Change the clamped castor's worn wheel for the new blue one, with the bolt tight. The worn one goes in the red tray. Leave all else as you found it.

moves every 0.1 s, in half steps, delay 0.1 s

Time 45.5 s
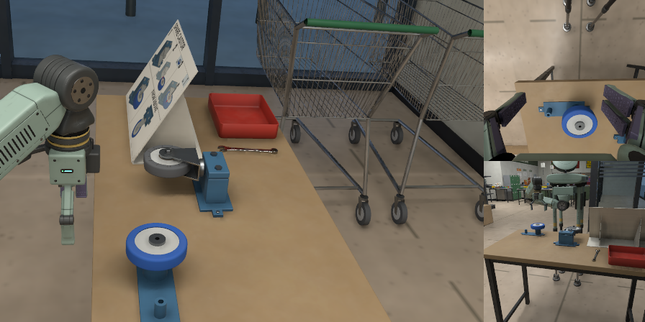C529 R441638443500600500484500599120e388619383

hold
B501502500
B504507500
B507514501
B511521502
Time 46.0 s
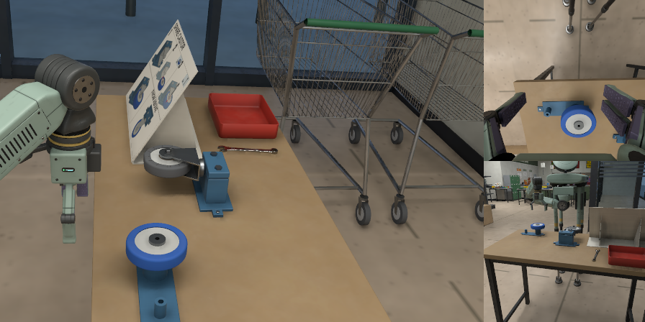C529 R442638445500600500484500599120e389619386

B514527502
B517533502
B519537502
B520539502
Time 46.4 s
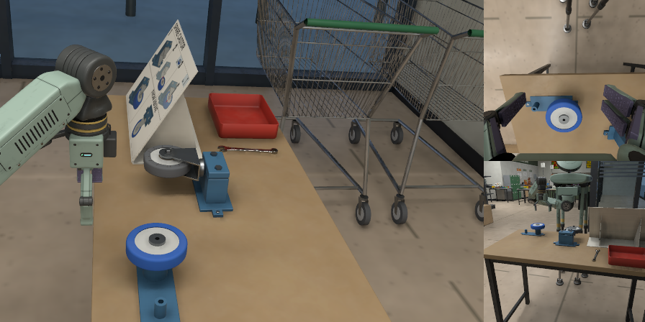C529 R447638461500600500483500599120e394619400

B522541503
B522541503
B521540503
B520539502
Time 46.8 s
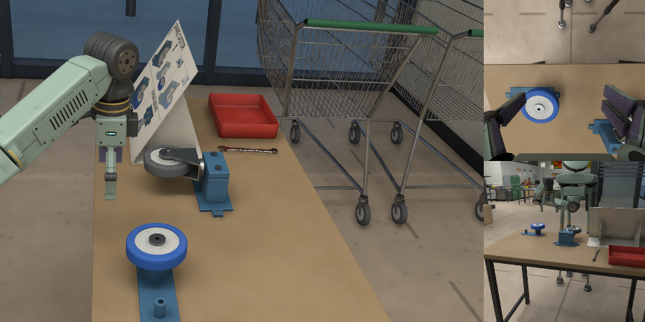C529 R452638478500600500482500598120e399619415

B518535502
B515530502
B513525502
B510518501
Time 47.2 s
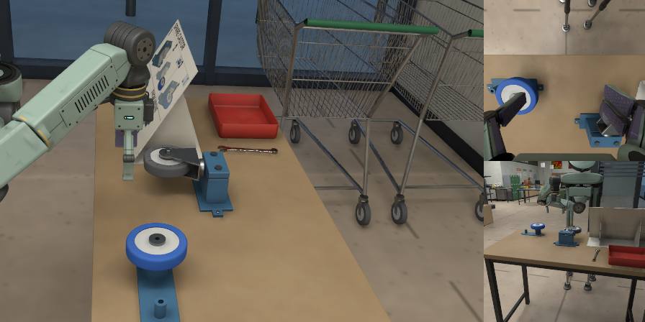C529 R457638494500600500482500598120e404619432

B506512501
hold
hold
hold
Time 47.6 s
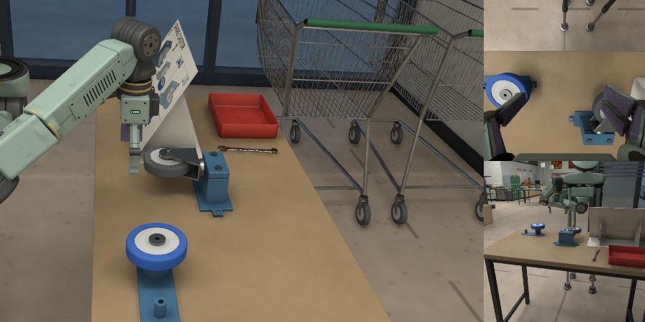C529 R458638499500600500481500598120e406619438

hold
hold
hold
hold
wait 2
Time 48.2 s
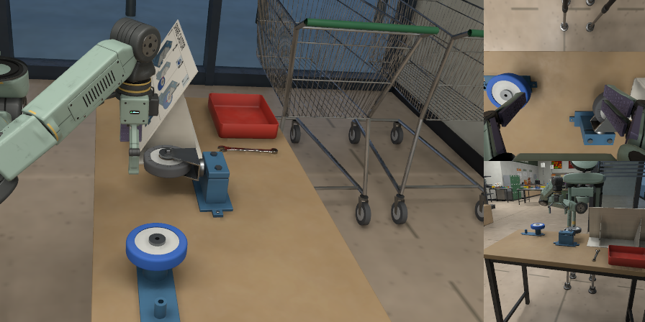C529 R458638499500600500481500598120e406619438

hold
R509502511500510500460e496472505
R522502524500522500460e491438513
R542504544500542500460e499400529
R560508561500560500460e527400542
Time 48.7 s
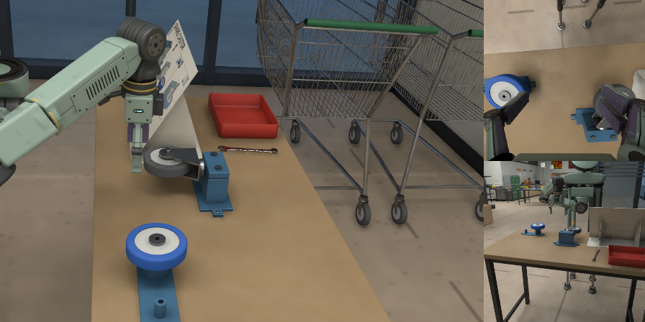C529 R461639502500600500492500600111e405613439

R579510580500576500460e569424553
R587510589501586497460e593452562
R591510596501590497460e606476568
R591512596501592497460e611496572
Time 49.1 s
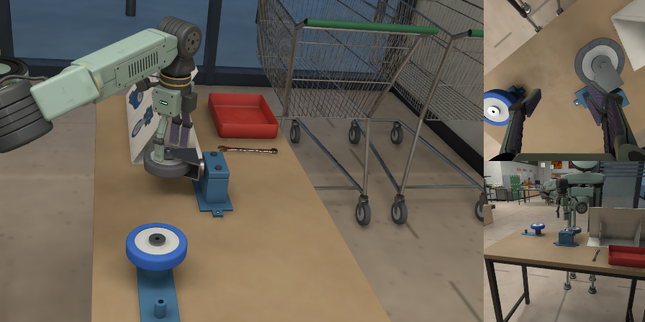C529 R480641521499600499554501584071e424595453

R592512601501594497460e613510578
R589512600501592497500e604516583
R586512602501592497500e593514591
R587514604501594497500e579500599
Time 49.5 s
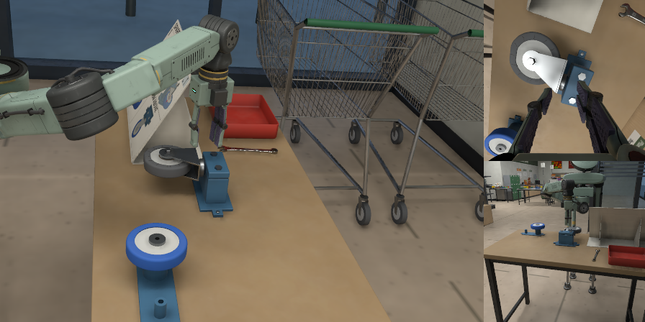C529 R499643541499600499595501532034e446597471

R582512604501592497500e574510602
R581512610501596497500e570516612
R575514611501594497500e558512617
R571514616500596496500
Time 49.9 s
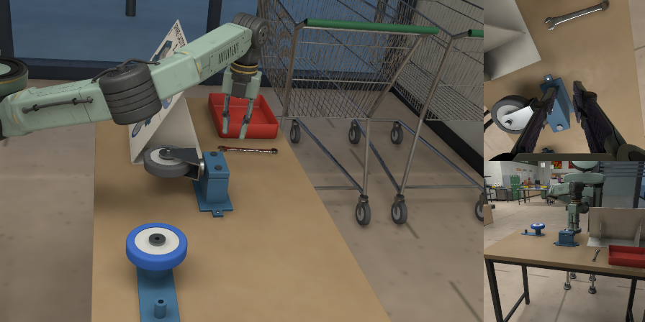C529 R517646564498600500593502464031e461599495

R558512617500594496500
R548514621501596497500
R535524620501596497500
R522536607501590497500
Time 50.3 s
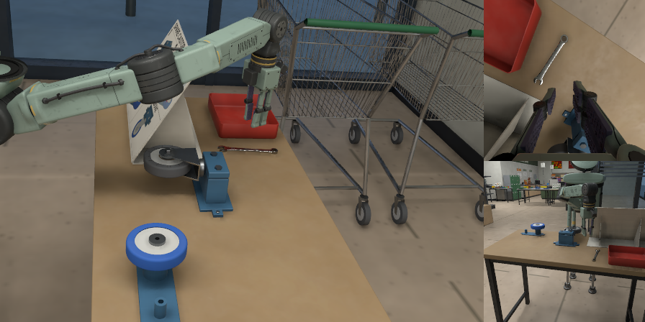C529 R526648585499600500557501418031e466600516

R512546575501574497500
R505548537499552498500
R501540513499528498500
R500524504501510497500
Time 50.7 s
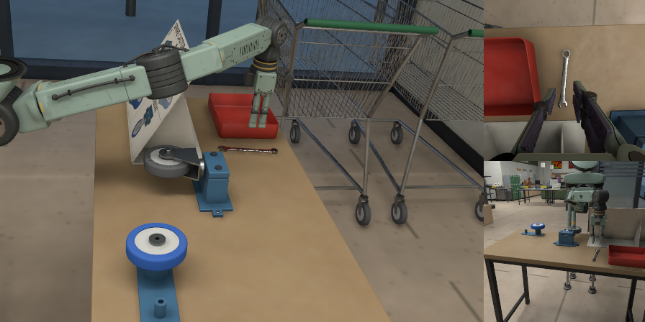C529 R529658598499600499512499401031e468606532

R500510500
hold
hold
hold
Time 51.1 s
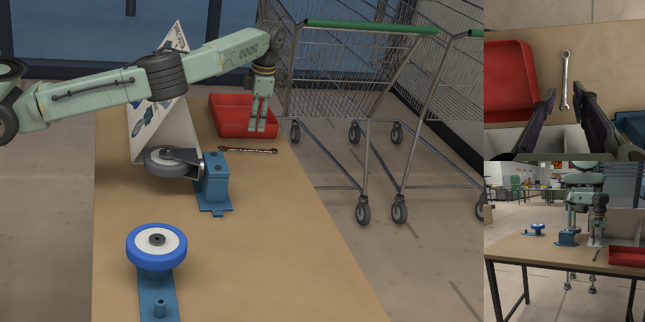C529 R529659598500600500511500401031e469606531

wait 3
R498514501
R497530499500502500500
R496556498500504500500
R496570498500506500500
R497570499
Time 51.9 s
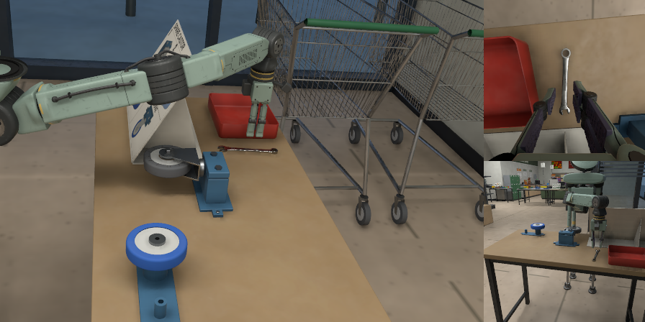C529 R528668598500600500509500400031e470610528

R500554500
R500532500
R500518500
R500508500
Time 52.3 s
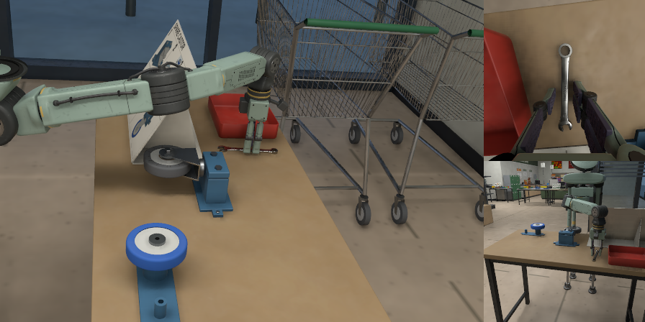C529 R528678598500600500508500400031e471614528

hold
hold
R499502498500498500469
hold
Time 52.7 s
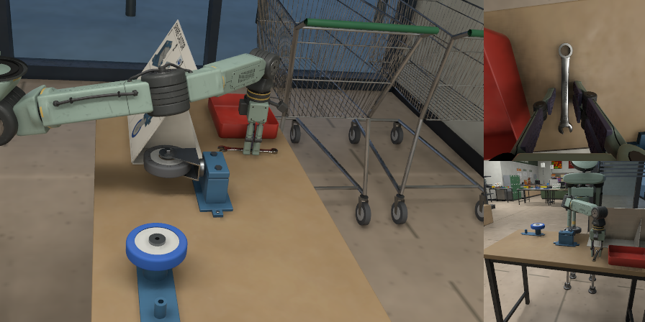C529 R528678598500600500508500400031e471614527

R500502500498500501500
hold
R500500500
R500498500
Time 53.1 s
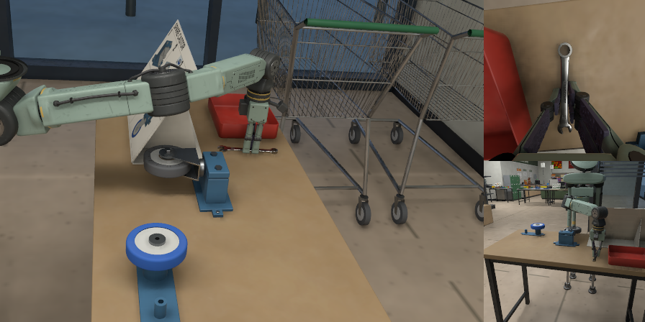C529 R528678598500600500509500400013e471614528

R502484499
R502464499
R501432497
R499406491
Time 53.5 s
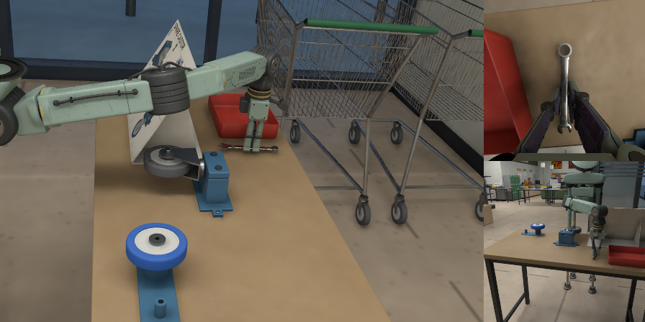C529 R528675597500600499509500400013e471613528

R499396472500498500500
R497396447
R494426419501498502500
R487456397501498502500
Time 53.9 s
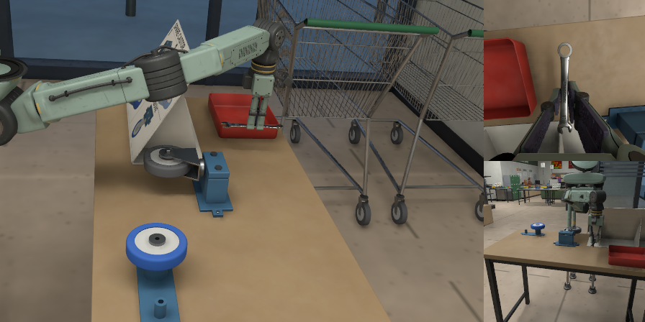C529 R528654592501600500510500400013e468603525

R465476388499496503500e479484381
R438482390e470490370
R412484406499496503500e465504373
R395484420e458506380
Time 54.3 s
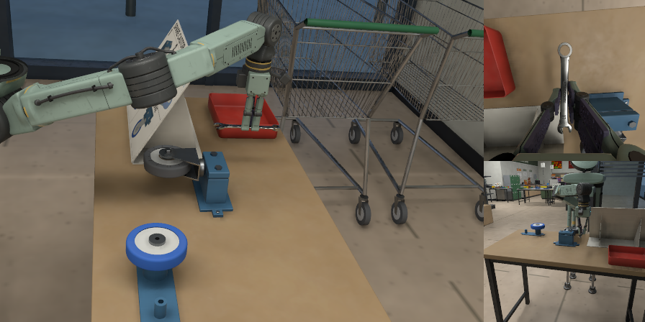C529 R518647567501600500512500401013e460598494

R387486434499498503500
R381486443499498503500
R375486449499496503500
R376488457e444496429
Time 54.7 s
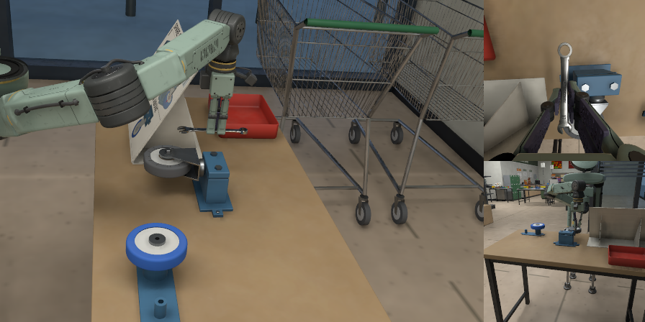C529 R494644554501600500514500401013e448595474

R371488461e457524432
R372488462499498503500e460526440
R387494467
R402502472499498503500
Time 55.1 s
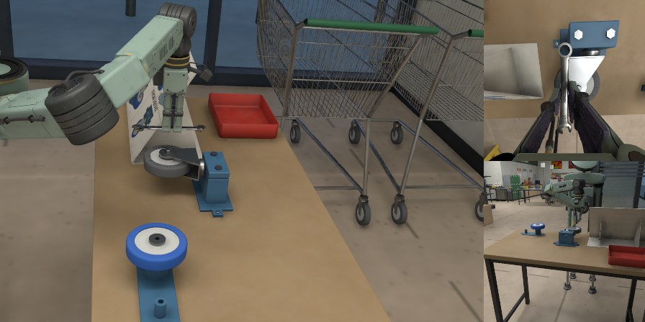C529 R468641546502600500516500401013e437598461

R432516482500498504500
R463528490
R486528497
R496518500
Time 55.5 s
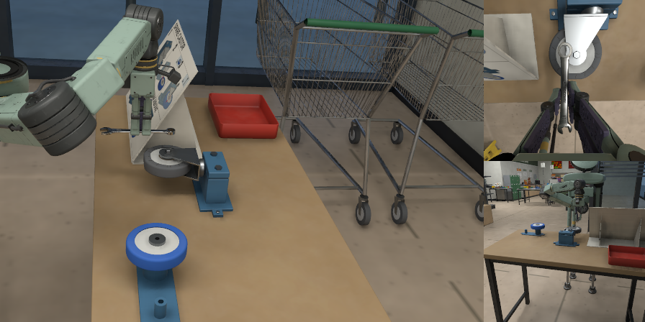C529 R456645543500600500517500401013e433601457

R498508501
hold
hold
hold
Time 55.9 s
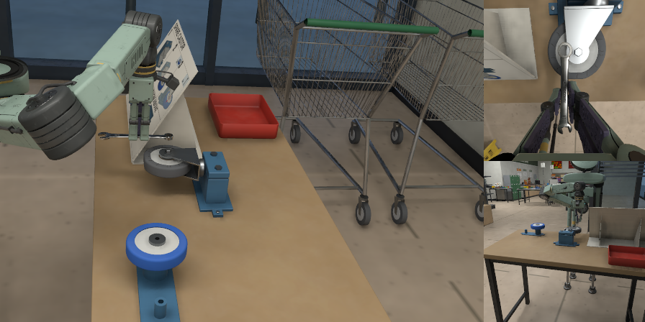C529 R456647543500600500516500401013e433601456

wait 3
R502500492
R503502479500498500500
R503508472
R503512472500498500500
R503512482
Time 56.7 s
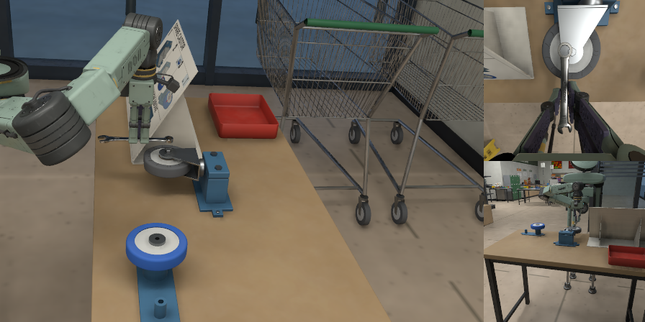C529 R456648538500600500518500402013e430604453

R500510493
hold
R500502500
hold
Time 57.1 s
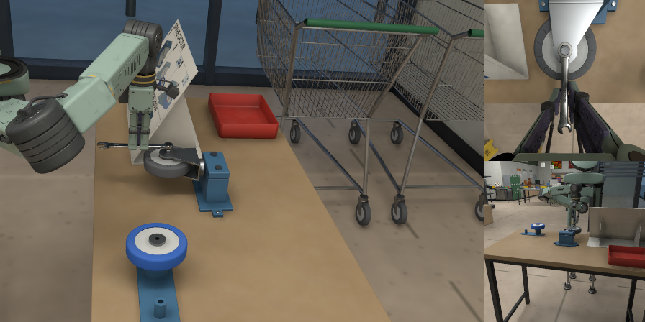C529 R456650537500600500518500402013e430605452

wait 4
R500500500
R500502500
R500506500
R500506500
R500506500
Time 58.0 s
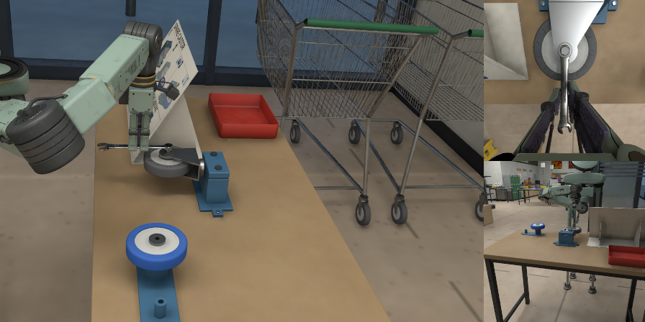C529 R456650537500600500518500402013e430605452

R500504500
hold
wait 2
R500504500
R500506500
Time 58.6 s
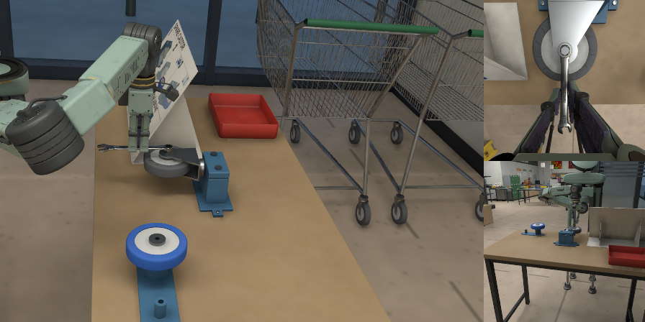C529 R456651537500600500518500402013e430606452

R500504500
R500504500500498500500
R501502494500490500500
R503500486500478500500
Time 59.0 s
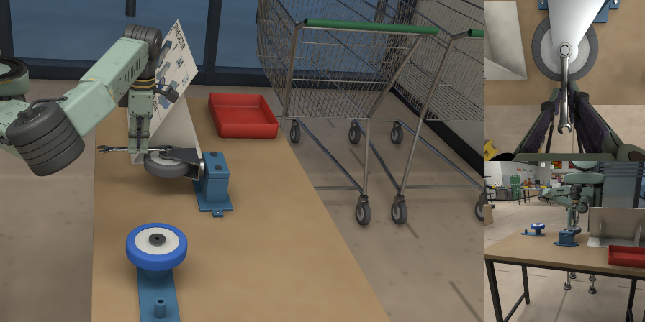C529 R456652536500600500519500402013e430607451

R506500480500466500500
R509500477500458500500e484504489
R513500475499454498500e481502488
R515500474499452498500e479498489
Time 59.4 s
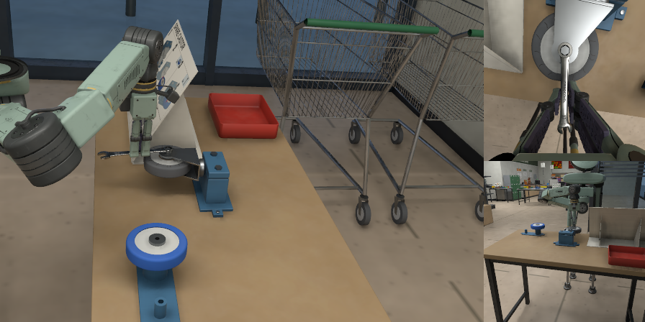C529 R457652533499600500539501408013e428610449

R517500475499452498500e482498490
R517500478500454500500e487502491
R515500483500462500500e490498495
R513500487499470498500e485484498
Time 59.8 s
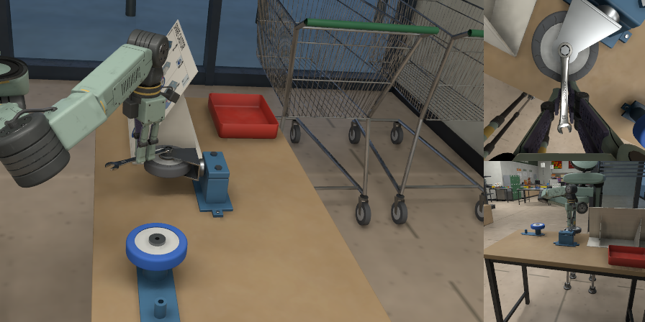C529 R460652528499600500567501426013e425610447

R507500493499484498500e488482500
hold
hold
hold
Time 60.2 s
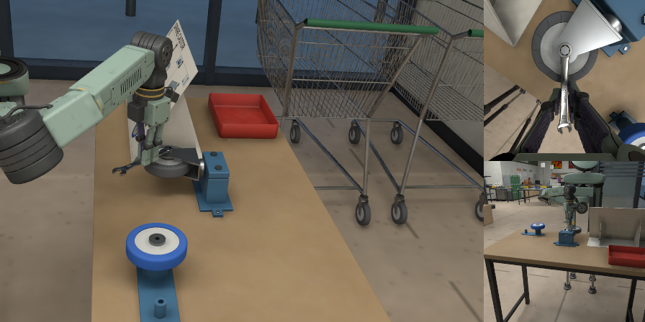C529 R462652526500600500577500436013e422608447

R497498502500508500500
R494496506500514500500
R496490505
R498484501500504500500
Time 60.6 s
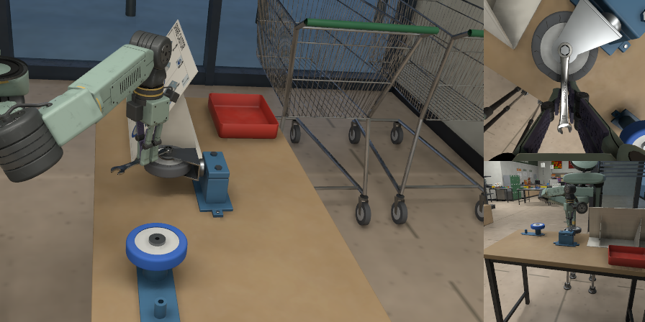C529 R462652527500600500574500432013e422607447

R503480493500504500500
R508480483500506500500
R519492459500514500500
R529506434500520500500
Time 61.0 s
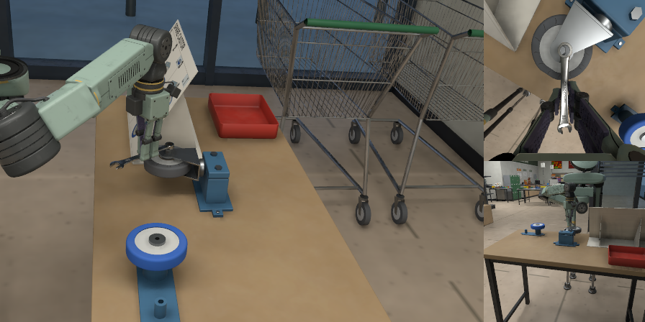C529 R462648525500600500571500430013e421605447

R538518414500526500500
R542530402498532501500
R541552411497536499500
R533574429499536498500
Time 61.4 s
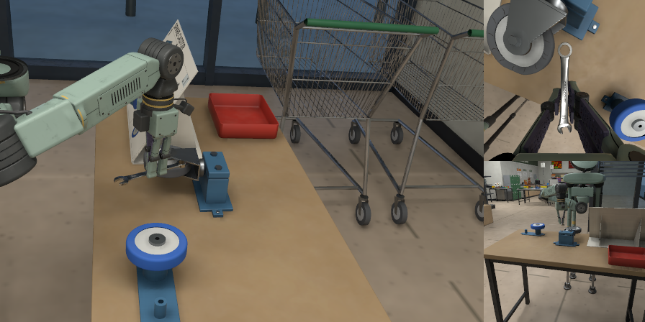C529 R470653506499600500554501416013e410611441

R521592454499534498500
R510594475499530498500
R503576493499518498500
R500556500
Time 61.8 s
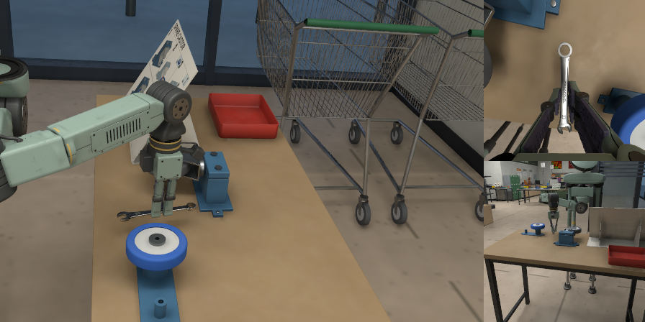C529 R474671497500600500534500406013e407619438

R498534501
R498518501
R500506500
hold
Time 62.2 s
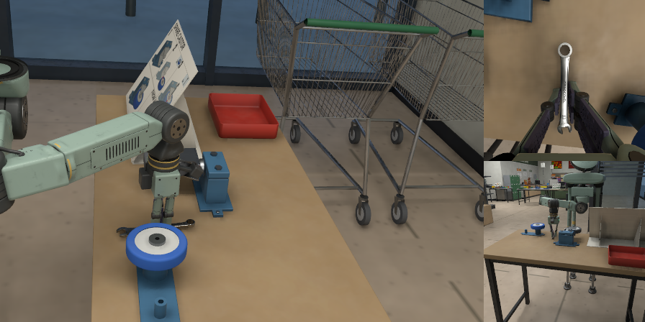C529 R474678498500600500533500405013e407621437

hold
hold
R500500500500500500512
R500500500500502500500
hold
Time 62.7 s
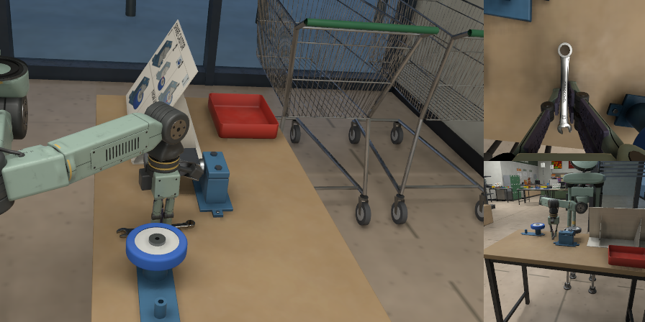C529 R474678498500600500533500405015e407621437

R500496500500500500500
R500484500500498500500
R499470503500502500500
R500454512500522500500
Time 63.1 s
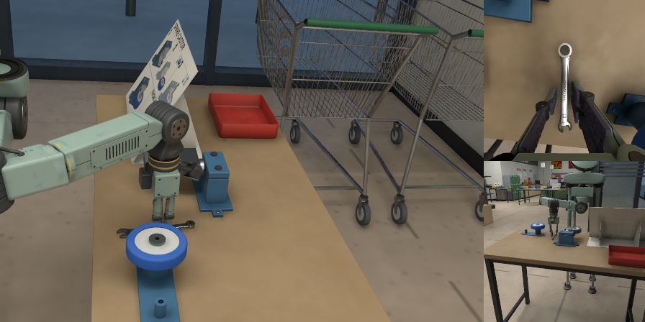C529 R474677498500600500533500405025e407621437

R499442529500548500500
R499436558498576501500
R498432587498596501500
R499434603500604500500
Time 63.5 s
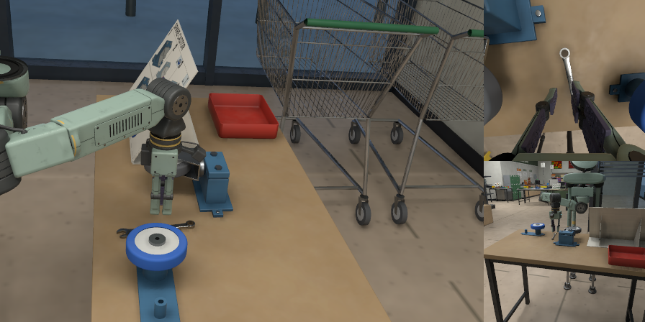C529 R474665504500600500501500400025e410611441

R499438603502602499500e556440552
R499440603502602499500e579490547
R497446601500600500500e583500549
R498462584500586500500e569498546
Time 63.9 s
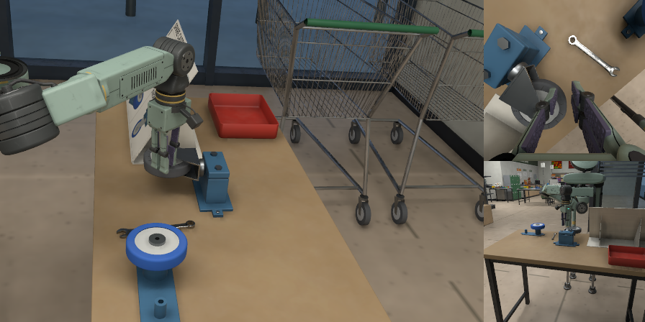C529 R474650528500600500426500433025e428598454

R497480563502568499500e544492536
R500506533503544501500e522496519
R500530512501520502500e509506504
R501534502
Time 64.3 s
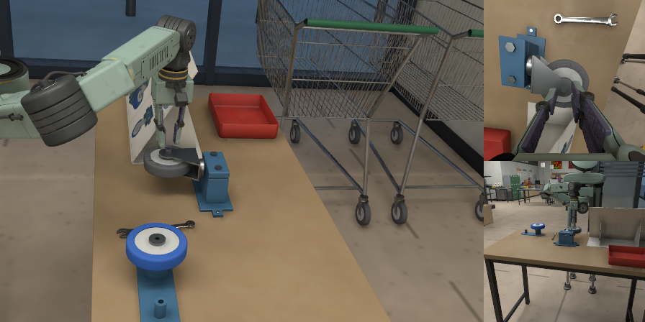C529 R474647539500600500405500469025e434597459

R500524500
R500510500
hold
hold
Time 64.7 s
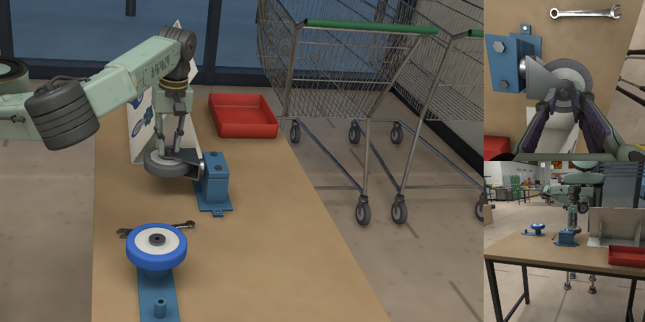C529 R474652540499600500404499471025e435599459

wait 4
R500500500500500500475
hold
hold
R500500500500496500500
R500500500500472500500
R500500500500444500500
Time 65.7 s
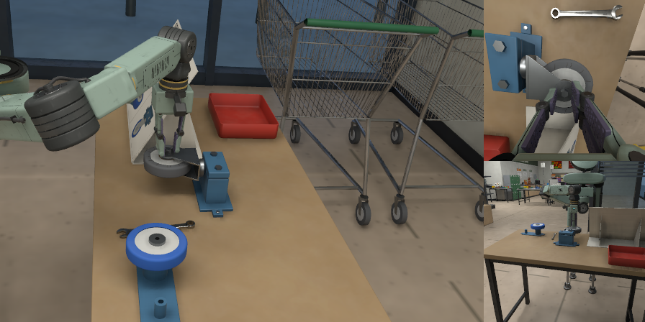C529 R474652540500600500407500463021e435600459

R500502500500412500500
R500500500500390500500
R500500500500380500500e521542499
R500500500500378500500e512526500
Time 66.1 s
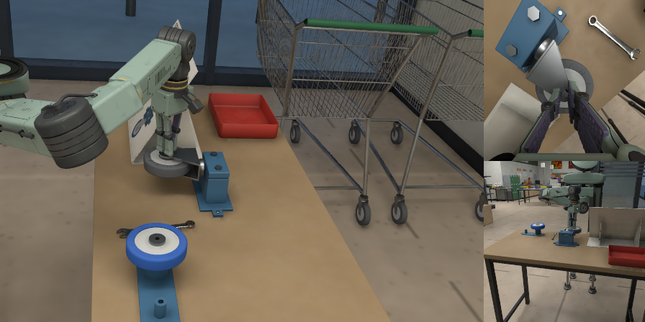C529 R474652540500600500456500410012e439608458

R500500500500380500500e502506499
R500500500501378502500e502506499
R499500498501378502500e497498499
R499500498500376500500e499502498
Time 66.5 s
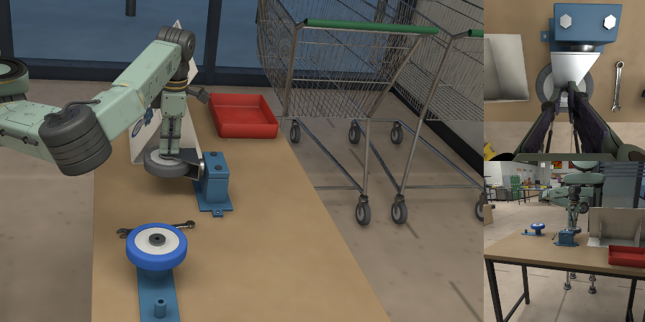C529 R474652540500600500541500409012e440609458

R500500500500378500500e499500498
R502500499501380502500e497494499
R502500499500378500500e500500500
R502500499500378500500e499500498
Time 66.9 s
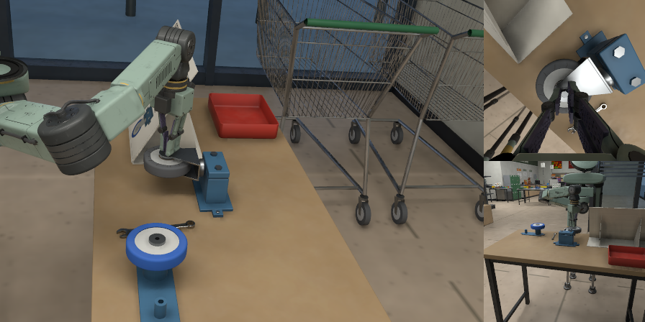C529 R474652540500600500593500464012e440609458

R502500499500378500500e503506501
R502500499500378500500e500500500
R502500499500378500500e494490499
R502500499500378500500e500500500
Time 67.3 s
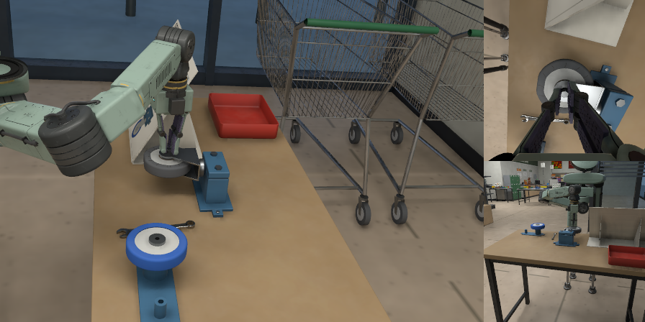C529 R473652540500600500587500550012e440609458

R503500501500380500500e500498500
R503500501501380502500e500500500
R503500501501378502500e500498500
R503500501500380500500e500498500
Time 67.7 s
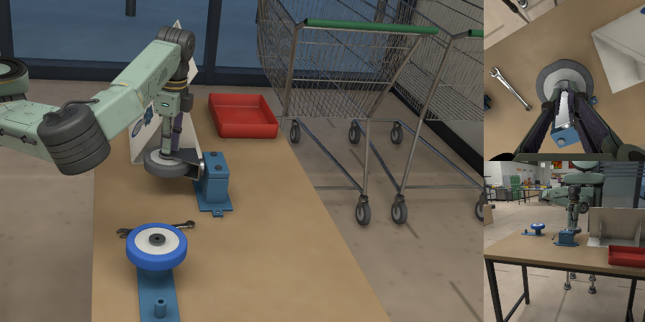C529 R474652539499600500506500600012e440609458

R501500502500378500500e503504501
R501500502500380500500
R501500502500398500500e517538501
R501500502502422499500
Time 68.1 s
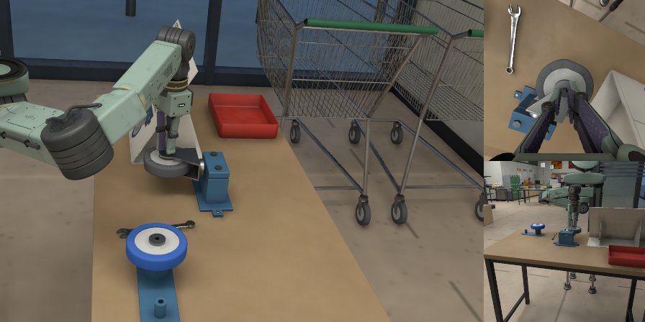C529 R474652539500600499430500572011e442613458

R501500502500458500500
R501500502500484500500
hold
hold
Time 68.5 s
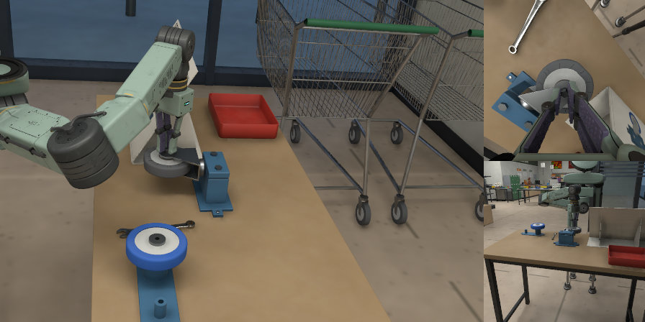C529 R474652539500600499418500557011e443616459

R501500502500502500511
R501500502502510499500
R500500500502546499500
R497500499500584500500e481460496
R498500501500610500500
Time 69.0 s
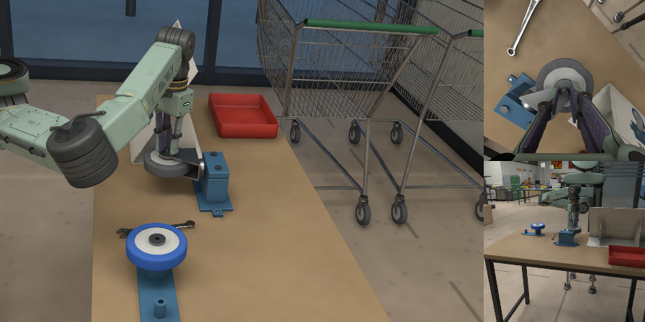C529 R474652540500600500432500573023e441612458

R500500500500620500500
R500500500500622500500e471444499
R500500500500620500500e479462501
R500500500502622499500e486478500
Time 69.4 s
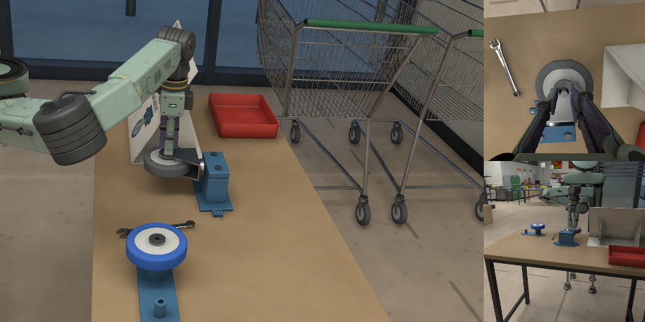C529 R474652540500600499511501599023e436601459

R500500500502622499500e496498498
R500500500500620500500e502502499
R500500500500620500500e500500500
R500500500500622500500e500502500
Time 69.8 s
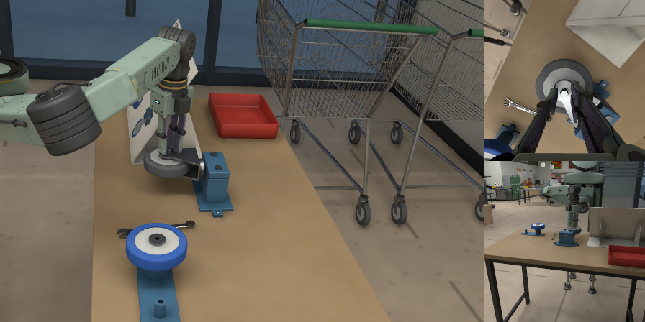C529 R474652540500600500584500554023e435600458

R500500500499624498500e500500500
R500500500499622498500e500500500
R500500500500622500500e502506499
R500500500500622500500e497498499
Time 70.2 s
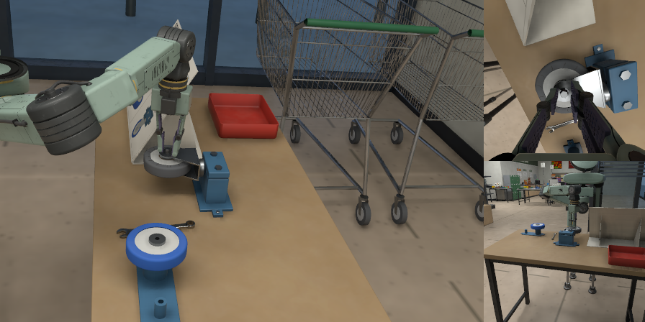C529 R474652540500600500595500468023e436601458

R500500500500620500500e500498500
R500500500500622500500e503506498
R500500500500622500500e499500498
R500500500500620500500e498498501
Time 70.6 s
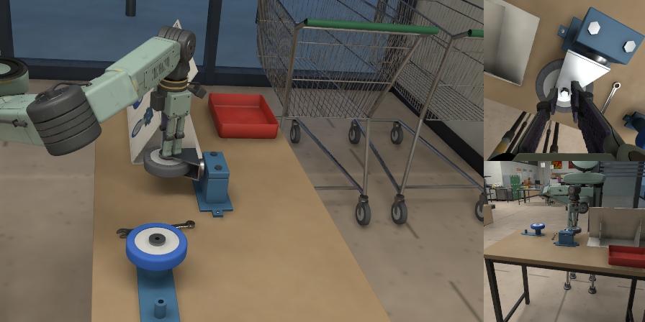C529 R474652540500600500546500411023e436601458

R500498500499622498500e502504499
R500500500499622498500e498496501
R500502500500620500500e500500500
R500500500500616500500e500500500
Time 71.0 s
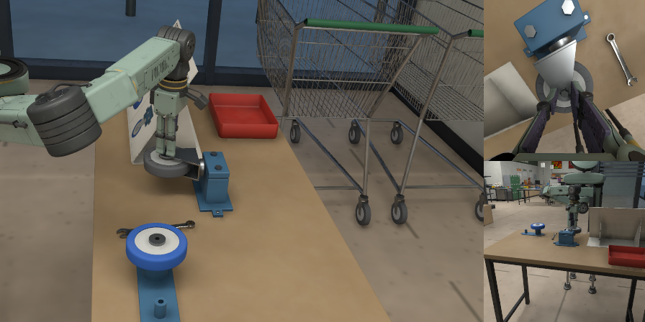C529 R474652540500600500460500408023e435600458

R500500500500606500500e503504501
R500500500500568500500
Re503504501
hold
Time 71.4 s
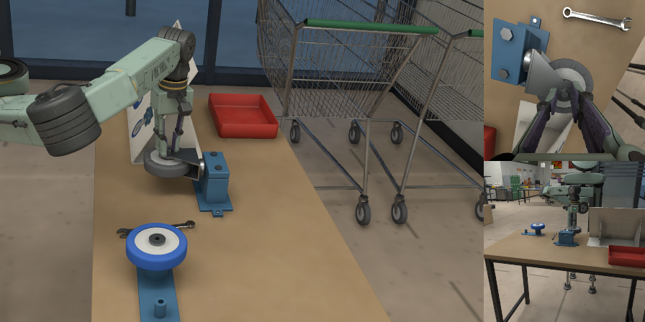C529 R474652540500600500409500458023e435601458

hold
R500500500500498500477
hold
R500500500500500500500
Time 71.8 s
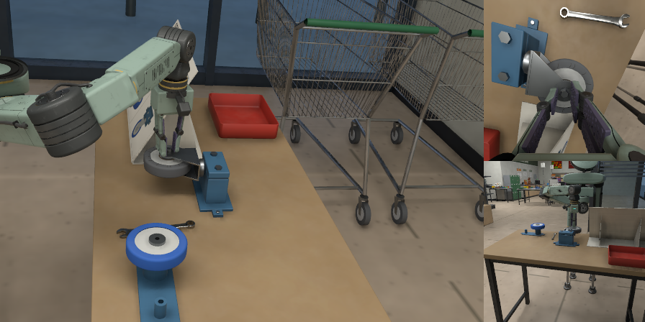C529 R474652540500600500410500457019e436601458

R500500500500494500500
R500500500500456500500
R500500500500414500500
R500500500500392500500
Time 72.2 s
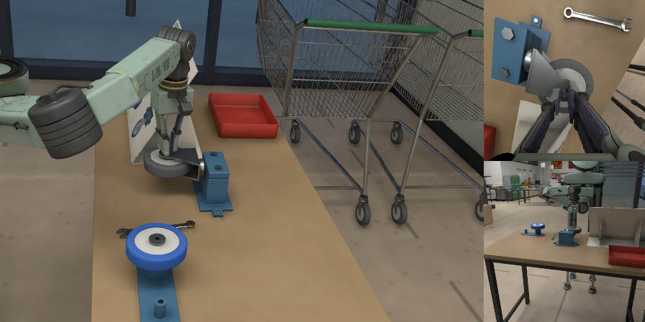C529 R474652540500600500420500439012e438605458

R500500500500380500500e514530500
R500500500500378500500e508516502
R500500500500378500500e501500502
R500500500500380500500e496490500
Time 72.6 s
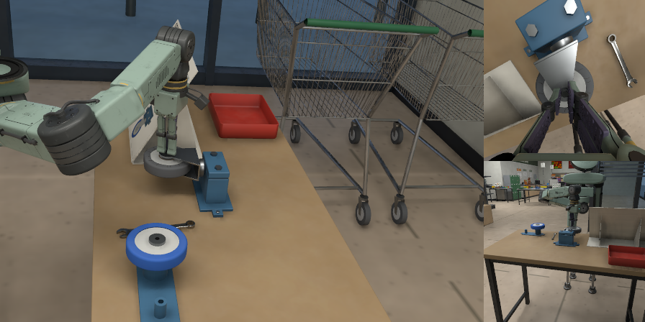C529 R474652540500600500495500400011e440609458

R502500499500380500500e500500500
R502500499498378501500e500498500
R502500499500378500500e501500502
R502500499500378500500e500500500
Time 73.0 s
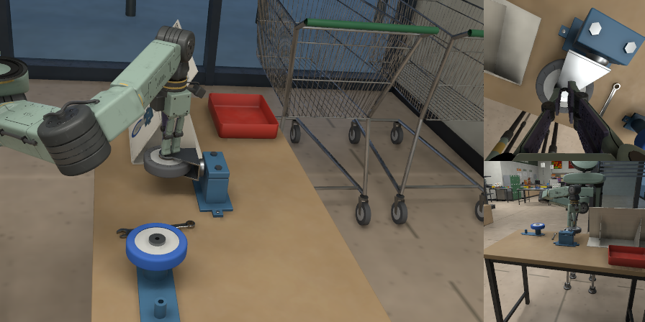C529 R473652540500600500573500432011e439609458

R502500499500378500500e498496501
R502500499500378500500e503506501
R502500499500378500500e500500500
R503500501500376500500e503504501
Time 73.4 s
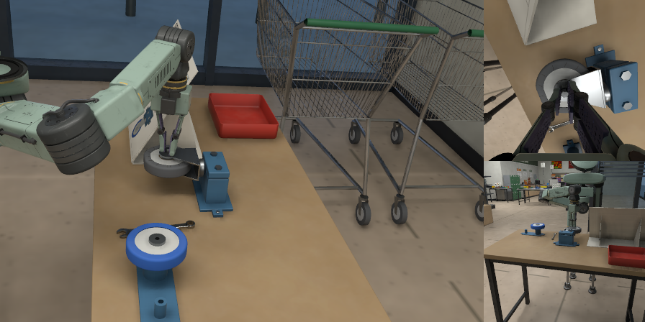C529 R473652540500600500599500514011e440609458

R503500501500378500500e499494503
R503500501501378502500e501498502
R503500501500378500500e503504501
R501500502500376500500e501498502
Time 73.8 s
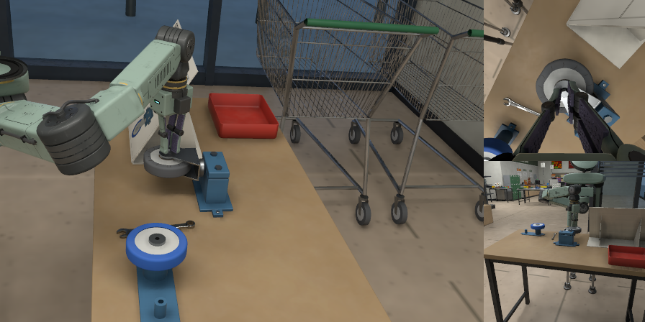C529 R474652539500600500552500586011e440609458

R501500502500378500500e501500502
R501500502500376500500e498496501
R501500502501378502500e508514502
R501500502501384502500e513524501
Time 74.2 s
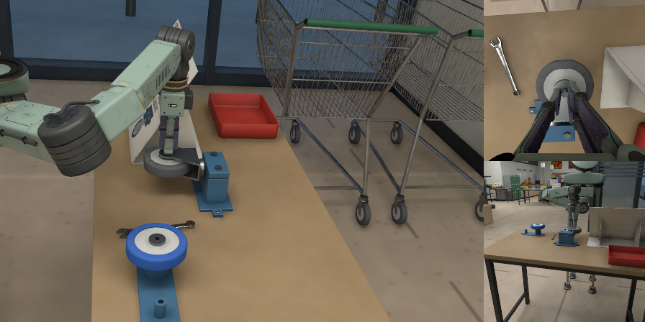C529 R474652539500600500476500597011e440609458

R501500502500394500500e506510501
R501500502500432500500
hold
hold
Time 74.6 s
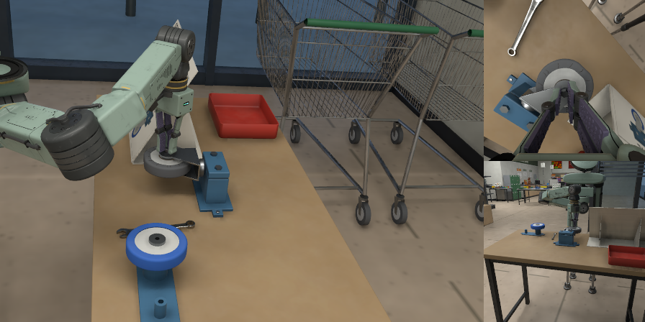C529 R474652539500600500418500558011e441612458

hold
R500500500500500500511
R500500500500508500500
R498500501500546500500e487474499
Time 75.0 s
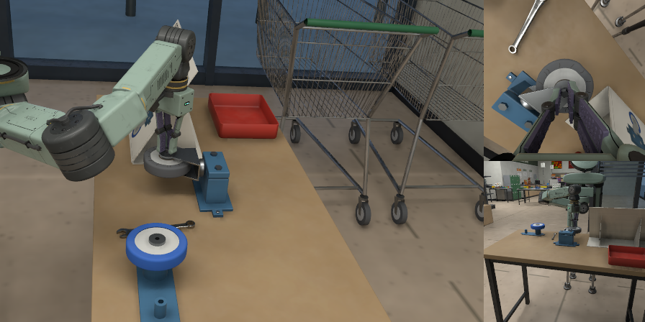C529 R474652540500600500418500557015e441612458

R498500501500586500500
R500498500500610500500
R502500499500620500500
R502500499499622498500e483468499
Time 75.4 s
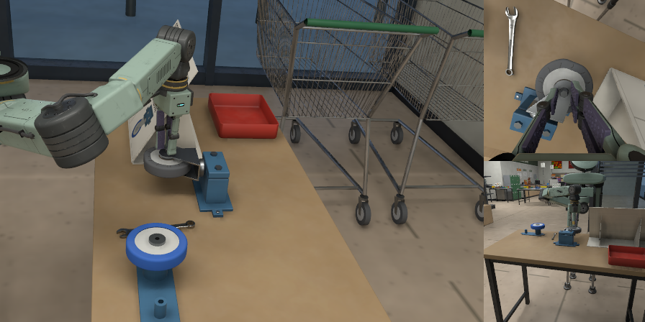C529 R474652540500600500457500590023e438605458

R500500500499622498500e494492499
R500500500502624499500e494496499
R500500500502624499500e499502498
R500498500500622500500e502502499
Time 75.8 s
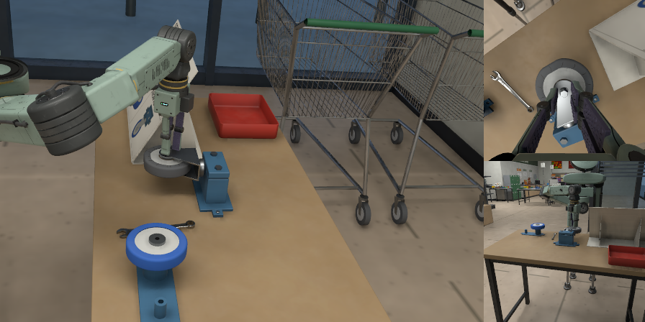C529 R474652540500600500543500590023e435600459

R498500501500620500500e500498500
R500500500500622500500e500500500
R500500500499622498500e500500500
R500500500500622500500e500502500
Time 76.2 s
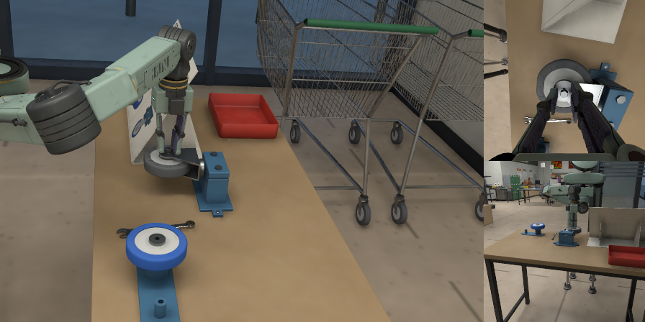C529 R474652540500600500597500523023e435600458

R500500500500622500500e500500500
R500500500500622500500e497496499
R500500500499622498500e500500500
R500500500500620500500e504510500
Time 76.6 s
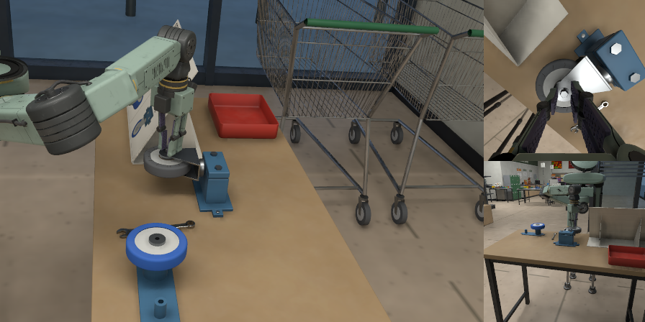C529 R474652540500600500572500431023e435600458

R500500500500620500500e500500500
R500500500500624500500e500500500
R500500500499622498500e502502499
R500500500500620500500e498496501
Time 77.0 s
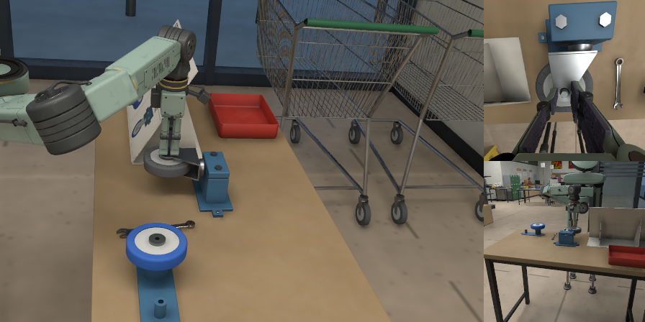C529 R474652540500600500503500400023e435600458

R500500500500620500500e500500500
R500500500500616500500e498498501
R500500500500604500500e503504501
R500500500500568500500
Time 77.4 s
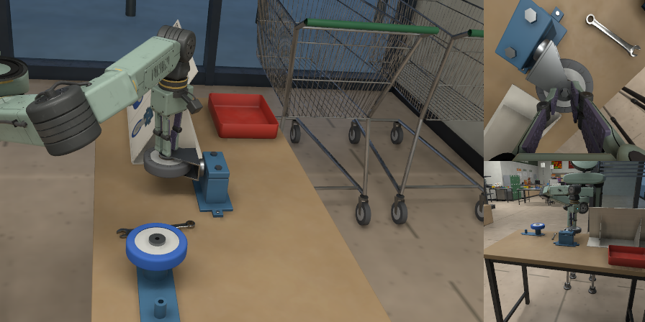C529 R474652540500600500426500433023e435600458

R500500500500526500500
hold
hold
R500500500500498500478
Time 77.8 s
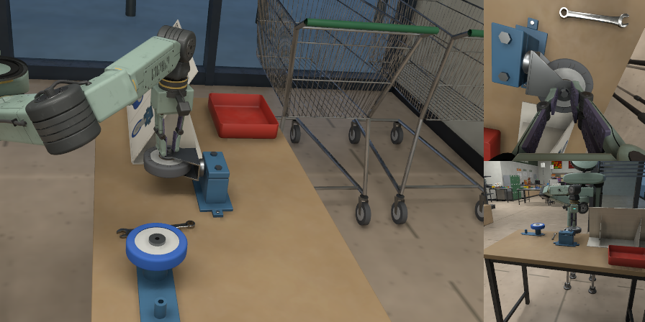C529 R474652540500600500409500458023e435600458

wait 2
R500500500500494500500
R500500500500456500500e513526499
R500500500500414500500
R500500500500390500500
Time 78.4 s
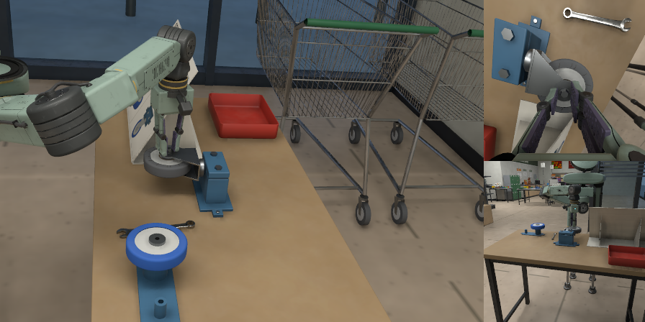C529 R474652540500600500421500439021e438605458

R500500500500382500500e515528502
R500500500498378501500e508512502
R500500500498376501500e503500501
R500500500500378500500e500500500
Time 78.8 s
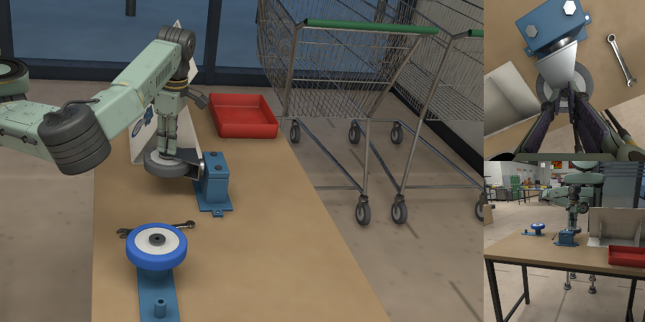C529 R474652540500600500494500400012e440609458

R499500498500378500500e499502498
R499500498500380500500e494492499
R502500499500380500500e497496499
R502500499500378500500e500500500
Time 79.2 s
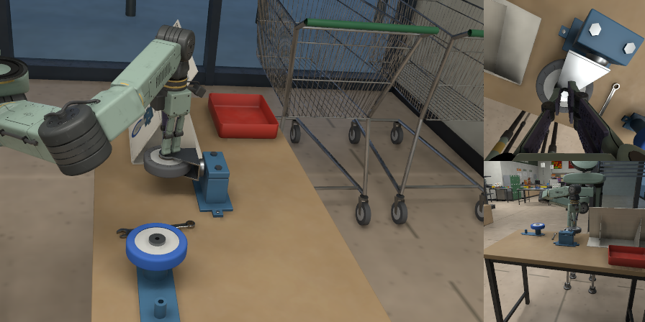C529 R474652540500600500566500424011e440609458

R502500499501380502500e498496501
R502500499501378502500e503504501
R502500499500378500500e500500500
R502500499500378500500e503504501
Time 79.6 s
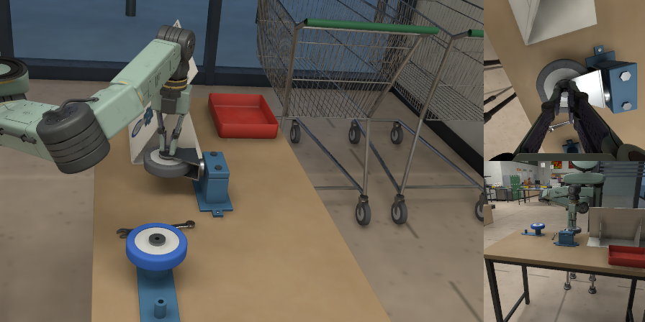C529 R473652540500600500599500515011e439609458

R502500499500380500500e499496503
R503500501500378500500e501498502
R503500501500378500500e501500502
R503500501500376500500e501500502
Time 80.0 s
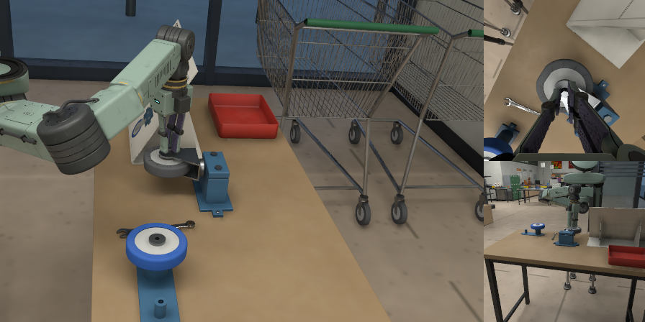C529 R473652539500600500552500585011e440609458

R503500501500378500500e504506502
R501500502500376500500e501498502
R501500502500378500500e507510503
R501500502500384500500e507510503
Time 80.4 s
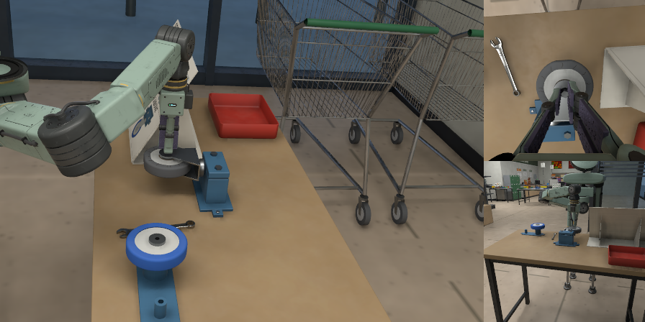C529 R474651539500600500466500594011e440610458

R501500502501396502500e504504502
R501500502500436500500
R501500502500474500500
hold
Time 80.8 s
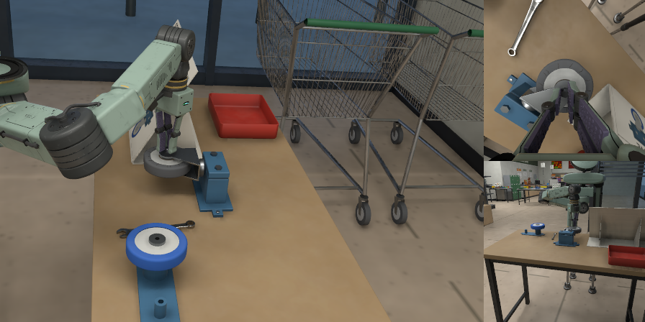C529 R474651539500600500419500559011e440611458

hold
R501500502500502500511
R501500502500508500500
R498500501500544500500
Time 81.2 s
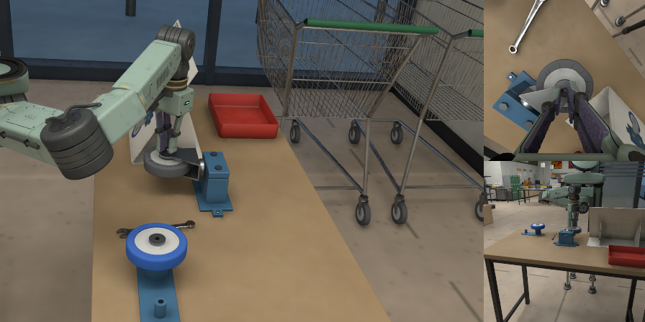C529 R474651539500600500418500557013e441611458

R498500501500586500500
R499500498500610500500
R502500499500618500500e471444502
R500500500500622500500e482468502
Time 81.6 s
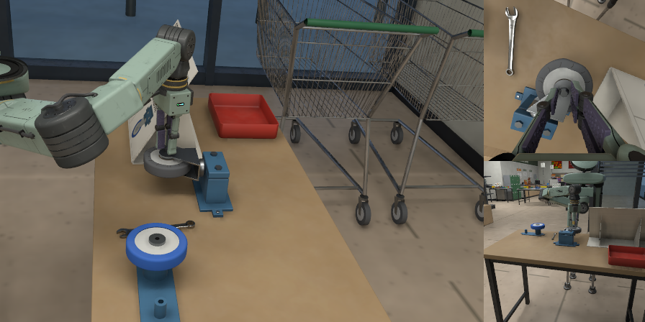C529 R474652540500600500467500594023e436602458

R500498500500624500500e497496499
R500500500502622499500e497498499
R500500500499620498500e499498498
R500500500499620498500e502504499
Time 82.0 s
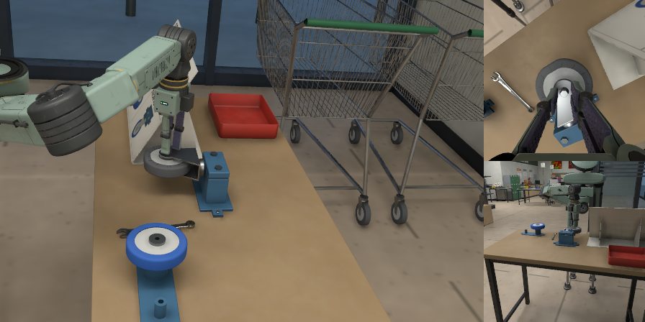C529 R474652540500600500544500590023e435600459

R500500500500620500500e500500500
R500500500500620500500e499500498
R500500500500622500500e497498499
R500500500499622498500e499500498
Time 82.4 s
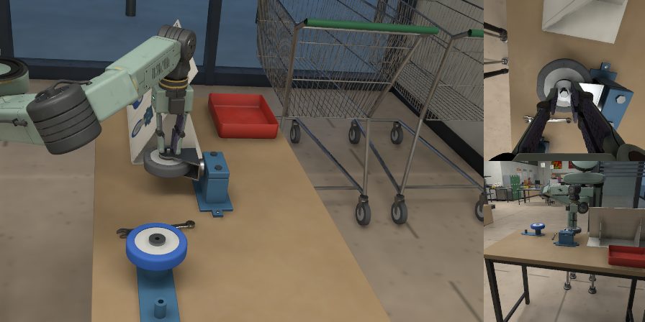C529 R474651540500600500597500524023e435600459

R500500500499624498500e499500498
R500500500500620500500e497496499
R500500500500620500500e500500500
R500500500499624498500e503508498
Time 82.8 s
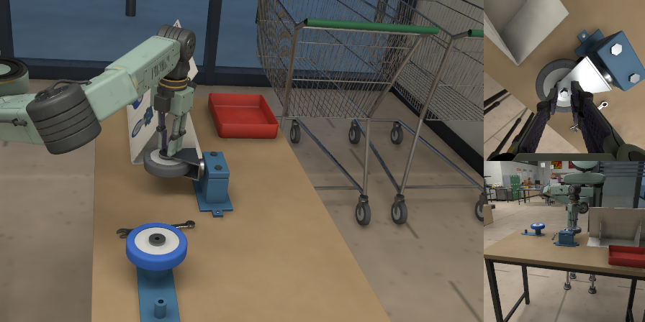C529 R474652540500600500573500432023e435600459

R500500500499624498500e500500500
R500500500500620500500e499500498
R500500500500622500500e502504499
R500500500500622500500e497498499
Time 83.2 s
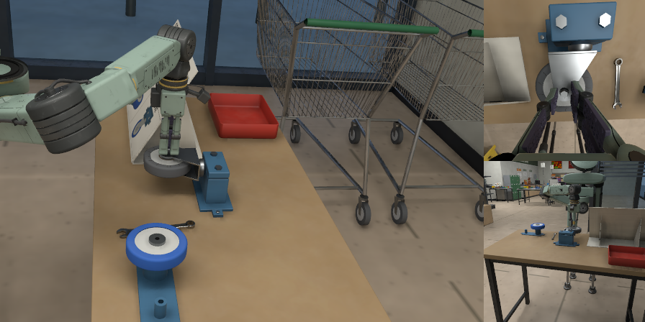C529 R474651540500600500504500400023e435600459

R500500500499620498500e500498500
R500500500499618498500e498496501
R500500500500608500500e502504499
R500500500500568500500
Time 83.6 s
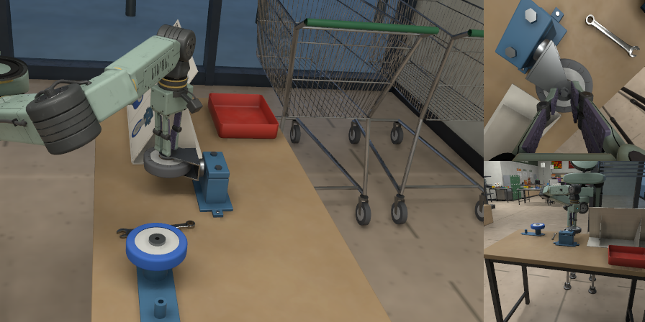C529 R474652540500600500426500432023e435600459

R500500500500526500500
R500500500e503504501
hold
hold
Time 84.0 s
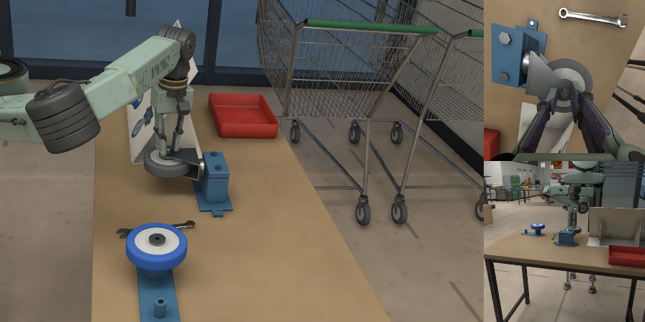C529 R474652540500600500409500458023e435600459

R500500500500498500478
hold
hold
R500500500500492500500
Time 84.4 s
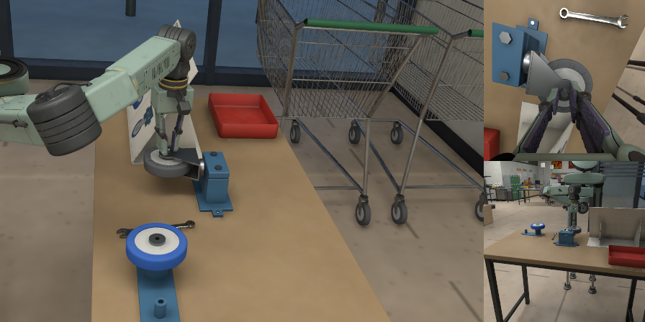C529 R474652540500600500410500457013e436601458

R500500500500456500500
R500500500500414500500
R500500500500392500500
R500500500500380500500e513528499
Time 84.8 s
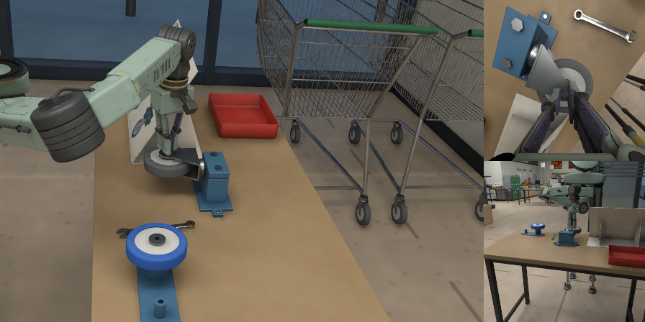C529 R474652540500600500427500432012e438604458

R500500500501378502500e509520499
R500500500500380500500e502504499
R500500500500380500500e499500498
R502500499500376500500e497496499
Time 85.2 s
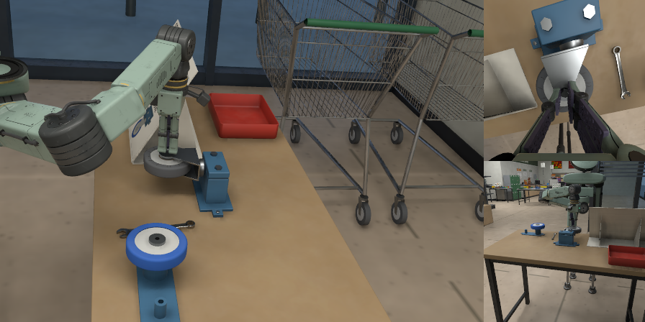C529 R474651540500600500505500400011e440609458

R502500499500378500500e494492499
R502500499500378500500e499500498
R502500499500378500500e500502500
R502500499501378502500e500500500
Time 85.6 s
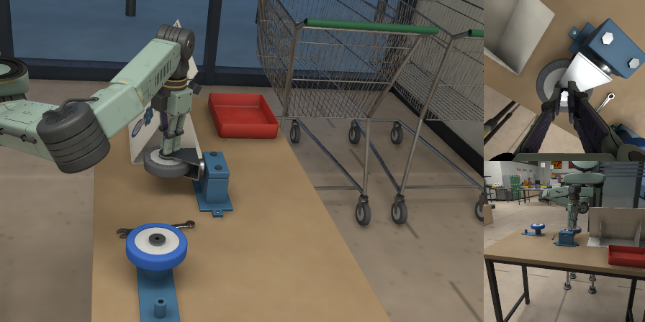C529 R473651540500600500581500441011e439608458

R502500499501380502500e503504501
R503500501500378500500e500498500
R503500501500376500500e503504501
R503500501500378500500e500500500
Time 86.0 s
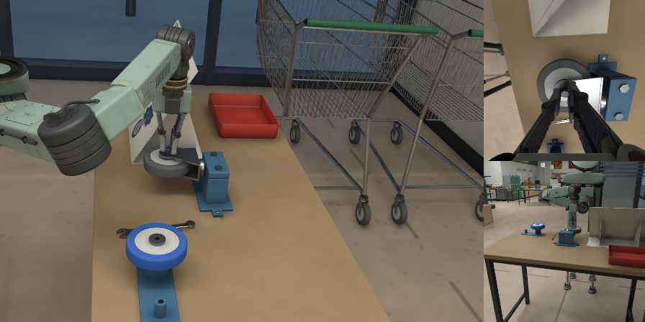C529 R473651540500600500593500536011e440609458

R503500501500378500500e500498500
R503500501500378500500e501500502
R501500502500378500500e500498500
R501500502500376500500e498496501
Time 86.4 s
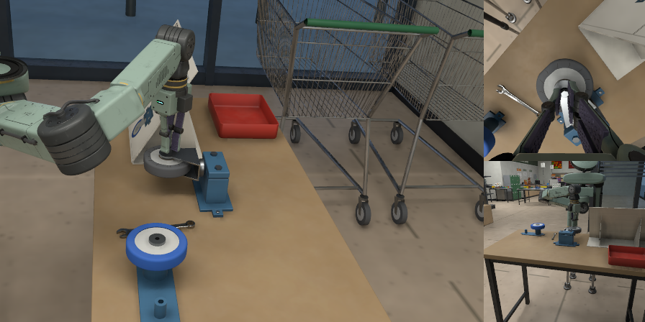C529 R474651539500600500532500595011e440609458

R501500502501376502500e498494501
R501500502501378502500
R501500502500384500500e510518501
R501500502500394500500e506508501
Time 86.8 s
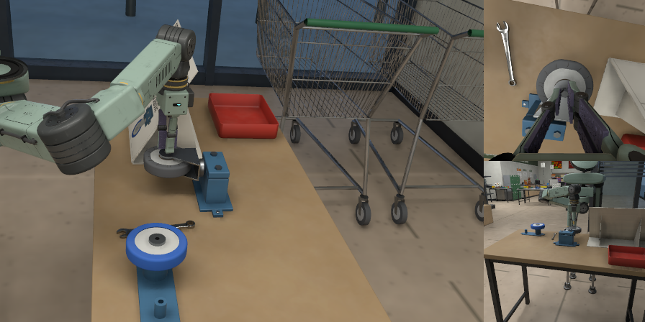C529 R474651539500600500457500590011e440610458

R501500502500434500500
R500500500500474500500
hold
hold
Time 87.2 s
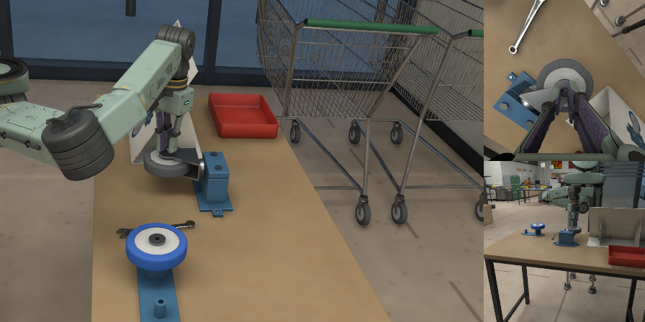C529 R474651539500600500418500557011e441611458

R498500501500500500511
R498500501500508500500
R500500500500546500500
R500500500500586500500e478456499
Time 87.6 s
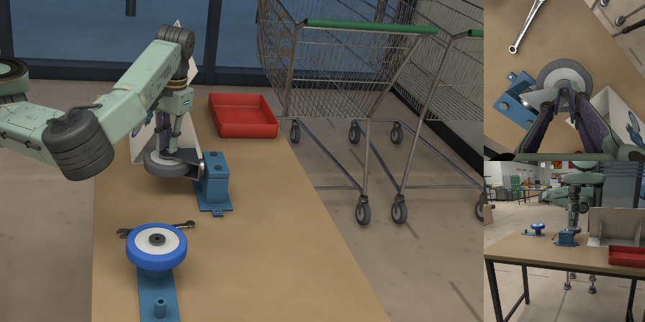C529 R474651540500600500421500562022e440610458

R500500500500610500500
R500500500500616500500
R502498499502622499500e484472501
R500498500502624499500e491486501
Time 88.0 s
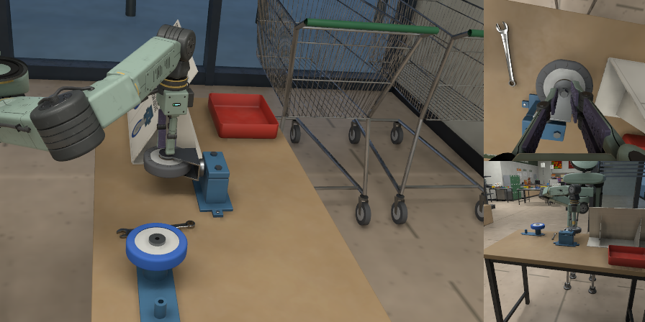C529 R474651540500600499489501599023e436600459

R500500500500622500500e496494500
R500500500500620500500e503504501
R500500500500622500500e504508500
R500500500500620500500e500500500
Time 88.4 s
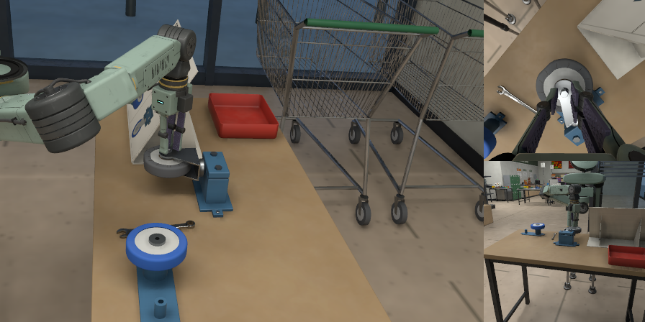C529 R474651540500600500562500578023e435600459

R500500500500620500500e500500500
R500500500499622498500e500500500
R500500500499624498500e500500500
R500500500500622500500e500500500
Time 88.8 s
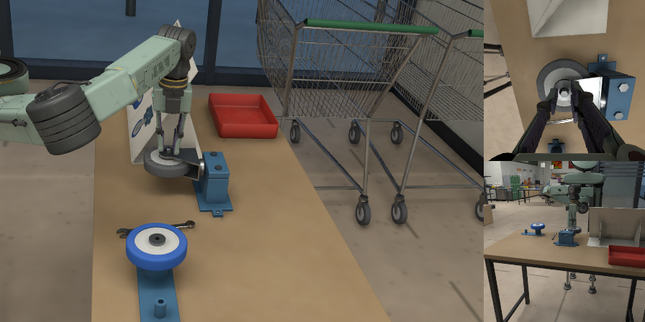C529 R474651540500600500600500501023e435600458

R500500500500624500500e497496499
R500500500500622500500e500502500
R500500500499622498500e504508500
R500500500500620500500e500498500
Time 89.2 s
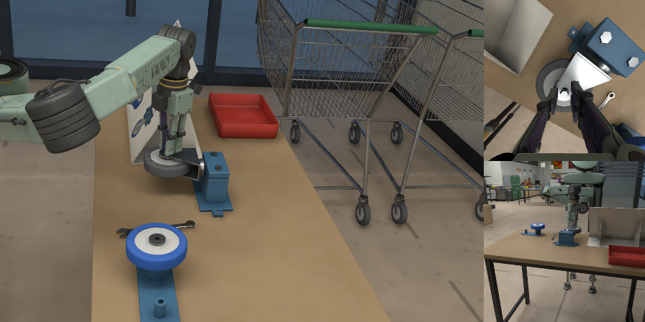C529 R474651540500600500564500423023e435600459

R500500500500620500500e500498500
R500500500500624500500e502504499
R500500500499622498500e498496501
R500500500499622498500e498498501
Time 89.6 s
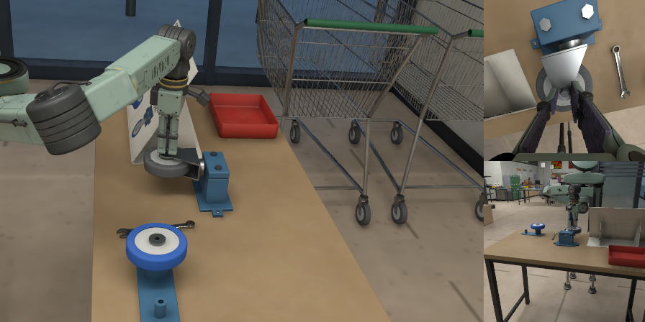C529 R474651540500600500471500404023e435600458

R500500500500616500500e498498501
R500500500500606500500e502504499
R500500500500568500500
hold
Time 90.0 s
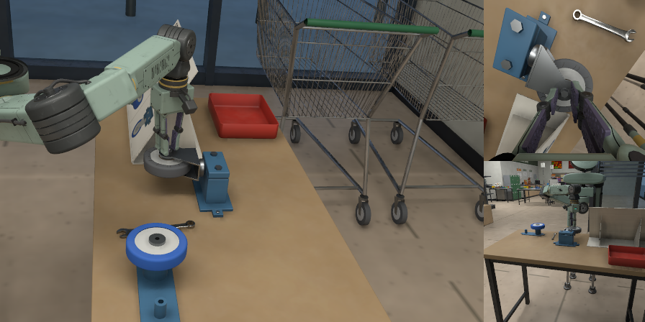C529 R474651540500600500411500453023e435600459

R500500500500504500500
hold
R502500499500500500478
R500500500500498500500
R500500500
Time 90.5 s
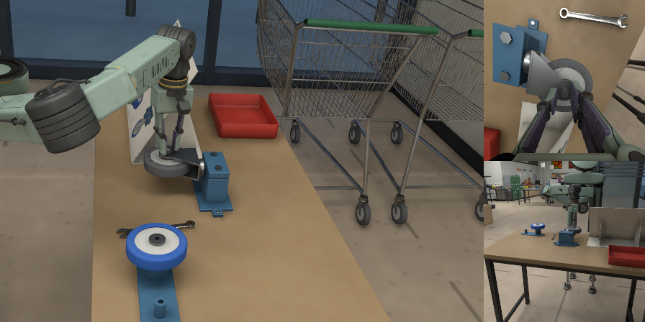C529 R474651540500600500409500458022e435600459

hold
R500500500500494500500
R500498500500460500500e512524497
R500498500500422500500
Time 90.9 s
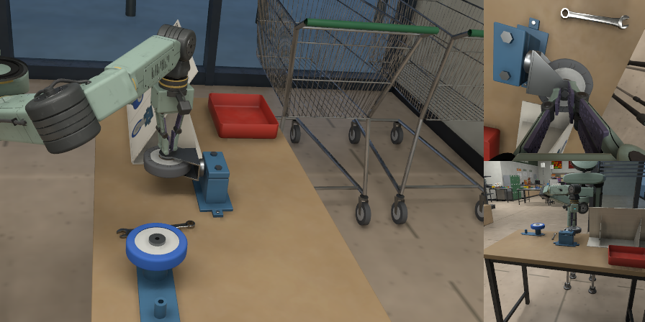C529 R474651540500600500410500456012e435600459

R500496500500394500500
R500496500500382500500e514528500
R500494500500378500500e508514502
R500494500500376500500e501498502
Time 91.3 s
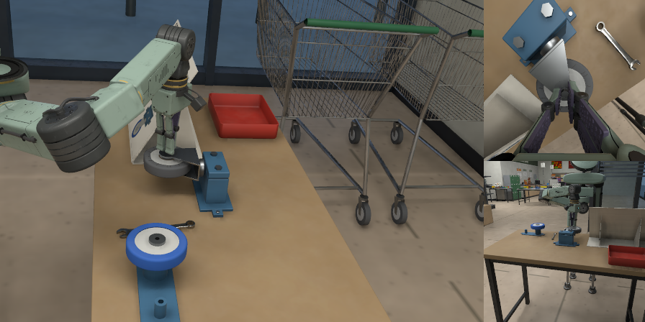C529 R474651540500600500458500409012e439608458

R502494499500376500500e500498500
R502494499500378500500e501500502
R502494499500380500500e498496501
R502492499500378500500e498494501
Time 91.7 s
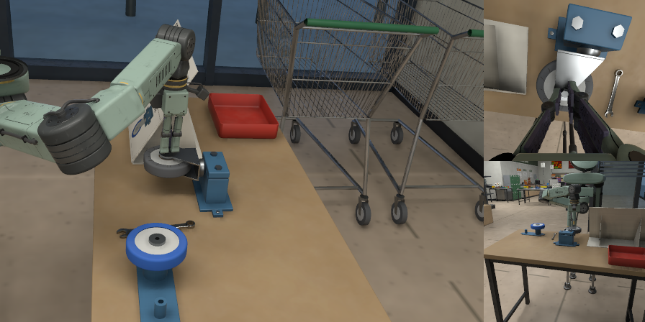C529 R473651540500600500554500416011e440609458

R502494499500378500500e498494501
R502494499500378500500e498494501
R502494499500378500500e503502501
R503494501501378502500e500496500
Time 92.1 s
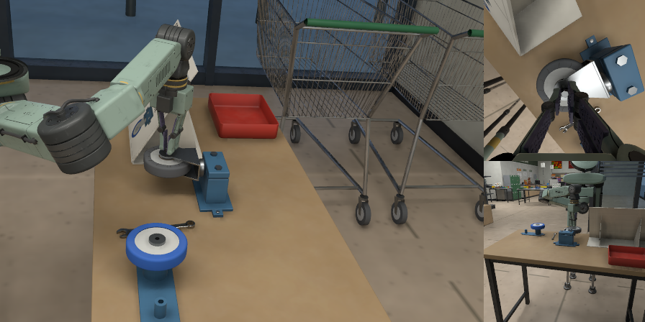C529 R473651540500600500599500488011e440609458

R503492501501376502500e503502501
R503494501502378499500e498498501
R503494501502378499500e493486500
R501494502500380500500e500496500
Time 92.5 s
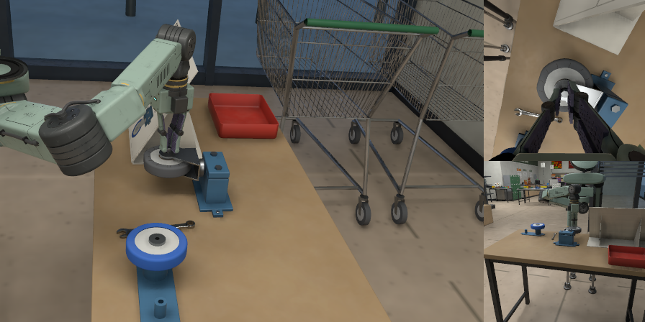C529 R473651539500600500578500562011e440609458

R501494502500388500500e500496500
R501492502503402501500e501502502
R501494502500440500500e503504501
R501494502500476500500
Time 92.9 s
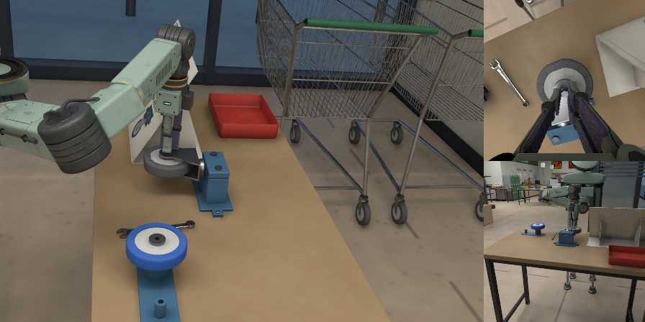C529 R474651539500600500503500600011e440609458

hold
hold
R500486500
R500470500
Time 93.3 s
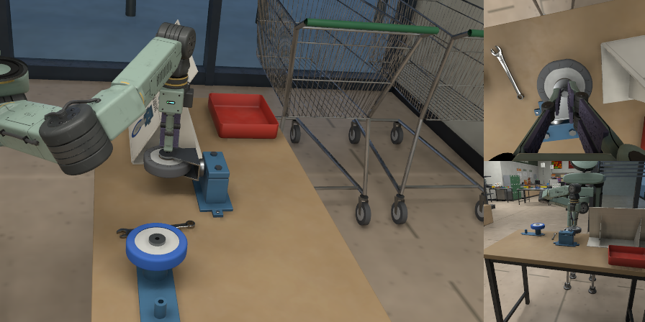C529 R474650540500600499499501600011e440609459

R500450500
R500440500
R500438496500502500500
R500444486500504500500
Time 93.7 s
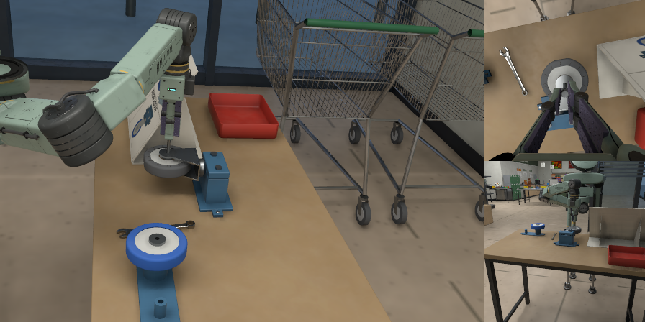C529 R474639539500600500499500600011e439603460

R504456455500506500500
R509472421500508500500e439482460
R511488394500510500500e416484446
R510496378500512500500e413498444
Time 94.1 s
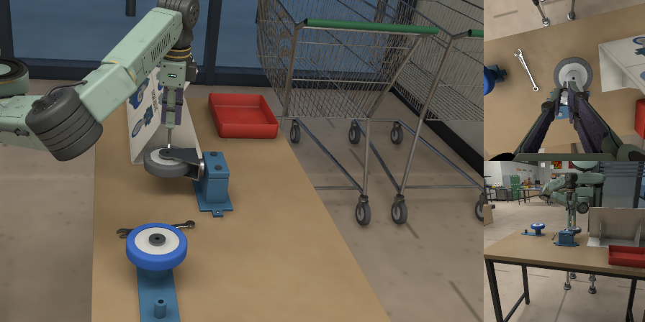C529 R475631528500600500504500600011e428600453

R511502375500512500500e411498452
R512504372498512501500e417502458
R511504375498512501500e426502469
R512506372498512501500e426494476
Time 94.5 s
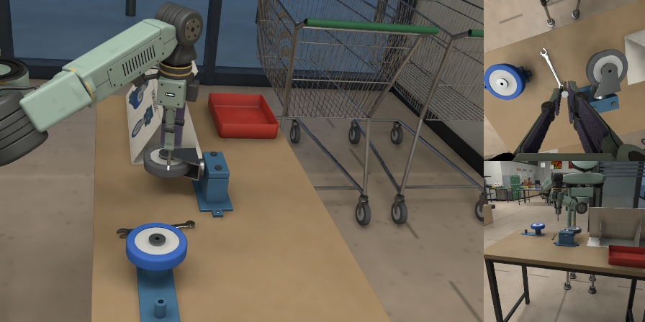C529 R477631501500600501512499599011e411601444

R513504374497512499500e439498482
R511502375499510498500e456512483
R513504371499510498500e466520484
R514506373497512499500e474516488
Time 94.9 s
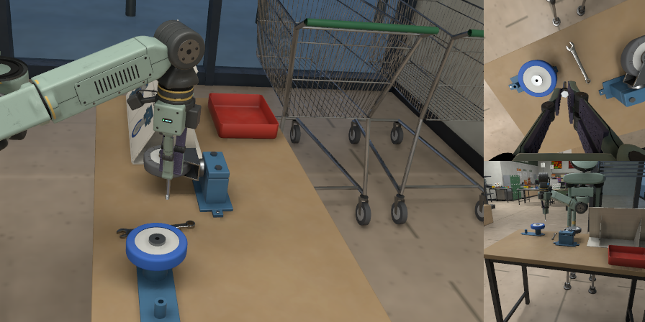C529 R479632478500600501520499598011e402602441

R514508375498512501500e478502495
R512510377498512501500e478486502
R511518379497512499500e486492500
R511526394496512498500e495508496
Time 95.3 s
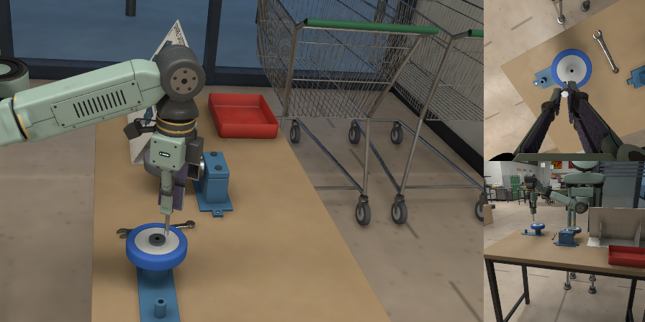C529 R481634451499600501528499596011e397603440

R509538428497508499500e498516494
R506542461497506499500e497522492
R503534486e496518493
R501522497e498508497
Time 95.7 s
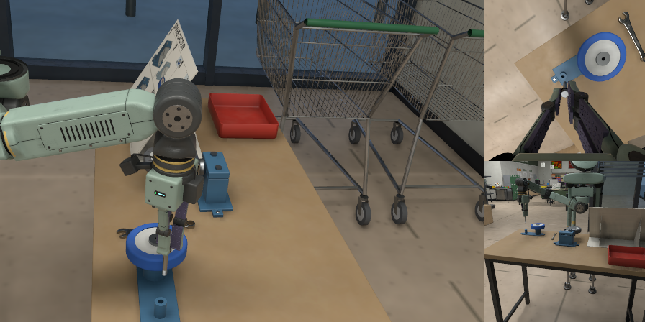C529 R482642434500600500535500594011e395607438

Re499504498
hold
hold
hold
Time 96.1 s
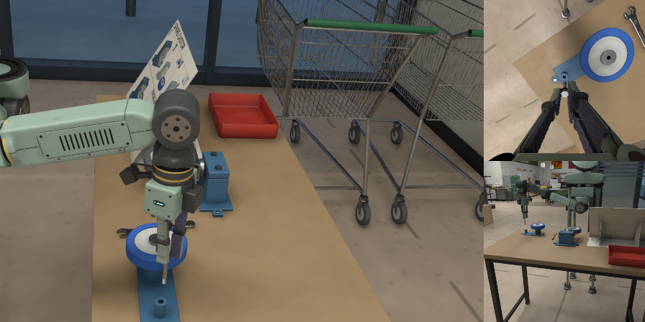C529 R482644434500600499535501594011e395608438

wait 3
R500510500
R498524501
R496540500
R496546500
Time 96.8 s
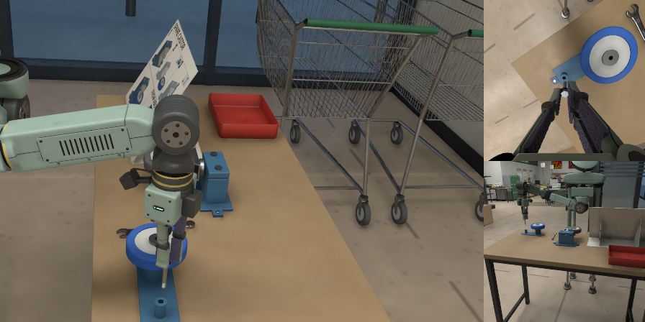C529 R482647434500600499535501594011e395609438

R497540499502500499500
R500528500
R500522500
R500520500
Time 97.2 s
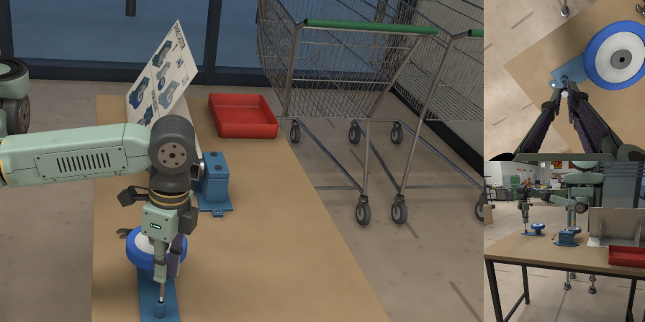C529 R481655434500600500535500594011e393614436

R500518500
R500516500
hold
R500504500
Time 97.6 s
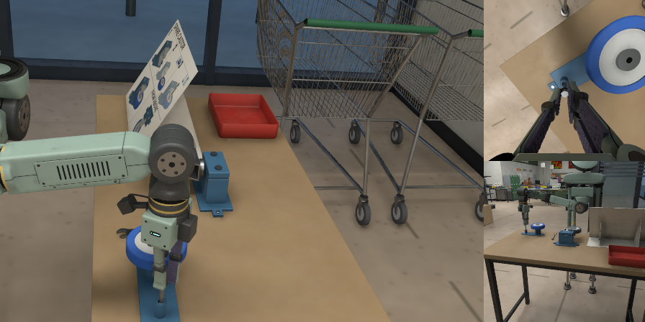C529 R481659434500600500535500594011e393615436

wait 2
R500508500
R500516500
R500520500
R500518500
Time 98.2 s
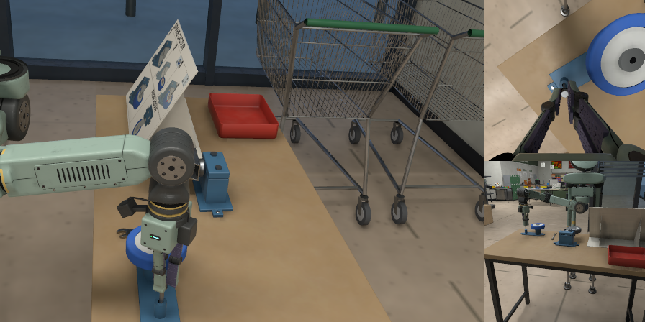C529 R481661434500600500535500594011e392617436

hold
hold
R500500500
hold
R500500500500500500540
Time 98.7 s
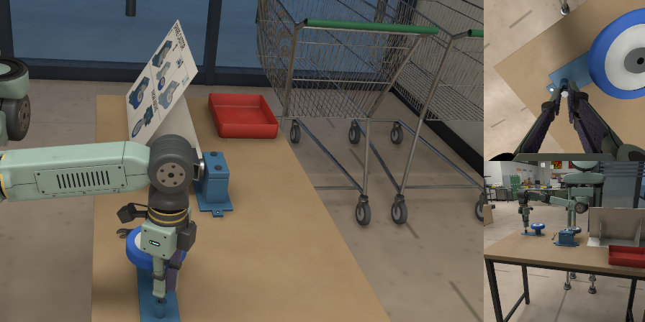C529 R481663434500600500535500594011e392617435

R500500500500500500540
R500500500500502500540
R500500500500500500540
R500498500500500500540
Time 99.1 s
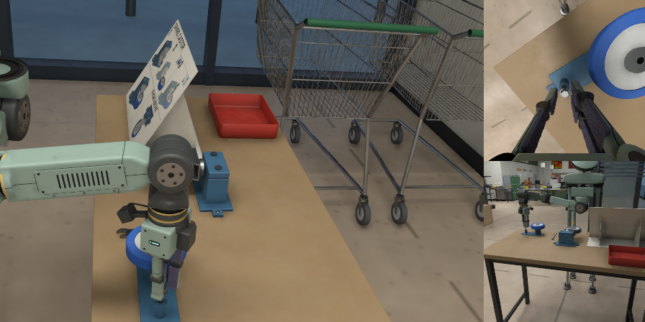C529 R481663434500600500535500594028e392617435

R500486500500500500540
R499470503500504500540
R498456520500526500540
R496454545500552500540
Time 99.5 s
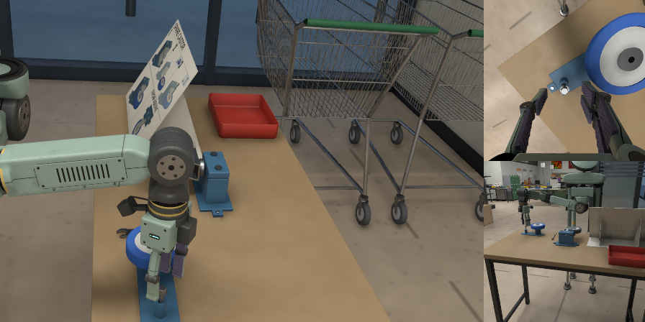C529 R481657435500600500542500591068e392614436

R495460581500572500540
R491470610500586500540e500450514
R489482625501588502534e502446518
R487488629501586502500
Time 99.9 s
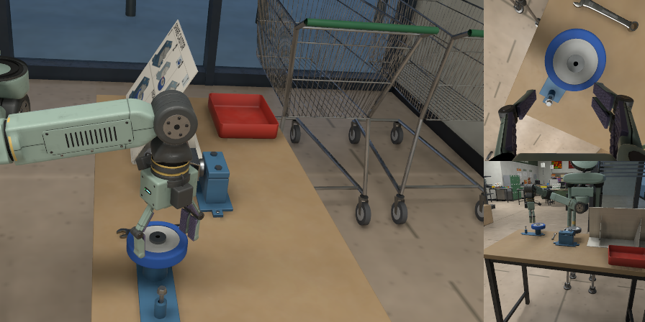C529 R480650456500600499585500553104e392604439

R488494635501586502500e523472514
R490494634502584499500e534486512
R491494631502582499500e544494510
R490494634502584499500e556494514
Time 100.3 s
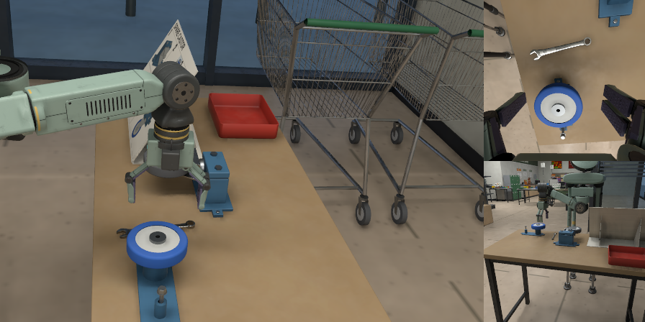C529 R478649481500600499600500502120e396600441

R489494632503584501500e566498518
R490494634503584501500e574498524
R488494635502584499500e584500532
R489494632502584499500e588500539
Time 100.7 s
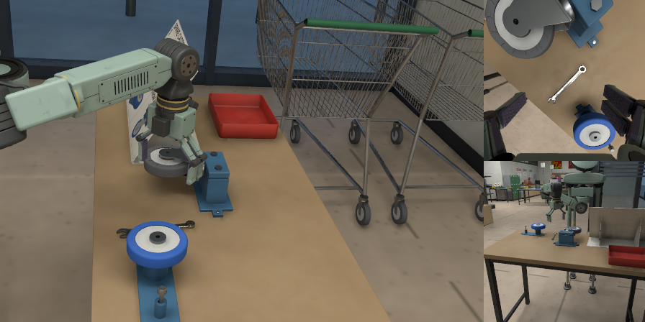C529 R476648509500600499583499444120e409598446

R489498625503582501500e593504546
R491504617502578499500e588506549
R494514591502568499500e572512542
R495520560502554499500e550518527
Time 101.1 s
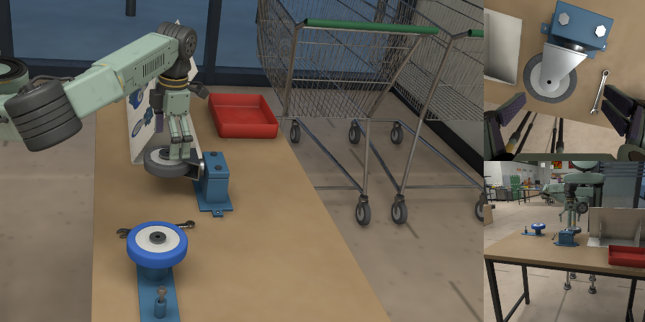C529 R474649536500600499533499406120e432598457

R498520527503532501500e530526510
R499518510e519530500
Re508520497
R500504500
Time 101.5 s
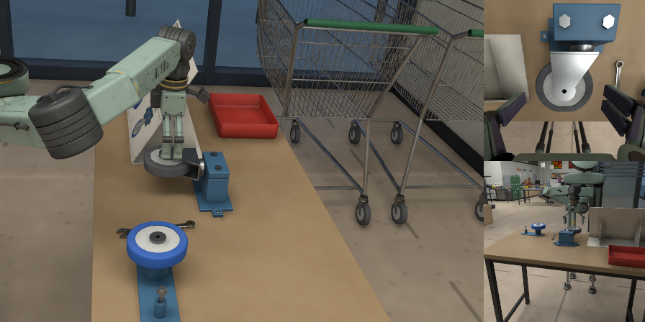C529 R474652540500600500519500402120e437603458

hold
hold
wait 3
R500510500
R500522500
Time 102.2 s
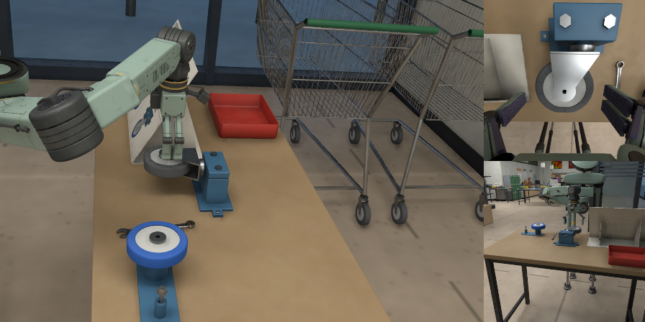C529 R474652540500600500519500402120e437603458

R502538499
R502546499
R500546500
R500538500
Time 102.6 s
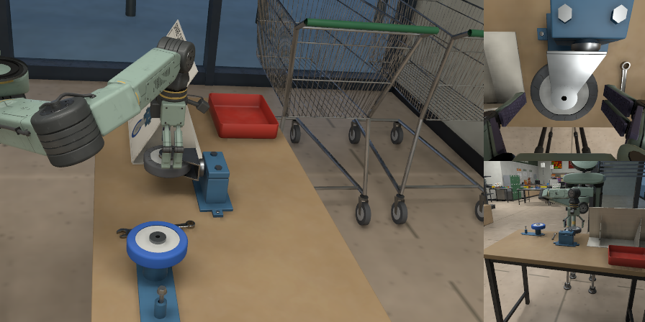C529 R474659539500600500519500402120e437606457

R500524500
R500514500
hold
hold
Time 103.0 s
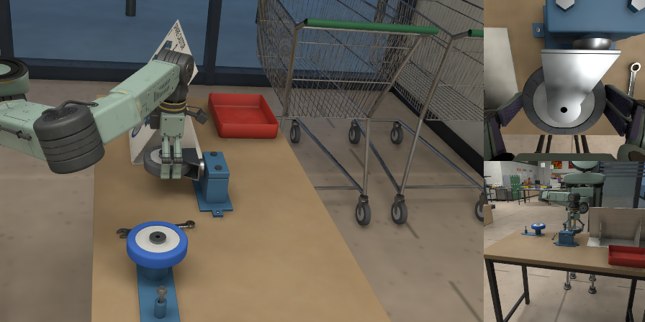C529 R474665539500600500519500402120e438608457

hold
R500500500500502500476
hold
hold
R497500499
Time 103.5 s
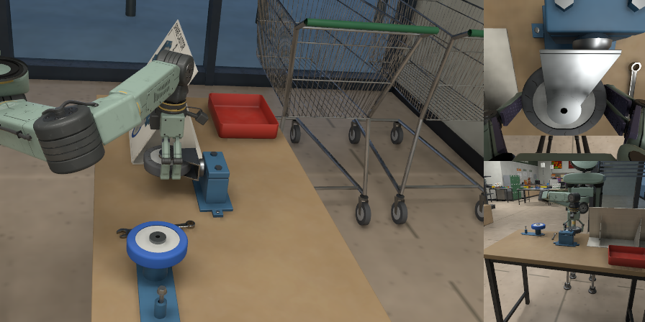C529 R474665540500600500519500402116e438608457

R489500498
R478500495
R461500491
R450500489
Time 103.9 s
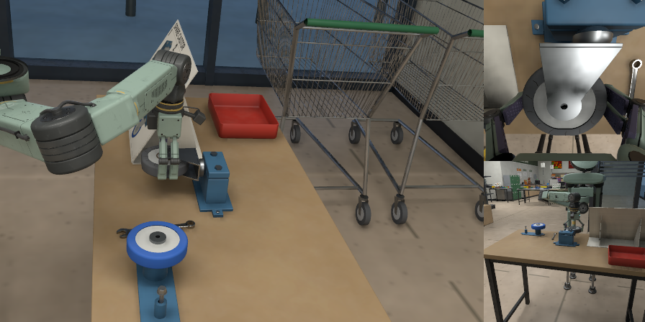C529 R471665539500600500518500402115e435608455

R438500487
R432498486
R421496484
R421490484e461502475
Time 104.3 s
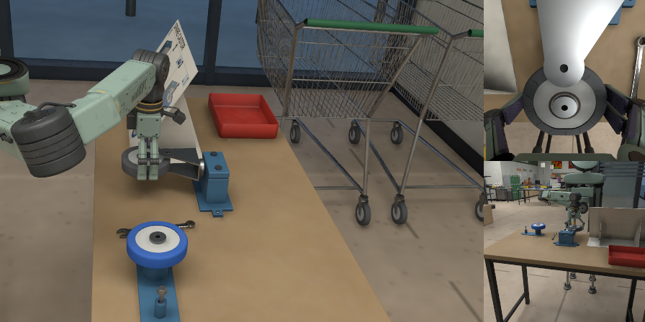C529 R459665537501600500519500402115e430607451

R442470487
R473448491
R501438490
R523436483
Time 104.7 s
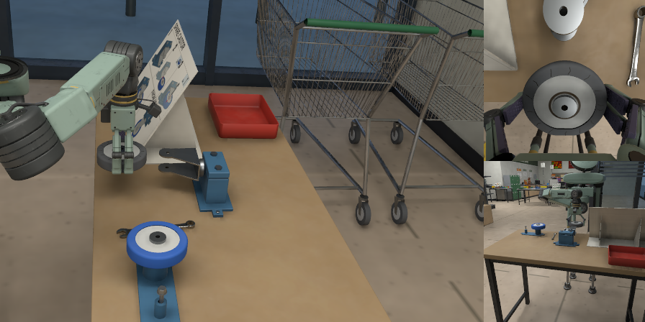C529 R447660534501600500519500402115e422606447

R543438475
R555440468
R546454471
R528470480
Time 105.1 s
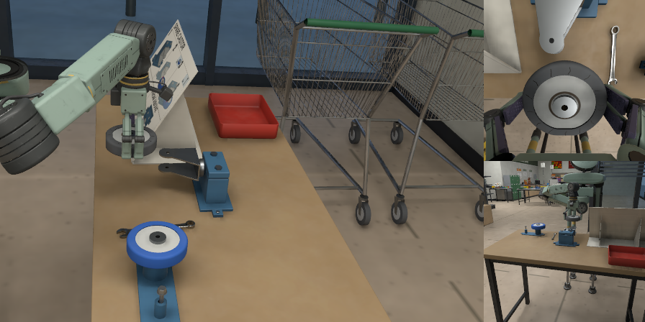C529 R456645528499600501519501402115e420604447

R514484491
hold
hold
hold
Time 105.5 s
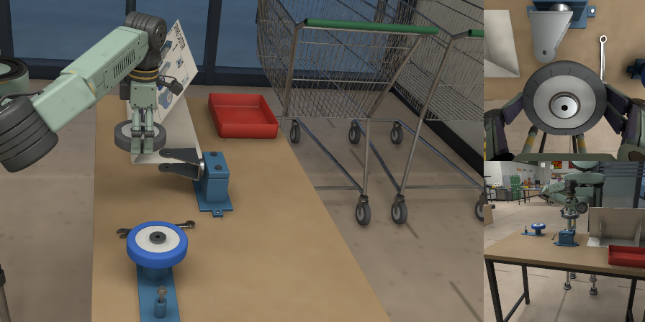C529 R459643526500600500519500402115e420603447

B504501500
B515504500
B530508500
B545512501
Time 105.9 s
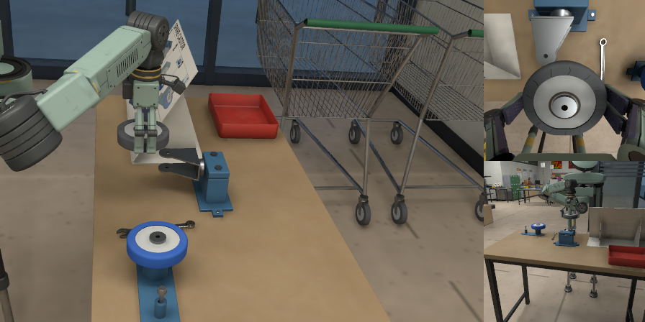C529 R463642529500600500519500402115e425603450

R504502502498498501500 B553514501
B555515501
B549514500
R499498498 B537511500
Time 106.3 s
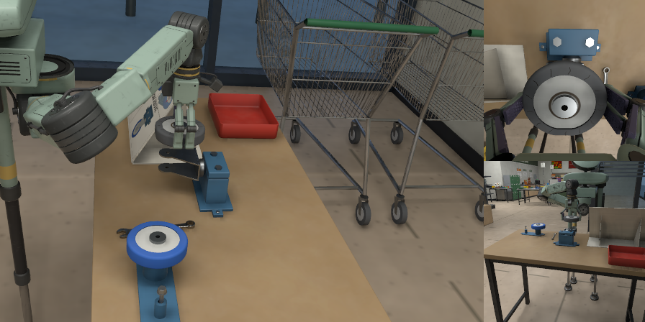C529 R482643538500600500520500402115e442603458

R496496498 B523506500
hold
hold
hold
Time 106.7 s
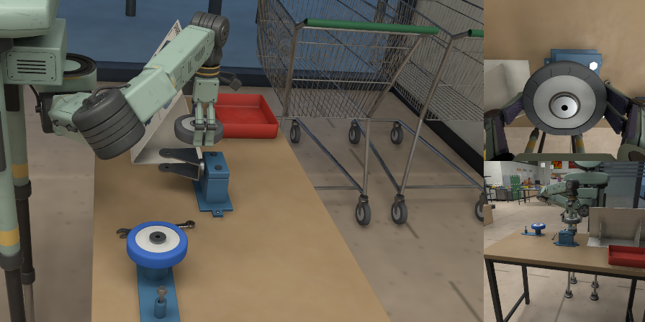C529 R490643542500600499520500402115e452603463

hold
hold
hold
hold
R513500506
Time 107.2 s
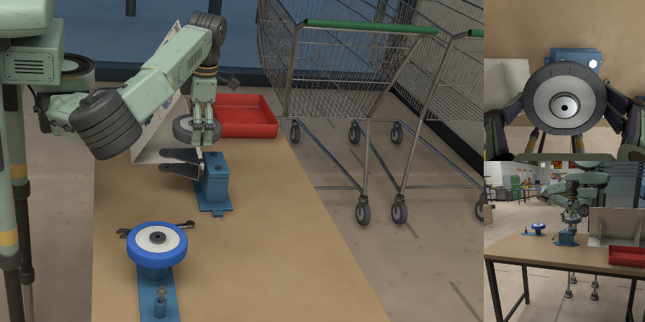C529 R489643542500600500520500402115e451603463

R529504512
R555508527
R575514540
R587518559
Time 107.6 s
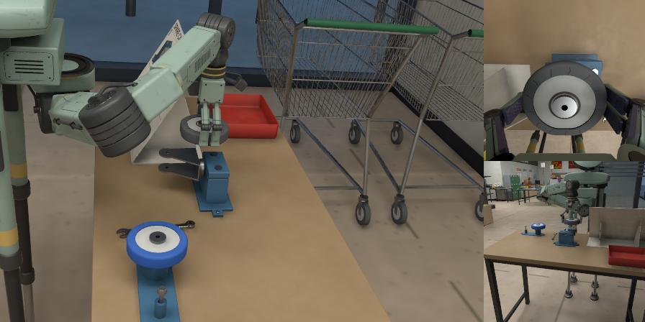C529 R496644544499600500520500402115e457602466

R590520578
R577522596
R562522610
R545520613
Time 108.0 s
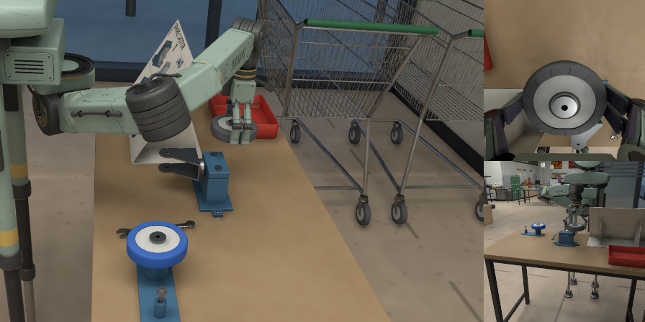C529 R515649563499600499520499402115e478600485

R535520620e568506597
R525522626
R517522629
R512520627
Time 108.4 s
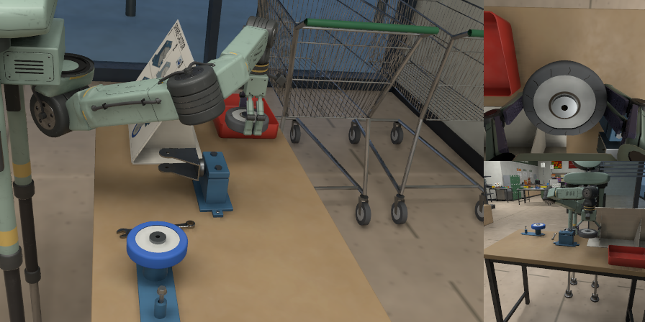C529 R522654587499600499520499402115e492601507

R507518628
R503520628
R499518626
R497518623503502498500
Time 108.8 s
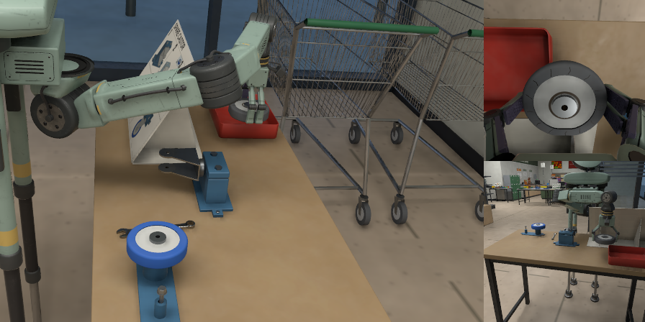C529 R524658611499600499520499402115e498603525

R497516615
R496514595
R497510570
R501504542
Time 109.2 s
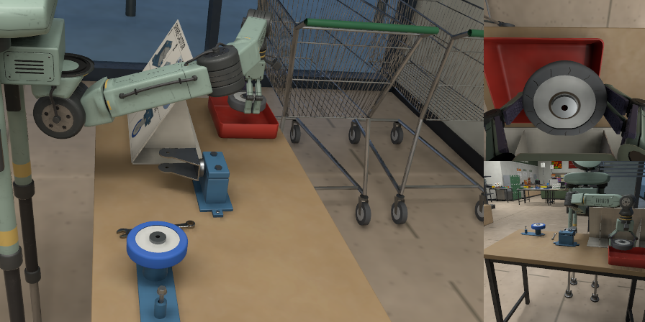C529 R524662634499600499519500402115e499606547

R499500522
R501498509
R499498503
hold
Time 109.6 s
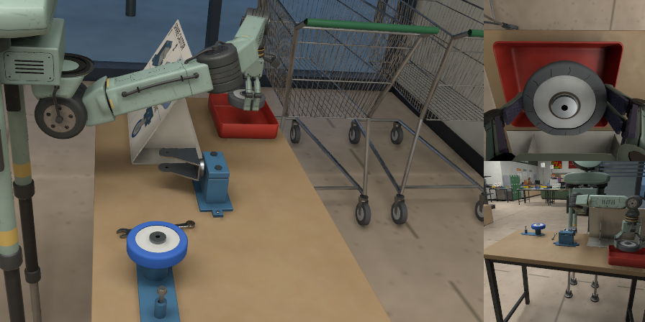C529 R524663640500600500519500402115e499607553

hold
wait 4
R497498499
hold
hold
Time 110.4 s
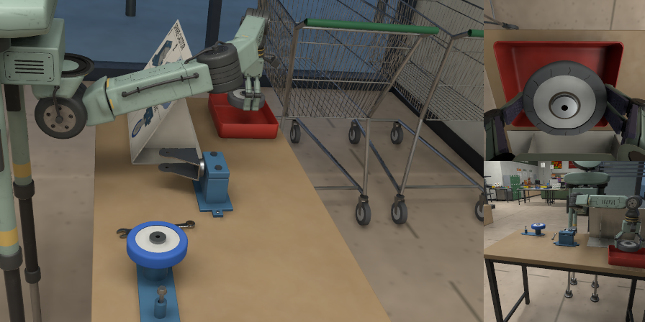C529 R524663640500600500519500402115e499607553

hold
R499510498
R496524498
R495546496
R495560496
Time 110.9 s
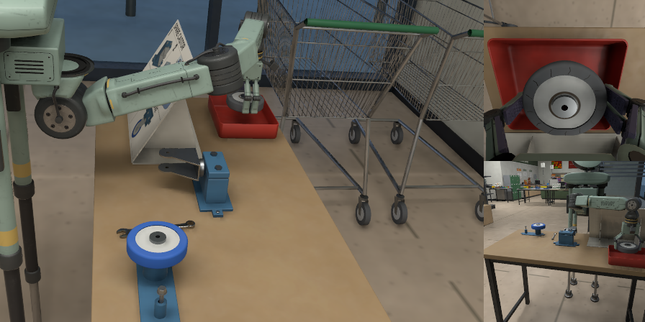C529 R523668640500600500519500402115e500609552

R496558498
R500544500
R500528500
R500514500
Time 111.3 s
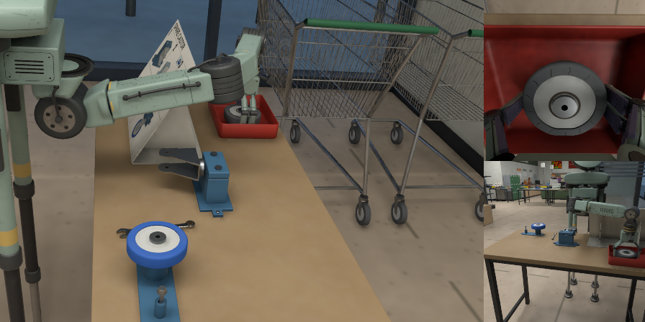C529 R523678639500600500519500402115e501613552

R500506500
hold
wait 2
R499498498500500500510
R499498498499498498500
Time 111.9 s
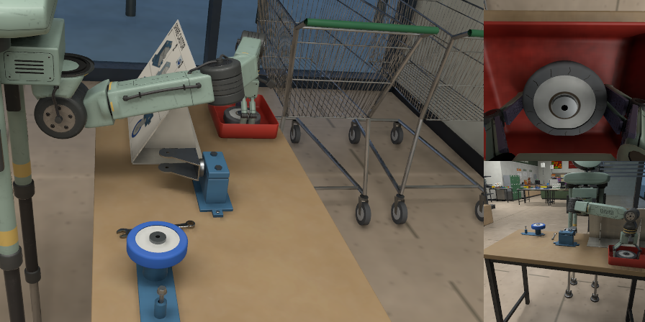C529 R523679639500600500519500402115e501614551

R500498500
R500496500500500500500
R500486500
R500468500
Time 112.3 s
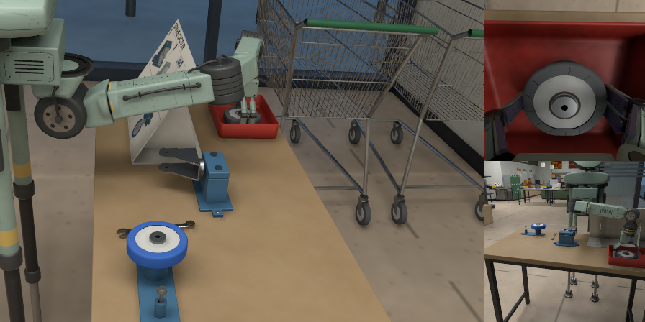C529 R523678639500600500519500402116e501613551

R500442500
R501428497
R499424479
R500430455
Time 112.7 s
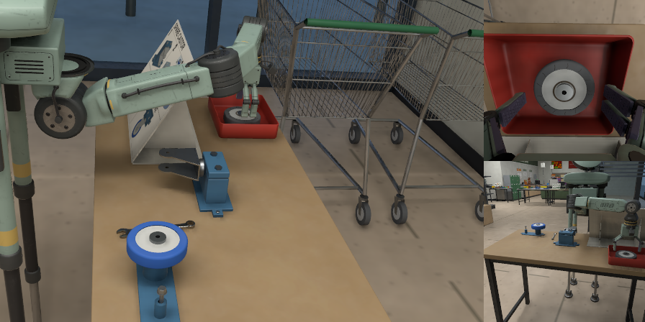C529 R523666639501600500519500402120e500609551

R503444422
R507462394
R506476378e494490386
R505486374e488494387
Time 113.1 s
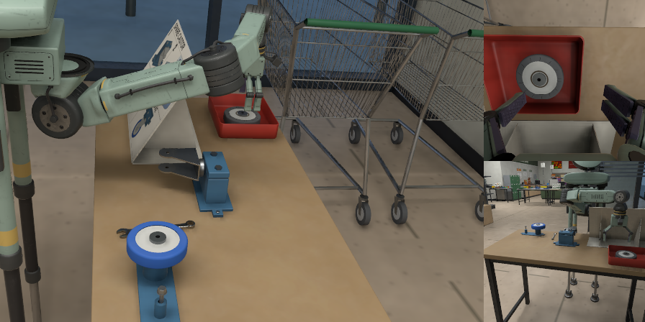C529 R523655617501600501519500402120e498601530

R505494376e479496388
R504496372e472498388
R504498372
R503498370
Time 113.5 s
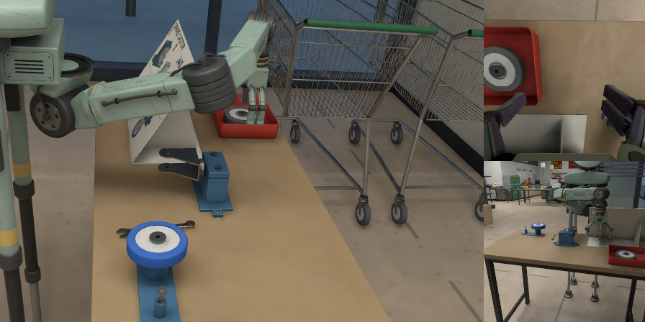C529 R524653591501600501519500402120e491601506

R501498374
R500496372
R501496374
R500498372
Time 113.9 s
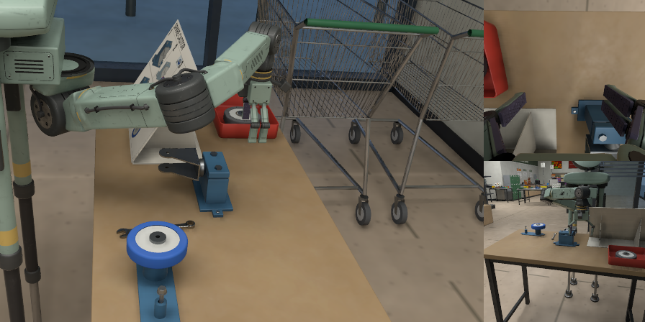C529 R524652564501600501519500402120e480602485

R497498372
R496496370
R494496374e432524434
R493498372e428524439
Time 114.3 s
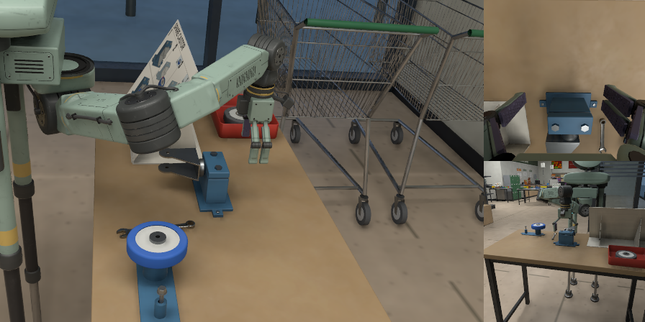C529 R523652541501600501519500402120e468604473

R488498373e425520445
R486496376
R483496376e421502460
R478496379e415482471
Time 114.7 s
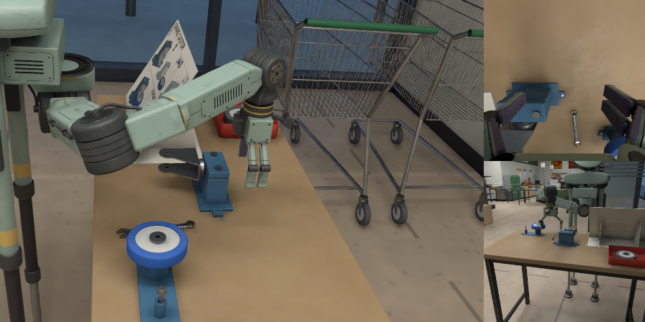C529 R519651511501600501519500402120e447609459

R470496377e412488473
R465496380
R461496392
R460496407e431496489
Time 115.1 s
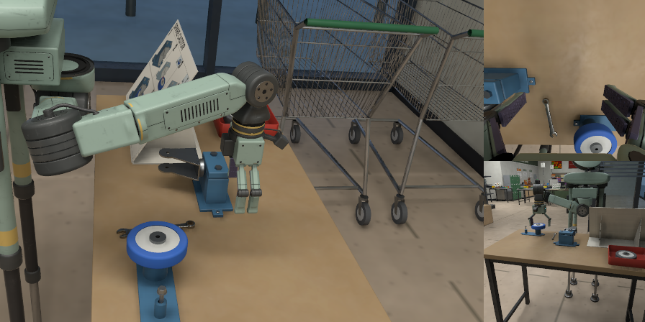C529 R512650486501600501519500402120e429610453

R469498437e448476500
R481500458e466478502
R494500483
R498500494
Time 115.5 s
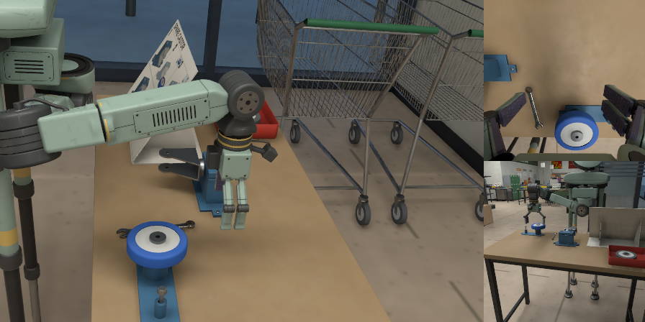C529 R507650476501600500519500402120e421607453

hold
hold
B498500500
B491498500
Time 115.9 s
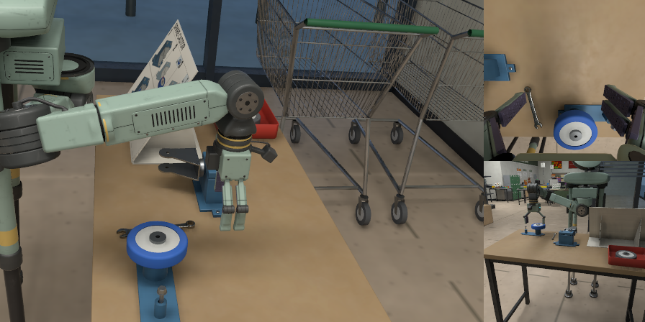C529 R507650476501600500519500402120e421607453

B478494500
B462489500
B451486500
B446486500
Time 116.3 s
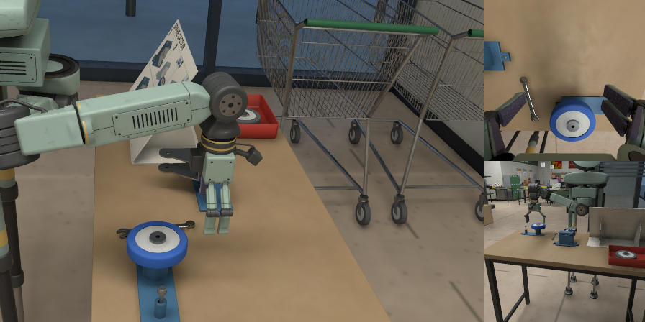C529 R497650471500600500519500402120e414606449

B449487500
B458489499
B471492500
B487496500
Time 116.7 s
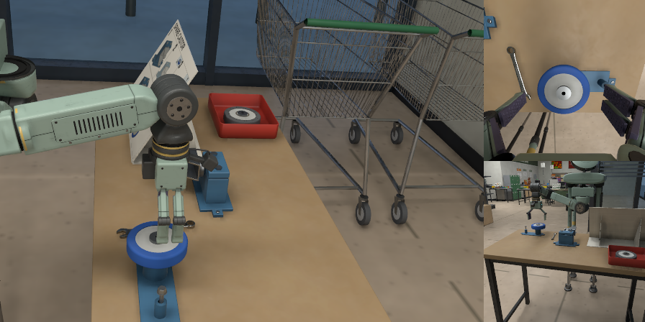C529 R478650462501600500519500402120e394607440

hold
hold
hold
hold
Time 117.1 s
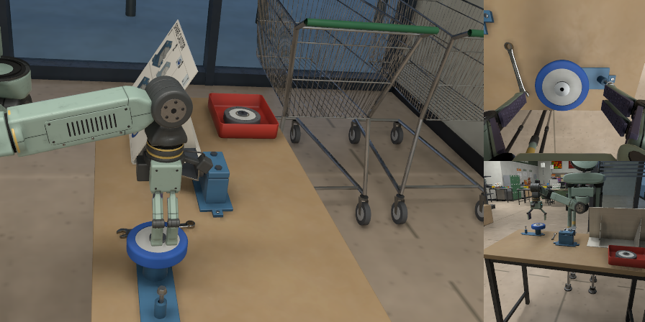C529 R477650461501600500519500402120e391607438

hold
hold
R497508499
R496514498501500502500
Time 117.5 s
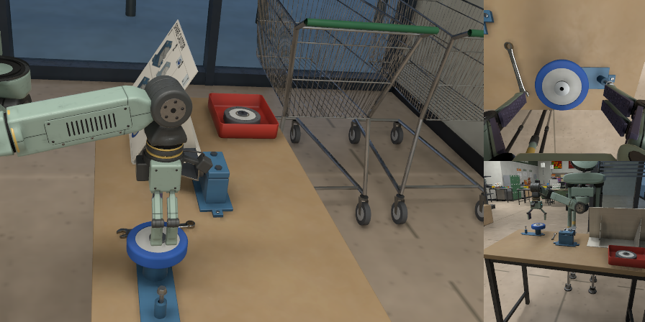C529 R477650461501600500519500402120e391607438

R496516498
R499512498
R500508500
hold
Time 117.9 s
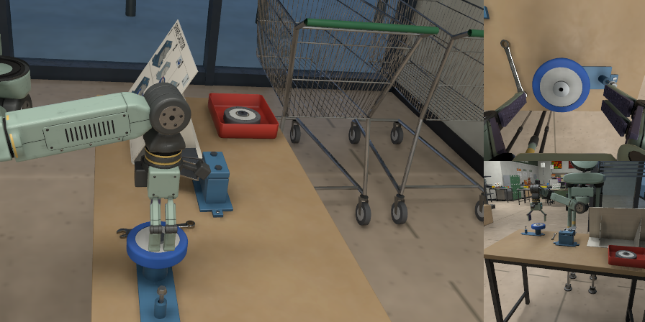C529 R476653461500600500519500402120e390608438

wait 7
R501500502
hold
hold
hold
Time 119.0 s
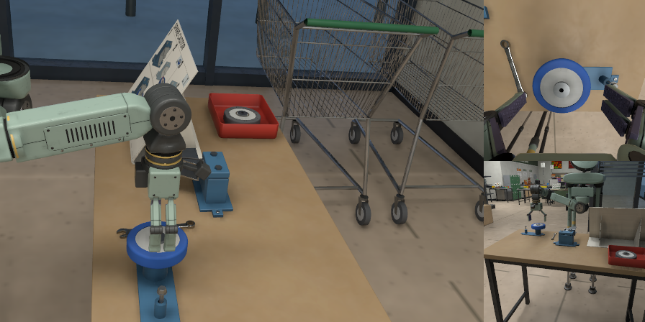C529 R476653461500600500519500402120e390608438

R501510502
R502522506
R500538507
R500546507
R499546503
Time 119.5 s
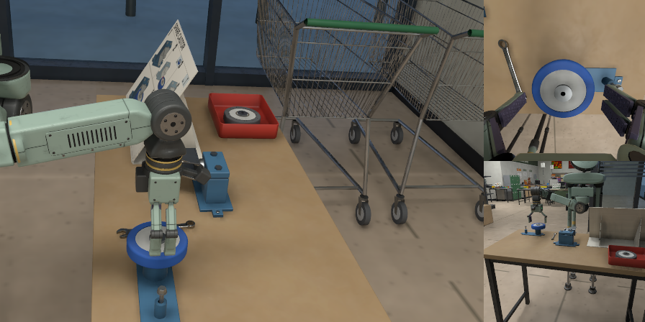C529 R476659462500600500519500402120e391611437

R499538503
R500524500
R500514500
hold
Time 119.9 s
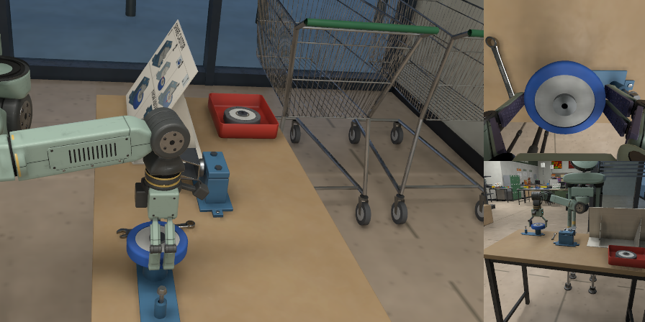C529 R476665463500600500519500402120e390614436

R500502500
hold
hold
R500500500498502501476
hold
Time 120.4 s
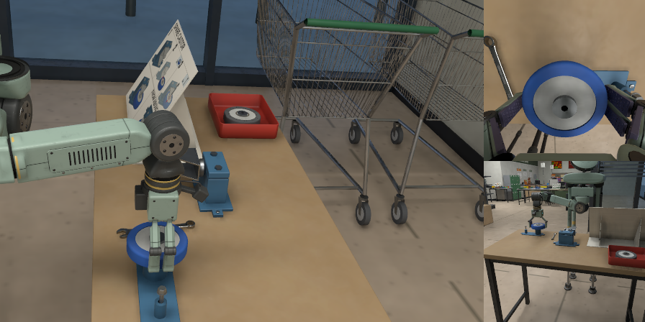C529 R476666463500600500519500402120e391614436

hold
hold
hold
R500498500
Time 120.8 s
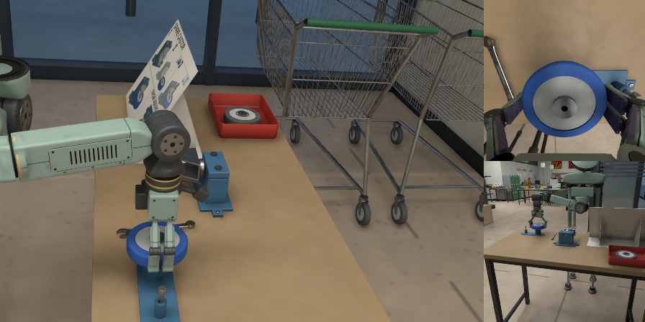C529 R476666463499600500518500402114e391614436

R499486503
R496474509
R486468537
R473472566
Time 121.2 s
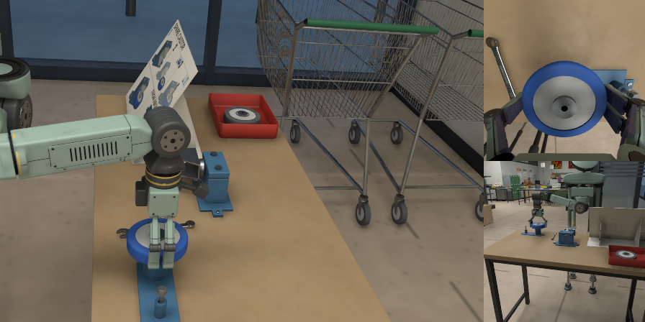C529 R476664463500600500518500402113e391612437

R465484595
R458498614
R455508620
R455512620
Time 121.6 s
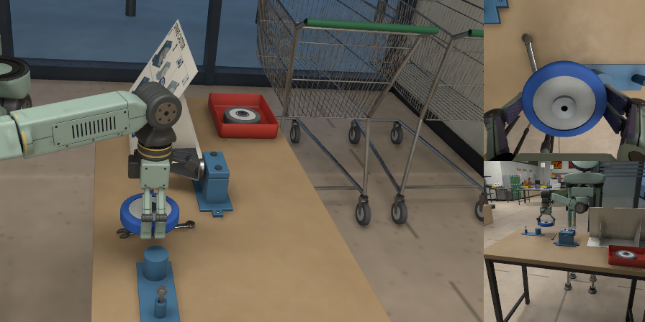C529 R468661485500600499518499402113e393607438

R455514623
R457514619
R461514622e579502516
R466510626502498499500e599506525
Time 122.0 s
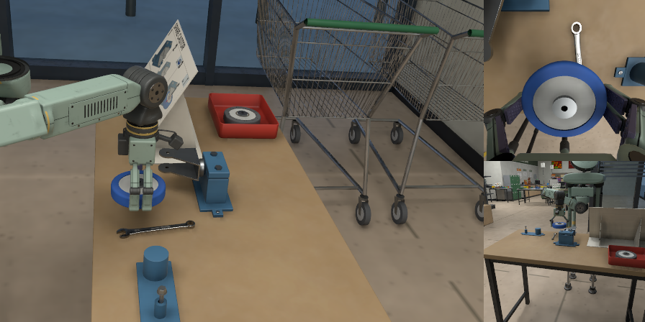C529 R461664507500600499518499402113e400603441

R478506618e606498540
R492500604e609508545
R515498573e590520538
R532500544e559510529
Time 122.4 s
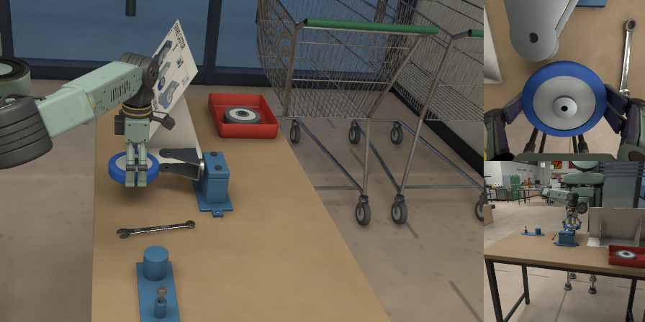C529 R456665533500600499519499402113e426604450

R530500521e530502517
R519498507
R510498501
R504498500
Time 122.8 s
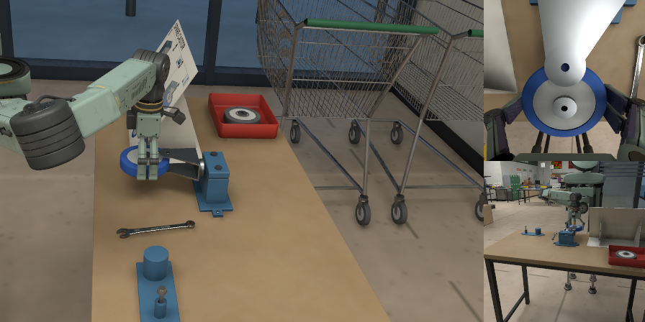C529 R461665537500600500519500402113e430605453

hold
hold
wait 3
R508498502
R517498504
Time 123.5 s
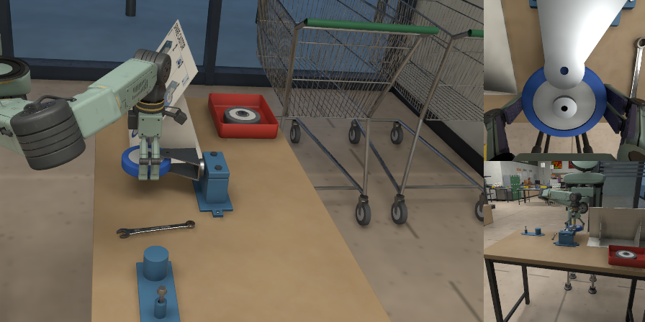C529 R462665537500600500519500402113e430605453

R519498504
R519498504
hold
R504498502
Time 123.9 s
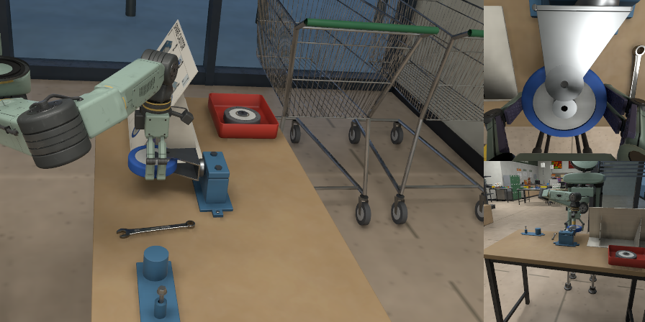C529 R466665538500600500519500402113e433605454

hold
hold
R508498502
R515498502
R521498503
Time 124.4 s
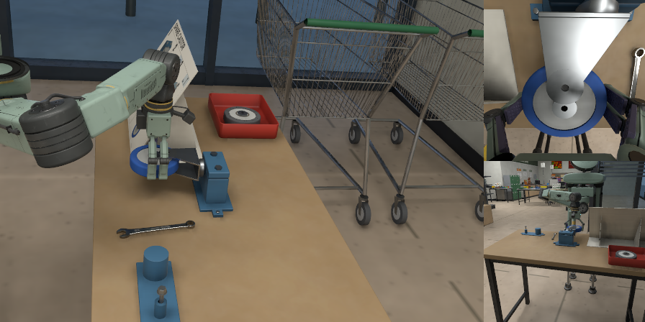C529 R468665538500600500519500402113e434605455

R522498505
R525498506
R524498504
R518498503
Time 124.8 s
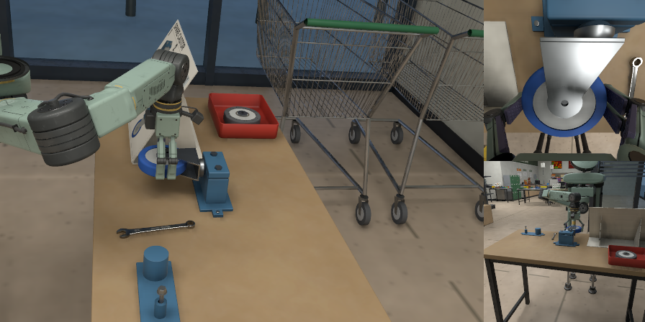C529 R472665539500600500519500402113e436605456

R511498502
hold
R501500502
hold
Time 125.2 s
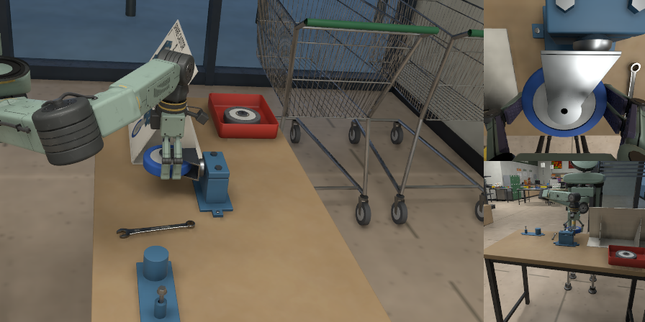C529 R474665540500600500519500402113e437605457

R500498500
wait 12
R499500498500500500510
hold
hold
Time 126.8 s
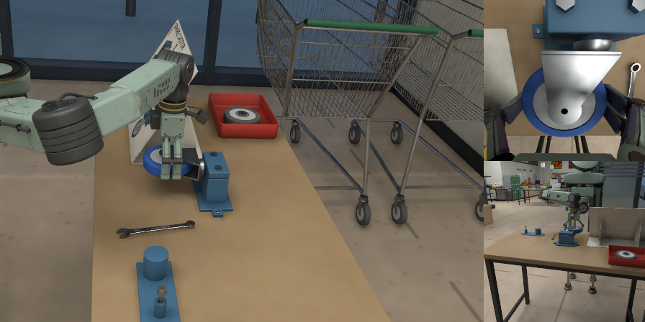C529 R474665540500600500519500402114e437605457

R500498500
R500486500
R500468500
R500444500
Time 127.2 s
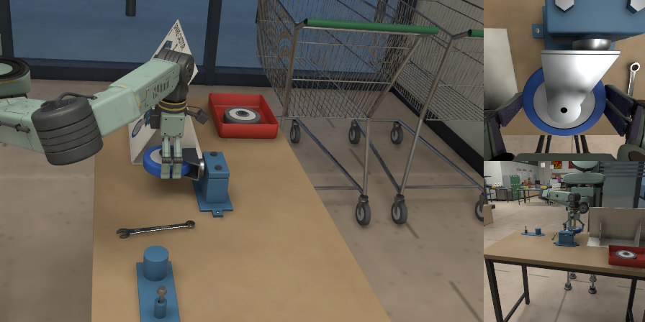C529 R474663540500600500519500402120e436604457

R500428496
R502430477
R504444457
R505468452
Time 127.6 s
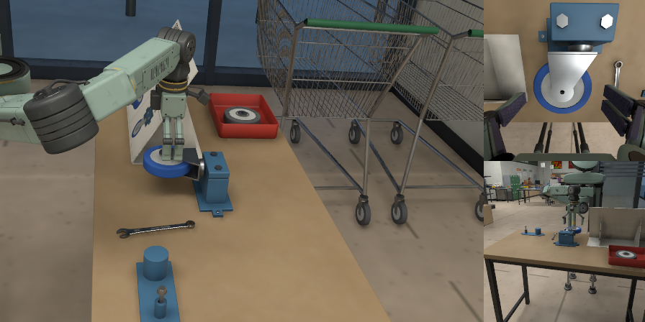C529 R474649536500600500519500402120e432599456

R503486460
R503498479
hold
R500500500
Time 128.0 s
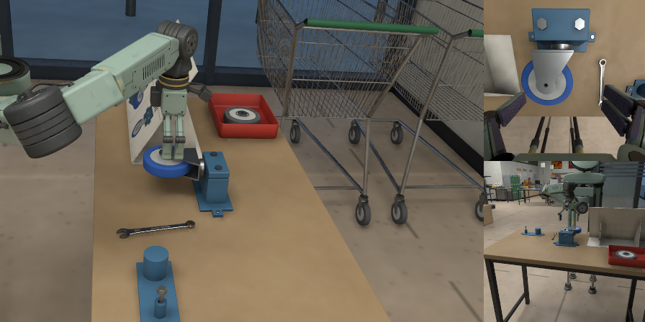C529 R475646530500600500519500402120e428600454

hold
R499500498500500500460
R501500487500494500460
R502502470500486500460
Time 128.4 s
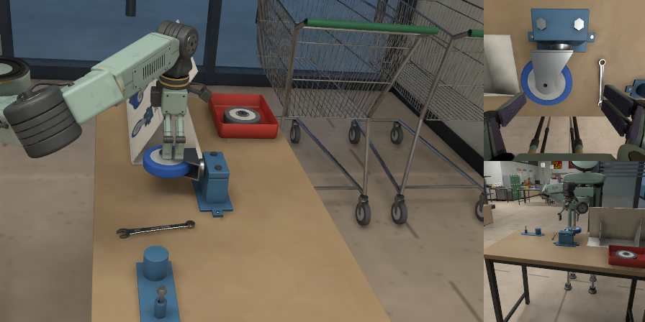C529 R475646529500600500519500402117e428600453

R504502446500472500460
R506502420500460500460
R510502399500450500460e437526457
R509504383501442502460e421508460
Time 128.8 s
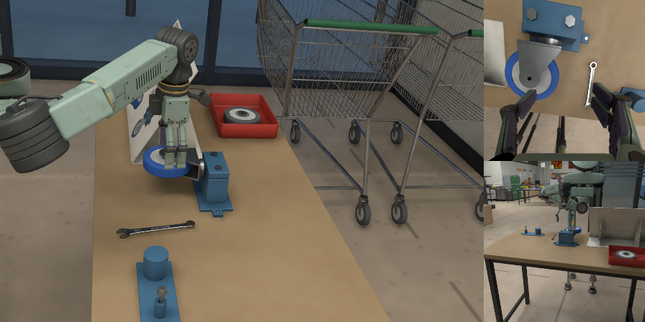C529 R475647519500600500537500407088e423606448

R509502379500440500460e422508466
R509504376498438501460e425500474
R511504375498436501465e432496482
R510502378499438498500e442498487
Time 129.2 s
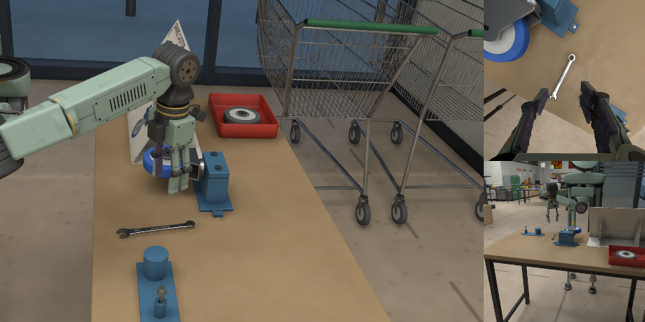C529 R477647494500600501573501431052e407608441

R511502379499438498500e450502489
R511504375498436501500e458496493
R510504378498438501500e472506494
R510506378499436498500e477498498
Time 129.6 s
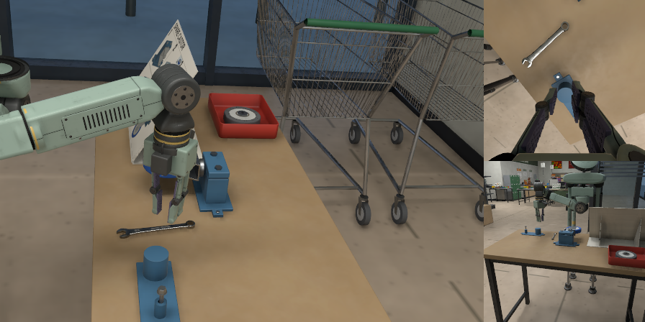C529 R479648467500600501596501470026e396608439

R511512379499434498500e486504497
R510518388497434499500e497516495
R508534412497438499500
R507546439497448499500e498520494
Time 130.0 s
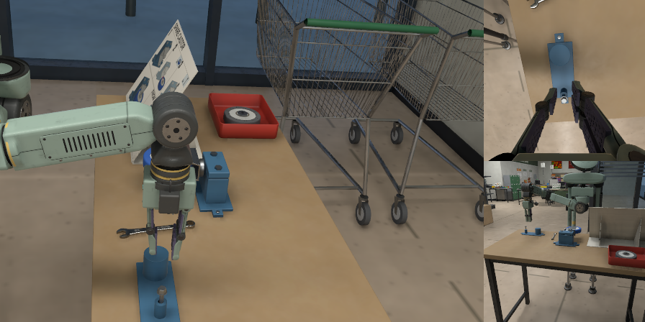C529 R481651440500600501598500522026e393612437

R505548471497470499500e494502499
R502544492499488498500e494500499
R501534502
R501520502500500500500
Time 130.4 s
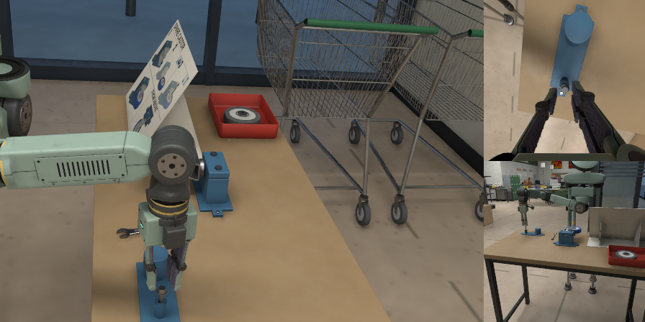C529 R481660434500600500592500540026e392613437

R500508500
R500502500
hold
hold
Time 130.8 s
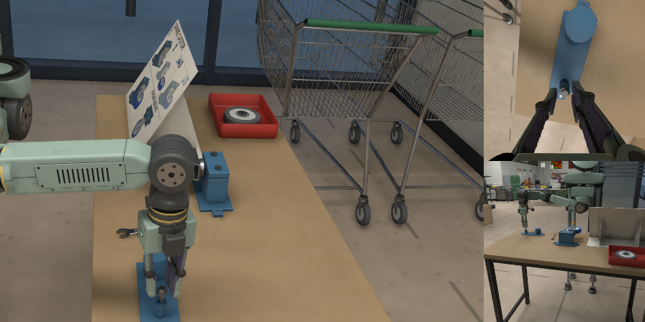C529 R481663434500600500592500540026e392614436

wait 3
R500500500500498500474
hold
R500500500500500500500
hold
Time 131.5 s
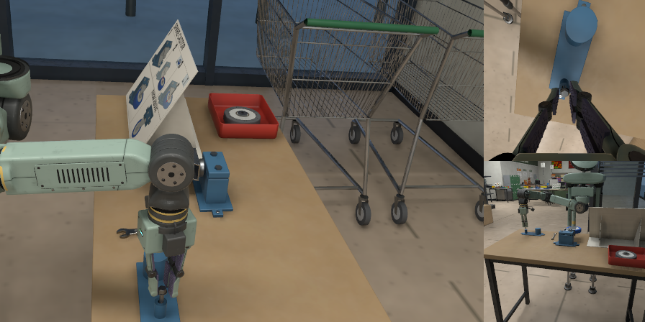C529 R481663434500600500591500541013e392614436

hold
R500498500
R500486500
R500472500
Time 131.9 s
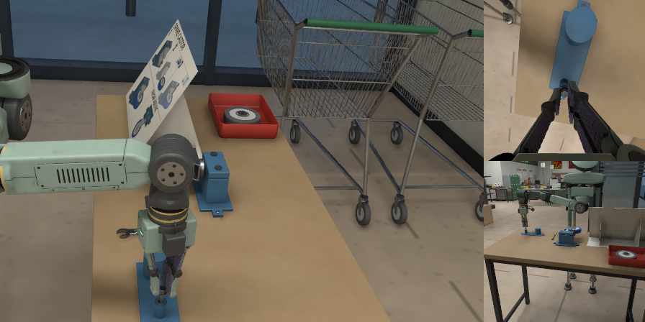C529 R481662434500600500591500541011e392613436

R500452500
R502440503500498500500
R499436517500482500500
R498438534500464500500
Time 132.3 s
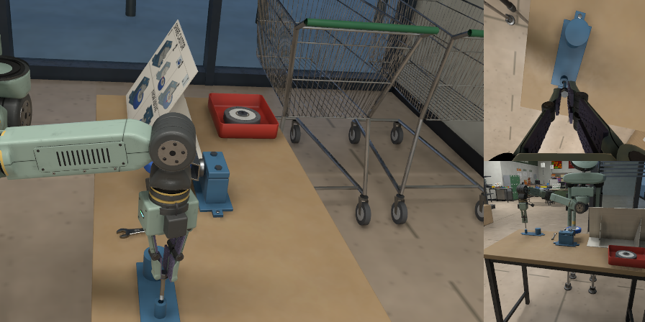C529 R481652435500600500591500542011e393609438

R495446567500446500500
R493454597500434500500
R490462615501430502500
R489470618501432502500
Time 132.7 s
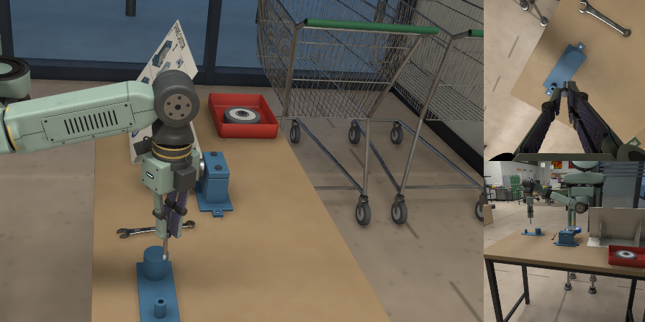C529 R480640453501600499562500579011e394605439

R491476624501432502500
R491476624501434502500e537492510
R491476621501436502500e545488514
R491476621501434502500e550490516
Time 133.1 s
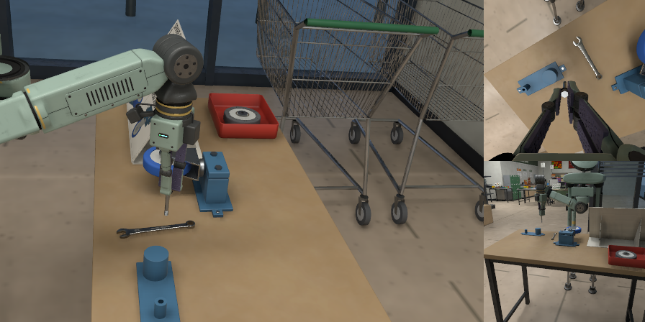C529 R478635476500600499524501597011e399603441

R489476625503432501500e561490521
R490476622503434501500e566490527
R491476621501436502500e572490532
R492476623501434502500e581488541
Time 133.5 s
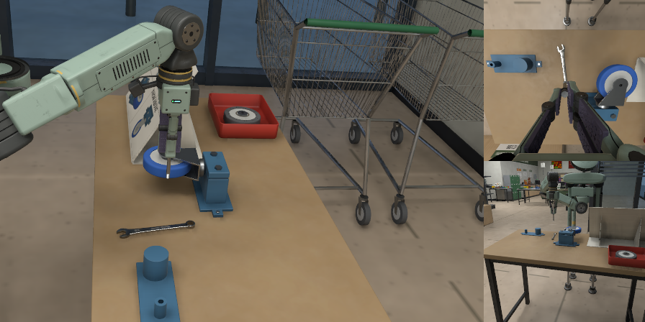C529 R477630502500600499475501597011e411601445

R491476624501434502500e582486548
R490478620502436499500e579486554
R490482612502438499500e576490556
R493492594503446501500e566496553
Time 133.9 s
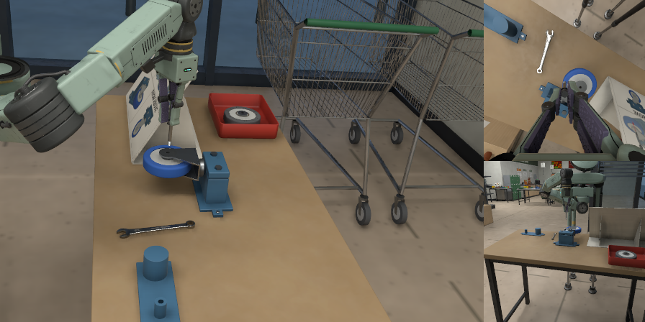C529 R475625530500600499429501571011e433597458

R497506566501458502500
R498516539501470502500
R498518515502484499500
R499514503502496499500
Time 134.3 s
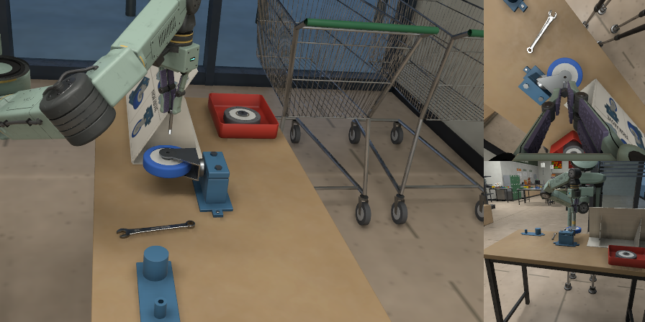C529 R474627540499600499415500553011e440598463

R500508500
hold
hold
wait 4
R499512498
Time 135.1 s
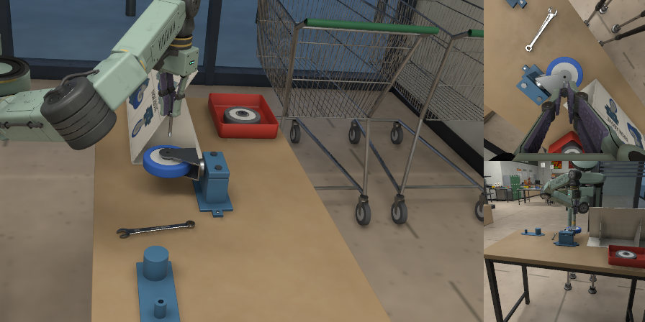C529 R474628540500600500415500553011e440599463

R498526497
R498540497
R498548497
R499542498
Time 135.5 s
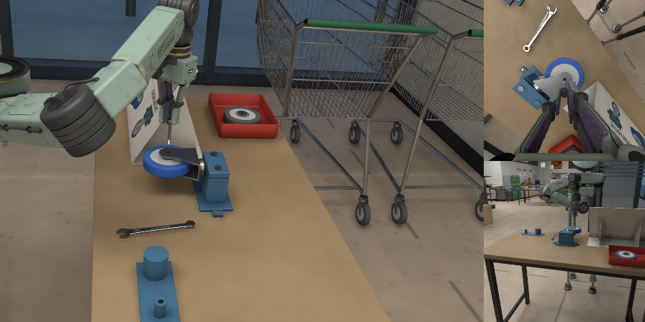C529 R474634540500600500415500553011e440602461

R502528499e496508493
R500518500
R500514500
hold
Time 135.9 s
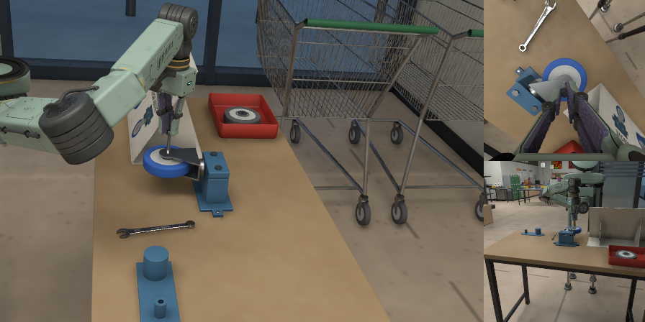C529 R474640539500600500415500553011e440605460

hold
R500500500
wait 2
R498500501
R497502502
hold
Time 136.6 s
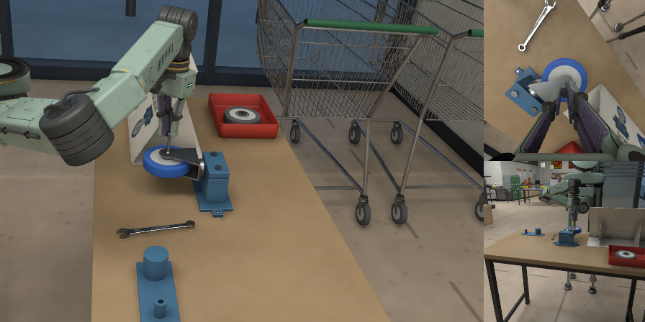C529 R474641540500600500415500553011e440605460

hold
R500500500
R502500499
R502506499
R500514500
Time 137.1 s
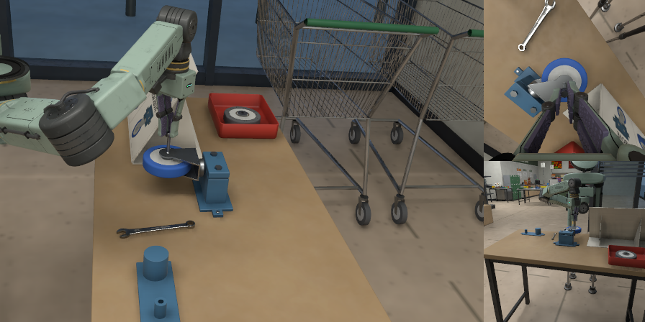C529 R474641540500600500415500553011e440605460

R500518500
R500514500
R500508500
hold
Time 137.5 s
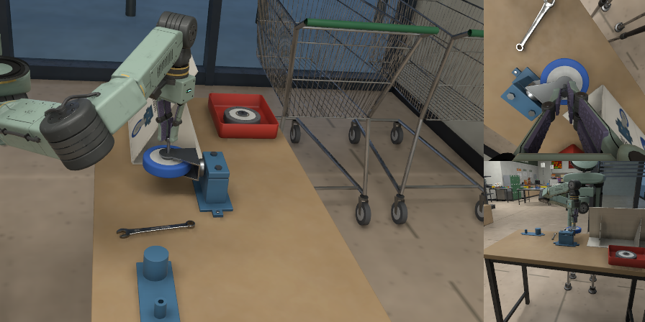C529 R474645540500600500415500553011e440607459

hold
hold
R500506500
R500516500
R500524500
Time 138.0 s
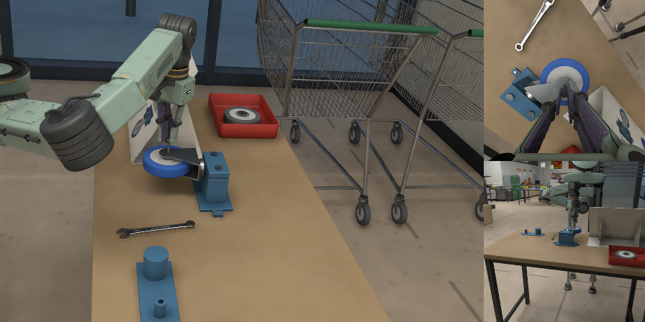C529 R474646540500600500415500553011e440608459

R500526500
R497524499
R498518501
hold
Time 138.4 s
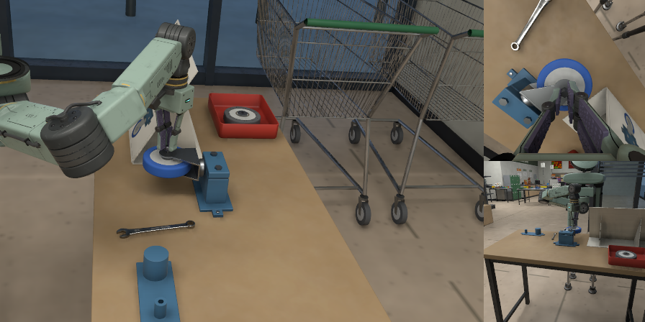C529 R474651539500600500415500553011e441610458

hold
R500502500500526500500
R500502500500554500500
R500502500500586500500e478458499
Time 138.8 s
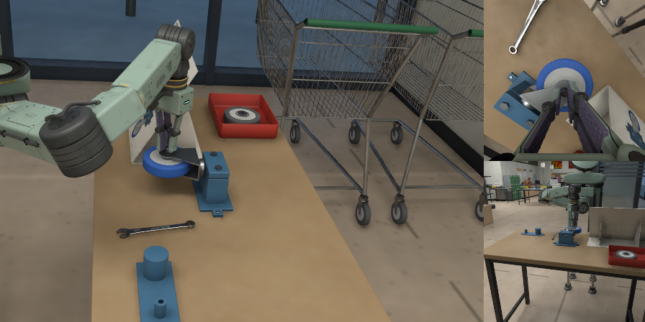C529 R474651539500600500422500563011e440610458

R500502500500608500500
R500502500500620500500e478456502
R500502500500620500500e489478502
R500502500500620500500e500500500
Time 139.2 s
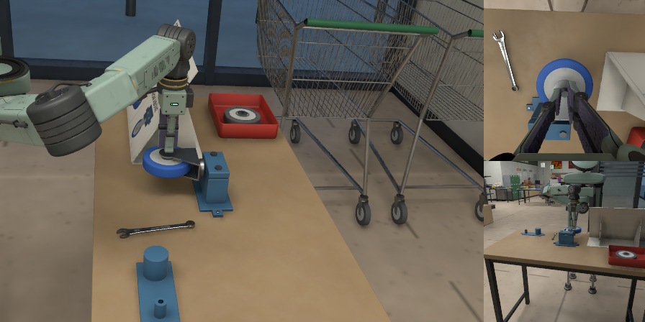C529 R474651539500600500488500599011e436601458

R500502500500624500500e498498501
R500502500500622500500e498496501
R500502500500620500500e503504501
R500502500500622500500e504508500
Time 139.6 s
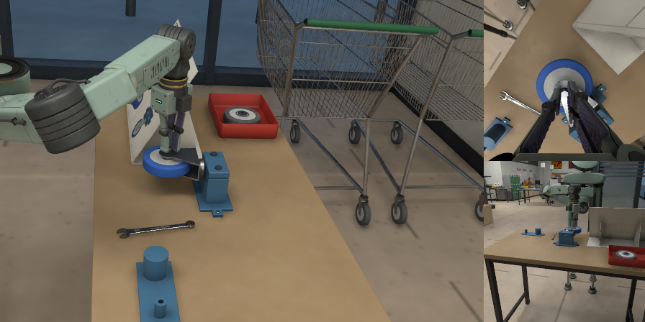C529 R473651540500600500577500564011e435600458

R500502500499622498500e501500502
R500502500499622498500e501500502
R502502499500622500500e499498503
R502502499500622500500e499498503
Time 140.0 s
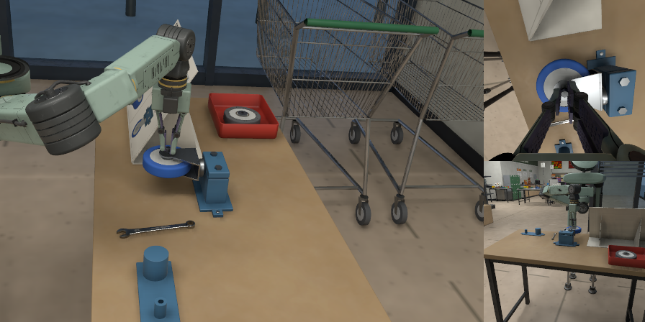C529 R473651540500600500598500480011e435600458

R502502499500620500500e504508500
R502502499500622500500e500500500
R500502500500624500500e498496501
R500502500498622501500e503504501
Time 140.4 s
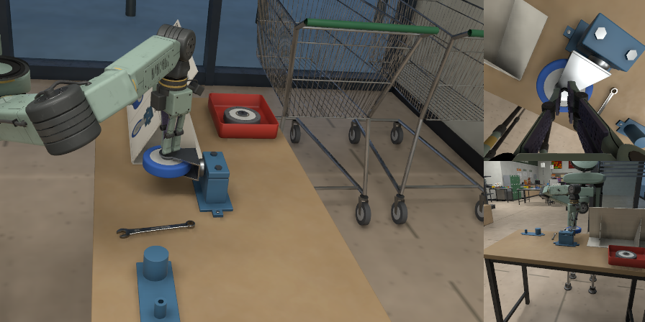C529 R474651540500600501557500418011e435600458

R500502500498624501500e501498502
R499502498500622500500e498498501
R499502498500622500500e502504499
R499502498498620501500e503502501
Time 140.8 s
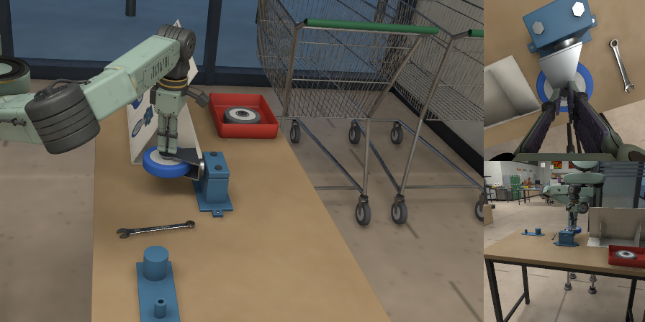C529 R474651540500600501460501408011e435600458

R499502498498620501500e503502501
R499502498498620501500e501500502
R499502498498620501500e498496501
R499502498498598501500
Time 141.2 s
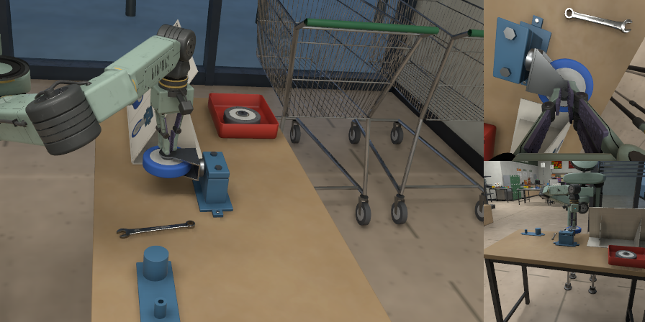C529 R474651540500600500404500471011e435600458

R500502500498572501500
R500502500500540500500
hold
hold
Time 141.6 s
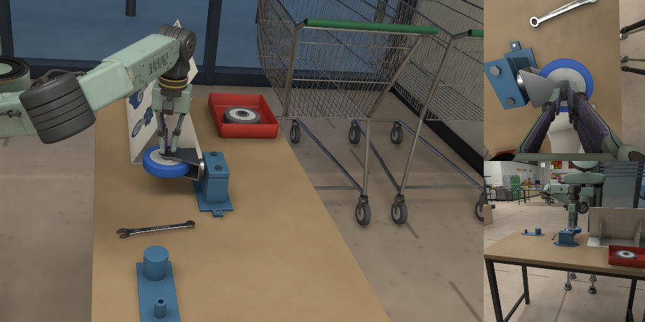C529 R474651540500600500400500505011e433596459

hold
R500502500500498500512
R500502500500490500500e506510498
R500502500500454500500e517530497
R500500500500414500500
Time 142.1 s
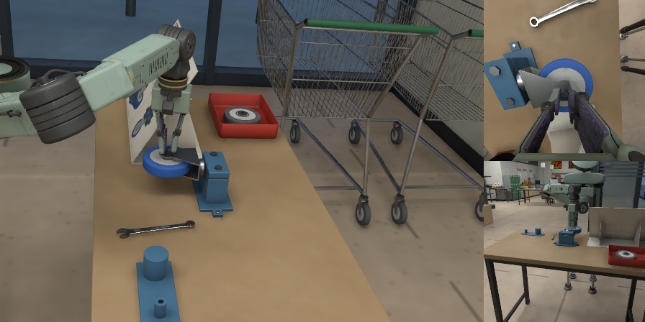C529 R474651540500600500400500499019e434598458

R500500500500390500500
R500500500500384500500
R500500500500380500500e517532501
R500500500500378500500e514524503
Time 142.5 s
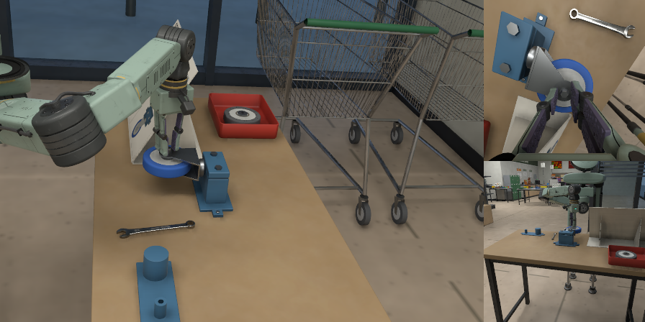C529 R474651539500600500423500436023e438606458

R498500501498376501500e504502502
R500500500500376500500e501500502
R500500500500378500500e500500500
R500500500500378500500e500500500
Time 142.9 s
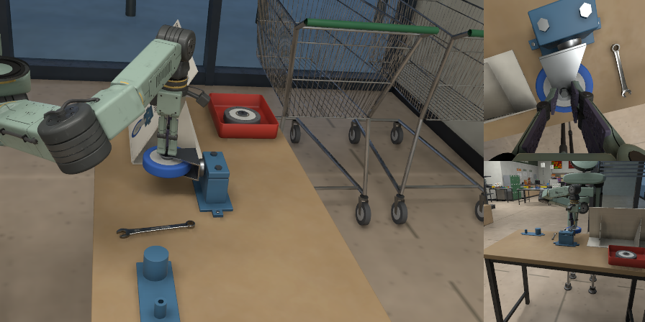C529 R474651540500600500513500401023e440609458

R500500500500380500500e500498500
R500500500500380500500e497494499
R500500500500378500500e497496499
R500500500501380502500e500502500
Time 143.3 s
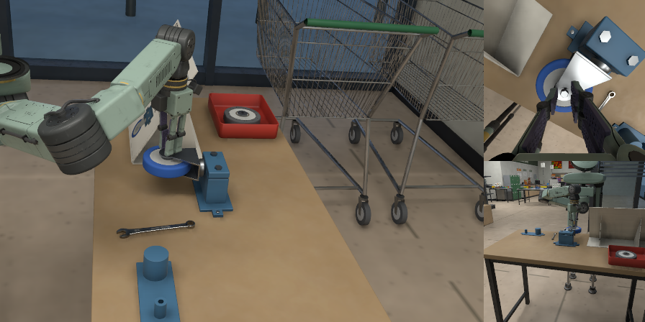C529 R474651540500600500578500438023e440608458

R500500500501378502500e500500500
R500500500500380500500e503506501
R500500500500380500500e500500500
R500500500500380500500e501500502
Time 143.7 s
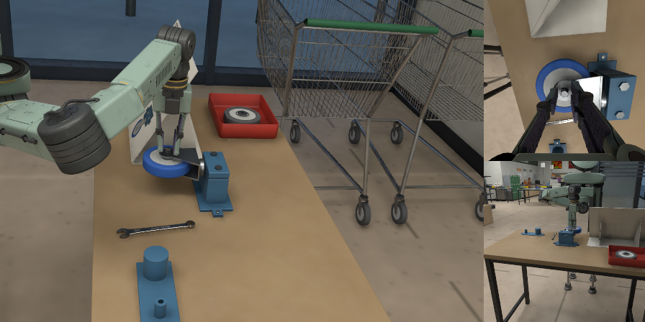C529 R474651540500600500598500522023e440609458

R500500500500378500500e500500500
R500500500500378500500e500500500
R500500500500380500500e500500500
R500500500500378500500e497494499
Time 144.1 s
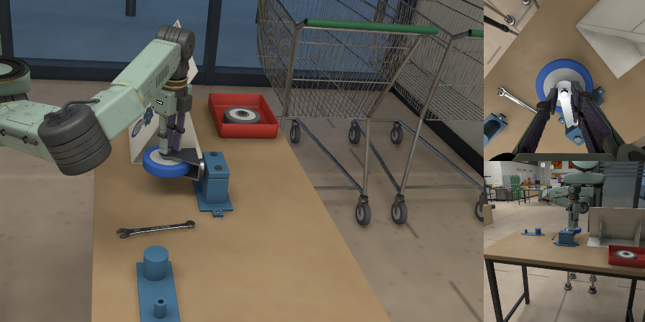C529 R474651540500600500545500589023e440609458

R500500500501386502500e501502502
R500500500500396500500e498496501
R500500500500434500500
R500500500500476500500
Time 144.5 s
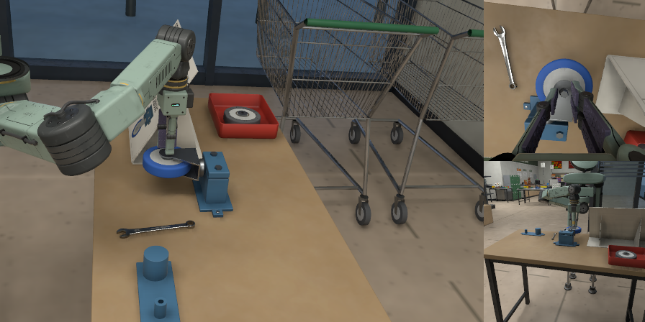C529 R474651540500600500458500591023e439608458

hold
hold
R500500500500502500477
hold
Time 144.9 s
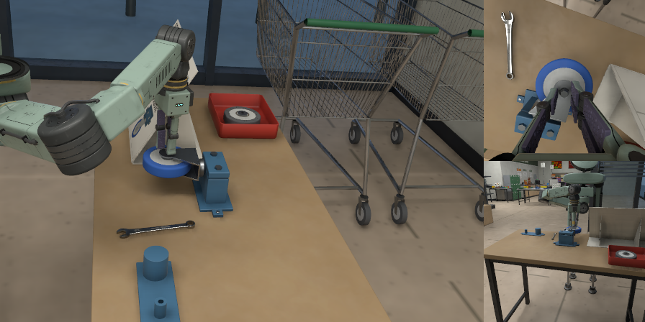C529 R474651540500600500454500589023e440609458

hold
R500500500500506500500
R500500500500542500500
R500500500500584500500e478454502
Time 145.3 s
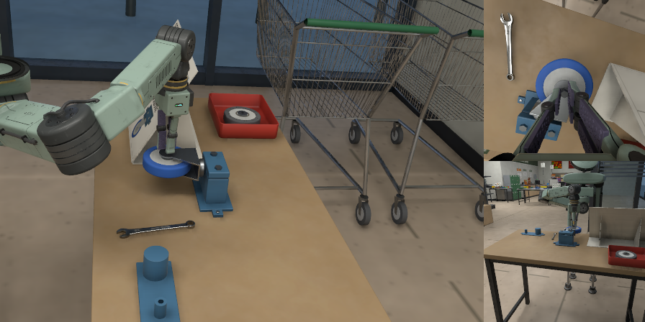C529 R474652539500600500465500594012e439607458

R500500500500612500500
R500500500500618500500e486472504
R500500500500622500500e497492502
R500500500500622500500e499496503
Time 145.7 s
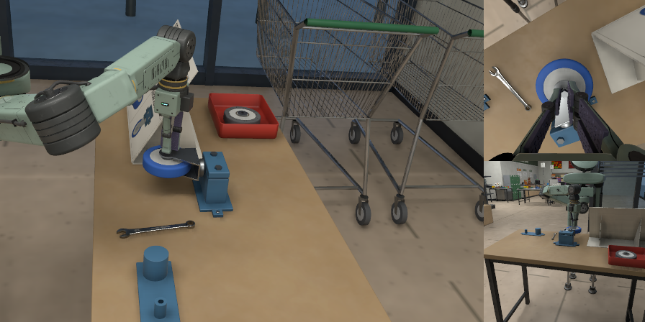C529 R474652539500600500548500588011e435600458

R500500500500620500500e503504501
R500498500500620500500e501500502
R500498500498622501500e499494503
R500498500497622499500e504500502
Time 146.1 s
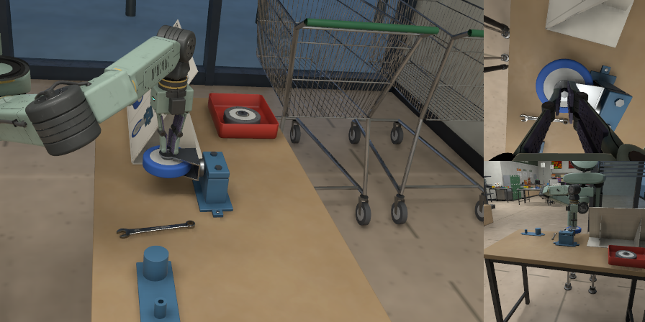C529 R473652540500600500598500519011e435600458

R500498500499622498500e506506501
R500498500500622500500e500500500
R502498499500622500500e498496501
R502498499499620498500e498496501
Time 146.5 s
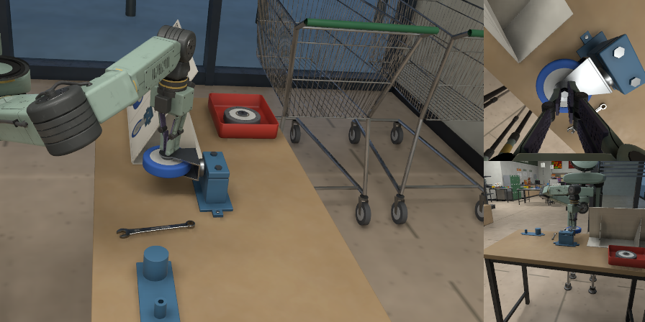C529 R474652540500600500583500445011e436600458

R502500499499620498500e500500500
R500500500499622498500e503506501
R500500500497624499500e498494501
R499500498498624501500e498494501
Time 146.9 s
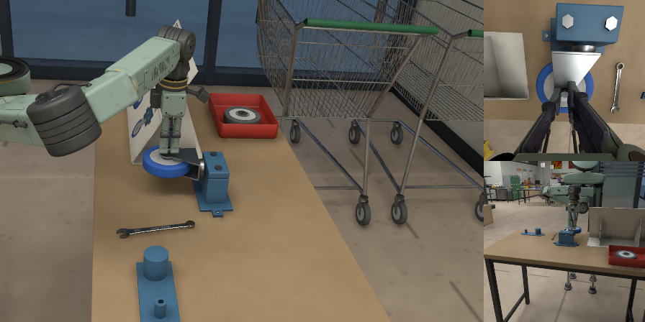C529 R474652540500600500499500400011e435600458

R499500498500620500500e503504501
R499500498498622501500e498496501
R499500498498622501500e499496503
R499500498497622499500e497490502
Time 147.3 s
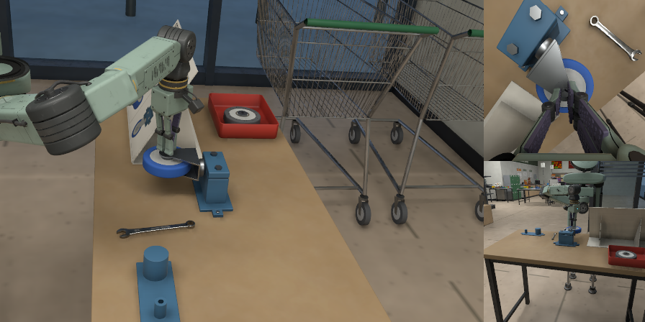C529 R474652540500600500430500428011e435600458

R499498498498620501500e499494503
R499498498498606501500e493482504
R499498498498566501500
hold
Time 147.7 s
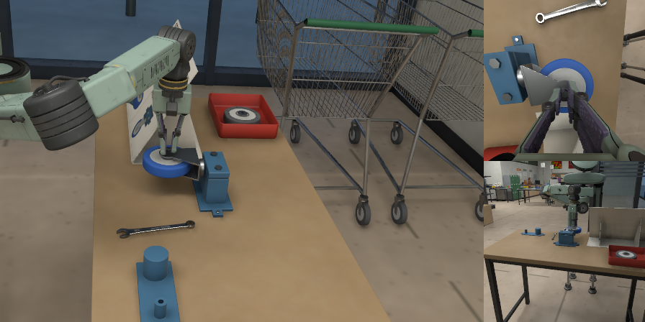C529 R474652540500600500400500500011e434598458

R500498500500504500500
hold
hold
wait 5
R500496500500498500512
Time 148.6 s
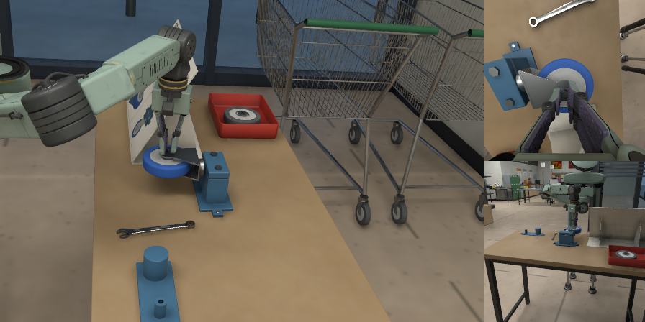C529 R474652540500600500400500505011e434597459

R500496500500490500500
R500498500500456500500
R498500501500416500500
R498500501500390500500e529556498
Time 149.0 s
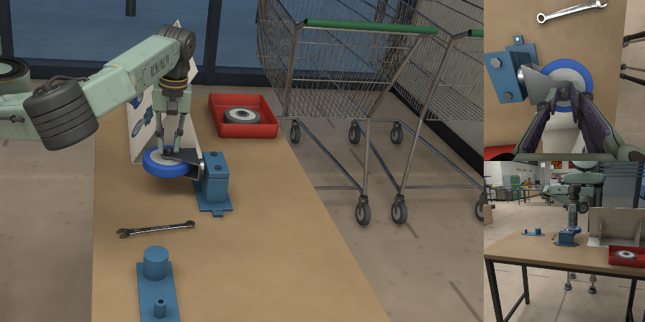C529 R474651540500600500401500484023e434598458

R500500500500380500500
R500502500500380500500e517532501
R500502500498380501500e511514502
R500500500500376500500e501500502
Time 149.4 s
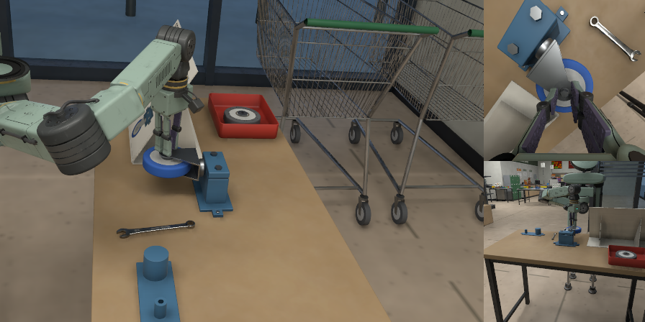C529 R474651540500600500457500410023e440609458

R500500500500376500500e496492500
R500500500500378500500e500498500
R500498500500380500500e500498500
R500500500501380502500e502504499
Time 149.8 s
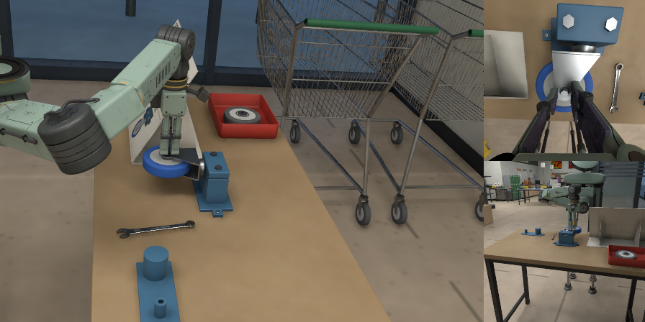C529 R474651540500600500544500410023e440608458

R500500500500378500500e500500500
R500500500500376500500e500500500
R500500500500378500500e500502500
R500500500501378502500e500502500
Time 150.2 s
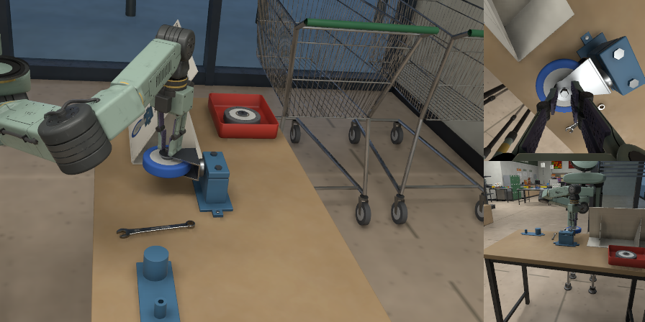C529 R474651540500600500594500467023e440608458

R500500500501378502500e498496501
R500500500500380500500e497494499
R500500500500378500500e497494499
R500500500500378500500e503506501
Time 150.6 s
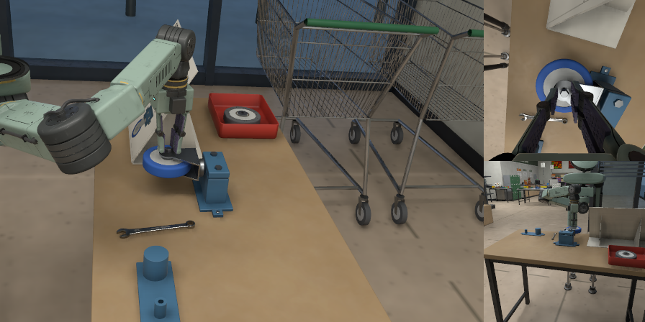C529 R474651540500600500579500561023e439608458

R500500500500378500500e500500500
R500500500500378500500e503506501
R500500500500382500500e500500500
R500500500501382502500e503506501
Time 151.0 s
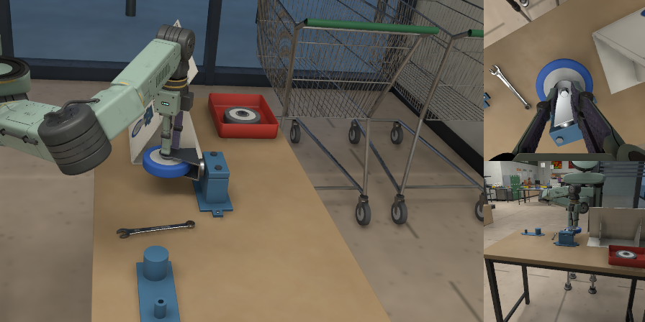C529 R473651540500600500514500599023e440609458

R500500500500394500500e498494501
R500500500500432500500
hold
R500500500500496500500
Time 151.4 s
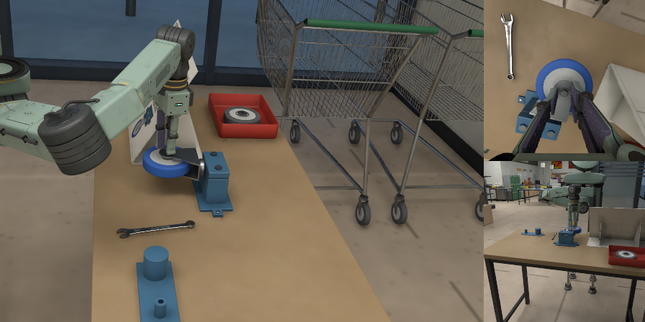C529 R474651540500600500454500589023e440609458

hold
R500500500
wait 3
R500502500
hold
hold
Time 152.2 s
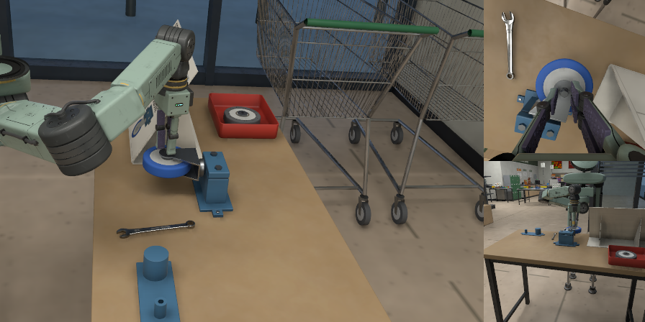C529 R474652540500600500454500589023e440609458

hold
R500500500500502500477
hold
R502500499500500500500
R502500499500506500500
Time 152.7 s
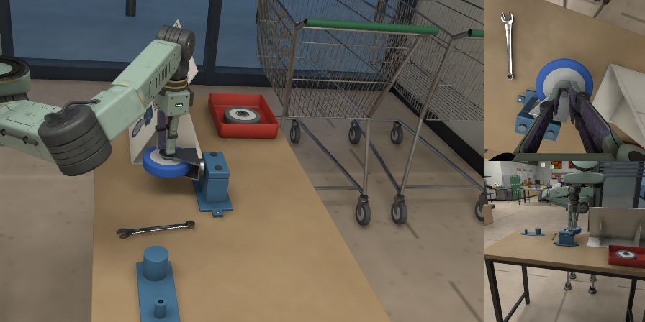C529 R474652540500600500455500589013e440609458

R500500500500544500500e488476500
R500500500500586500500
R500500500500610500500
R500500500500618500500e485470502
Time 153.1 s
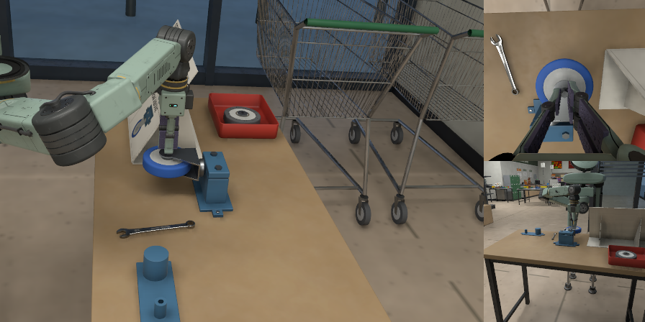C529 R474652539500600500494500600011e438605458

R500500500500622500500e494488502
R500500500500622500500e498496501
R500500500499620498500e501500502
R501500502499622498500e501498502
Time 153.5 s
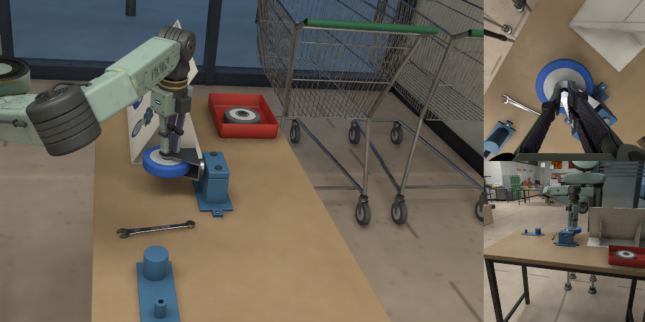C529 R473652540500600500581500559011e435601458

R503500501500620500500e499496503
R502500499500622500500e498498501
R502500499499620498500e498496501
R502500499499622498500e503502501
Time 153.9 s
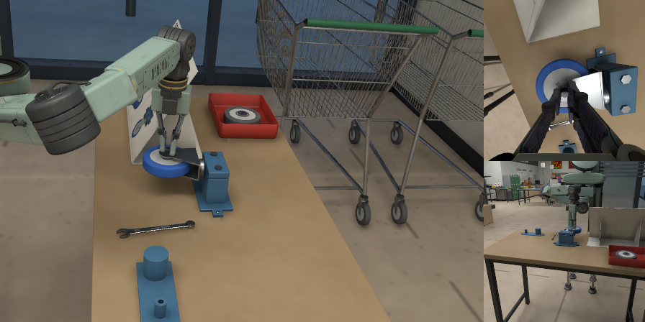C529 R473652540500600500599500486011e435600458

R502500499499622498500e504508500
R502500499500622500500e498496501
R502500499500622500500e498496501
R502500499497620499500e503502501
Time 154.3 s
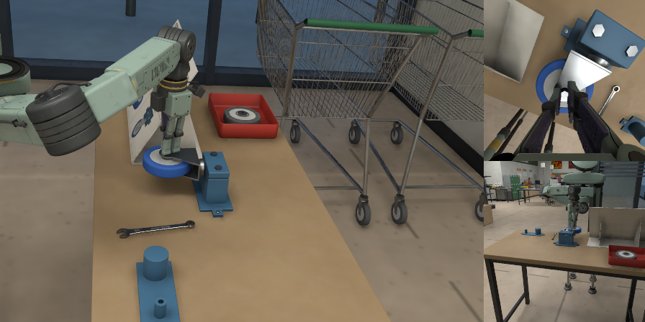C529 R474652540500600501552501414011e435600458

R502500499497620499500e499494503
R502500499497622499500e500498500
R501500497499620498500e503504501
R501500497500622500500e498498501
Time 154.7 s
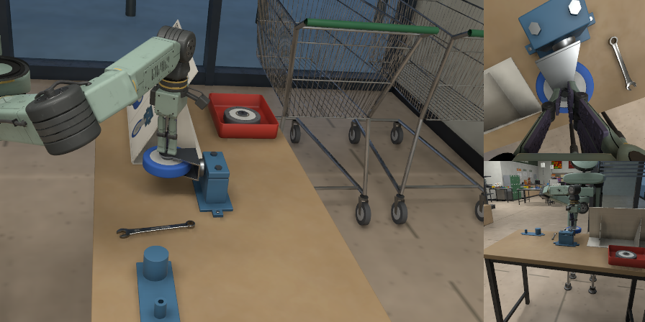C529 R474652540500600500457500410011e436601458

R499500498498622501500e503502501
R500500500498620501500e495486503
R500500500498618501500e492482503
R499500498498608501500e493484504
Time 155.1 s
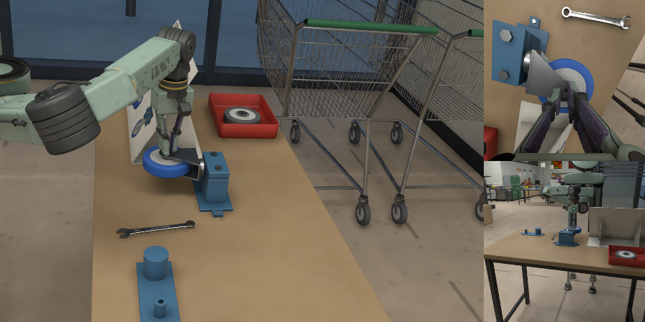C529 R474652540500600500406500466011e435600458

R499500498500566500500
hold
R500500500498504501500
hold
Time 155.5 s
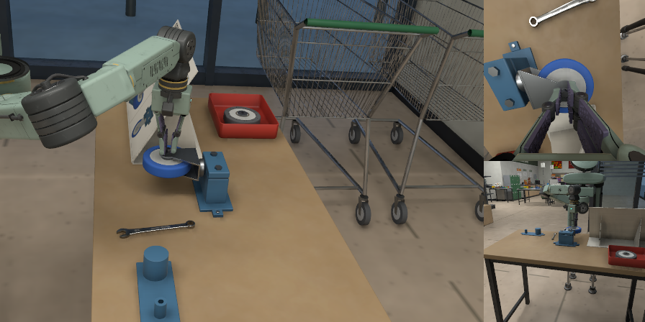C529 R474652540500600500400500505011e434597459

hold
R500500500500498500512
R500500500500490500500
R500500500500456500500
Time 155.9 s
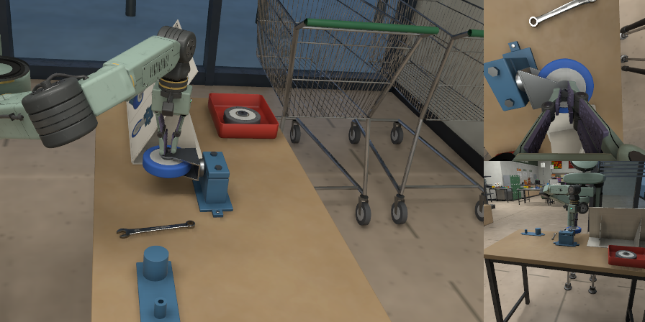C529 R474652540500600500400500504013e434597459

R500500500500416500500e524544497
R500500500500390500500
R500500500500380500500
R500500500500380500500e513522501
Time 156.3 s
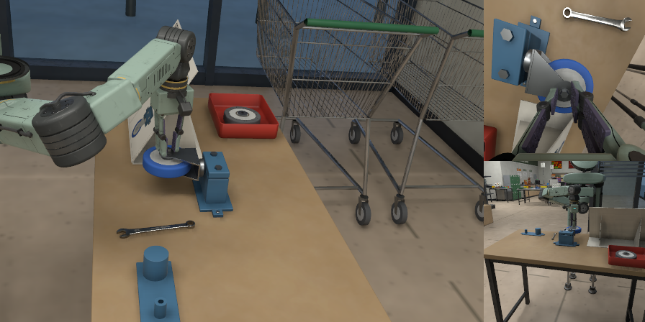C529 R474652539500600500423500436023e439608458

R498500501500376500500e507510503
R500500500500380500500e503504501
R500500500500378500500e501500502
R500500500500376500500e503504501
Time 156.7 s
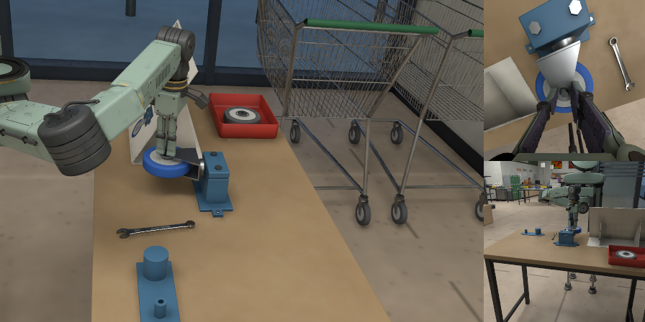C529 R474652540500600500501500400023e440609458

R500500500500378500500e500500500
R500500500500378500500e503504501
R500500500500378500500e498496501
R500500500500380500500e494486502
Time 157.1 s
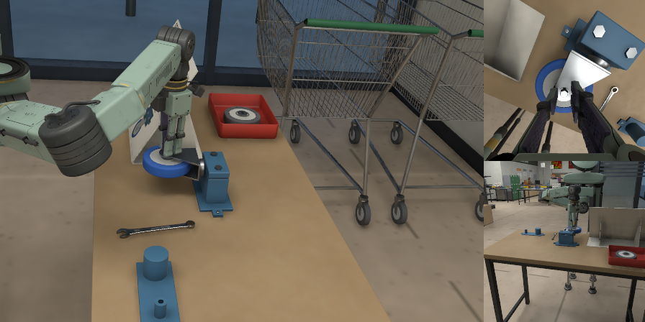C529 R474652540500600500578500438023e440609458

R502500499500380500500e498496501
R500500500501378502500e500500500
R500500500501376502500e503506501
R500500500500376500500e500500500
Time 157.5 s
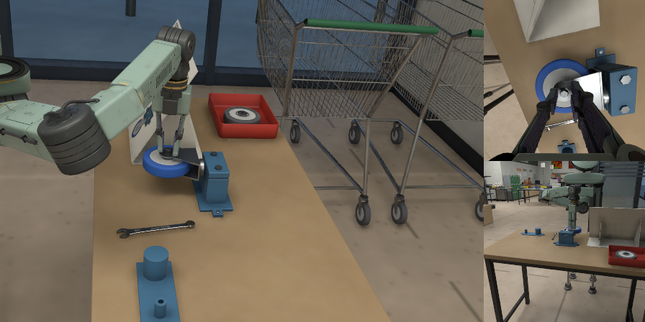C529 R474652539500600500598500521023e440609458

R500500500500378500500e500498500
R500500500500378500500e503504501
R500500500500376500500e500500500
R500500500500378500500e503506501
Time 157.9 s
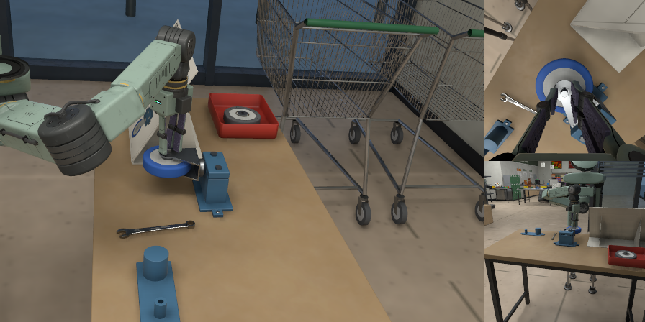C529 R474652540500600500545500589023e440609458

R500500500500380500500e500500500
R500500500500384500500e501500502
R500500500500396500500e498494501
R500500500500432500500
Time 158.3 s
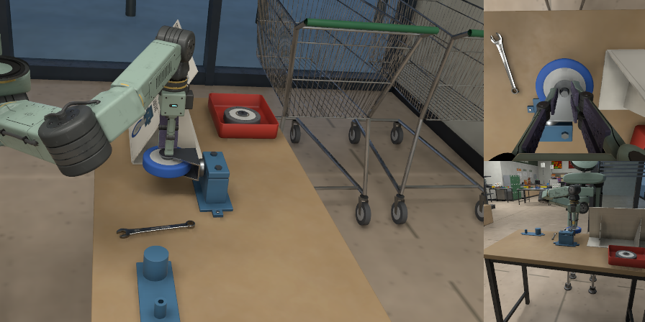C529 R474652540500600500464500593023e440609458

hold
hold
hold
R500500500500502500477
hold
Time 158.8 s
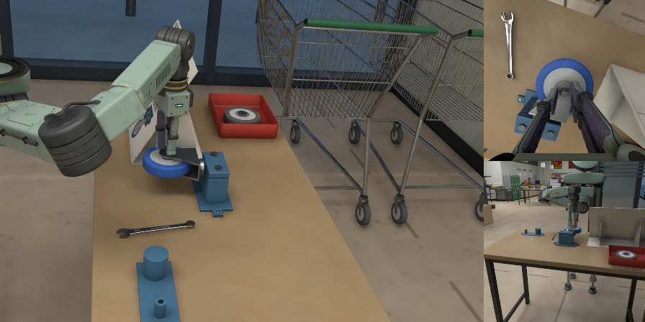C529 R474652539500600500454500589023e440609458

hold
R500500500500506500500
R500500500500544500500e487472501
R500500500500586500500
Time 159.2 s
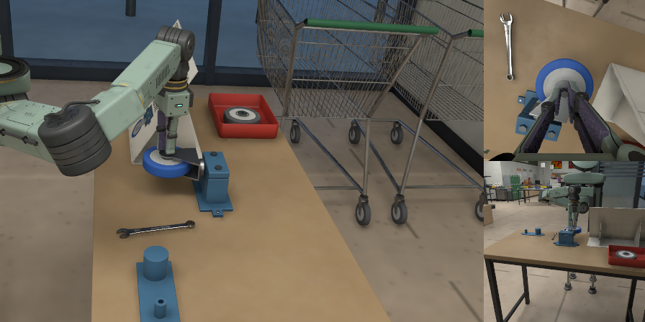C529 R474652539500600500465500594012e439607458

R500500500500612500500
R500500500500618500500e485470502
R500500500500618500500e498496501
R500500500500624500500e498496501
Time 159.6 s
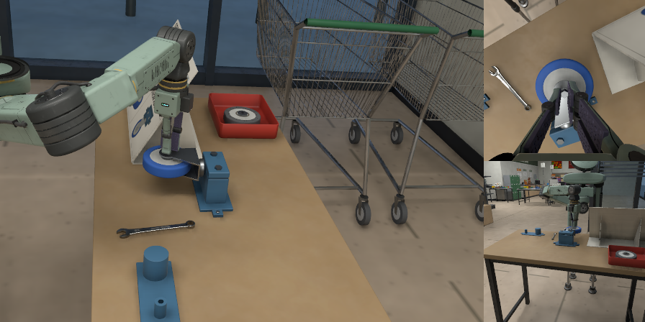C529 R474652539500600500536500593011e435601458

R500500500500624500500e500500500
R501500502500622500500e501498502
R502500499500622500500e501500502
R502500499499624498500e500500500
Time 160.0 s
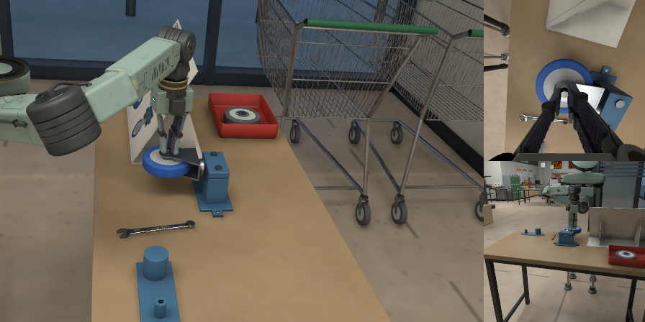C529 R473652540500600500598500520011e435600458

R502500499499622498500e498498501
R502500499500622500500e501500502
R502500499500622500500e506508501
R502500499497622499500e499494503
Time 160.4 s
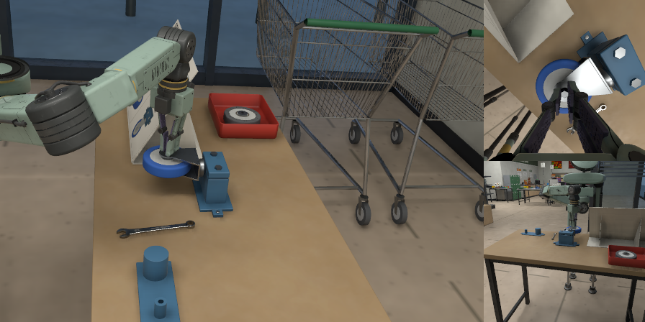C529 R474652540500600500577500437011e436601458

R502500499497622499500e501498502
R502500499499624498500e503504501
R502500499499620498500e498496501
R502500499500622500500e498496501
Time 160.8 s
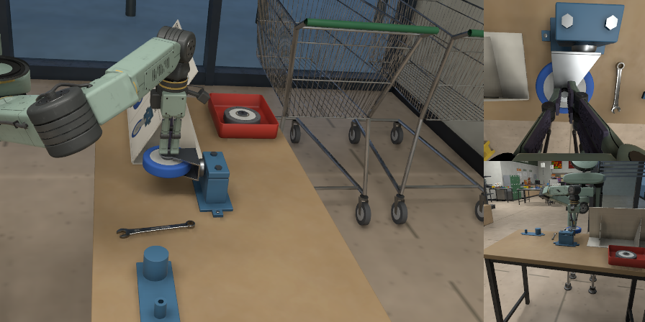C529 R474652540500600500500500400011e436601458

R501500497498624501500e500500500
R499500498497624499500e501496502
R499500498497622499500e501498502
R499500498498620501500e495486503
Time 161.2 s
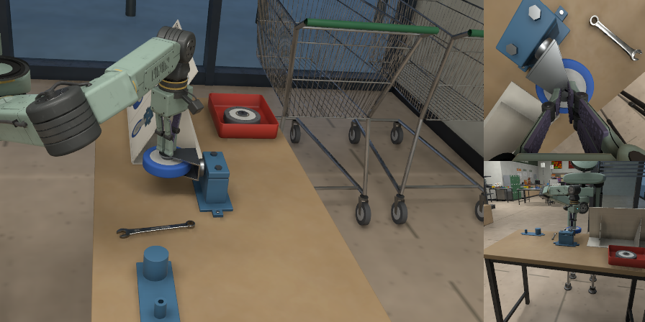C529 R474652540500600500422500438011e436601458

R499500498500616500500e492486503
R500500500498608501500e495486503
R500500500498566501500
hold
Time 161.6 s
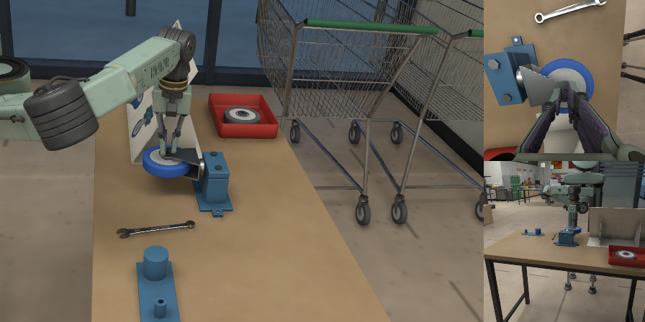C529 R474652540500600500400500500011e434598458

hold
R500500500500500500500
R500500500500500500512
hold
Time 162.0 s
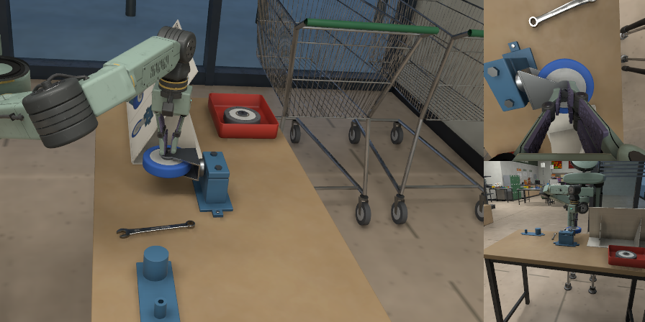C529 R474652540500600500400500505011e434597459

R500500500500492500500
R500500500500464500500e512522497
R500500500500430500500
R500500500500402500500
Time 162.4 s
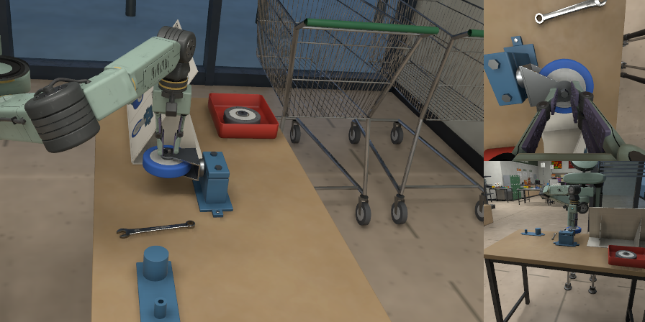C529 R474652540500600500401500488023e435599458

R500500500500386500500e528556499
R500500500500380500500e516534499
R500500500500380500500e508516502
R500500500500378500500e500500500
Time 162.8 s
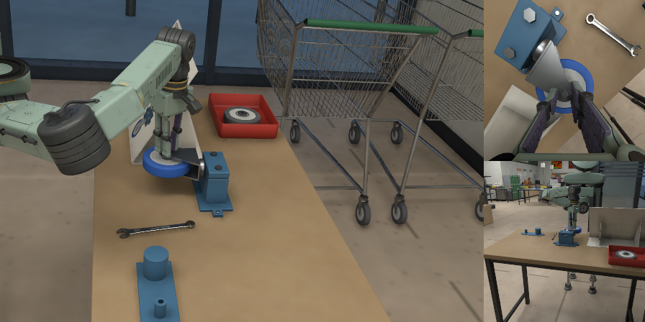C529 R474652539500600500451500413023e440609458

R500500500500378500500e501500502
R500500500500380500500e500500500
R500500500500378500500e500500500
R500500500500378500500e503504501
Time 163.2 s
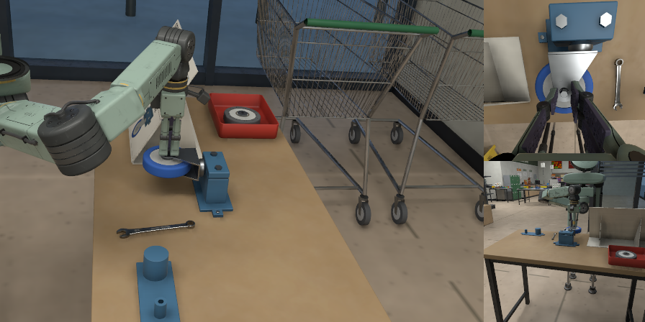C529 R474652540500600500536500407023e440609458

R500500500500378500500e500500500
R500500500501378502500e503506501
R500500500501378502500e498498501
R500500500500380500500e498496501
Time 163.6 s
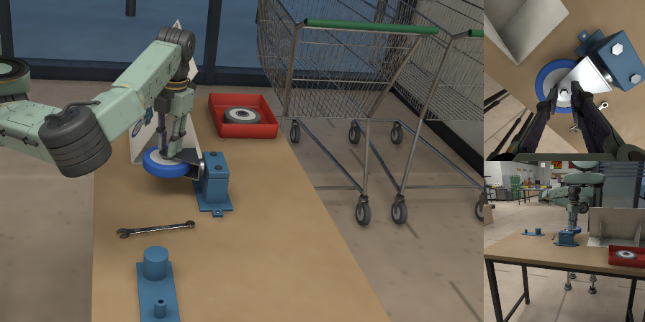C529 R474652540500600500591500459023e440610458

R500500500500378500500e500498500
R500500500500378500500e497492499
R500502500500380500500e500500500
R500500500500390500500e497496499
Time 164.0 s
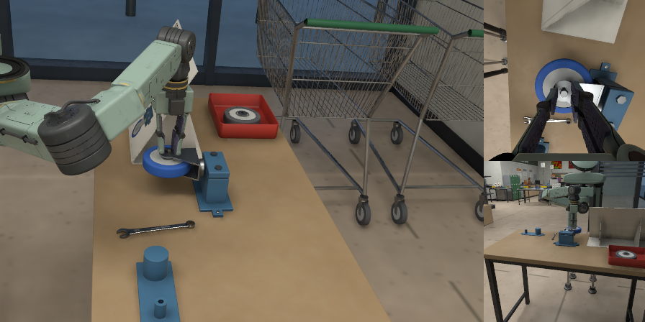C529 R474652540500600500590500544023e440609458

R500500500500408500500
R500500500500446500500
hold
hold
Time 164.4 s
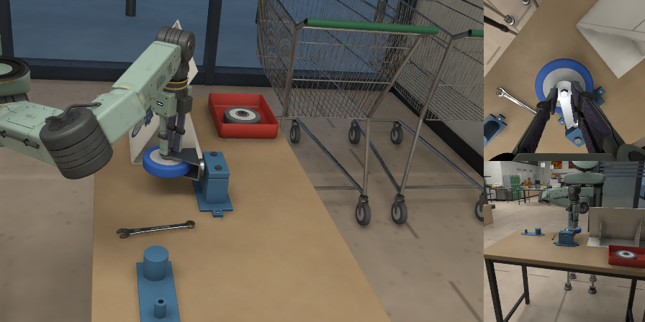C529 R474652540500600500554500584023e440610458

hold
R500500500500500500477
hold
hold
R500498500500504500500e496490500
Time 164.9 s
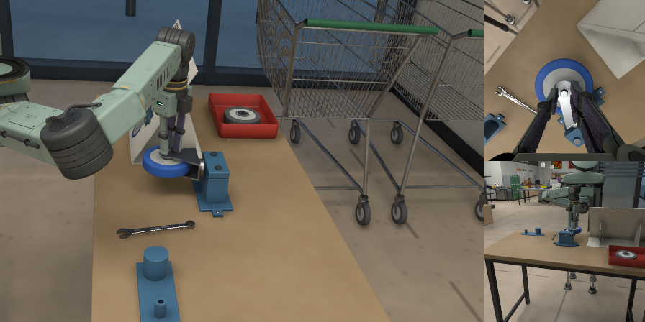C529 R474652540500600500554500584018e440611458

R500498500500528500500
R500498500500558500500
R500498500500588500500
R500498500500608500500
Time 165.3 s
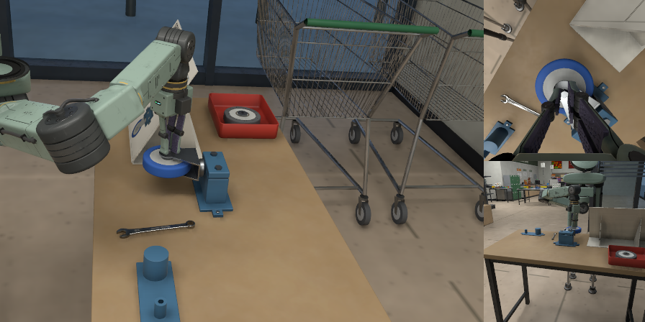C529 R474652539500600500575500566011e438605458

R500498500500620500500e487472501
R502498499499624498500e494486502
R502498499499622498500e497492502
R502498499499624498500e503504501
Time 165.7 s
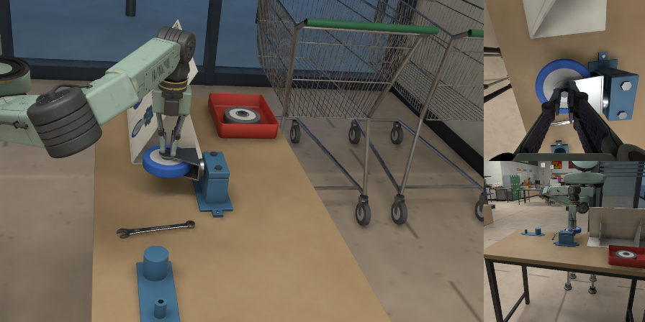C529 R473652540500600500600500497011e436601458

R502498499500622500500e499496503
R502498499500620500500e498494501
R502498499497622499500e503502501
R502498499497620499500e499494503
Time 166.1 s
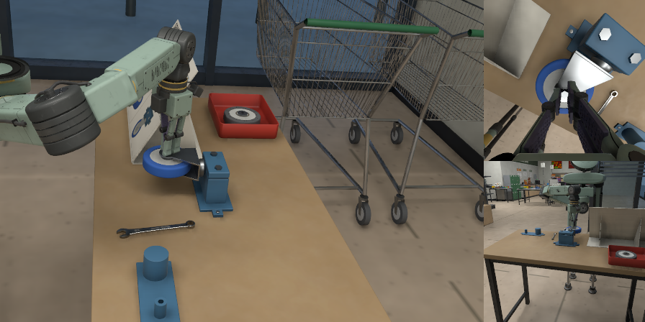C529 R474652540500600501560501420011e435600458

R502498499499620498500e498496501
R502498499499616498500e503504501
R502498499498602501500e504506500
R501498497500576500500
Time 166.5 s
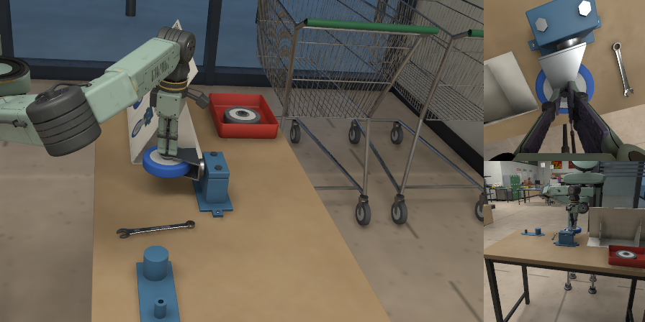C529 R474652540500600500478500403011e436601458

R499498498499544498500
R499498498497516499500
hold
hold
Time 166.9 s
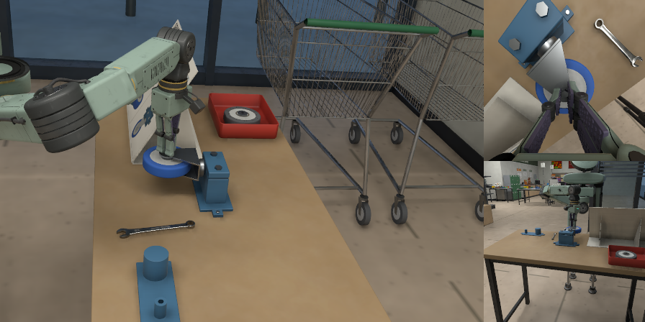C529 R474653540500600500444500417011e435599458

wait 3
R499498498500498500519
hold
hold
R500498500498500501500
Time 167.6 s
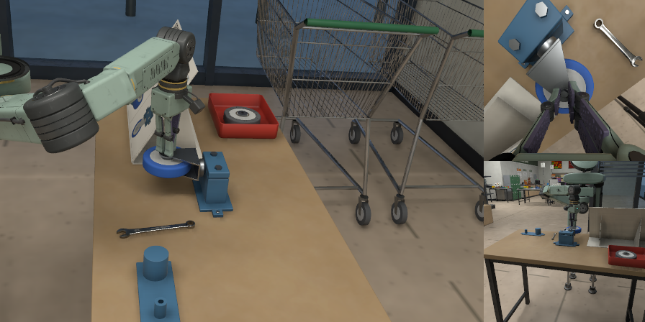C529 R474652539500600501445501417016e434599458

R501488502
R501476497500498500500
R501474483500486500500
R502480461500472500500e485522476
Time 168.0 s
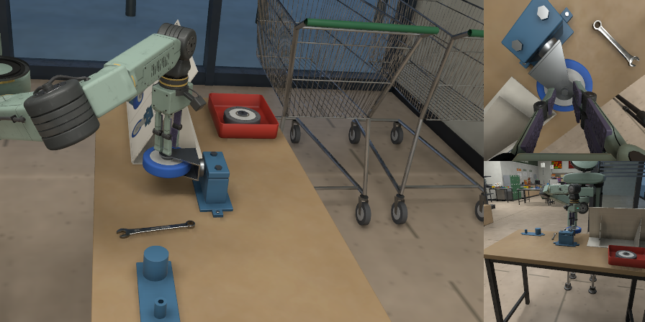C529 R474649539500600500446500416030e434598458

R502492432500456500500e473546458
R504504405500444500500e453554444
R504512386500438500500e428538442
R502518380500436500500e412522447
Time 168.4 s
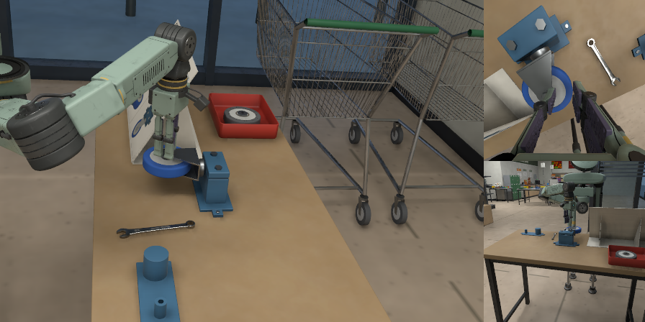C529 R474648526500600500472500404030e428606451

R501526386498434501500e414514457
R501532397498436501500e424506470
R502536432498450501500e451510479
R502538461500466500500e475520487
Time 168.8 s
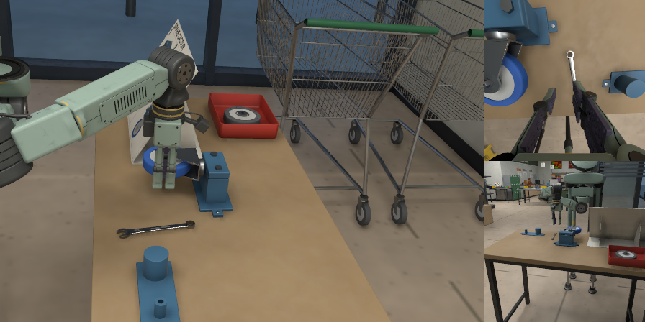C529 R474653502500600501518501402030e410610441

R502532485499482498500e494520494
R501520497
hold
R500502500
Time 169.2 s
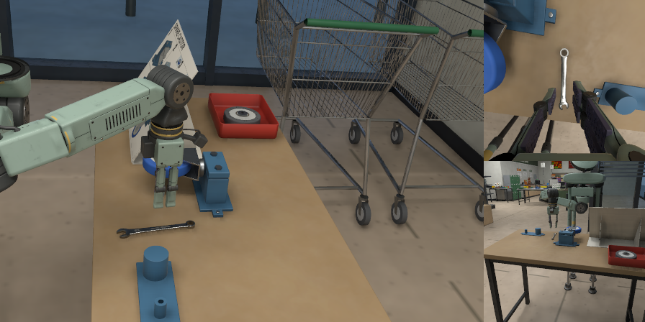C529 R474659497500600500533500406030e407614439

hold
R500500500
hold
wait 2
R500514500
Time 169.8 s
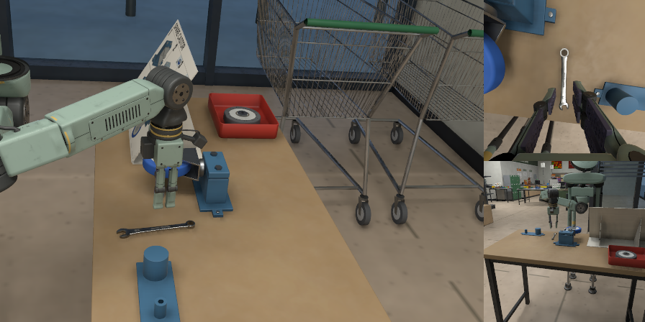C529 R474659497500600500533500406030e407613439

R500530500
R500552500
R498568501500502500500
R498568501
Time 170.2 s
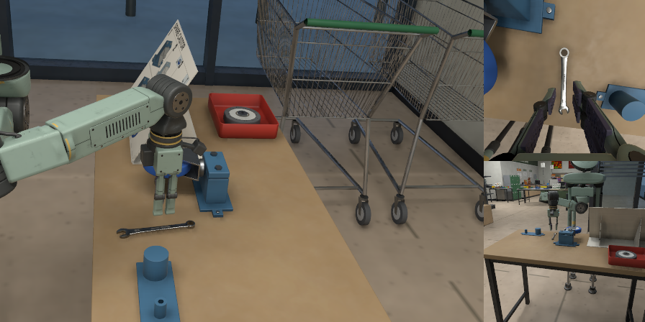C529 R474667497500600500533500406030e407618438

R500554500
R500534500500500500500
R500518500
hold
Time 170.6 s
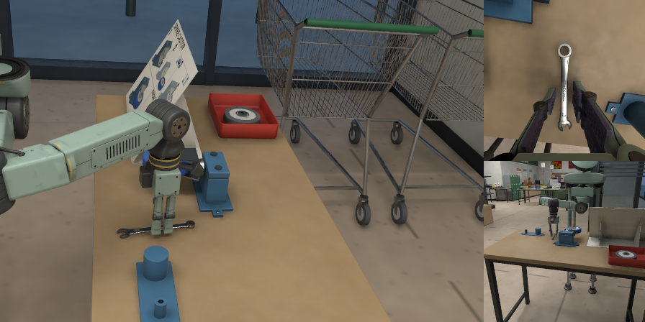C529 R474677497500600500532500405030e407622438

hold
R500500500
hold
R500500500500500500470
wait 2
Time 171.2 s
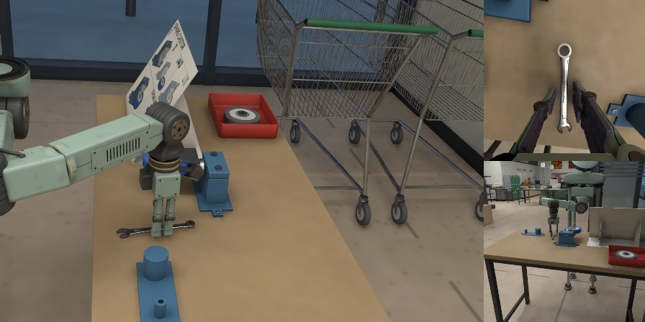C529 R474678497500600500532500405028e407622438

hold
hold
hold
R500498500
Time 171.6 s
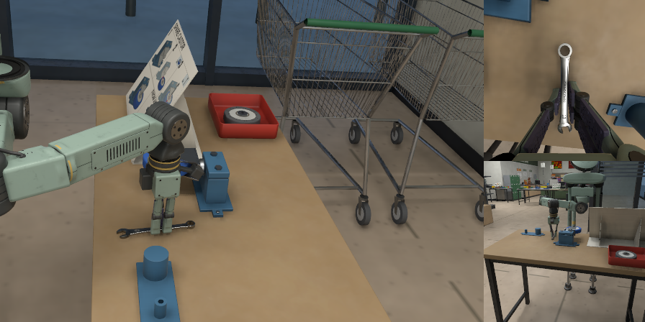C529 R474678497500600500532500405013e407622438

R500486500
R500470500500496500500
R499448503500482500500
R499426506500462500500
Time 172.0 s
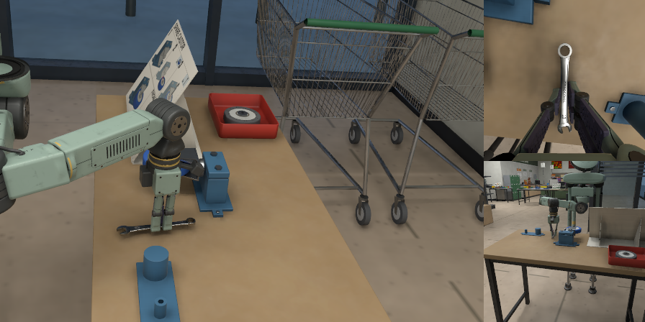C529 R474674498500600500535500406013e407619438

R497406518500434500500e510446515
R496398538500416500500e520440520
R489412566499412503500e549458528
R487432588501414502500e565476532
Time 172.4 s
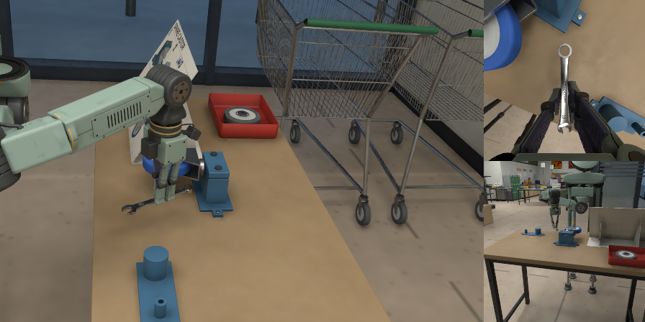C529 R474654503501600500575499434013e412609442

R487456588501428502500e567488531
R488472574500440500500e557490530
R492494550500458500500e536494520
R495512527501478502500e513494509
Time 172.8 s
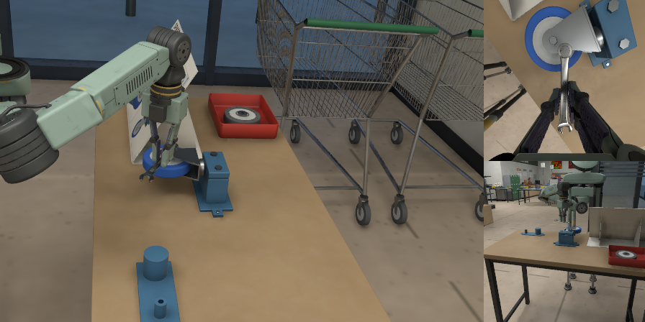C529 R471646519500600500597500475013e422607447

R499518510503492501500e497492502
R501516502e490490499
R501508497500500500500e492492498
hold
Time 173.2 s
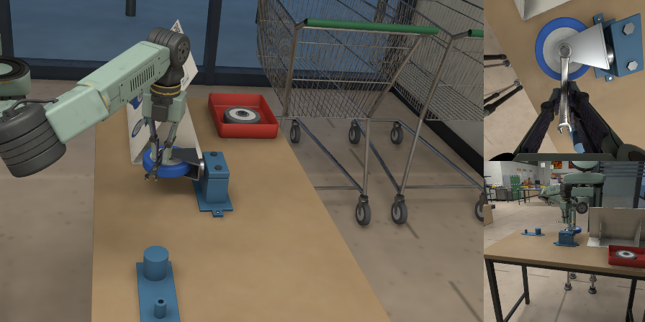C529 R471649522500600500599500485013e423605448

R500500500
hold
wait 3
R503502501500496500500
R506504501500492500500
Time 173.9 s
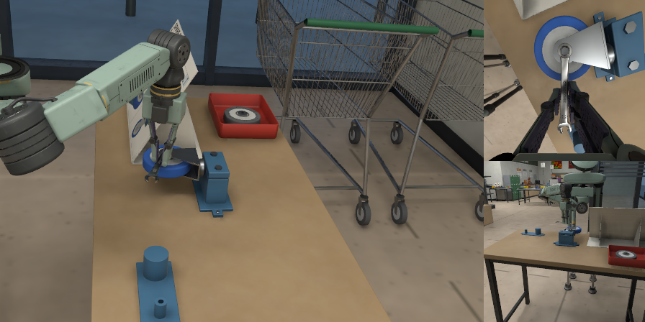C529 R471649522500600500599500486013e423605448

R504504500
hold
R500504500
R500506500500498500500
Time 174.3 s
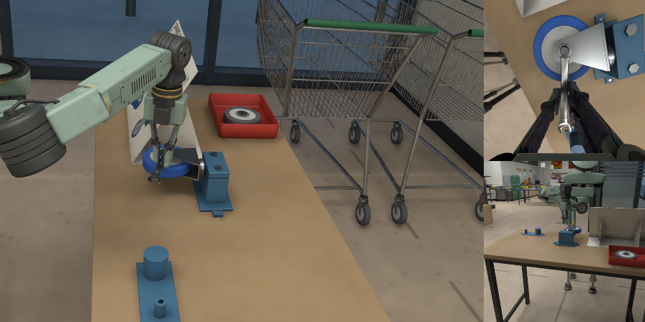C529 R472650522500600500599500489013e423606448

R500506500
R500504500
R500504500
hold
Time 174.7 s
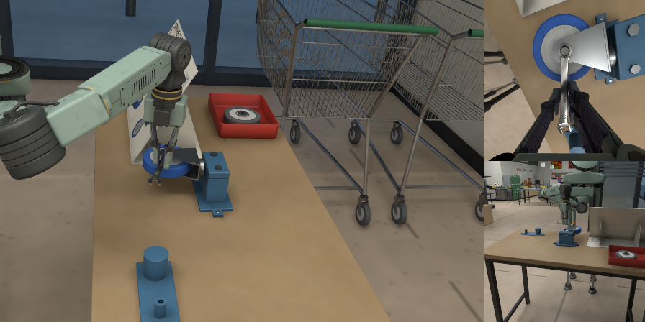C529 R472651522500600500599500489013e423606448

hold
hold
R500502500
R500504500500502500500
R494504502500512500500
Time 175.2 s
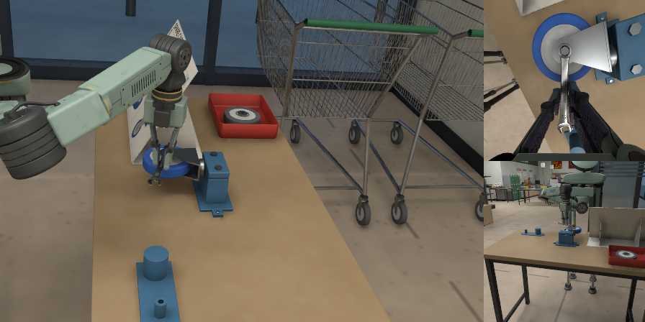C529 R472651522500600500599500489013e423607448

R486502504500524500500
R480500506499538498500
R475500509500544500500
R474500512500548500500
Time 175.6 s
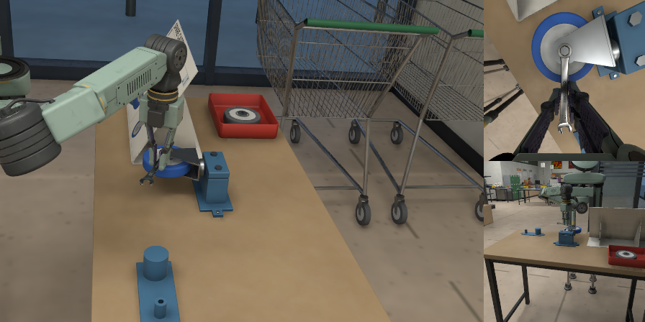C529 R469652523500600500597500474013e421604447

R475500513501550502500
R475500516501552502500e497494502
R476500518501550502500e506504501
R482500516503542501500e501498502
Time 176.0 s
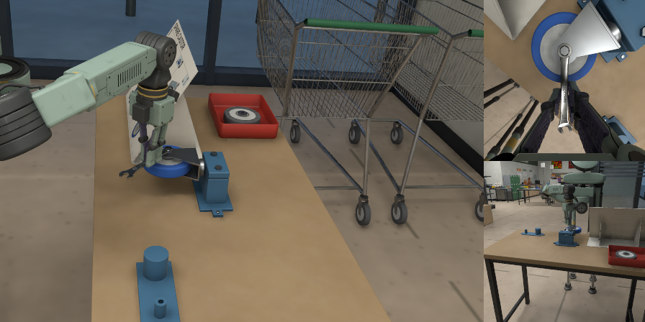C529 R463652526500600499580499439013e419600448

R481500519504538502500e503498501
R480500517504530502500e503502501
hold
hold
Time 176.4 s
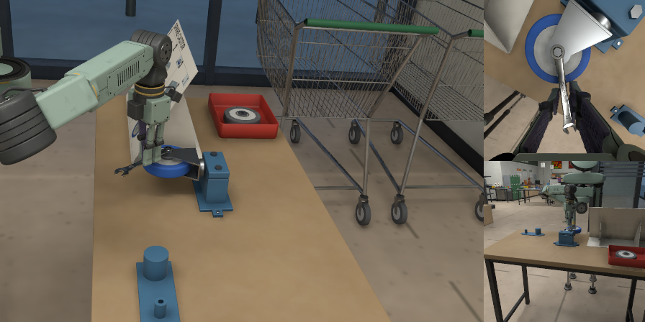C529 R463652526503600498570497428017e419600448

hold
R486502511505498508500
R493502504505484508500
R498500501504478507500
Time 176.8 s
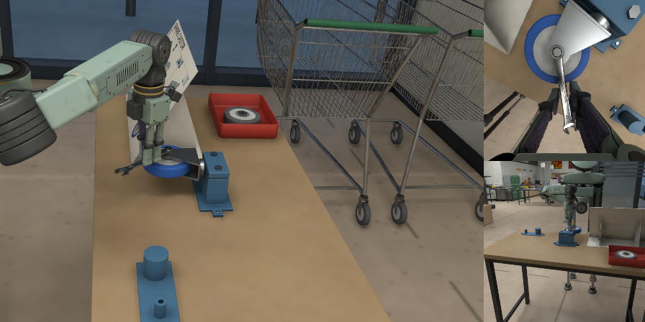C529 R463652526502600498573497432016e420602448

R503498498503480505500
R505492497504490502500
R504482500
R508466505503506501500
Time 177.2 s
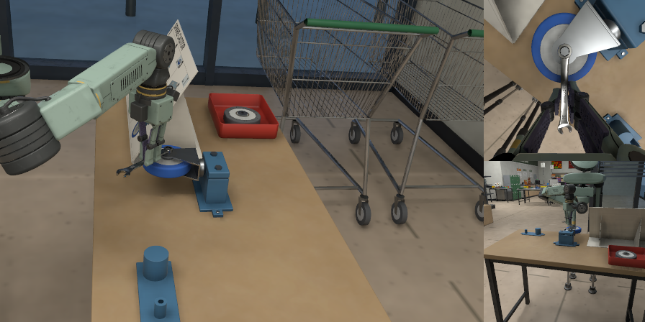C529 R464651525500600499582499442013e421605447

R519458512500510500500
R549462528500514500500
R578472548500520500500
R599484563500524500500
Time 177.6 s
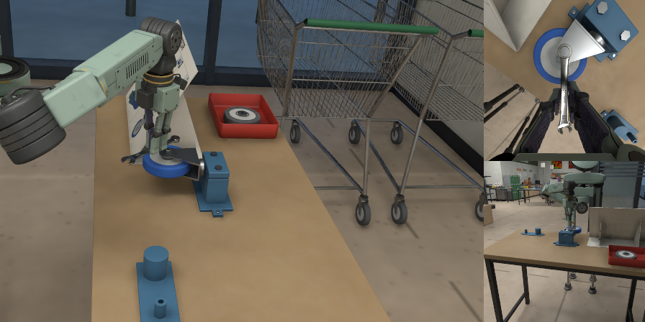C529 R468644528500600500577500437013e424600451

R605494569499524498500e590492576
R604498574499522498500e595514580
R598502580501522497500e585510586
R593502588501524497500
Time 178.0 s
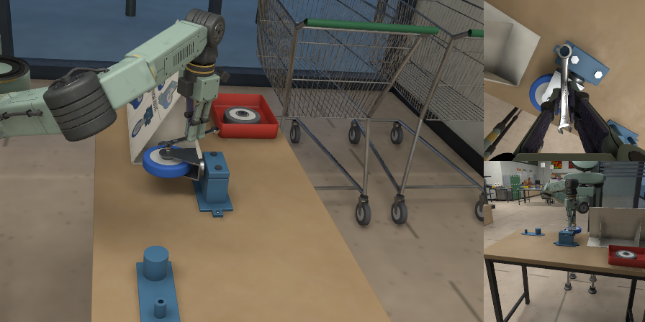C529 R493641544498600500564501423013e448598472

R588500594500524496500
R581500598500524496500
R573500605501524497500
R568500611501524497500
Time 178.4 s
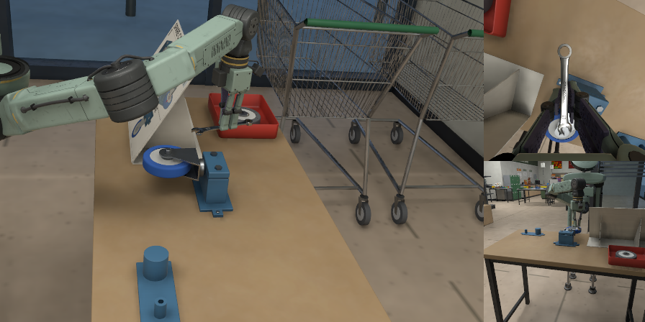C529 R511641564499600500549500413013e461597495

R559504612501522497500
R552520612501524497500
R546544603501528497500
R536576579501528497500
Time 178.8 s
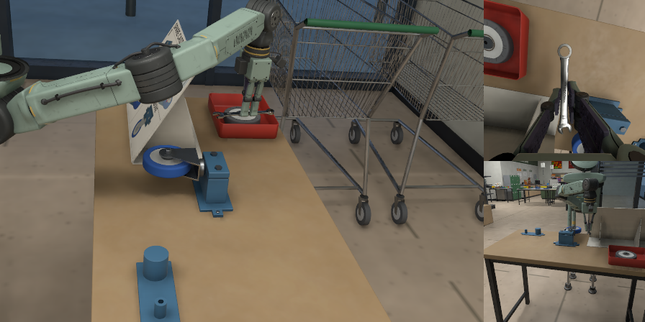C529 R523644587499600500532500405013e468601521

R525600558501528497500
R515618535499528498500
R509614518499524498500
R503592505502514499500
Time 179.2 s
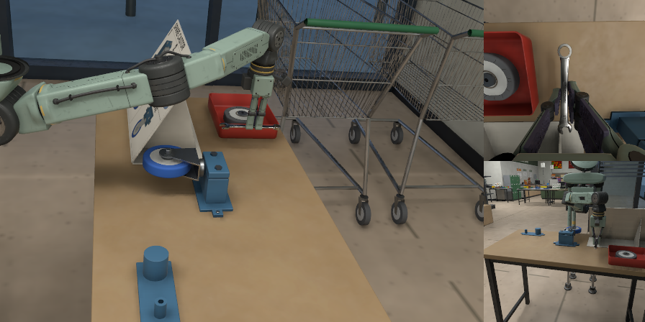C529 R528665597500600499513499401013e471611528

R500568500
R500538500
R498522501
hold
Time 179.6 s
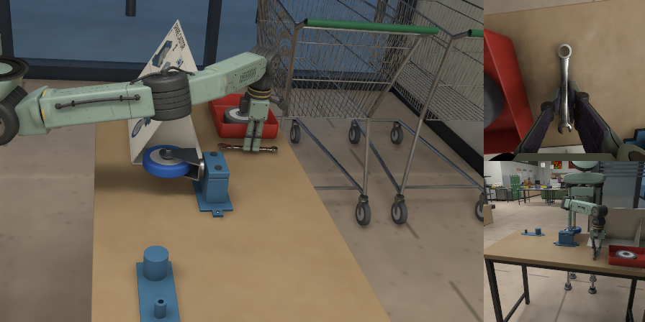C529 R528677598500600500508500400013e472616527

hold
hold
R500500500500502500540
R500500500500502500540
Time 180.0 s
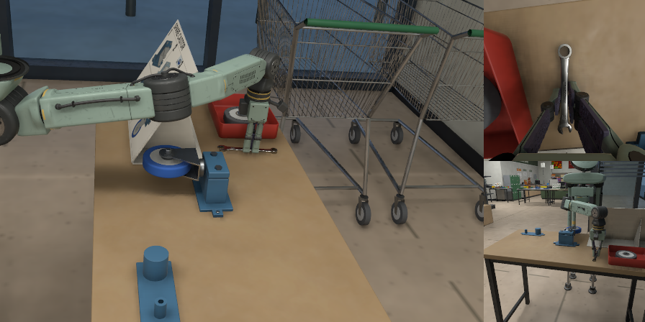C529 R528678598500600500509500400013e472616527

R500500500500500500540
R500498500498498501540
R500490500
R500476500500500500500
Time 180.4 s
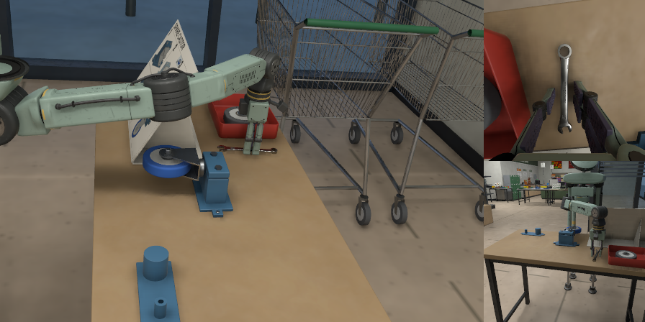C529 R528678598500600500508500400037e472616527

R500450500
R500428500
R498414501
R500414500
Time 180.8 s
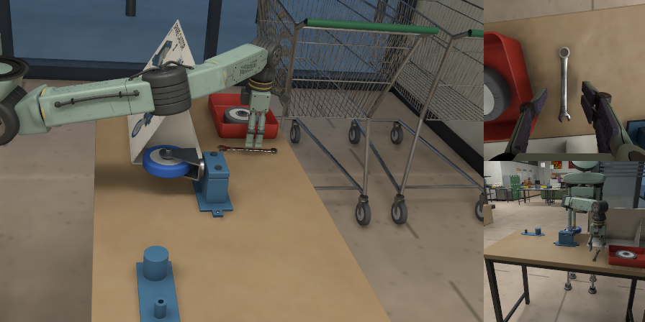C529 R528666598500600500508500400060e471609528

R500416500
R500422500
R500442500
R500462500
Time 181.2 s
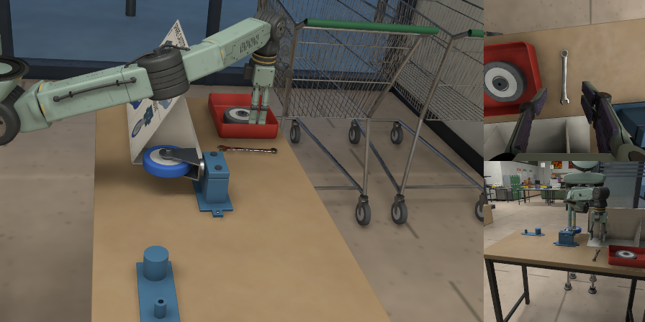C529 R528650598500600500508500400060e469604531

hold
hold
R500500500
hold
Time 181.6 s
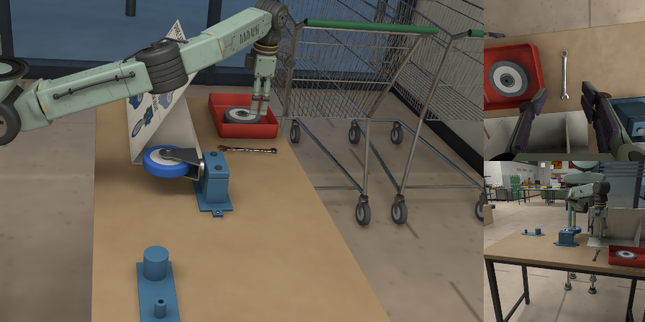C529 R528645598500600500508500400060e468602533

hold
hold
hold
hold
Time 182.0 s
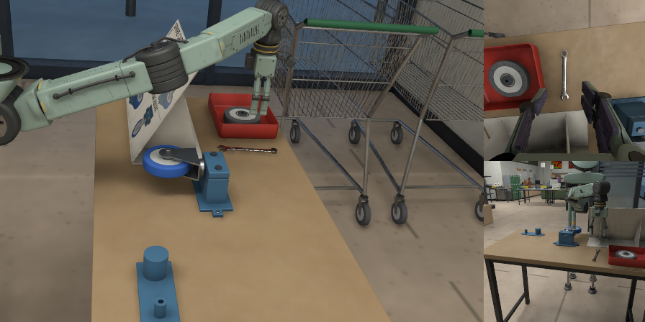C529 R528645598500600500508500400060e468602533

hold
hold
hold
hold
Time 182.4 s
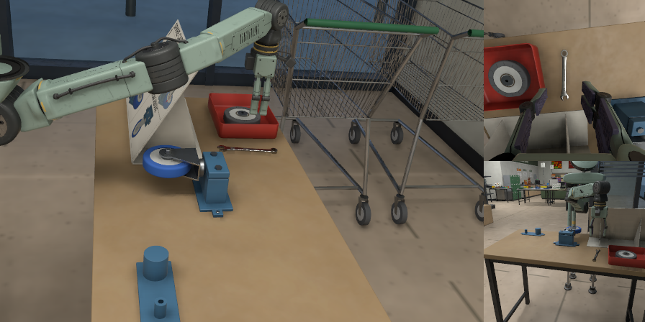C529 R528645598500600500508500400060e468602533

done
